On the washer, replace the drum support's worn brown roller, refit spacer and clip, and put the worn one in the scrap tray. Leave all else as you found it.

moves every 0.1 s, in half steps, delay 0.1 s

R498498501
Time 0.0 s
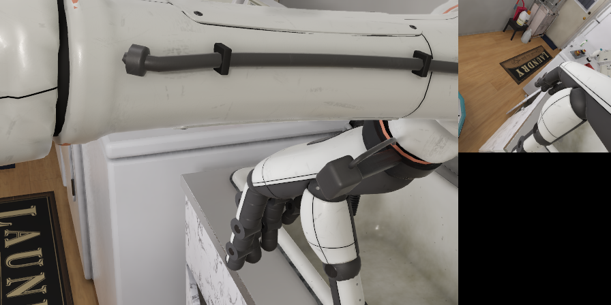C526 R519598368500600500439500580136t521485675i530648677m506649678r482650673l460647646e451531298

B502500499
R497500499 B506501498
B511501495
B517501493
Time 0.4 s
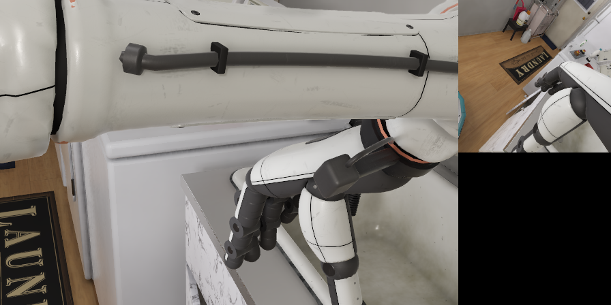C526 R519598369500600501440499580136t521485675i530648677m506649678r482650673l460647646e451531299

B523502491
B529503488
B534503486
B538503484
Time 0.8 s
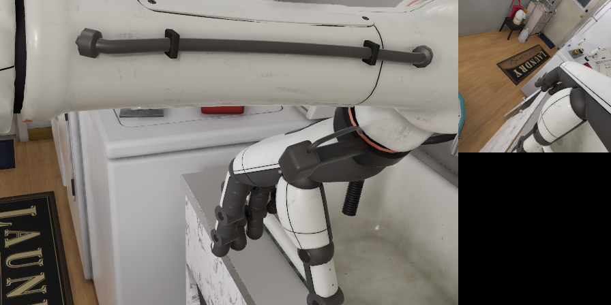C526 R514598375500600501442499582136t521484675i530648677m506649678r482650673l460647646e445531306

B542503482
B547504480
B552504479
B556504478
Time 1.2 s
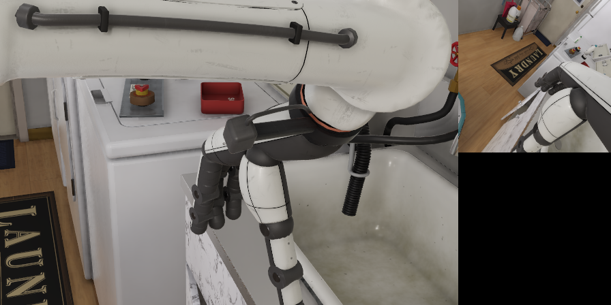C526 R506599385500600501447499585136t521484675i530648677m506649678r482650673l460647646e434531320

B559504476
B562505474
B565505473
B567505472
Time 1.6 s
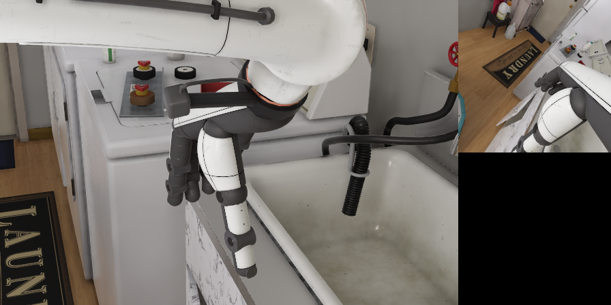C526 R498599399500600501453499588136t521484675i530648677m506649678r482650673l460647646e420531341

B569504471
B571505470
B572505470
B572505470
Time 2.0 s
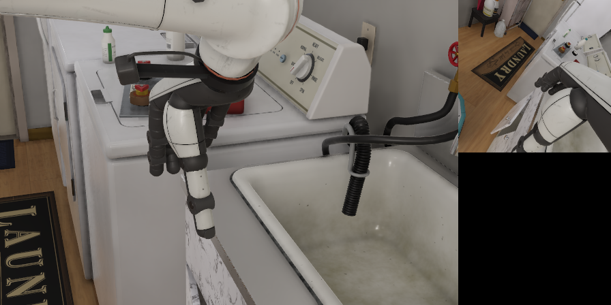C526 R488599420500600501462500592136t521484675i530648677m506649678r482650673l460647646e406531366

B573505470
B572505471
B572505470
B571505470
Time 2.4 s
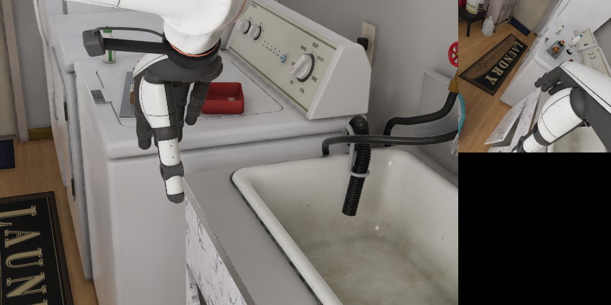C526 R480598438500600501469500595136t521484675i530648677m506649678r482650673l460647646e393531394

B568505472
B566505473
B564504473
B562504474
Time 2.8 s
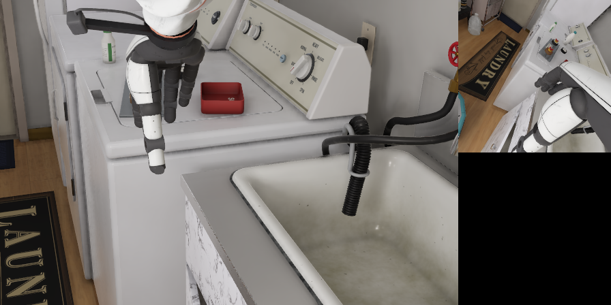C526 R474598460500600500479500598136t521484675i530648677m506649678r482650673l460647646e384531422

B558504476
B555504477
B551504479
B546504481
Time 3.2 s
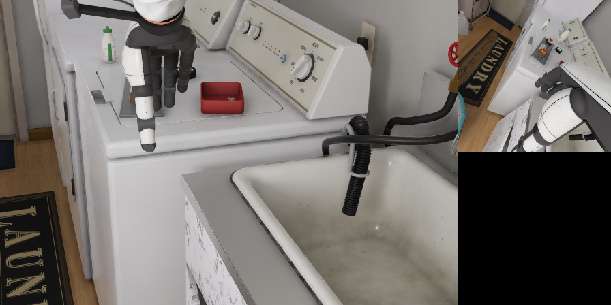C526 R471599477500600500486500599136t521484675i530648677m506649678r482650673l460647646e378531446

B542504483
B537503485
B532503486
B527502488
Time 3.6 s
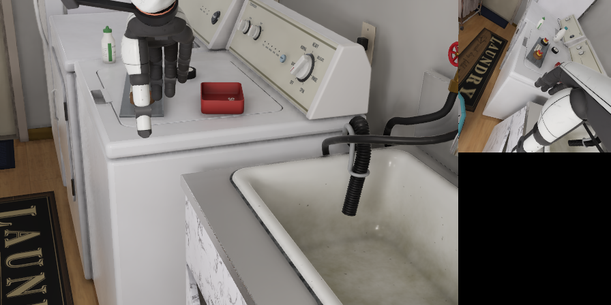C526 R469598489500600500491500600136t521484675i530648677m506649678r482650673l460647646e375531464

B521502491
B516501494
R499498498 B510501496
hold
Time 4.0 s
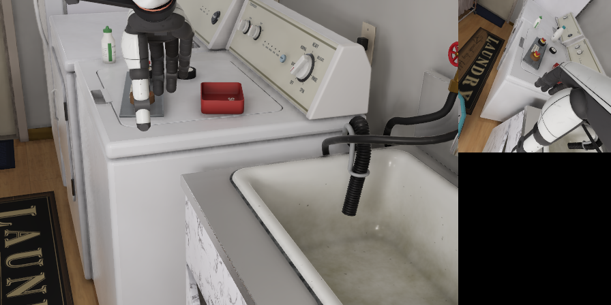C526 R468598494500600500494500600136t521484675i530648677m506649678r482650673l460647646e373531474

hold
hold
hold
hold
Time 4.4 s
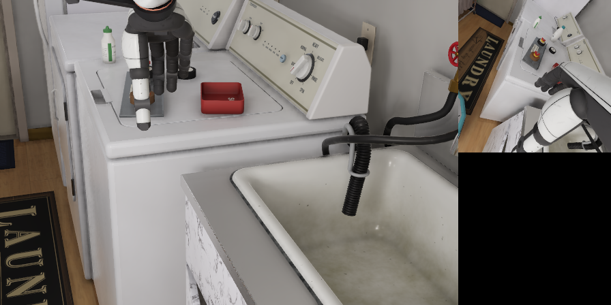C526 R469598494500600500494500600136t521484675i530648677m506649678r482650673l460647646e373531474

hold
Ri498500500m500482499r500493501l500499500
Ri495500500m500444486r500461498l502479508
Ri493500499m502421452r502417467l507436502
Ri494500499m503438433r503420431l510413467
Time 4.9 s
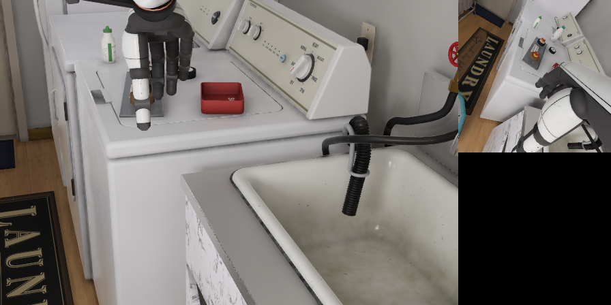C526 R469598494500600500494500600130t521485675i528648677m505623675r482635674l461641649e373531474

Rm503473447r503456428l507437435
Rr501491458l502477442
Rm500499493r501500488l500501471
Rr500500497l501500495
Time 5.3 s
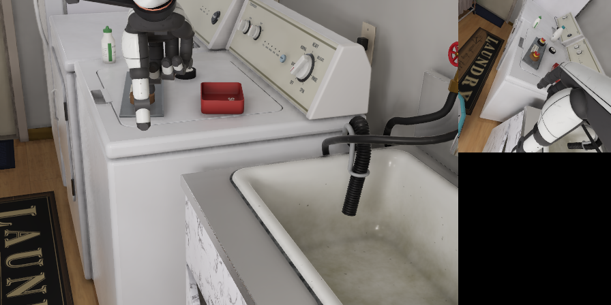C526 R469598494500600500494500600100t521484675i522648676m509562607r485557596l469555590e373531474

Ri500498501m500500499r500501498l501500497
R497500512500502500500t500506501i500487502
R494504534500506500500t500511501i500481502
R490506558498514501500t500512501
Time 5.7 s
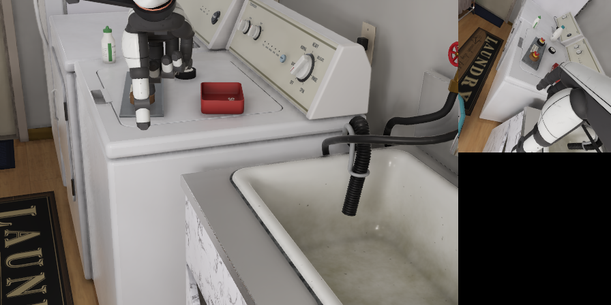C526 R468599496500600500495500600091t521488676i522639678m509562605r486557594l470555585e373531475

R486508578496526502500t500513500i500489500
R485510589496534500500t500512500i500488500
R486512591496536500500t500512500i500488500
R486510591497538499500t500513500i500489498
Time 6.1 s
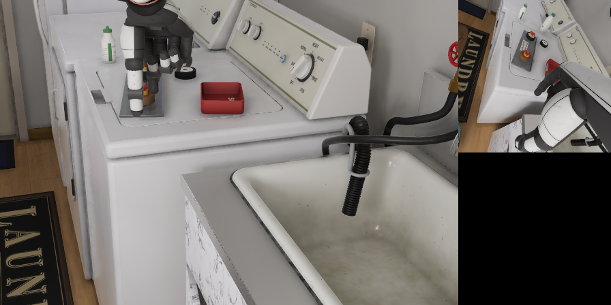C526 R466601511498600497512503599069t522503677i522623678m509562605r486557594l470555585e366530477

R486510591499538498500t500512500i500488489
R486510591499536498500t500510499i501488482
R486512591497536499500t500509494i502489482
R486512591497536499500t500510486i502491490
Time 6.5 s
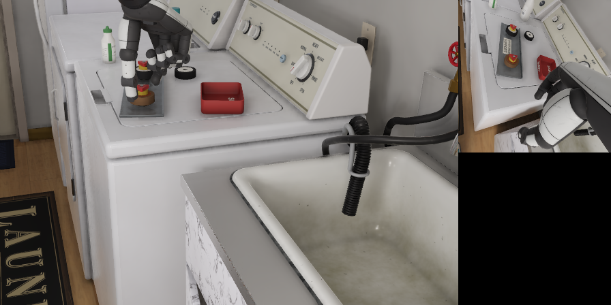C526 R463604533495600494542508590042t522519676i523604663m509562605r486557594l470555585e359530476

R486514591499536498500t501509484i501496496
R486514591499536498500t500504490i500497499
R487516588497536499500t501504491
R487522588497536499500t501504494
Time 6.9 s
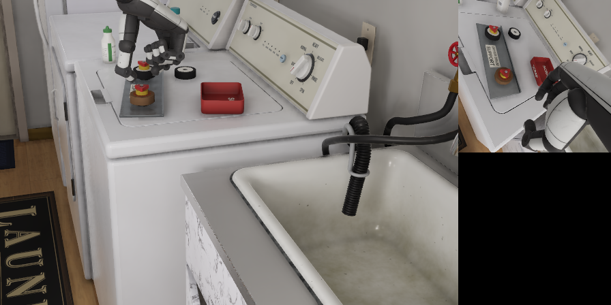C526 R460607552491599492565511575029t523530660i524597656m509562605r486557594l470555585e359530477

R488524590497536499500
R487528588500530500500t501503499
R488532590500520500500t500503500
R487532575
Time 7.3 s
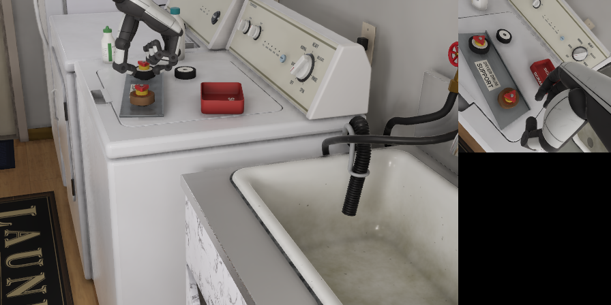C526 R457613571488599492581514557024t524534654i524597656m509562605r486557594l470555585e365530482

R490526554501502497500t500504499i500497499m500500498r500500498l501501498
R494514529t500501500i500499500m500500501r501500500l501500500
R498504510m500500501r500500501
R500500500i500501501r500500501l500500501
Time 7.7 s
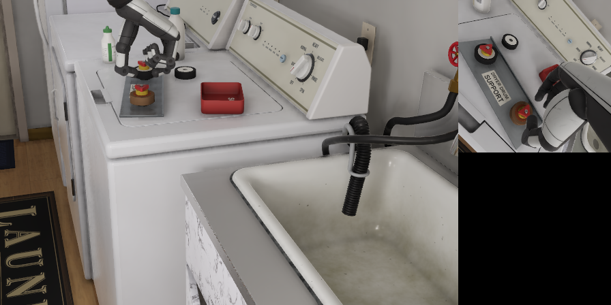C526 R456618582489599492583514555020t524537654i524595656m509562605r486557593l470555584e370531489

Ri500501500
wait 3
R499498498
hold
R499498498
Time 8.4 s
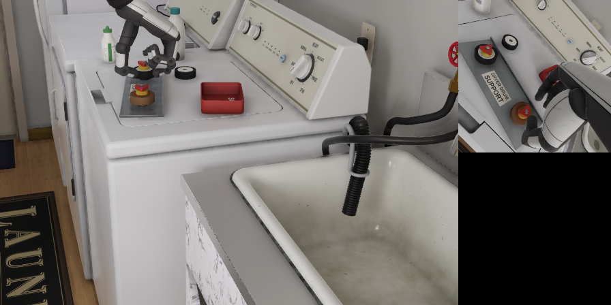C526 R456618582489599493583513555021t523537655i524596656m509562606r486557594l470556585e370531489

R499498498
hold
R497502499
R496514502
R495524504500498500500
R495530504
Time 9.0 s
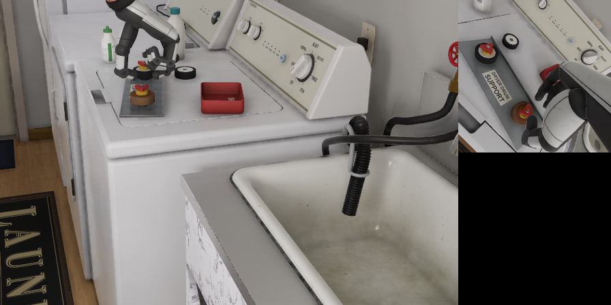C526 R456620582489599493582513555021t523537655i524596656m509562606r486557594l470556585e370531489

R496526502
R497520499
R499512498
R499506498
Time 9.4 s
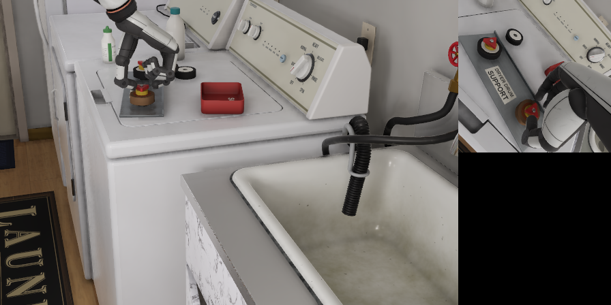C526 R455626583489599492582513556021t523537655i524596656m509562606r486557594l470556585e371532490

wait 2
Rt501501500
Rt501506500i500495500
hold
Rt500504500i500495500
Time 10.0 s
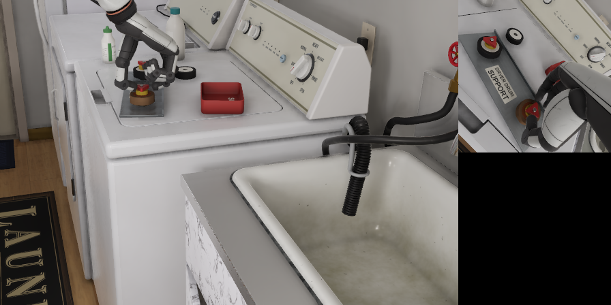C526 R455626582489599493582513556019t524538655i524596656m509562606r486557594l470556585e371532490

Rt500497500i501495500
Ri501495500
Ri501495500
Ri500495500
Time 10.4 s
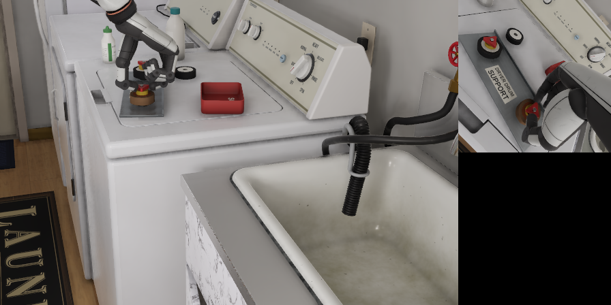C526 R455626582489599493582513556015t524539655i525589657m509562606r486557594l470556585e371532490

Rt500502500i500499500
Rt500507499i500497498m500500498r500500498l500500498
Rt501511497i502492496m500499495r500500496l501500496
Rt501515495i502487494r500500496
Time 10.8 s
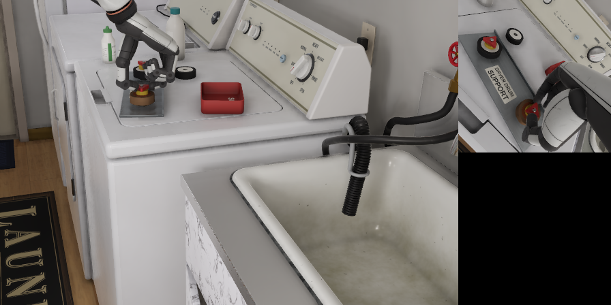C526 R455626582489599493582513556012t524541654i525587656m509562604r486557593l470556584e371532490

Ri502487494m500500495r500500496l501501496
R499498498504500494500t501514495i502486494m500500495r500500496l501501496
R499498498512500483500r500500496
R498496496516500477500m500500496r500501496l500501497
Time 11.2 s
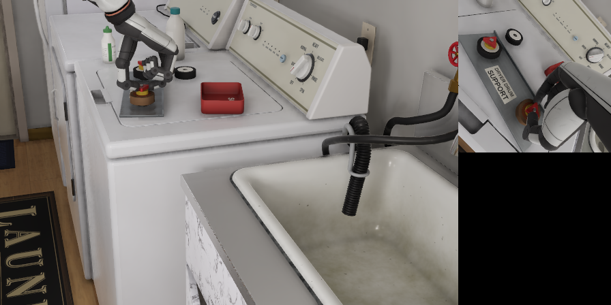C526 R455626582493600495583509556009t524543654i525585656m509561597r486557587l470557578e370531490

R498496496517500476500i503486493m500500496r500501496l500501497
R498496496517500476500
R498496496516500477500i503485491m500501496r499501496l500501497
R497498499512500483500
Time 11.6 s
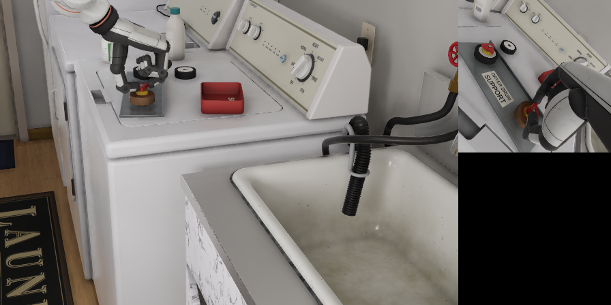C526 R456626583508600506582490556008t524544653i526586657m509561593r486558583l470558575e363530482

R497498499506500490500
R499498498504500494500m500502498r500502499l500501499
hold
R500498500
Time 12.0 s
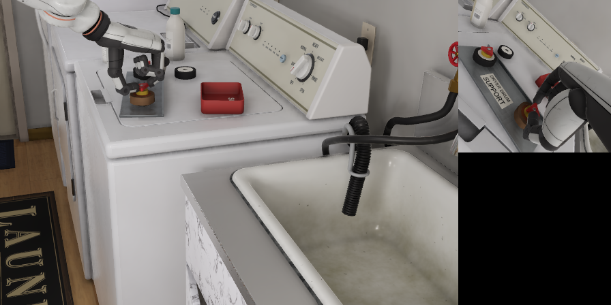C526 R456625583517598511581479555009t524544653i525586657m509564590r486559580l469559573e361530479

Rt502512497r499502499
hold
R502496499498500505500t502509498i503487493
R504494500491500513500t501508499i502489494
R504490500488500517500t501507499i502490494
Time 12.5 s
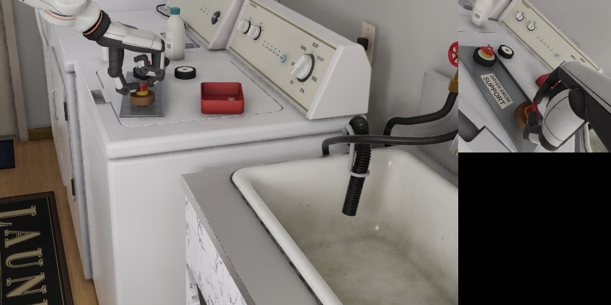C526 R456625583515598511581482555010t524544653i525586657m509564589r485561579l469560572e361530480

R503488501488500517500t501506499i501491495
R501486502491500513500
R501488502492500511500i501494497
R500488500495500507500
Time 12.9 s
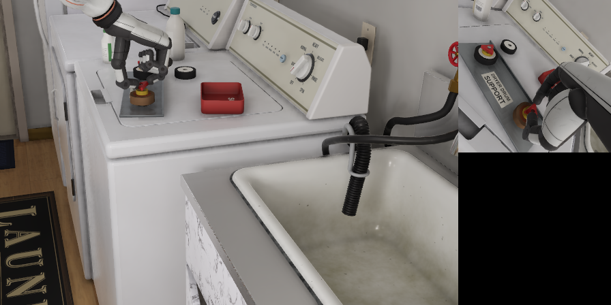C526 R456623583503600502583496556010t525543655i526583655m509564589r485561579l469560572e365530484

R499484498i500497500
R505480506501496502500
R513480518501492502500
R525484537500484500500
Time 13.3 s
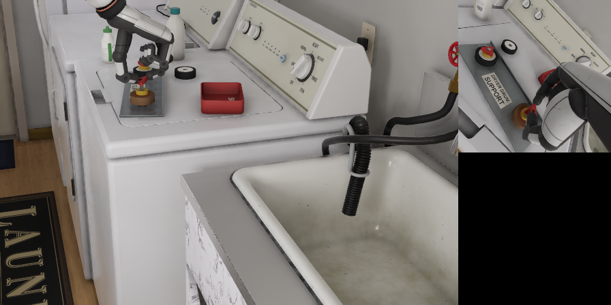C526 R456620583500600500582500557010t525543656i526583655m509564589r485561579l469560572e366530485

R535490554500474500500
R545496565502468499500
R549498570502466499500
R546498569502466499500
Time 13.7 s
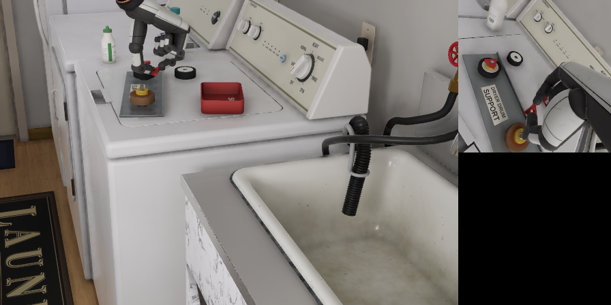C526 R463618594500600499571501571010t525543656i526583656m509564589r485561579l469560572e375533494

R546500569503466501500
R546506567504468500500
R546514567504468498500
R535536554504474498500
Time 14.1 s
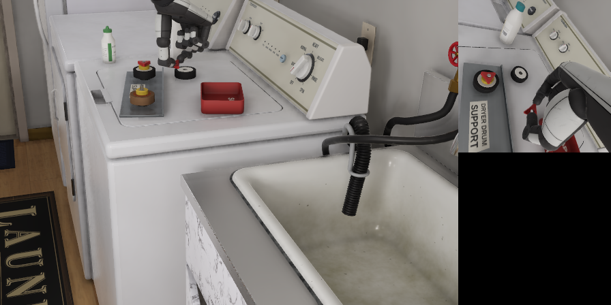C526 R474619609499600499550502587010t525543656i526583656m509564589r485561579l469560572e389541507

R525564537504486500500
R513572518
R504556505t500507496i500498499
R499536498
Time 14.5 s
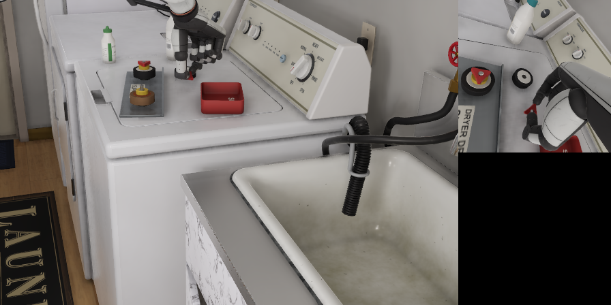C526 R480629618499600499539501592010t525543656i526583656m509564589r485561579l469560572e399550515

R496526497
R497514499
hold
R499508498t502505499i501495498
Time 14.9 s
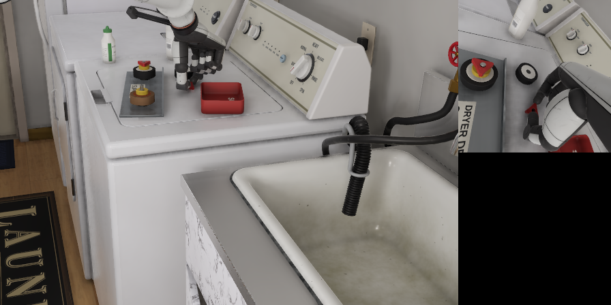C526 R480636619500600500539500592010t524544654i525586656m509564589r485561579l469560572e399550516

hold
hold
Rt500502499i500498499
R497506499t499500500i499500500
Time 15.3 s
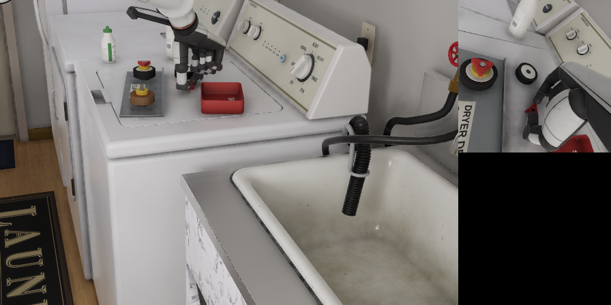C526 R480636619500600501539500592010t524544653i525586656m509564589r485561579l469560572e399550516

R497504499t500499500i500501500
Rt500498501i500502500
R498498496t500497501i500502500
R498492496t500496500i500503500
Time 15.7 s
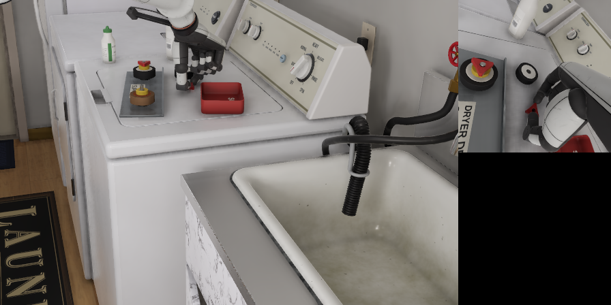C526 R480636619500600500539500592012t524542653i525588656m509564589r485561579l469560572e399550516

R499476498t500493500i499509500m500498507r500500504l500500503
R497458499500504500500t500496501i499507500m500499508r501496508l501497507
R492438488500508500500m500500508r500498505l502495506
R482422473499514498500t500501501m500500508r500498508l501498506
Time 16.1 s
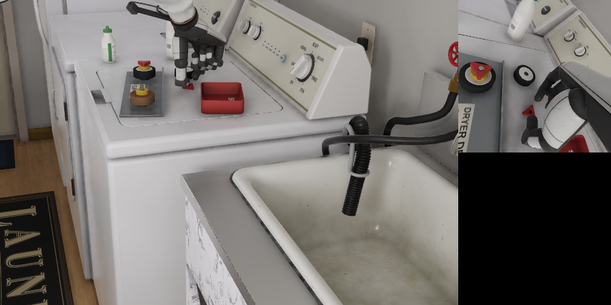C526 R480633619500600500539500592020t524537653i524594656m509563593r485561582l468559574e399549515

R468430451499516498500m500499507r500499507l500501504
R451458426500518500500m500499506l500501504
R443484410498518501500
R441494406498518501500r500500501
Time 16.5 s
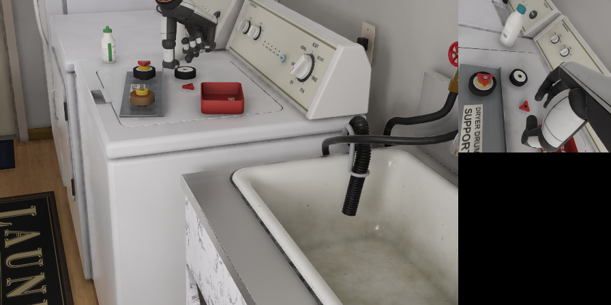C526 R474619608500600501551499586021t524537655i524596656m509562604r486557593l469557583e388540505

R443498410498516501500l501499501
R443500410496514502500
R454502427496508502500
R465506446
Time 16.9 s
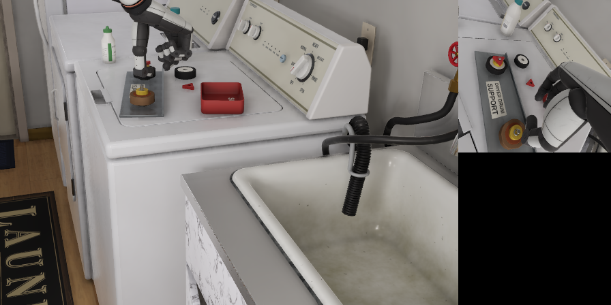C526 R461618589501600502561498579021t524537655i524596656m509562605r486557594l470556584e372532489

R481506469
R492504488
hold
hold
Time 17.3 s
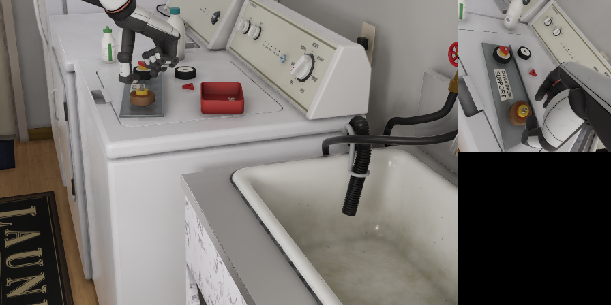C526 R457619581500600501562499578021t524537655i524596656m509562605r486557594l470556584e366530483

R498500501
R495512504
R492526511
R493532508
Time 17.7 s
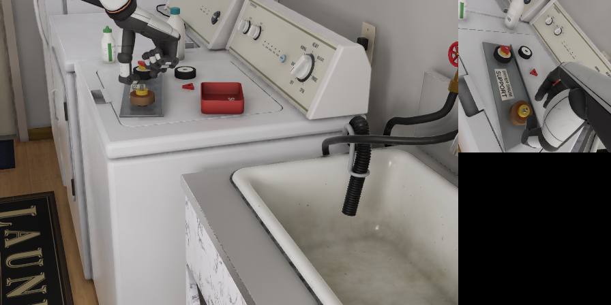C526 R456621581500600500562500578021t524537655i524596656m509562605r486557594l470556584e367530484

R495530503
R498522501
R500516500
R499508498
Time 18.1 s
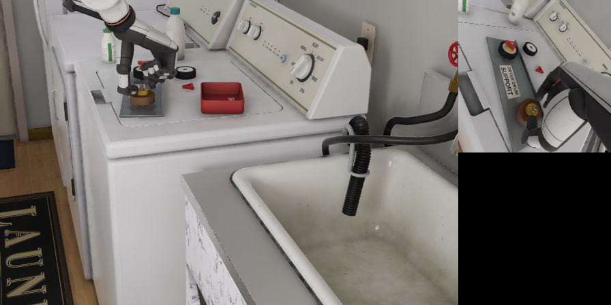C526 R455627583500600500562500578021t524537655i524596656m509562605r486557594l470556584e368531486

hold
hold
hold
Rt500505500i500496500
hold
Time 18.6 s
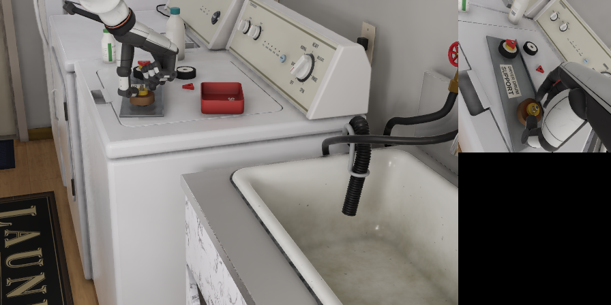C526 R455628583500600500562500578021t524537655i524596656m509562605r486557594l470556584e368531486

Ri500495500
Rt500497500i500496501
Rt500497500i500496501
Ri500496501
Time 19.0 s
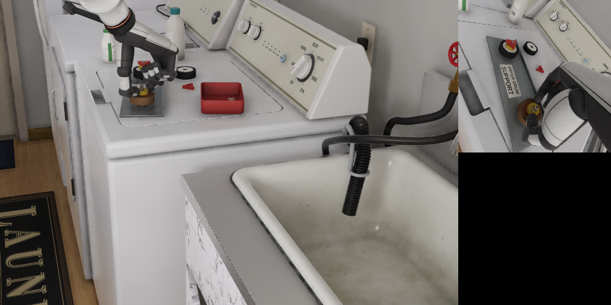C526 R455628583500600500562500578016t524539655i524591656m509562605r486557594l470556584e368531486

Ri500495500
Ri500495500
Ri500495500
Ri500495500
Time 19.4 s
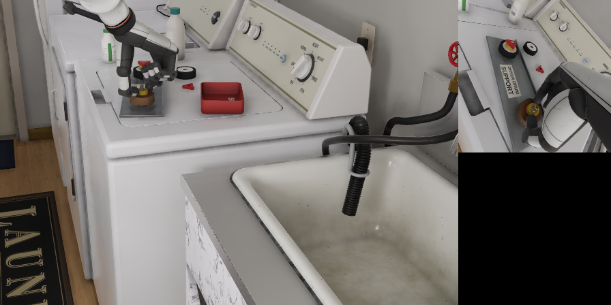C526 R455628583500600500562500578015t524538655i525586656m509562605r486557594l470556584e368531486

Ri500499500
Rt501505499i500499499
Rt501507498i501497498m500500496r500500496l500501497
Rt501508498i501495498l501501496
R499498498m500500495r500500496
R500490500i501494498m500500495r500500496l501501497
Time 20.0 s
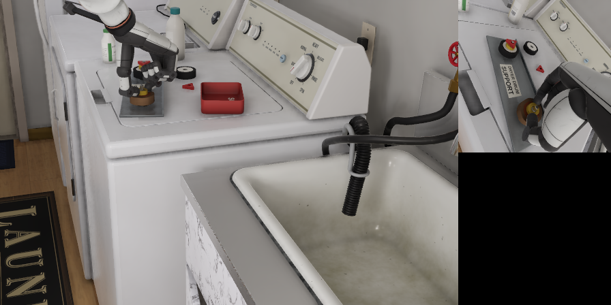C526 R455628583500600500562500578011t524541654i526584656m509562602r486557591l470556582e368531486

R500482500r500500496l501501497
R500476500m500500496r500501496l500501497
R500474500t500506498m500500496r500501496l500501497
R500470500
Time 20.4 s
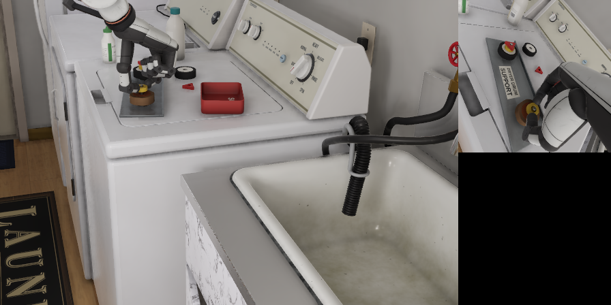C526 R455626583500600500562500578010t524541655i526584656m509562597r486557587l470557578e368531485

R506470508m500500496r499501496l500501497
R519474522500496500500
R540482541500492500500t501506498m500501497r500501497l500501497
R558490561500488500500m500502498r500502498
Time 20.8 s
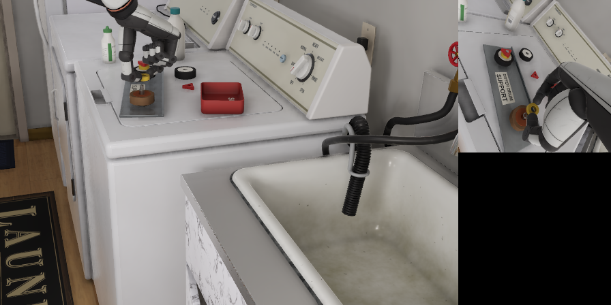C526 R456620584500600500562500579010t524541655i526584656m509562592r486558582l469559574e369531486

R569496573500484500500
R572500576500484500500
R572500576502484499500
R572500576504484498500
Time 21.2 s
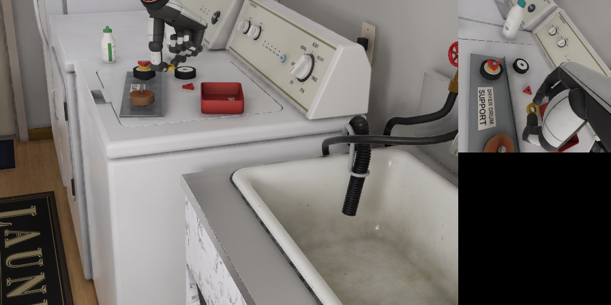C526 R472618600499600498552502585011t524541655i526584656m509564590r486560580l469560572e385537500

R569498573504486498500
R563500567504488498500
R556508562504488498500
R549536552
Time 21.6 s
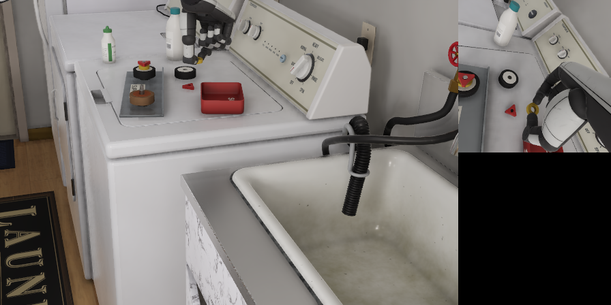C526 R485618614499600498543502590011t524541655i526584656m509564590r486560580l469560572e402551515

R540562541
R522568523
R506558508504500498500
R499540498
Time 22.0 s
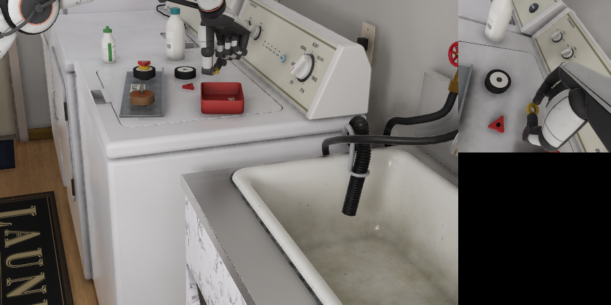C526 R496630625499600498539502592011t524541655i526584656m509564590r486560580l469560572e411565524

R499522498
R499508498
hold
hold
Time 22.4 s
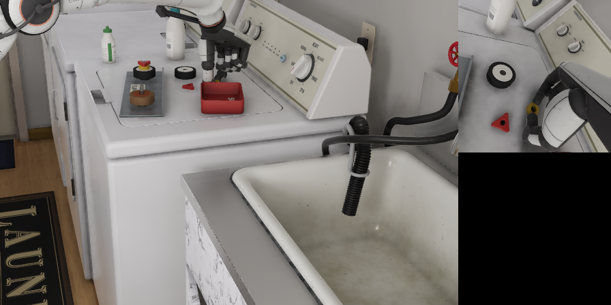C526 R496636625500600500539500592011t524541655i526584656m509564590r486560580l469560572e411565524

hold
R497498499t500503499i500497499
R497496499t500500501i500499500
Rt500499500i500501500
R499494498t500498500i500502500
R499490498t500498499i500502499
R499484498t500497500i500503500
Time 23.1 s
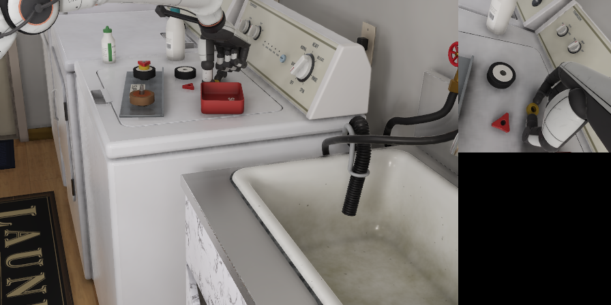C526 R496636625500600500539500592014t524540655i526585656m509564590r486560580l469560572e411564524

R499470498t500494500i499510500m500499506r500500504l501498504
R499456498t500497500m500499508r500498505l500498504
R497436499t500500499i499506500m500500508r500496506l501497508
R493420495t500502500i499502500m500500508r500498507l500499505
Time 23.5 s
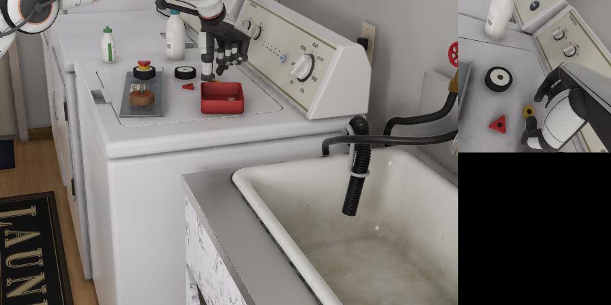C526 R496630625500600500539500592023t524535655i525594656m509563595r486559583l469558575e411564523

R481416480m500499507r500499506l500500504
R467426463m500499505r500501505l500500502
R451452448m500499503r500500503l501500502
R439478438r500500503l501500502
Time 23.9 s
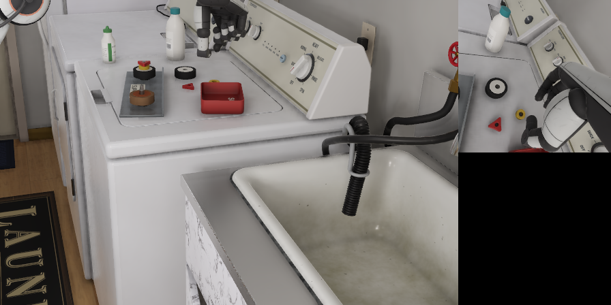C526 R492614622500600500539500592022t524536655i524596656m509562604r486557591l469557581e407558520

R434494432l501500502
R434496432l500499502
R434498432
R436498436
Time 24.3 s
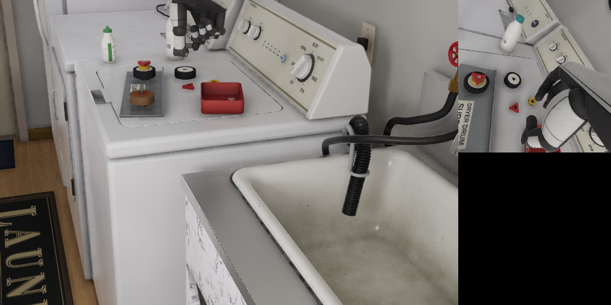C526 R480611610501600501539499592021t524536655i524596656m509562605r486557594l470556584e393542506

R449498449
R465498464l501500500
R481500480
hold
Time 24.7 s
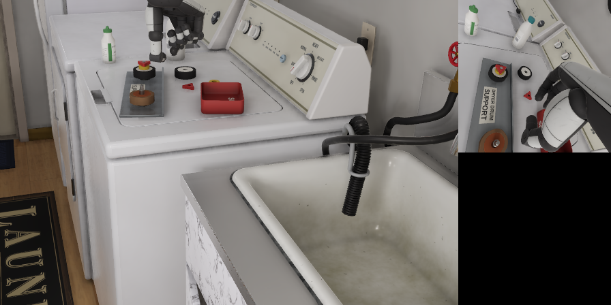C526 R468611596501600501539499592021t524536655i524596656m509562605r486557594l470556584e381535496

hold
hold
hold
Rt500498503i500504505m499500503
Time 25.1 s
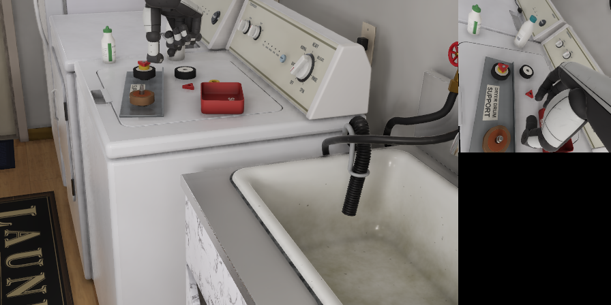C526 R467611596500600500539500592021t524536655i524596656m509562605r486557594l470556584e381535496

R497498499t500487514i500518517m498504525
Rt500468521i501537521m498523553
Rt501458516i508539514m500567564
Rt499463505i506526503m501580543
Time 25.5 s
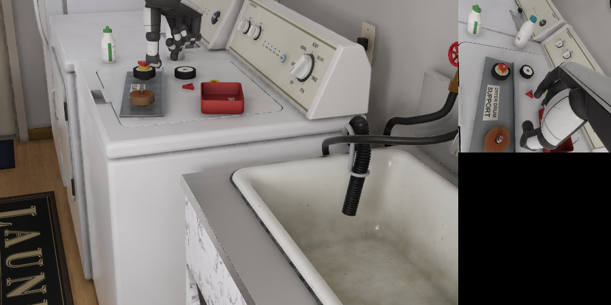C526 R467611596500600500539500592037t524528665i523610670m508562623r486557594l470556584e381535496

Rt497480499i507513499m502559516
Ri504507499m501527501
Rt499498499
Rt500499500
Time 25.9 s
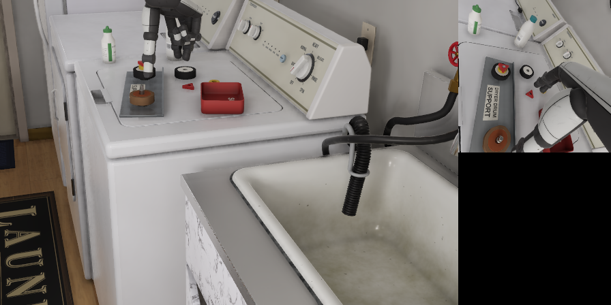C526 R467611596500600500539500592136t521485675i533648677m509646678r486557594l470556584e381535496

R496500497t500508502i500498501m500498500
R489504486t500514502i500493501m500492500
R477508471t500515501i500488501m500489500
R464512453t500510500i500489500m500489500
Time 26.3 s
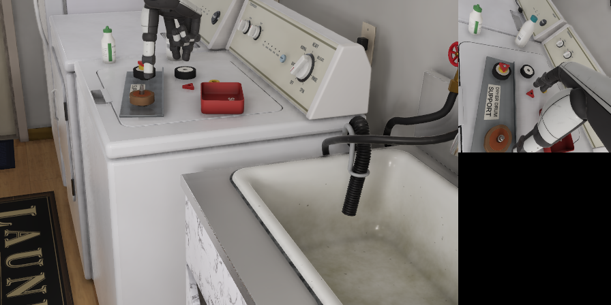C526 R466612595500600500539500592136t521489676i533646678m509648678r486557594l470556584e380534495

R458516445500498500500t500509499i500491499m500489499
R463516451t500511500i500491500m500489500
R473512467t500512500i501490500m500488500
R485506483t500512500i501489500m500488500
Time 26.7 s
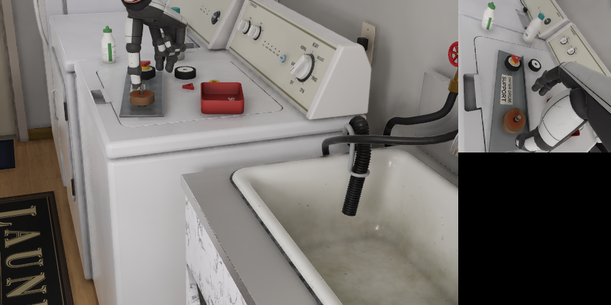C526 R458615584501600501538499592102t522507677i533630678m509631678r486557594l470556584e372531487

Rt500510500i500490500m500488500
Rt500509500i500489500m500488500
Rt500498500i500499500m501500500
Rt500503500i500498500m500499500r500500498l500500499
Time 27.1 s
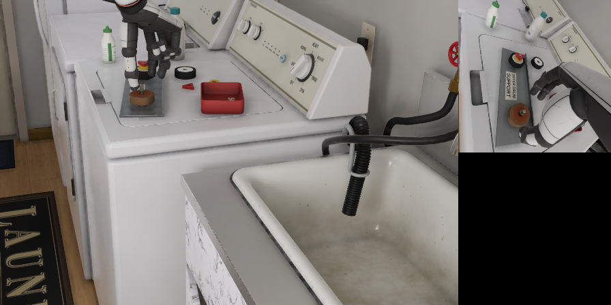C526 R456616582500600500538500592073t521521677i534616678m509615678r486557594l470556584e370531486

Rt500502500i500496500m500495500r499500500l500500501
Ri500495500m500495500l500500501
R496508500t500499500i500500499m501500500r500500501l500500501
R488522503t500504500i500498500m500499500r500500499l500500499
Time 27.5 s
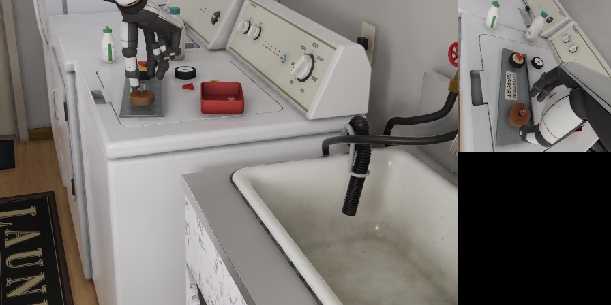C526 R456616582500600500538500592067t522523677i534611678m509611678r485557594l470556585e370531486

R487532504t500501500i500498500m500498500r501500500l501500500
R492536502t500503500r500500499l501500499
R496530500t500499500r500500501l501500500
R497520499
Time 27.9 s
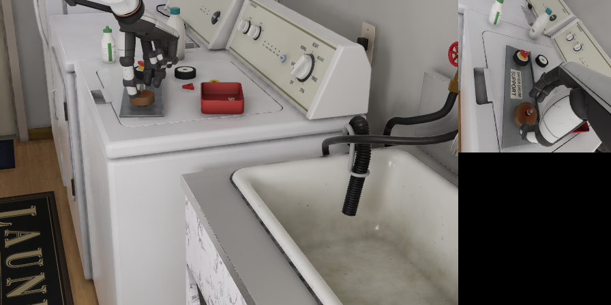C526 R454623583500600500538500592064t522524677i534610678m509610678r486557594l470556584e370531486

R499510498
hold
hold
Rt500501500i500499500
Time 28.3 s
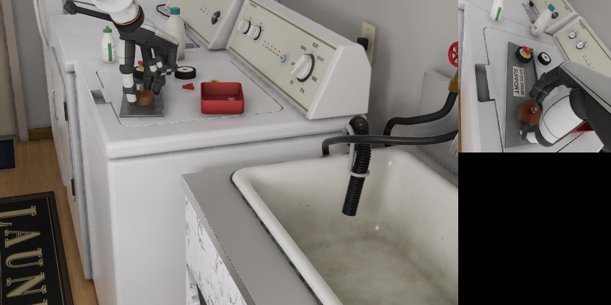C526 R454626583500600500538500592065t522524677i534609678m509609678r486557594l470556584e371531487

Rt500505500i500495500m500495500
Ri500495500
R500500500t500505500i500495500m500495500
Rt500504500i500495500m500495500
Rt500499500i500495500m500495500
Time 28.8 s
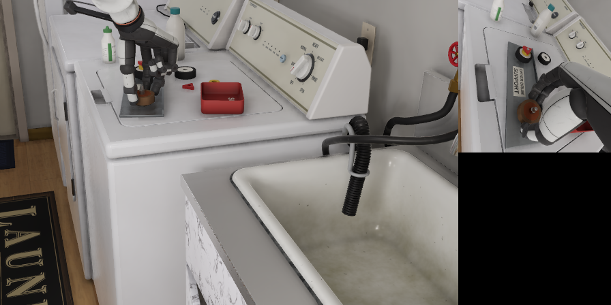C526 R454626583500600500538500592055t522528677i534604678m509604678r486557594l470556584e371531487

Ri500495500m500495500
Ri500499500m500495500
Rt500506499i500499499m500500499r500500499
Rt500511498i500498499m500499499r500501497l500500498
Rt501514498i499495499m500498499r500500496l500500496
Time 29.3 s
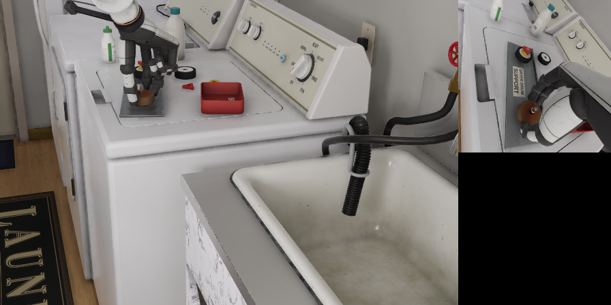C526 R454626583500600500538500592052t521526677i534600678m509599678r486557594l470556584e371531487

R499492498t501511498m500496499r500500496l501500496
R499482498t501510499r500500496l501501496
R500472500m500495499r500500496l501501496
R500464500r500501496
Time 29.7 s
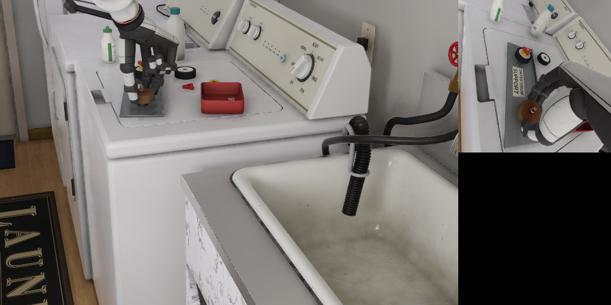C526 R454624583500600500538500592050t521529676i534600678m509600678r486557589l470556580e371531487

R498456501r500501496l500501497
R500452500
R513458500r499501496l500501497
R537468502
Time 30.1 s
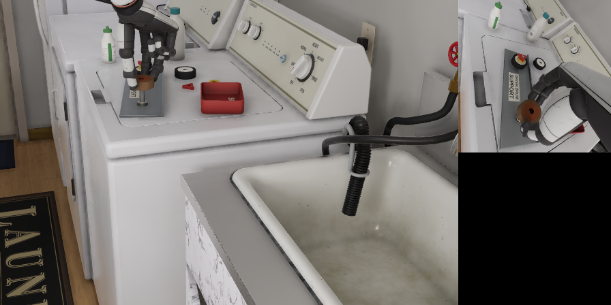C526 R454617583500600500538500592050t521529677i534600678m509600678r486557585l470557576e369531485

R562482508r500501497l500501497
R580492510
R589498510r500502498l500501499
R592498511
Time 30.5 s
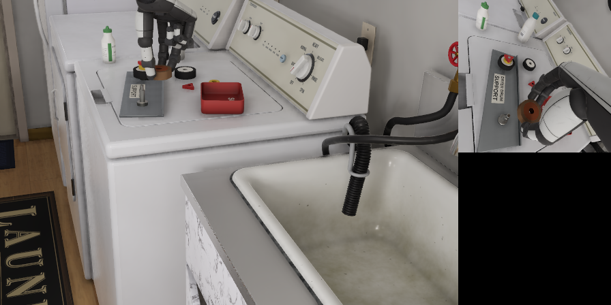C526 R464611584500600500538500592050t521529677i534600678m509600678r486558581l469559573e377533491

R592500511
R591500509r499502499
R587506509
R576516510
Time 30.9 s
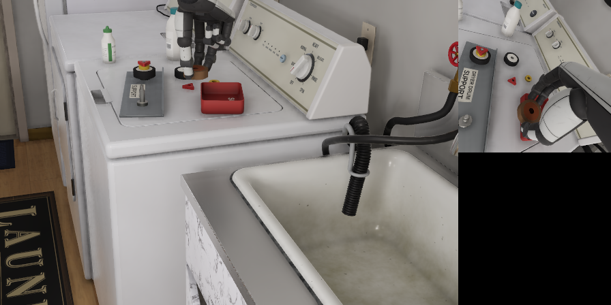C526 R485611587499600499538501593050t521529677i534600678m509600678r486560580l469559572e393540499

R554524507
R528526502
R509518500
R500508500
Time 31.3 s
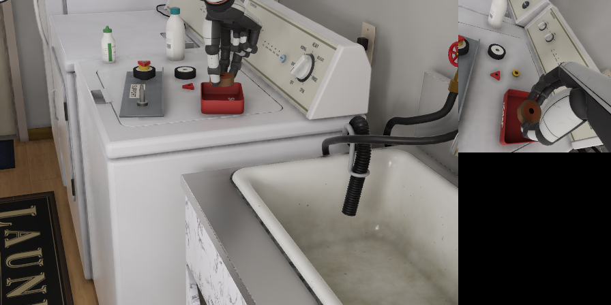C526 R500616589499600499538501593050t521529677i534600678m509600678r485561579l469559572e404547503

hold
hold
hold
hold
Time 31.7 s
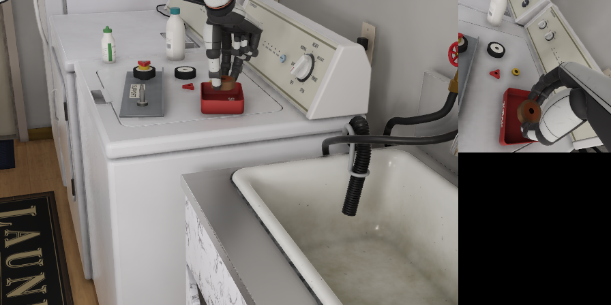C526 R500618589500600500538500592050t521529677i534600678m509600678r485561579l469559572e404547503

R496512500
R495528503500498500500
R495538503
R497536499
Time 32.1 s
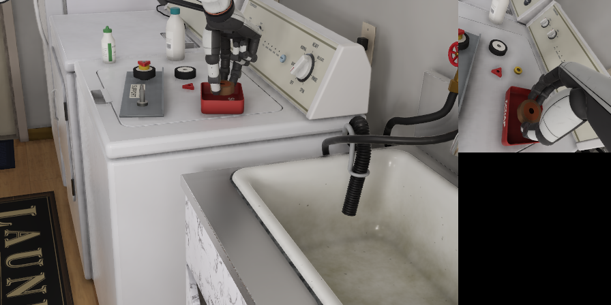C526 R500622589500600500537500593050t521529677i534600678m509600678r485561579l469559572e404547504

R499526498
R499516498
R497506499
R497500499
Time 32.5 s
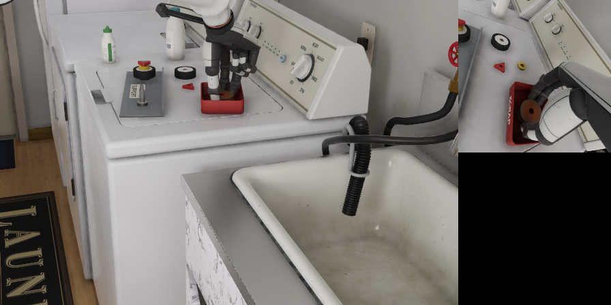C526 R500628589500600500537500593050t521529677i534600678m509600678r485561579l469559572e405548504

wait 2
Rt501505499i500497499m500498499
R499496498t500501500i500499500m500499500
R499494498t500499500i500501500m500501500
R499492498t500499500i500502500m500502500
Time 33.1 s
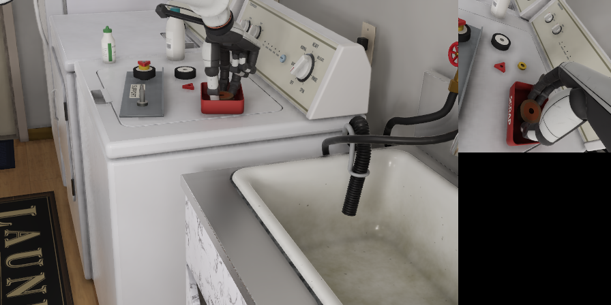C526 R500628589500600500537500593050t521528677i534600678m509600678r485561579l469559572e405548504

R497488499t500498500i500503500m500503500
R497480499t500497500i500503500m500503500
R498466501t500496500i500506500m500506500r500498505l501498504
R497460504t500498500l500498504
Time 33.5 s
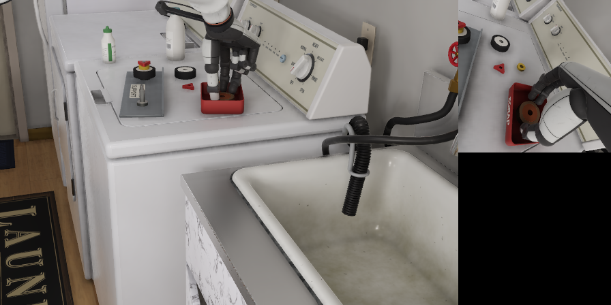C526 R500626589500600500537500593055t521526677i534603678m509603678r485561579l469559572e404547504

R485468525r500497509l501497508
R474480552t500501500r500499506l500499505
R463492576r500500505l501500504
R458496589r500500503l501500502
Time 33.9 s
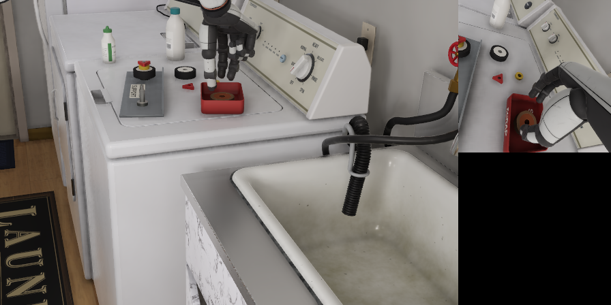C526 R498619593500600500537500593063t521524677i534608678m509608678r486558587l469556579e403548506

R456498592500502500500r500500503l501500502
R456498592502502499500r500500503l500500502
R456498592r500499502l500500502
R456498592r500499502
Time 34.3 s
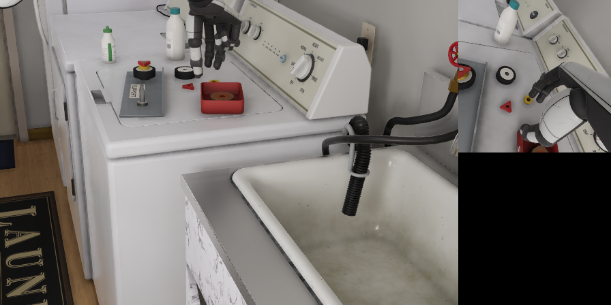C526 R489619612499600499538501592062t521525677i534608678m509608678r486558592l469556582e403552515

R458500589l501499501
R459502582
R471508559
R482510537
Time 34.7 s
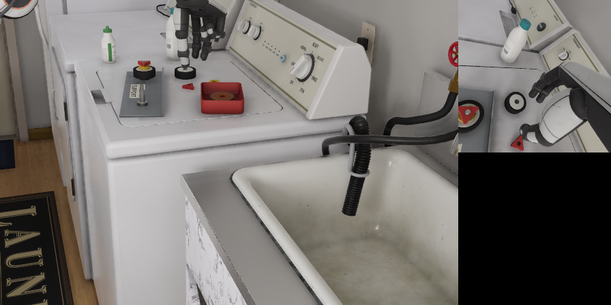C526 R479619635499600499538501592062t521525677i534608678m509608678r486557594l470555584e403559525

R493506517
hold
hold
hold
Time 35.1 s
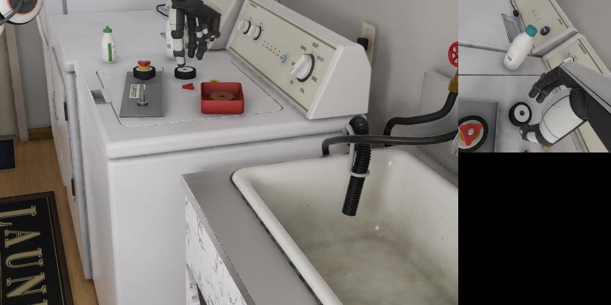C526 R477621640500600500538500592062t521525677i534608678m509608678r486557594l470555584e403562529

R491510500t500499500i500501500m500502500
R487522504
R488526503
R496524500t500499500
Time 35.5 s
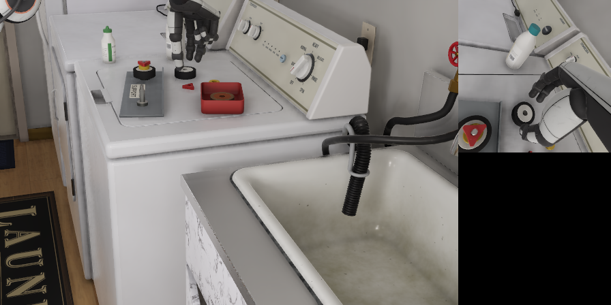C526 R475624641500600500538500592064t521524677i534609678m509609678r486557594l470555584e402561528

R498518496
R499512498
R499504498
hold
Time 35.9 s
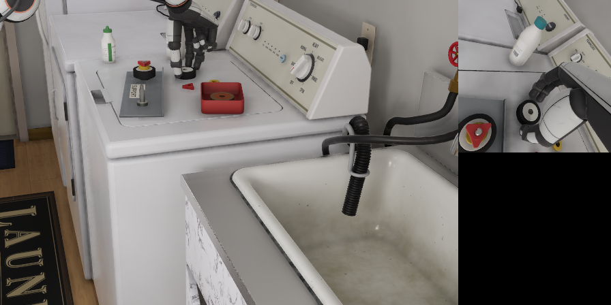C526 R475628641500600500538500592065t521524677i534609678m509610678r486557594l470555584e402561528

hold
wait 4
R496496497
hold
hold
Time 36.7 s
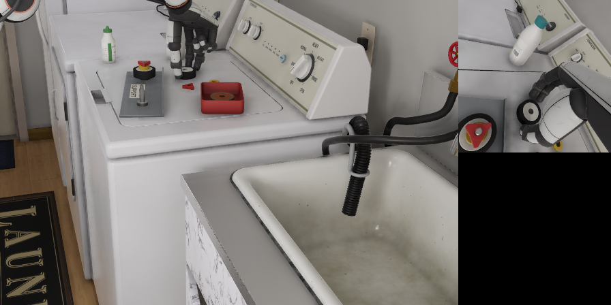C526 R475629641500600500538500592065t521524677i534609678m509610678r486557594l470555584e401561528

hold
Rt500503500i500497500m500497500
Rt500506500i500495500m500495500
Rm500495500
Rt500505500i500495500m500495500
Rt500504500i500495500m500495500
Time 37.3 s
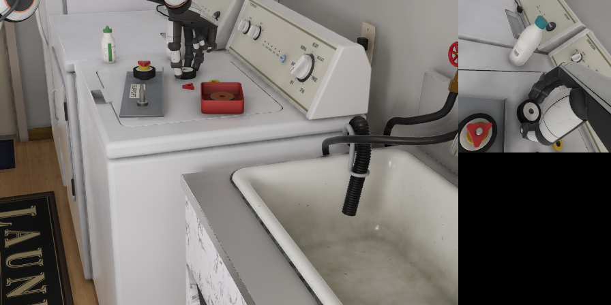C526 R475629641500600500538500592056t521528677i534605678m509605678r486557594l470555584e401560528

Rt500504500i500495500m500495500
Rt500501500i499500500m500499500
Rt501506499i499499500m500499499r500500498l500500499
Rt501510498i499497499m500497498r500500496l501500496
Rt501511498i500495499m500496498r500500496l501501496
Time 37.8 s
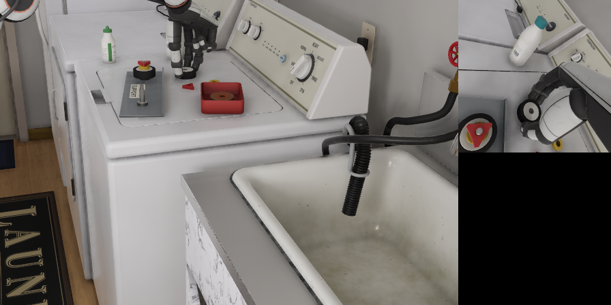C526 R475629641500600500538500592051t521530677i533602678m509602678r486557594l470555584e401560528

R499496498i500494499m500494499r500500496l501501496
R499488498r500500496l501501496
R499476498t500510498r500501496
R499462498r500501496l500501497
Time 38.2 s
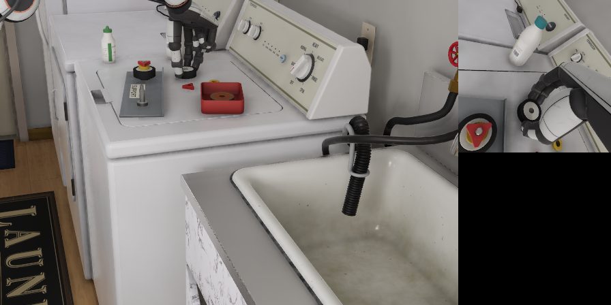C526 R475628641500600500538500592049t522531677i534602678m509602678r486557588l470556579e401561528

R497452495r500501496l500501497
R493436481
R490428460r500501496l500501497
R484444434500502500500
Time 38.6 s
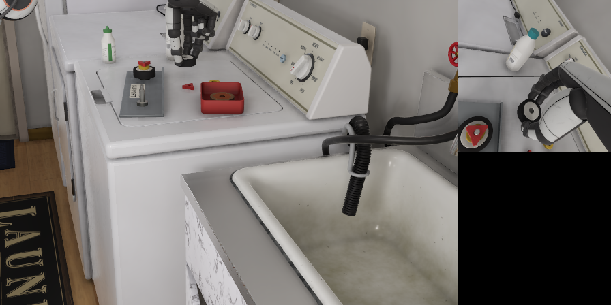C526 R474618639500600500538500592049t521531676i534601678m509602678r486558583l470558575e401559527

R476474414
R474492404r499502499l500501499
R475496403
R475498403
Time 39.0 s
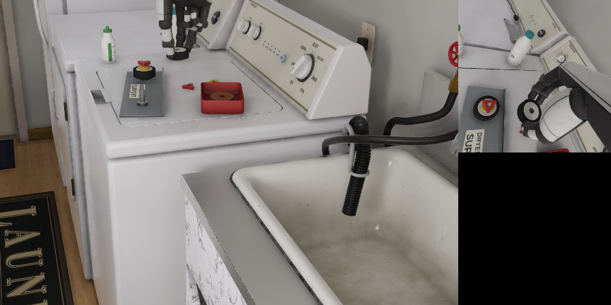C526 R470611622500600501539499592049t521531676i534601678m509602678r486559580l469559573e392545513

R476498400t501510498r500502499
R475498401
R475498403
R476498405
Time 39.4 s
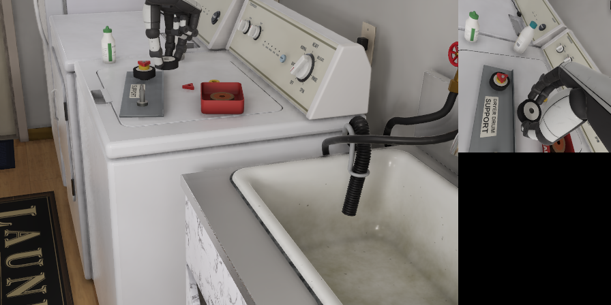C526 R465611601501600501539498592049t521531676i534601678m509602678r486561579l469560572e382535498

R479500415
R484502434
R488504457
R494504478
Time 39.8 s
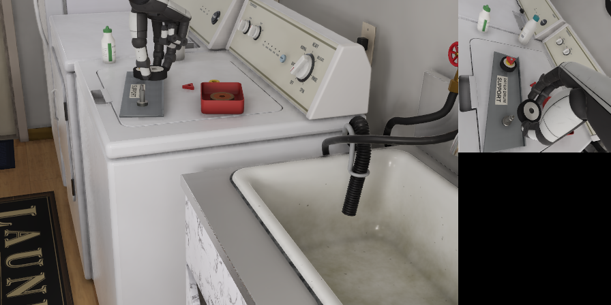C526 R461611583501600502539498592049t521531676i534601678m509602678r486561579l469560572e372531487

hold
R500498500
hold
R496500500
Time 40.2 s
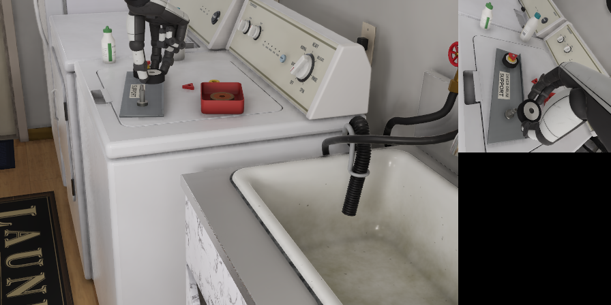C526 R460612580500600501539500592049t521531676i534601678m509602678r486561579l469560572e371531486

R485502505
R473506509
R469508510
R476508509
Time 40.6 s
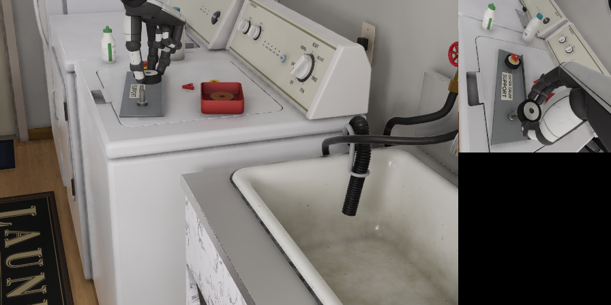C526 R457613581500600500539500592049t521531676i534601678m509602678r486561579l469560572e370531485

R487510504
R496514500
R499516498
R499518498
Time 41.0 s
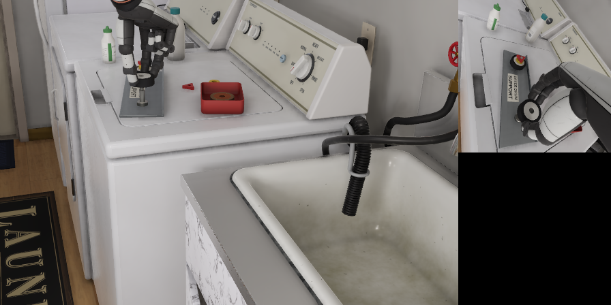C526 R454615583500600500539500592049t521531676i534601678m509602678r486561579l469560572e369531485

R500520500
R500524500
R497526499
R499526498
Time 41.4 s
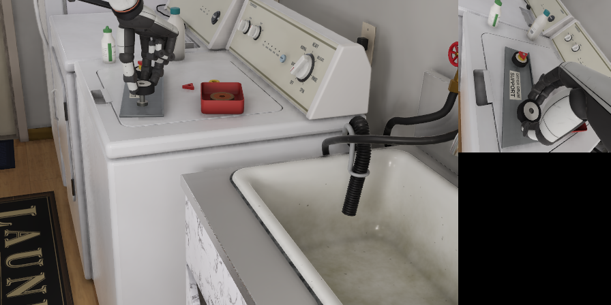C526 R454620583500600500539500592049t521531676i534601678m509601678r486561579l469560572e370531486

R500522500
R500516500
R499508498
hold
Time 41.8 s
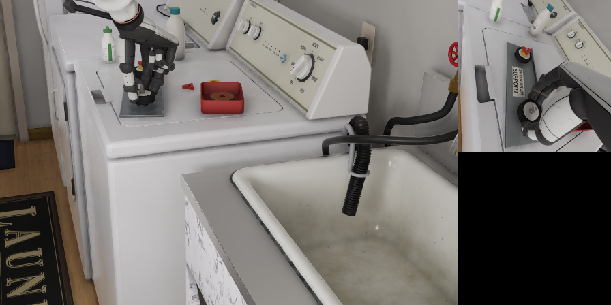C526 R454625583500600500539500592049t521530676i534601678m509601678r486561579l469560572e371531487

hold
Rt501508499i499496499m499496499
R498498501t500503500i500499500m500499500
Rt500499500i500501500m500501500
R500494500t500499500i500501500m501502500
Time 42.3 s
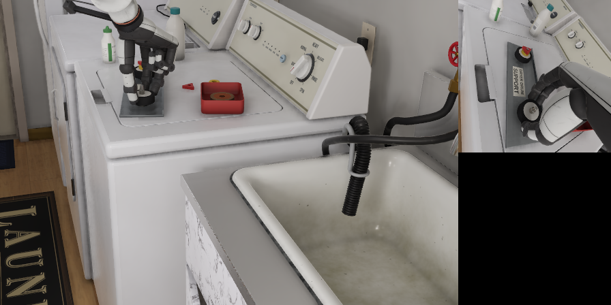C526 R454625583500600500539500592050t521530676i534601678m509601678r486561579l469560572e370531486

R499488498t500498500i500502500m500502500
R499480498t500498500i500503500m500502500
R499470498t500496500i500505500m500505500r500499502l500499502
R501462502t500497500r500500505
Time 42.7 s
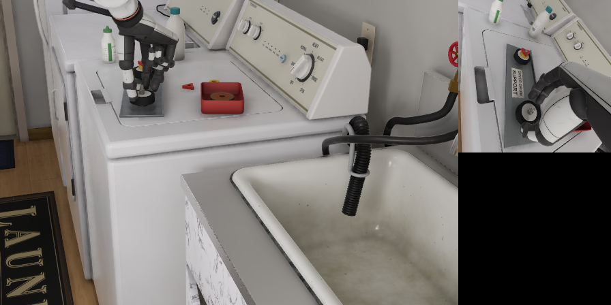C526 R454622583500600500539500592056t521527677i534605678m509604678r486561579l469559572e370531486

R509454509r500498505l501497507
R519454520r500497509l501499504
R537466540l501498507
R556478560r499501505l501499506
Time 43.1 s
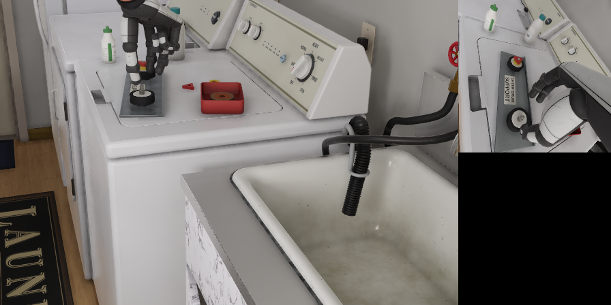C526 R456614585500600500539500592062t521525677i534608678m509608678r486559586l469557578e371531487

R566492568r500500503
R565498571r500500503
R562500568l500500501
R559500563r500499501
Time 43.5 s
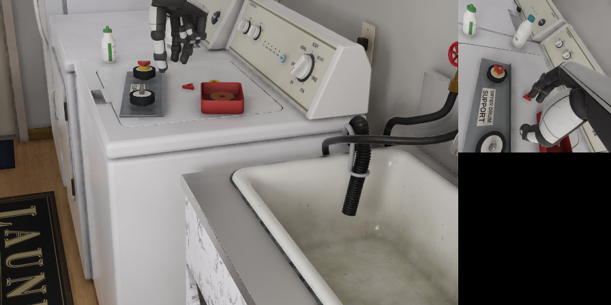C526 R471611601499600499539501592062t521525677i534608678m509608678r486558593l470556584e385537499

R545498547
R528498531
R514498515
hold
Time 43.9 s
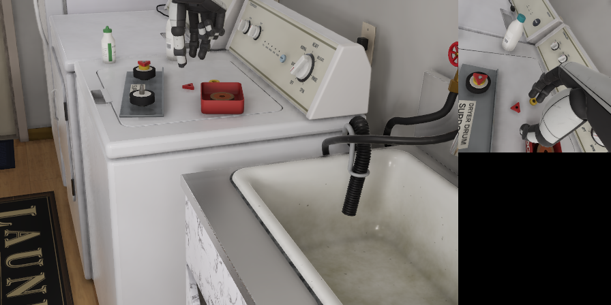C526 R480611610499600499539501592062t521525677i534608678m509608678r486557593l469556584e395544509

hold
hold
Rt500499500i499503500m499499499
Rt500490502i497513502m498486493
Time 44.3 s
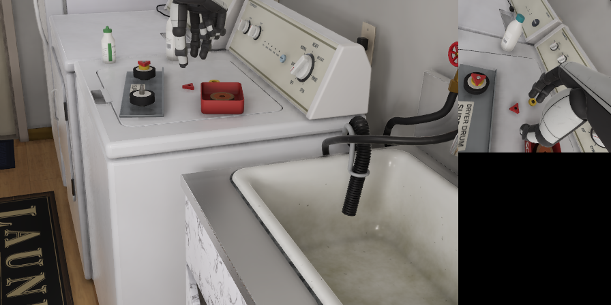C526 R480612610500600500539500592062t521525677i534608678m509608678r486557593l469556584e395545509

Rt500477502i494522502m498467472
Rt501469500i491532499m499459446
Rt501475498i492527496m501472441
Rt500482497i494516496m502489461
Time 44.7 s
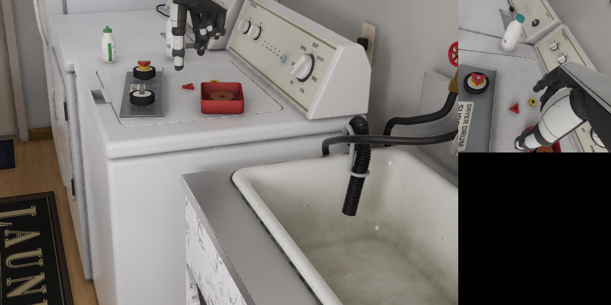C526 R480612610500600500539500592085t521497678i526639679m507567634r486557593l469556584e395544509

Rm501499485
Rm500499495
hold
R504502503t500509502i499494502
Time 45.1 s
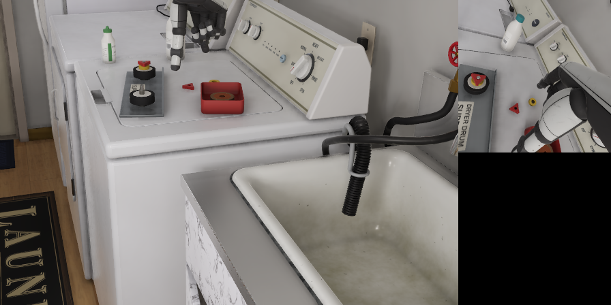C526 R480612610500600500539500592099t521485675i522649676m508562607r486557593l469556584e395544509

R511508510t500514502i499488502m500500499
R519516517t500514501
R523520520t500509500i500490500
R526522521t500508499i500490499
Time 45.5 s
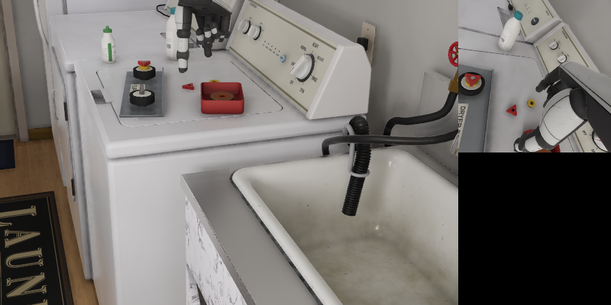C526 R484614613500600500539500592078t521500677i521636678m508562605r486557593l469556584e398547511

R527520520t500510500i500489500
R527520520t500511500i500489500
R526520521t500511500i500487500
R524520522t500510500i500489499
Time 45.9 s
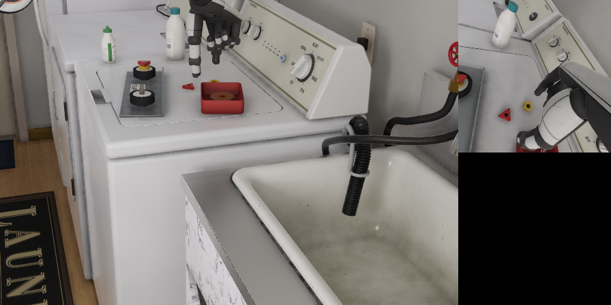C526 R490620618499600500539501592059t521512677i521622678m508562605r486557593l469556584e404554517

R524520522t500508497i500488490
R523518520t500508491i501488481
R522516518t501510483i502489481
R517510512t500506487i502491489
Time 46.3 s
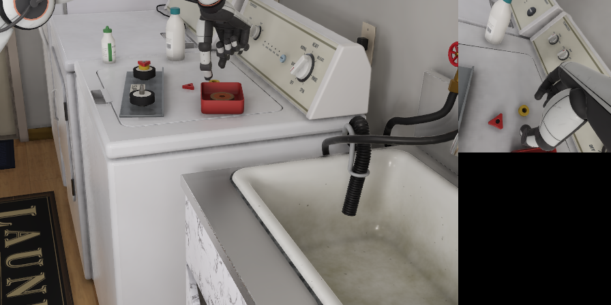C526 R496624623499600500539501592037t522524671i522603663m508562605r486557593l469556584e410562522

R506504504t500503492i501496497
Rt501506493i500497499
hold
Rt501504496
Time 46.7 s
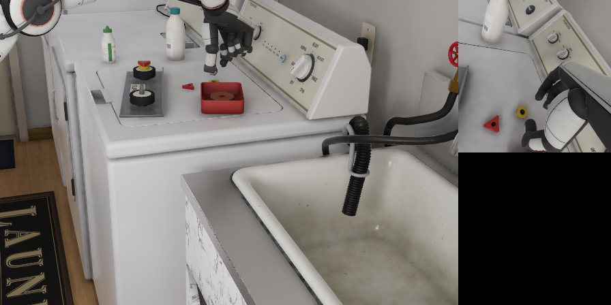C526 R497626624500600500539500592026t522532657i524597656m508562605r486557593l469556584e412565523

Rt501502499i500499500
hold
R497498499
R494512501t500503499i500498499m500500498r500500499l501500499
R487528502t500501500i500499500m500501500r500500501l501500500
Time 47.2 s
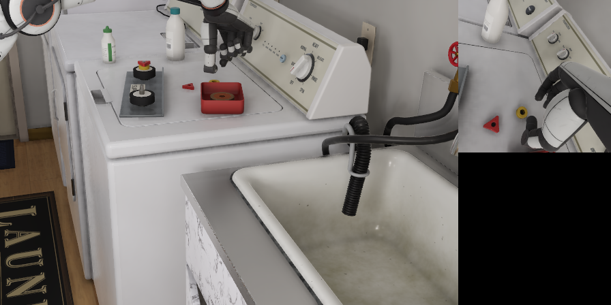C526 R497626625500600500539500592022t524535655i524597656m508562605r486557593l469556584e412565523

R487536502t500501500m500500501r500500501
R493536499l500500501
R496530497
R497520499
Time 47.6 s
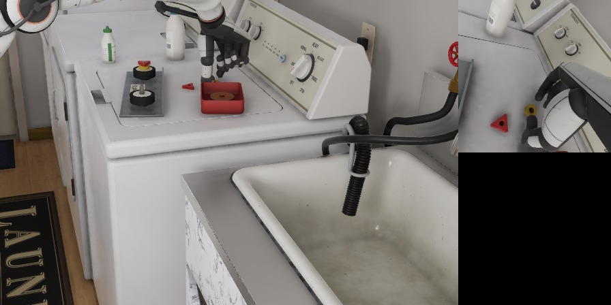C526 R495634625500600500539500592021t524537655i524596656m508561605r486557594l470556584e411564523

R499506498
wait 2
Ri500501500
Rt500502500i500498500
Rt501505500i501495500
hold
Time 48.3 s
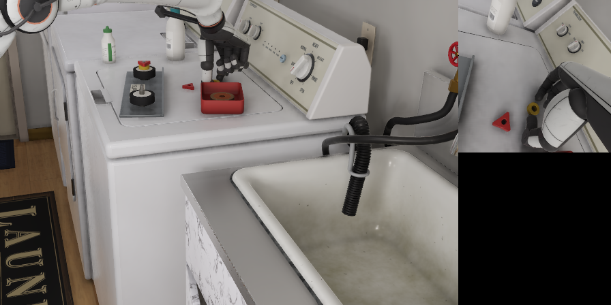C526 R495636625500600500539500592020t524537655i524596656m508561605r486557594l470556585e411564523

Ri500495500
Rt500502500i500496500
Ri500496500
Rt500502500i501495500
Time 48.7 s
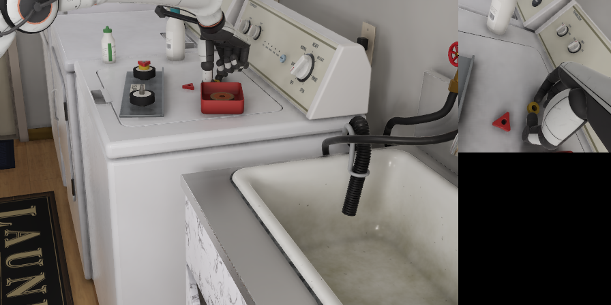C526 R495636625500600500539500592012t524543655i525590656m509561605r486557594l470556585e411564523

Rt500503500
Rt500500499i500499500
Rt500502499i500498499m500501498r500500498l500500498
Rt500504498i500496498m500500495r500500496l501500496
Rt501505498r500500496l501501496
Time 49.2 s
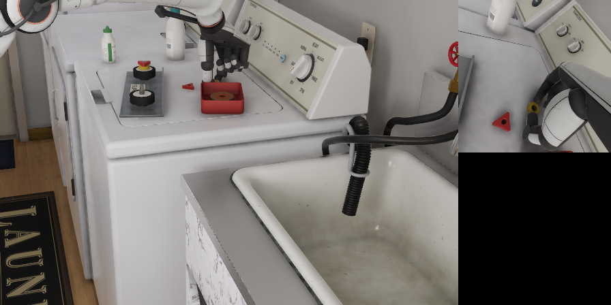C526 R495636625500600500539500592010t524543654i525588656m509562604r486557593l470556584e411564523

Rt501506498i501494498m500500495r500500496l501501496
R497492499m500500496r500500496l501501496
R497482499m500500496r500500496
R499466498m500500496r500501496l500501497
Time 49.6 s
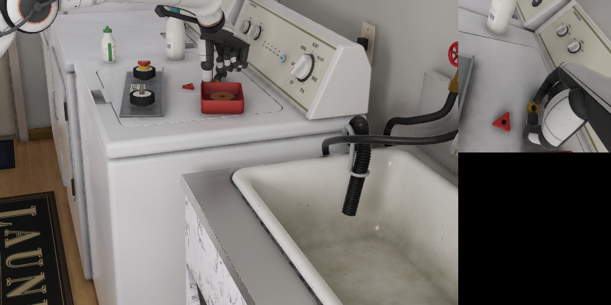C526 R495636625500600500539500592009t525544654i525586656m509562598r486557587l470557578e411564523

R498450496t500506498m500500496r500501496l500501497
R488432484m500500496r500501496l500501497
R474422468m500500496r499501496l500501497
R457440448
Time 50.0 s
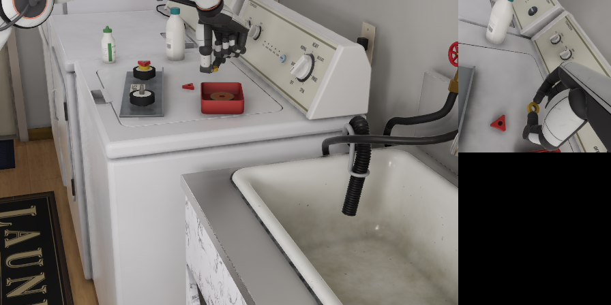C526 R494626624500600500539500592009t524544654i525586656m509562593r486558583l470558575e409561522

R443472432t501506498i501494498m500502498r499502498l500501498
R434492423
R431496418
R429498417m500501499r500502499
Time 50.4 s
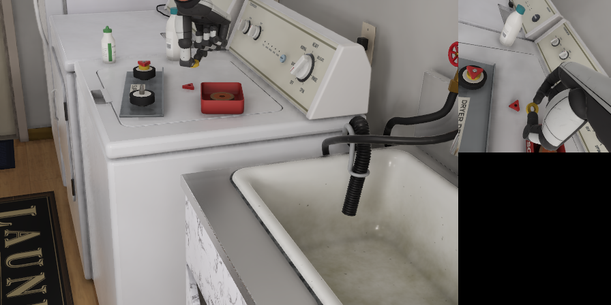C526 R481618608501600501539499592009t524544654i525586656m509564590r486560580l469559572e397545510

R428498415
R429498417
R432500419
R444502434
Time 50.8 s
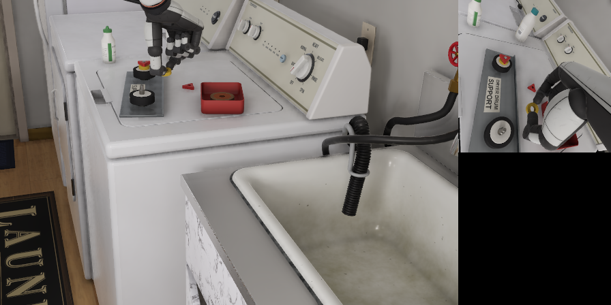C526 R466618590501600501539498592009t524544655i525586656m509564589r486561579l469559572e381534495

R460504453
R479504475
hold
hold
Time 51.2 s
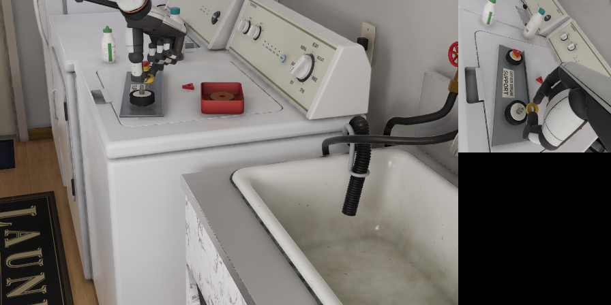C526 R459619581501600501539499592009t524544655i525586656m509564589r486561579l469559572e371531486

hold
hold
hold
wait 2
R498500501
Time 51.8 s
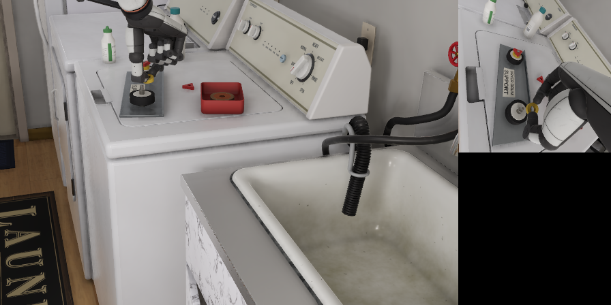C526 R459619582500600500539500592009t524544655i525586656m509564589r486561579l469559572e372531487

hold
hold
hold
R492502502
R487506504
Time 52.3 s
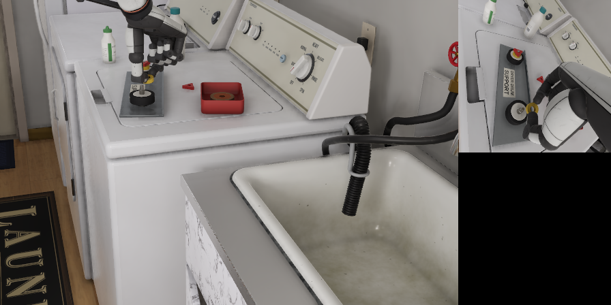C526 R459619582500600500539500592009t524544655i525586656m509564589r486561579l469559572e372531487

R485508505
R487508504
R490510503
R496512500
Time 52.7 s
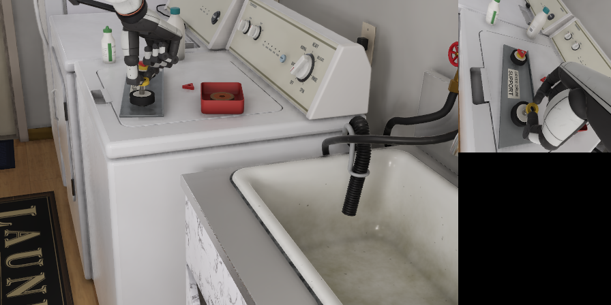C526 R456621583500600500539500592009t524544655i525586656m509564589r486561579l469559572e371531487

R499516498
R500520500
R500518500
R499516498
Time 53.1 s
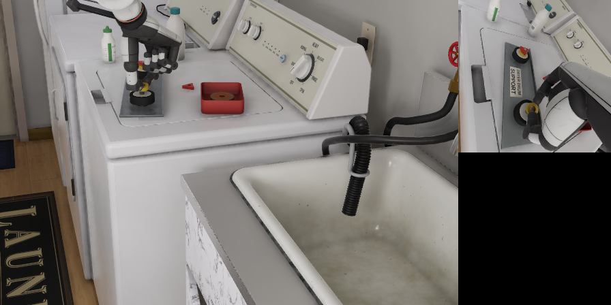C526 R456624583500600500539500592010t524544654i526585656m509564589r486561579l469559572e371531487

R499522498
R498526501
Rt500504501i500498500m500499501r500500501l500500501
R498522501t500505501m500499503r500499502l501499503
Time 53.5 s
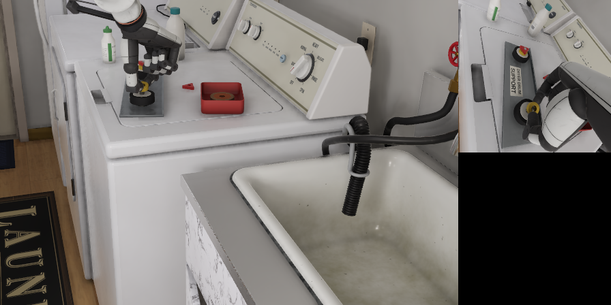C526 R456625583500600501539499592010t524543652i526585655m509564589r486561579l469559572e372531487

Rm500499504r500499503
Rm500499504r500499503l501499503
Rt501506498i500499499m500500501r500500501l501500501
Rt501507498i500497499m500500499r500500499
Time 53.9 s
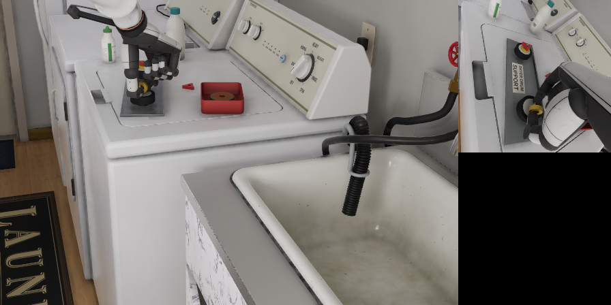C526 R456628583500600500539500592008t524544655i526583655m509563593r486560583l469558575e372531488

Rl500500499
Rt501504499i500501500m500500503r500499502l501499502
Rt501501500i499504501m500499507l501497505
Rt501499500i499506501m500497509r500498509l501497506
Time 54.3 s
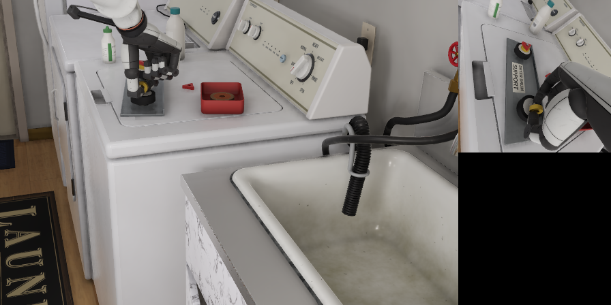C526 R456628583500600500539500592007t523545654i526584655m509563594r486559584l470557576e372531488

Ri499505501m500497507l500499507
Ri499504501m500499505r500499507l500500505
Rt501500500i500503501m500501503
hold
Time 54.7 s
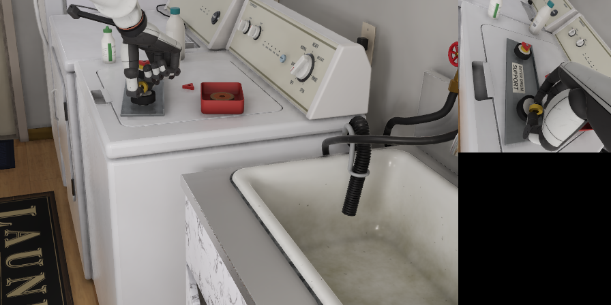C526 R456628583500600500539500592009t524543655i525589656m509560603r486557593l470555584e372531488

Rt501501500m500502502
Ri499502501
Ri499501501
hold
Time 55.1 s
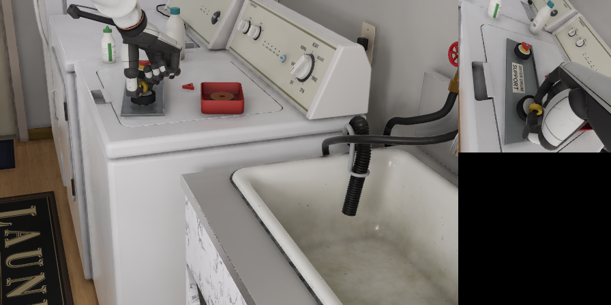C526 R456628583500600500539500592011t525544655i525590656m509562605r486557594l470555584e372531488

Rt500501500
hold
Rt499498500i499503501
R499500498i499504501
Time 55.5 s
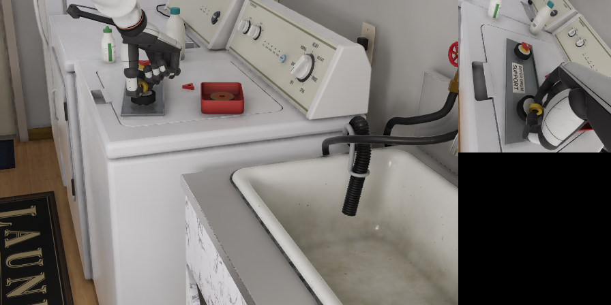C526 R456628583500600500539500592011t525544655i525590656m509562605r486557594l470555584e372531488

R499498498
R499498498
hold
hold
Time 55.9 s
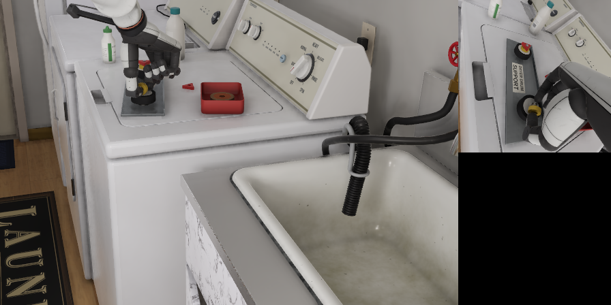C526 R456628583500600500539500592014t524542655i524593657m509562605r486557594l470555584e372531488

hold
hold
hold
Ri499500500
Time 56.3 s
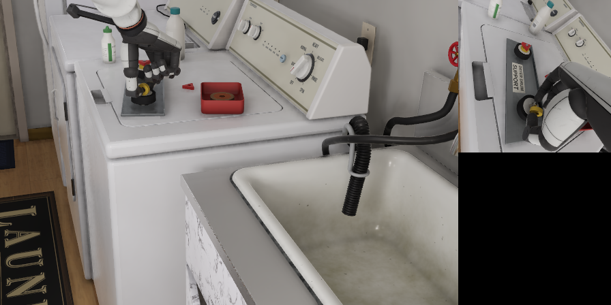C526 R456628583500600500539500592015t524542655i524593657m509562605r486557594l470555584e372531487

Rt500497500i499502500
R498498496t500492500i499507499
R499496494i499508499
R499494494500504500500
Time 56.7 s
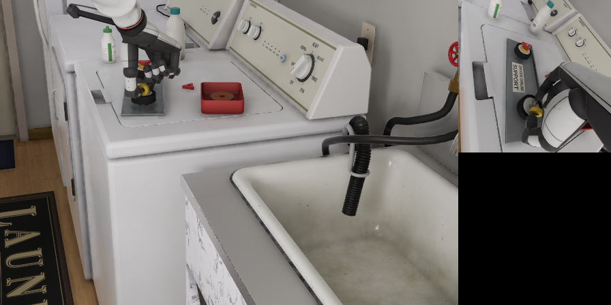C526 R455627582500600500539500592022t524537655i524598656m509562605r486557594l470555584e372531487

R500494496500510500500i500500501
R501496497500516500500i500498500
R499496498500520500500
R498496496499526498500
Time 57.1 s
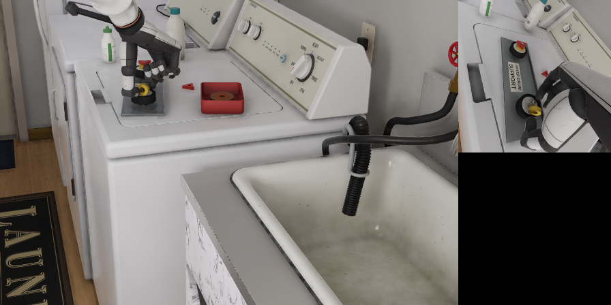C526 R456627582499600500546500589026t524534655i523600657m509562605r486557594l470555584e370531486

R500498496499530498500
R501498497499534498500
R502498499500536500500
R499498498500538500500
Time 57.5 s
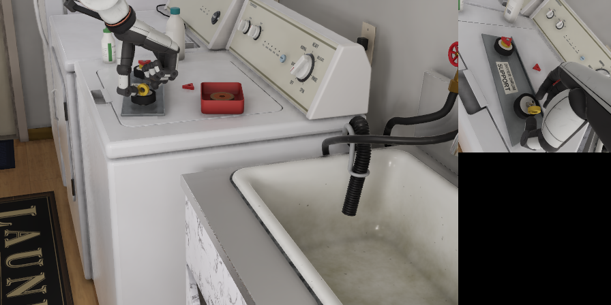C526 R456626581500600500567500574026t524534655i523599656m509562605r486557594l470555584e367530485

R498500496499538498500
R497498499499538498500
R498498501497538499500
R500498500497538499500
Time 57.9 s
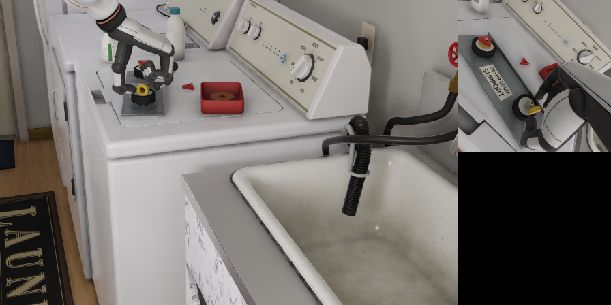C526 R456626580499600501586500551026t524534655i523599656m509562605r486557594l470555584e366530484

R499500498499538498500
R497500499499538498500
R497500499498538501500
R499500498498536501500
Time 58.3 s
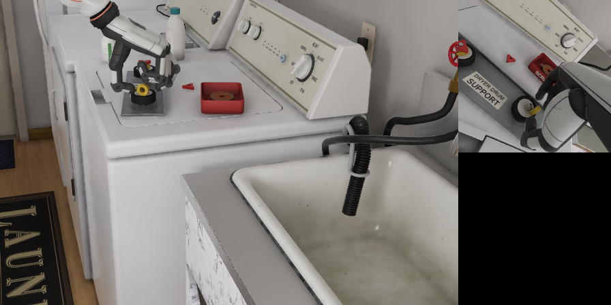C526 R456626580500600501597500524026t524534655i524599656m509562605r486557594l470555584e366531487

R497500499497536499500
R497502499497538499500
R498502501498538501500
R498502501498538501500
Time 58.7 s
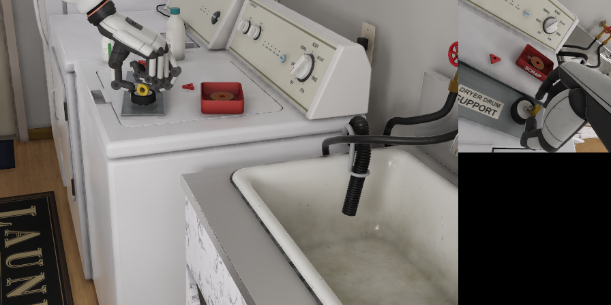C526 R456627580500600501600500496026t524534655i524599656m509562605r486557594l470555584e369532492

R497504499498536501500
R497504499498526501500
R499502498498516501500
hold
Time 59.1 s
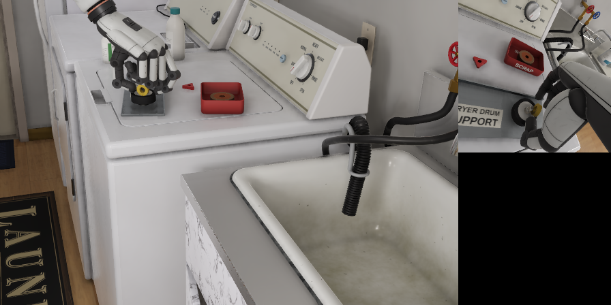C526 R456627580500600500596500472026t524534655i524599656m509562605r486557594l470555584e372533499

hold
Rt500502500
R498500496t500506500i500495500
R497500493
R496500491t499500500i500500501
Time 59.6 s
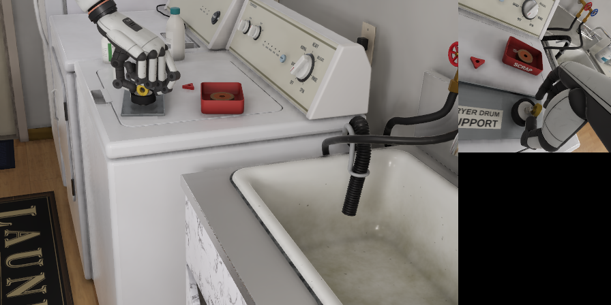C526 R455627580500600500596500471023t524536655i524598656m509562605r486557594l470555584e372534500

R497500493t500501499i500499499m500500499r500500499l500500499
Rt500499500i500498500m500500501r499500500l501500500
R499498498i500498500m499500500
Rt500502499i500496499m500500498r500500498l500500499
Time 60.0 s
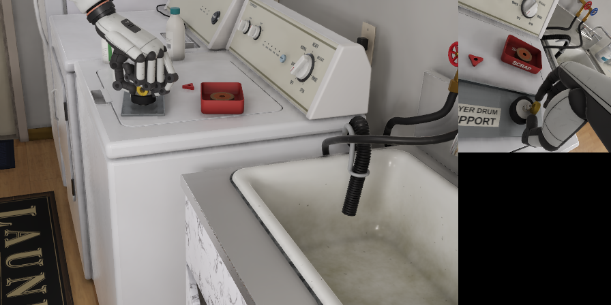C526 R455628579500600500596500471019t524538655i524595656m509562605r486557593l470555584e372533499

Rt500501500i500499500m500501500r501500500l500500501
Rt500502500i500498500m500500501r500500501l500500501
Rt500504501i500496501
hold
Rt501504500i501495500
Rt500503500i501494500
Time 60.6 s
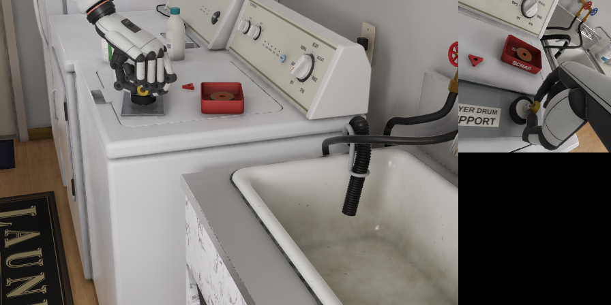C526 R455628579500600500596500471013t524542655i524591657m509561605r486557594l470555585e372533499

hold
Rt500499499i500498499m500500499r500500499l501500499
Rt500501498i500497497m500500496r500500496l501500496
Rm500500495
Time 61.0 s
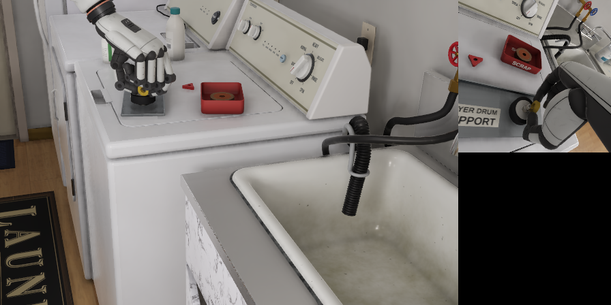C526 R455628579500600500596500471010t524543655i525588658m509561605r486557594l470555585e372533499

Rt501504499i501495498m500500495r500500496l501500496
Rt501502500i501496499m500500495r500500496l501501497
R497496499r500501497l500501497
R497492499t500502500m500501498r500501498l500501498
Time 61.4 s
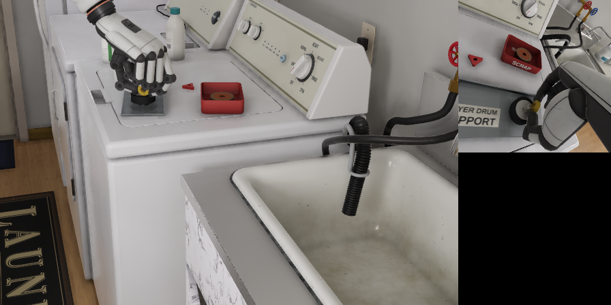C526 R455628579500600500596500471010t524544654i525588657m509562599r486557589l470556580e372533499

R496486500m500501499r500502498
R495484503i501495498m500501499l500501499
R495484503t500503499m500500498r499501498l500501498
R495486504
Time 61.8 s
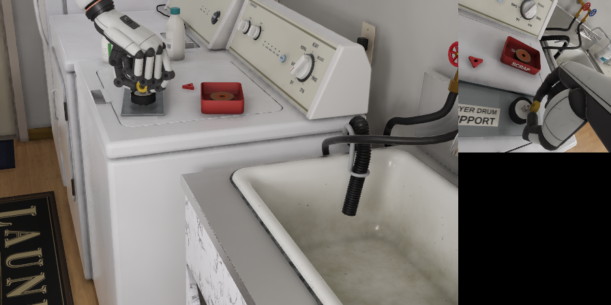C526 R454625579500600500596500471010t525543655i525587657m509563596r486559586l469557578e371533498

R495490504
hold
hold
hold
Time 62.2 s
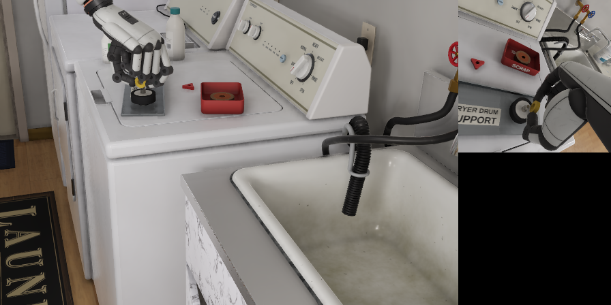C526 R454624580500600500596500471010t524543655i525587657m509562595r485559584l469558576e371533498

R499498503
R498496505
R499496507
R501498506
R502498508
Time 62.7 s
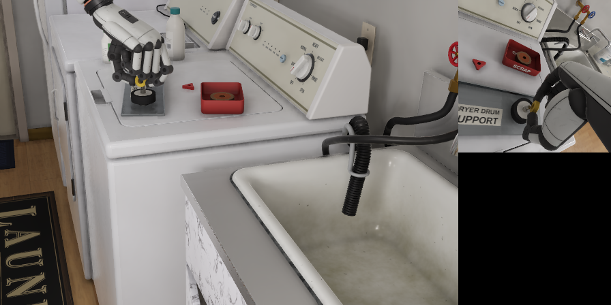C526 R453623581500600500596500471010t524543655i525587657m509562595r485559584l469558576e371533499

R502500508
hold
hold
hold
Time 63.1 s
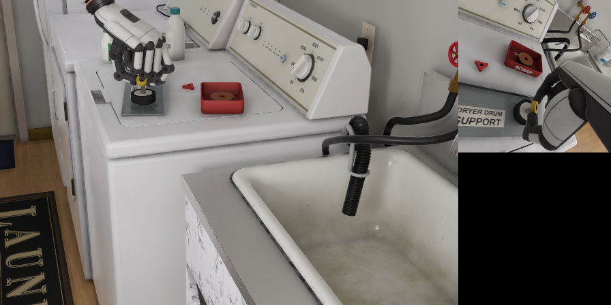C526 R454623583500600500596500471010t524543655i525587657m509562595r485559584l469558576e372534500

R501500502
R503500505
R501502506
R500502504
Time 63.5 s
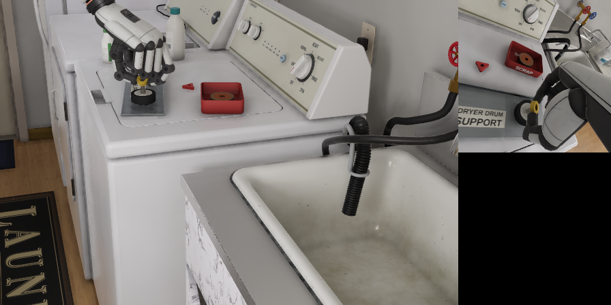C526 R454623583500600500596500471010t524543655i526587657m509562594r485559584l469558576e372534501

R501502502
R501502502
R500502500
hold
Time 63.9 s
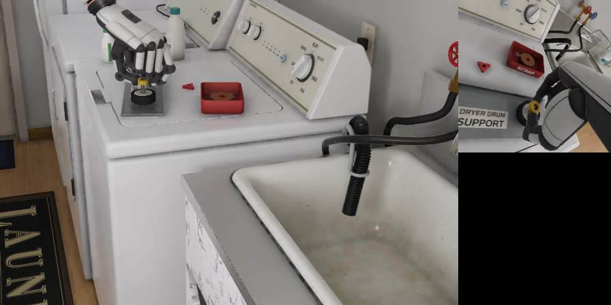C526 R454624584500600500596500471010t524543655i526587657m509562594r485559584l469558576e373534502

hold
R498498496
R497496495
R497496490
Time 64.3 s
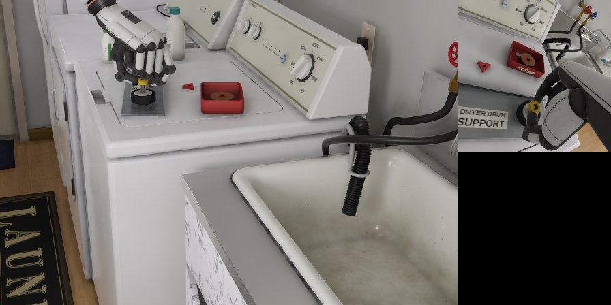C526 R454624584500600500596500471010t524543655i526587657m509562594r485559584l469558576e373534502

R497498490
R498502492
R498506496
R499510498
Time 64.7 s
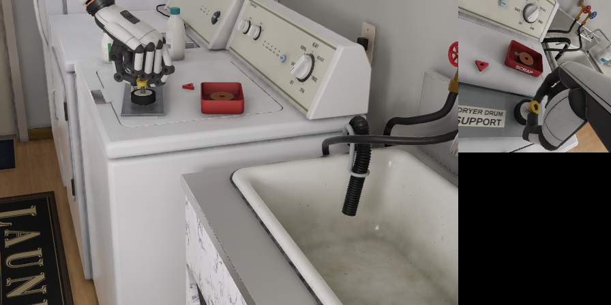C526 R454624583500600500596500471010t524543655i526587657m509562594r485559584l469558576e372534500

R500512500
R500510500
R499508498
R499506498
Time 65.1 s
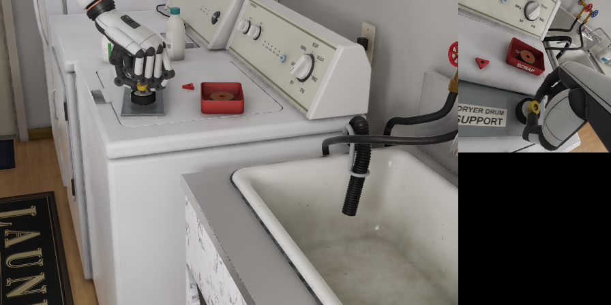C526 R454627583500600500596500471010t524543655i526587657m509562594r485559584l469558576e372534501

R499504498
R499502498
Rt502503499i500497500r500501499
hold
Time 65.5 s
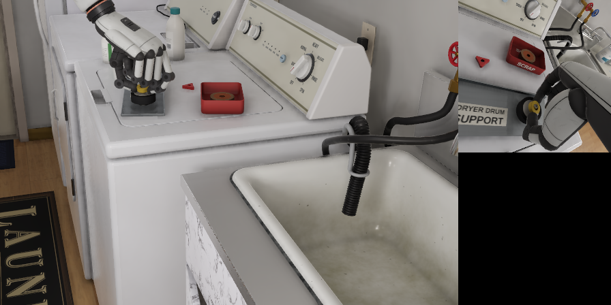C526 R454628582500600500596500471010t524543655i526587656m509562594r485559584l469558576e372534501

hold
R498500501
hold
hold
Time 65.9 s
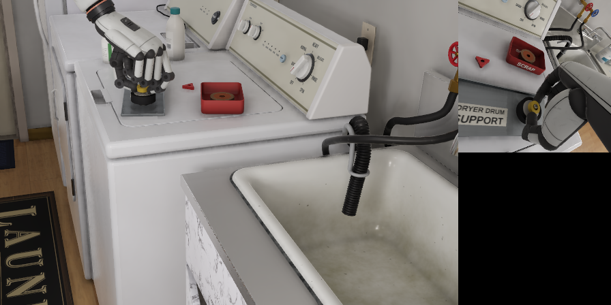C526 R454628583500600500596500471010t526543655i525587657m509562594r486559584l469558576e372534501

Rt500503499i500498499
R498500501t500501500i500499500
Rt500499500i500501500
Rt500498500i500501500
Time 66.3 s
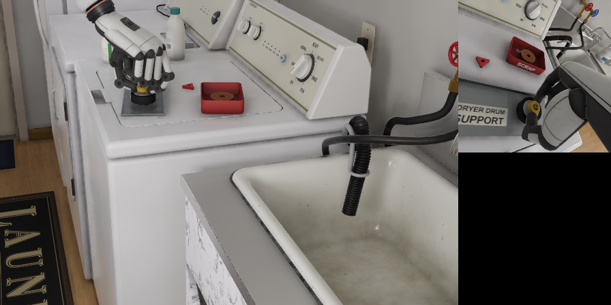C526 R454628583500600500596500471011t525543655i525587657m509562594r486559584l469558576e372534501

Rt500498500i500502500
Rt500497500i500503500
Rt500494501i499508500m500500502r500499502l500499501
Rt499494500i499510500m500499506r500499503l500499502
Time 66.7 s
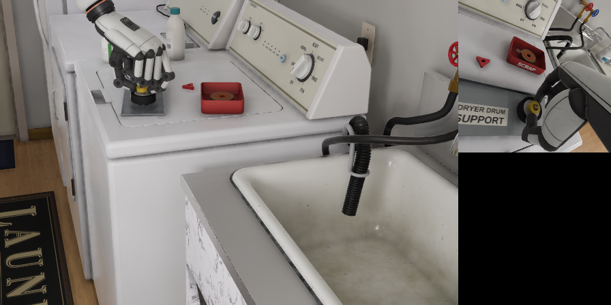C526 R454628583500600500596500471014t525541655i525589657m509562594r486559584l469558576e372534501

Ri499509500m500499508r500501505
Rt499498499i499506500m500500507r500501505l501500502
Rm500501504r500501504l501500502
R499498498t499500500i499501500m500501503r500500503l501500502
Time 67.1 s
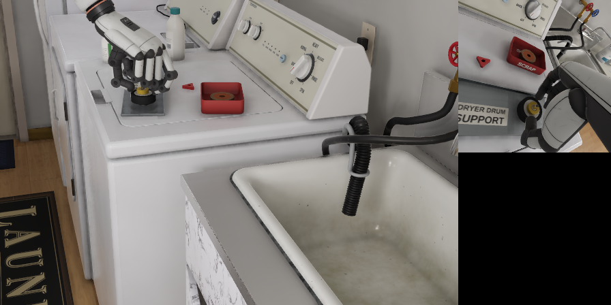C526 R454628583500600500596500471024t525535655i524598656m509561602r486559588l469557578e372534501

R499496498t500502500i500499500r500499502l500500502
Ri500498500m500500501l500500502
Rt500502500i500497500r500499501l500500502
Ri500497500r500499501l501500502
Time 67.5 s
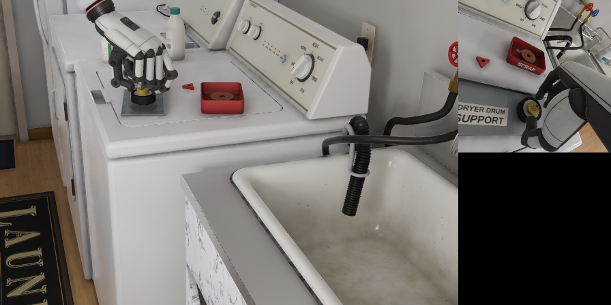C526 R454628583500600500596500471023t524536654i524599656m509562605r486559592l469557581e372534501

Rr500499501
R500498500i500499500r500499501l501499502
R500488500
R499478498
R499470498
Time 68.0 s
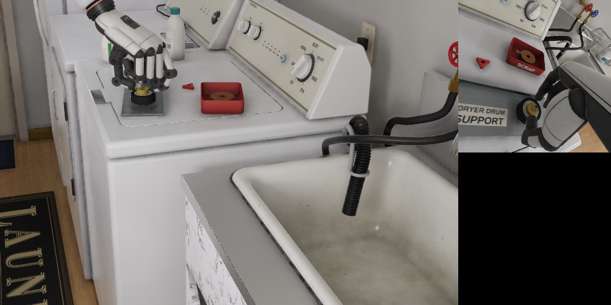C526 R454626583500600500596500471021t524537655i524597656m509562605r486557594l470556584e372534501

R501468502500498500500
R510472511500490500500
R519478520500480500500
R522486527500470500500
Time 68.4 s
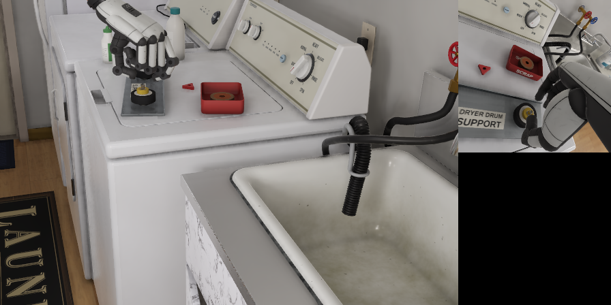C526 R455620585500600500597500476021t524537655i524597656m509562605r486557594l470556584e372534500

R522492527502466499500
R522496527502466499500
R522498527502464499500
R522498527502464499500
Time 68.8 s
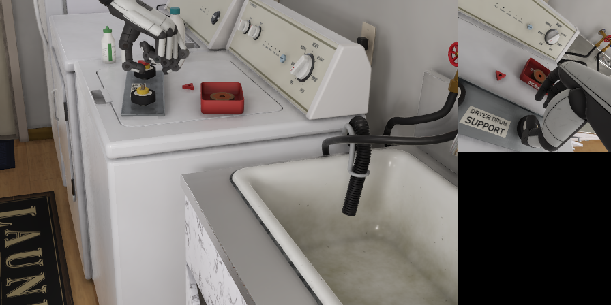C526 R460619591500600499600500502021t524537655i524597656m509562605r486557594l470556584e373534500

R522498527502464499500
R522498527503464501500
R522498527503466501500
R522498527504466500500
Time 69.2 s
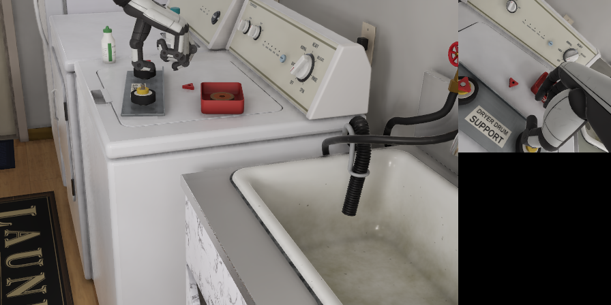C526 R465619597499600498596501529021t524537655i524597656m509562605r486557594l470556584e376535501

R522498527504464498500
R523498529504464498500
R523498529503464501500
R522498527503466501500
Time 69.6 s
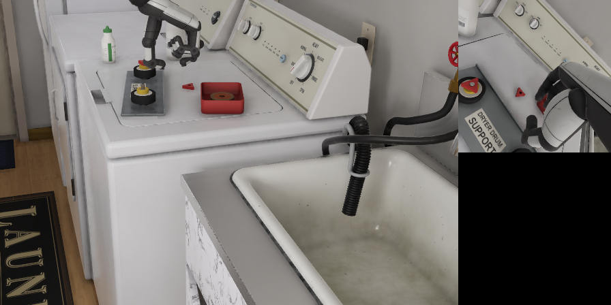C526 R470619604500600499584501554021t524537655i524597656m509562605r486557594l470556584e380537503

R524498526502464499500
R522500527502464499500
R522502527504466500500
R522504527504466500500
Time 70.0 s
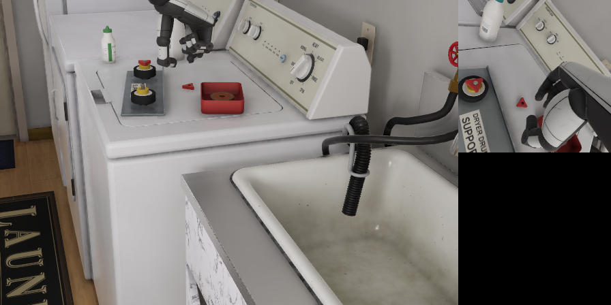C526 R476619610500600498567501575021t524537655i524597656m509562605r486557594l470556584e387540507

R524508526503464501500
R518516524503464501500
R516524519503466501500
R509530514503478501500
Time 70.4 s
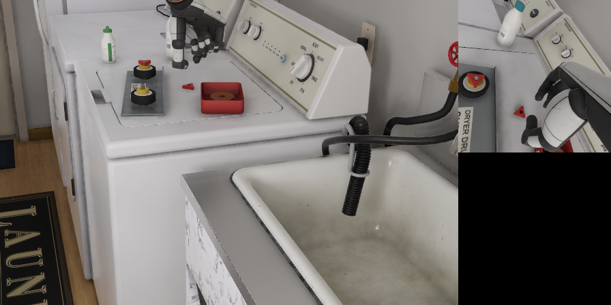C526 R480622616501600499544501590021t524537655i524597656m509562605r486557594l470556584e395546512

R506532508503488501500
R501520502
R499504498
hold
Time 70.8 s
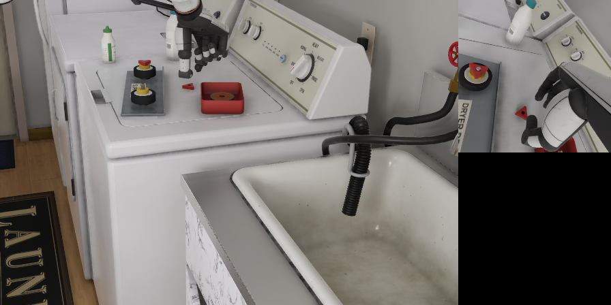C526 R482627618500600500536500593021t524537655i524597656m509562605r486557594l470556584e400550515

R499496498500500500500
R499498498
hold
hold
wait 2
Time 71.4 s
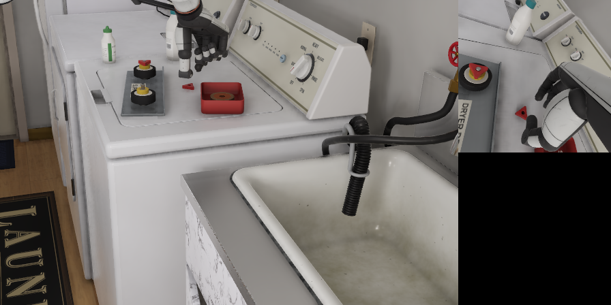C526 R482627618500600500536500593021t524537655i524597656m509562605r486557594l470556584e400550515

R497496499
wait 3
R493512499
R487526502500498500500
R490534503
R496532500
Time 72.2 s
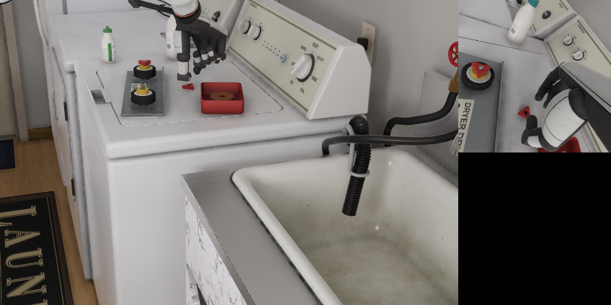C526 R481630618500600500535500594021t524537655i524597656m509562605r486557594l470556584e400550515

R497524499
R497514499
R497504499
hold
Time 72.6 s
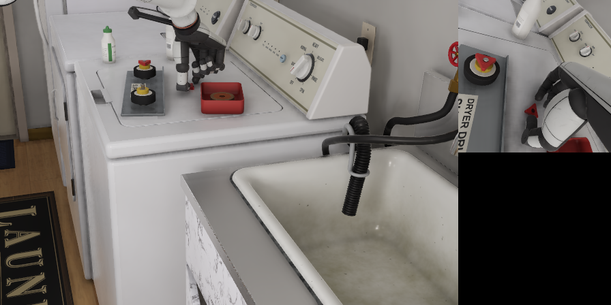C526 R480636619500600500535501594021t524537655i524597656m509562605r486557594l470556584e400551516

hold
Rt500504500i500496500
hold
Ri500496501
Rt500502500i500496501
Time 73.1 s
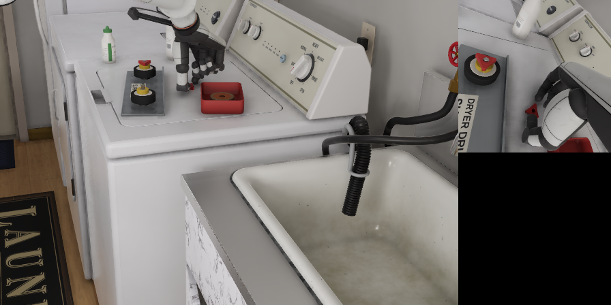C526 R480636619500600500535500594017t524540655i524594656m509562605r486557594l470556584e400551516

Rt500502500i500496501
Rt500502500i500495500
Rt500503500i500495500
Rt500503500i500495500
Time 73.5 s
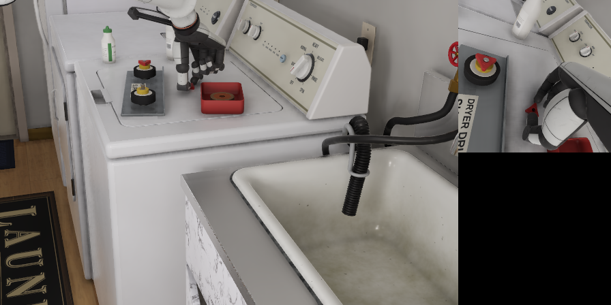C526 R480636619500600500535500594012t524542655i525590657m509562605r486557594l470556584e400551516

Rt500499500i500499500
Rt500501499i500498499m500500499r500500499l500500499
Rt501504498i501496498m500500495r500500496l500500496
Rt501505498i501495498l501501496
R499494498m500500495r500500496l501501496
R499488498t501506498i501494498m500500496r500500496l501501497
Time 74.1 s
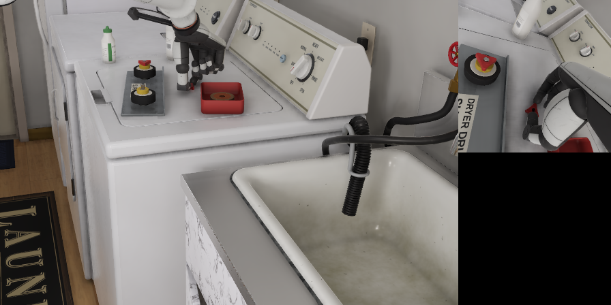C526 R480636619500600500535500594010t524543654i525587656m509562602r486557591l470556582e400551516

R499474498502502499500m500500496r500500496l501501497
R499458498502506499500m500500496r500501496l500501497
R493440490500514500500t501507498m500500496r500501496l500501497
R483426475500524500500m500500496r500501496l500501497
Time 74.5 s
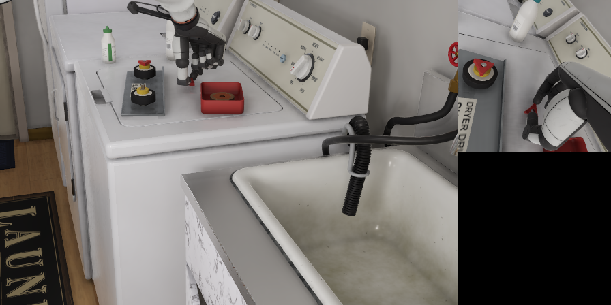C526 R480633619500600500536500593009t524543655i525586656m509562596r486557586l470557577e399550515

R470432452500530500500m500500496r500501496l500501497
R457458430499534498500
R448482414497534499500m500501497r499502498l500501498
R444492407498534501500
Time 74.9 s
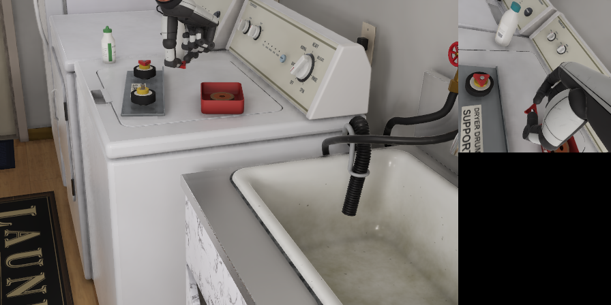C526 R475619609500600501557499582009t524544655i525586656m509562591r486558581l469559573e388540506

R445498409498532501500
R447502412496528500500m500501500r500502499
R455502424496518500500
R467504445
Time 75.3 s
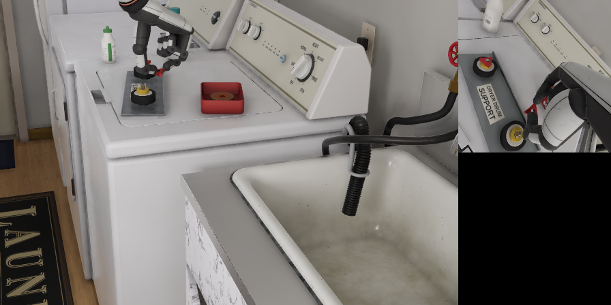C526 R463618590500600502575499566010t524544655i525586656m509563589r486560580l469560572e372532490

R480506468496502502500
R491504486496500502500
hold
hold
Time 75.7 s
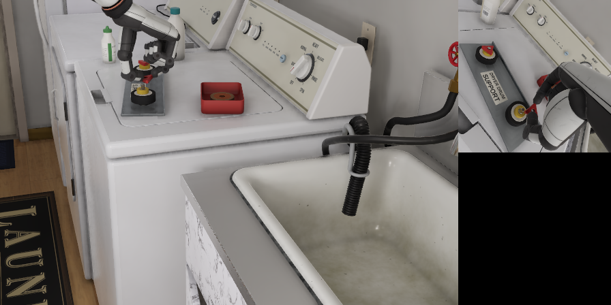C526 R458619581500600501577499563010t524544655i525586656m509564589r486561579l469560572e366530484

hold
hold
R499500498
hold
hold
R500500500
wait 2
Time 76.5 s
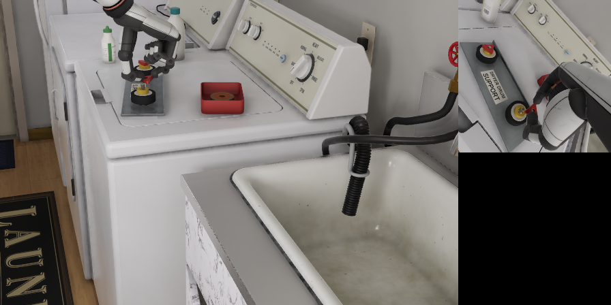C526 R458619581500600500577500564010t524544655i525586656m509564589r486561579l469560572e366530484

R502500499491500513500
R503500501483500524500
R504500503486500518500
hold
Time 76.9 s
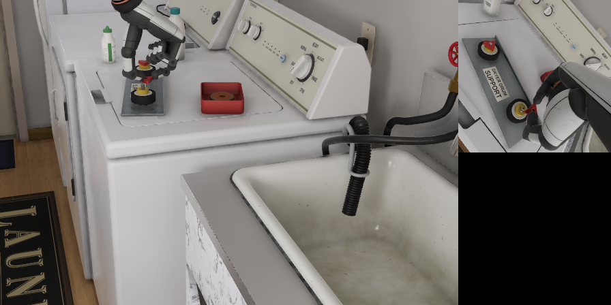C526 R458619581491599494577511563010t524544655i525586656m509564589r486561579l469560572e371531489

hold
hold
hold
R493500508
R488504512
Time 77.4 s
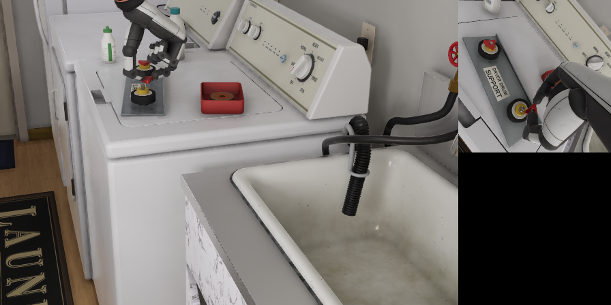C526 R458619581488599491576515563010t524544655i525586656m509564589r486561579l469560572e372532490

R486506513
R490506511
R493508508
R496510502
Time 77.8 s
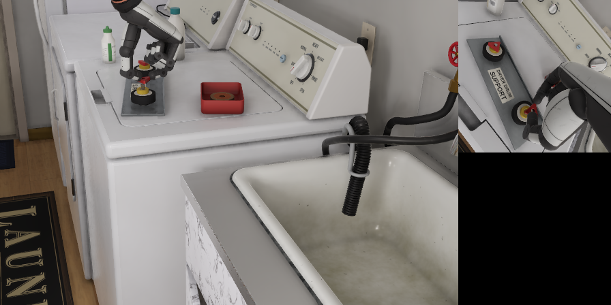C526 R456621584488599491576515563010t524544655i525586656m509564589r486561579l469560572e372532491

R499510498
R499508498
R499506498
R499506498
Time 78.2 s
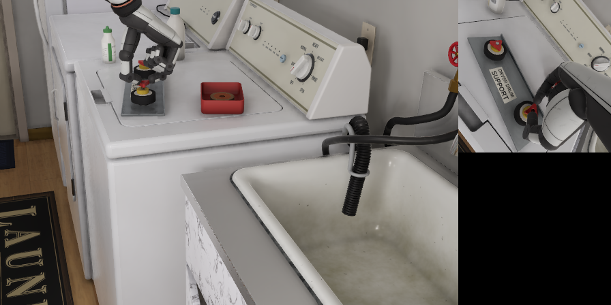C526 R456623585488599491576515563010t524544655i525586656m509564589r486561579l469560572e373532491

R499506498t501507497i500496499
R499504498
hold
R500500500
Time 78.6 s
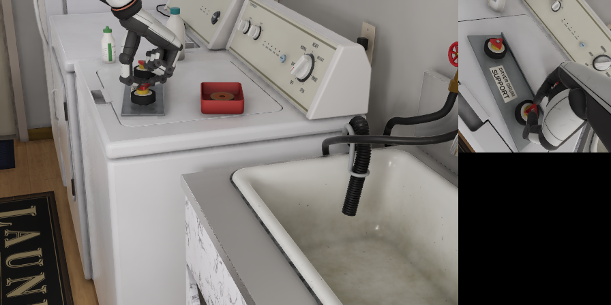C526 R456625584488599491576515563010t524544655i525586656m509564589r486561579l469560572e373532492

hold
hold
Rt500503498i500498499
R499498498t500500499i500499500
R499496498t500499500i500501500
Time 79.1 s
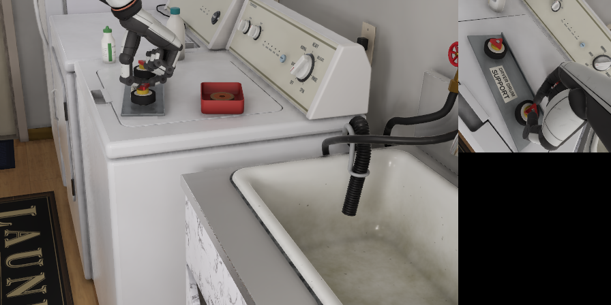C526 R456625584488599491576514563010t524544655i525586656m509564589r486561579l469560572e373532492

R499494498t500498500i500502500
R496490497505500493500t500498500i500503500
R494486496509500487500t500497500i500503500
R490486494511500486500t500497500i499505500m500498507r500498506l501498505
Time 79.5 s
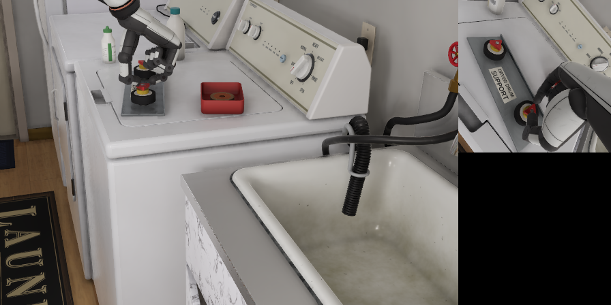C526 R456624584490599493576512563013t524542654i525588657m509564589r486561579l469560572e371532490

R493490495511500486500t500498500m500499508r500498505l500498504
R496496495507500492500m500500508r500497509l501497508
Rm500500508r500500506l500499505
Rt500501500m500499507r500500505l500500504
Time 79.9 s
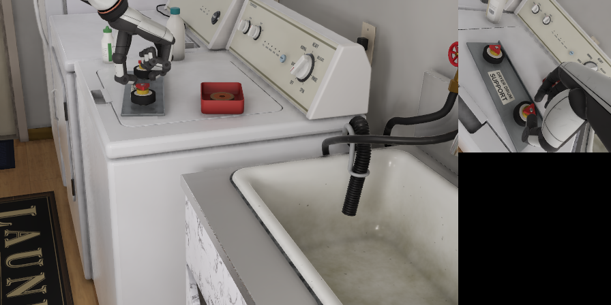C526 R455622584500600500577500564018t524539654i524593657m509563598r486558587l469556579e366530485

Rm500499506r500500503l500500502
Rt500504500i500497500r500498504l501499504
Rt500509500i501491500
Rt500501499i500498499
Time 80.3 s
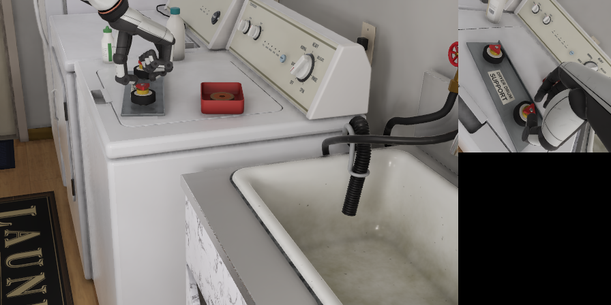C526 R455622584499600500577500564015t524541654i524593657m509561605r486558592l469556582e366530485

Rt501506498i501494497m500500498r500501498l501500498
Rt500500501i501496500m500500501r499500500l501500500
Rt500506501i500497501m500500501r500500501l500500501
Rt499502501i500497501
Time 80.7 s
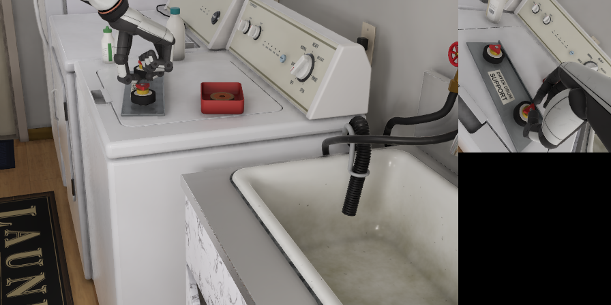C526 R455622584499600500577501564005t525547654i525586655m509561604r486557592l470556583e366530485

Rt500503500i500497500
Rt500502499i500496499m500501499r500500499l500500499
Rt501509496i502491496m500500496r500500496l501500496
Rt500499500i500499500m499500500r499500500l501500500
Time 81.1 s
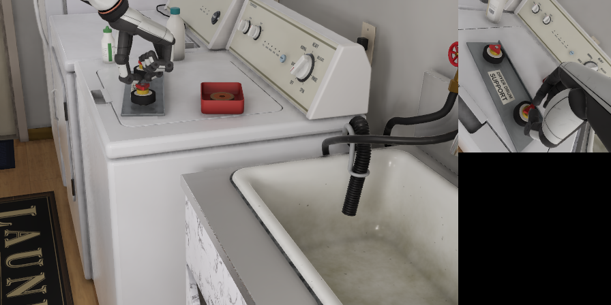C526 R455622584499600500577501564000t524551654i526582656m509562605r486557593l469556584e366530485

Rt501503499i501496499m500500499r500500499l501500499
Rt500497502i499504502m500500503r500500502l500500502
R500502500
R502504499
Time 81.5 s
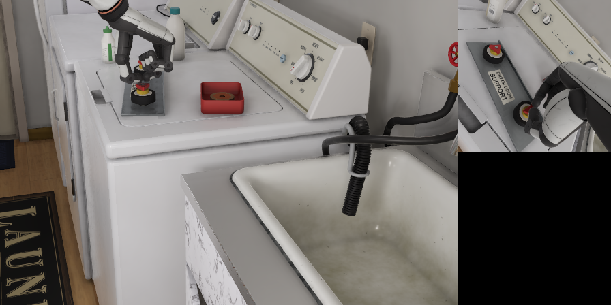C526 R455622584499600500577500564000t525553654i526580656m509561605r486557593l470555584e366530485

R501508497
R499510498
R499516498
R497522499
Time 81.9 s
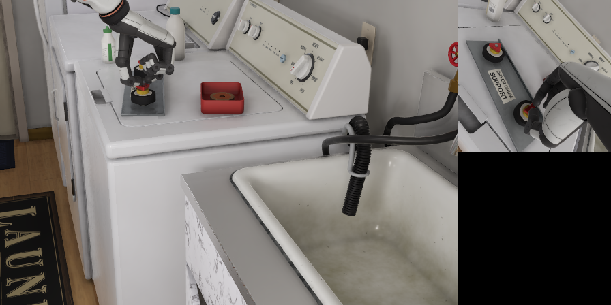C526 R455623584499600500577500564000t525552654i526581656m509561606r486557594l470555584e367530485

R497530499i499501502
R497534499
R496540497498500501500i500501502m500500499
R496542497t500504501i500499501m500500497r500501497l500500498
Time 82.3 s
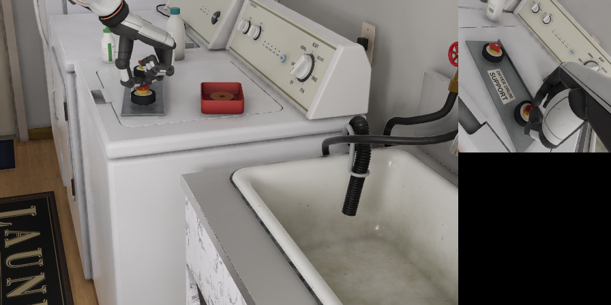C526 R456624584500600501577499564000t525551652i526580654m509561606r486557594l470555584e367530485

Rt500506500i500497500m500499495r500500496l501500496
R497538499t501510499i501493499m500500495r500500496l501501496
R497522499t501511498i501492498m500500495r500500496l501501496
R499504498m500500495r500500496l501501496
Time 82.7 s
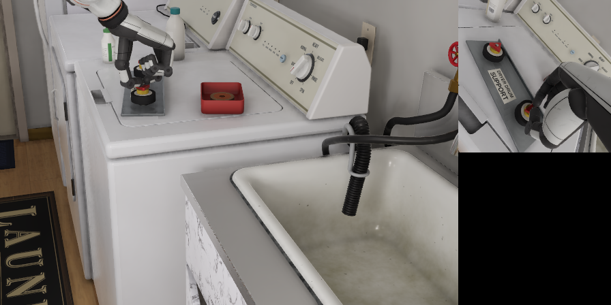C526 R455625584501600502577499564000t524552651i527578652m509561601r486557590l470556581e367530485

R500500500t502508499i501497500m500500496r500501496
Rt501506499i500497500m500500496r500501496l500501497
Rt501504499i500499500m500500496r499501496l500501497
Rt501502500i500500501m500500496r499501496l500501497
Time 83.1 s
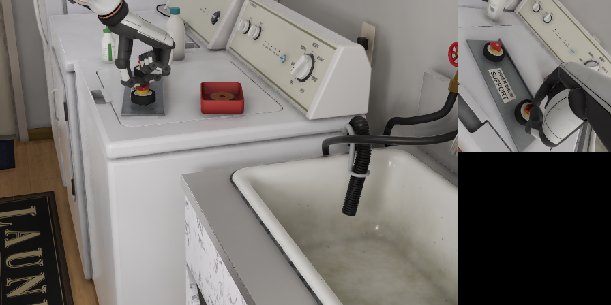C526 R455624584500600500577500564000t524554653i527577654m509561595r486558584l470557576e366531485

R500502500t501501500i500501501r500501498
R500494500i500501500m500500501r500500501l500500501
R500482500t500499500m500500503r500499502
R500462500i500501500
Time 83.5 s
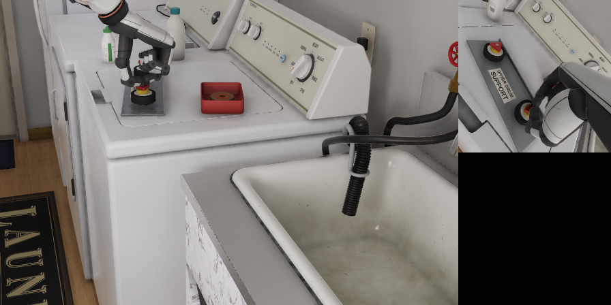C526 R455623584500600500577500564000t524554653i527578654m509561593r486558583l469558575e366530485

R496448497t500493501i499506501m500501505r500499503l501498503
R488436488t500488501i498513501m500500507r500498504l501498505
R480430481t500485502i498516501m499500507r500500508l501499506
R478442482t499489502i498511501m499500506r500501505l500499505
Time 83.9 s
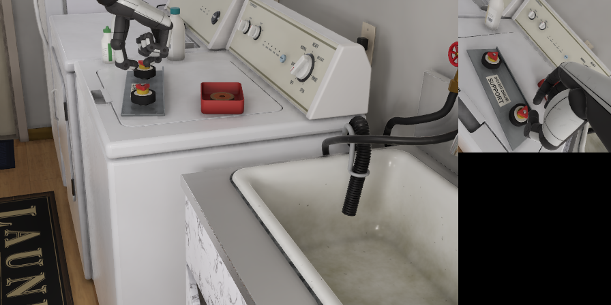C526 R454611582500600500577500564008t524545654i525588655m509561600r486556587l470556579e364530482

R481462485m500500504r500501505
R489484492t500498499l500500502
R495496498i500501500m500500502l501500502
hold
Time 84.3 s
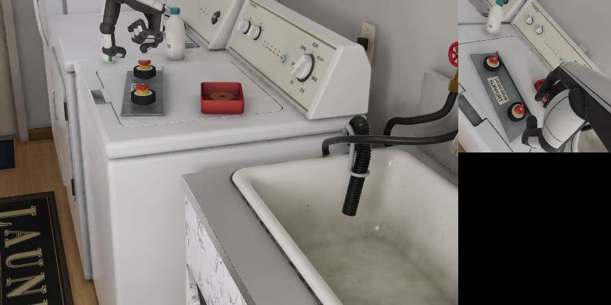C526 R450604579500600501577499564021t523537656i524596656m509561604r486557593l469555583e360530478

Rr500500501
hold
hold
hold
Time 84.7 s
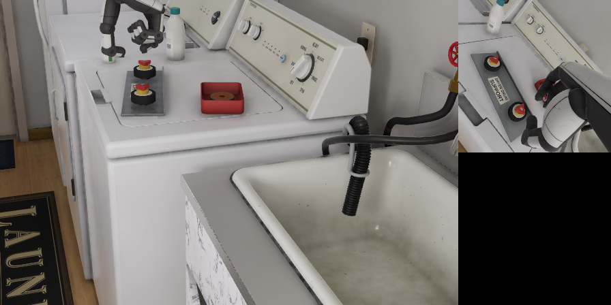C526 R450604580500600500577500564021t524537654i524597656m509561606r486557594l470555585e360530478

hold
hold
hold
hold
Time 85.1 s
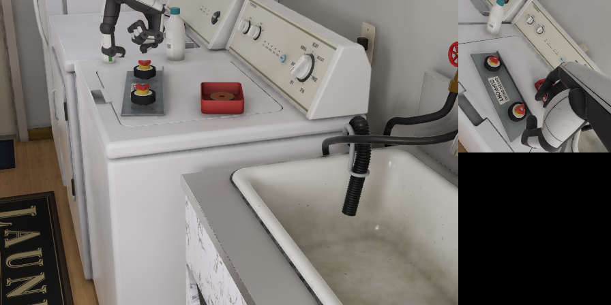C526 R450604580500600500577500564021t524537654i524597656m509561606r486557594l470555585e360530478

done
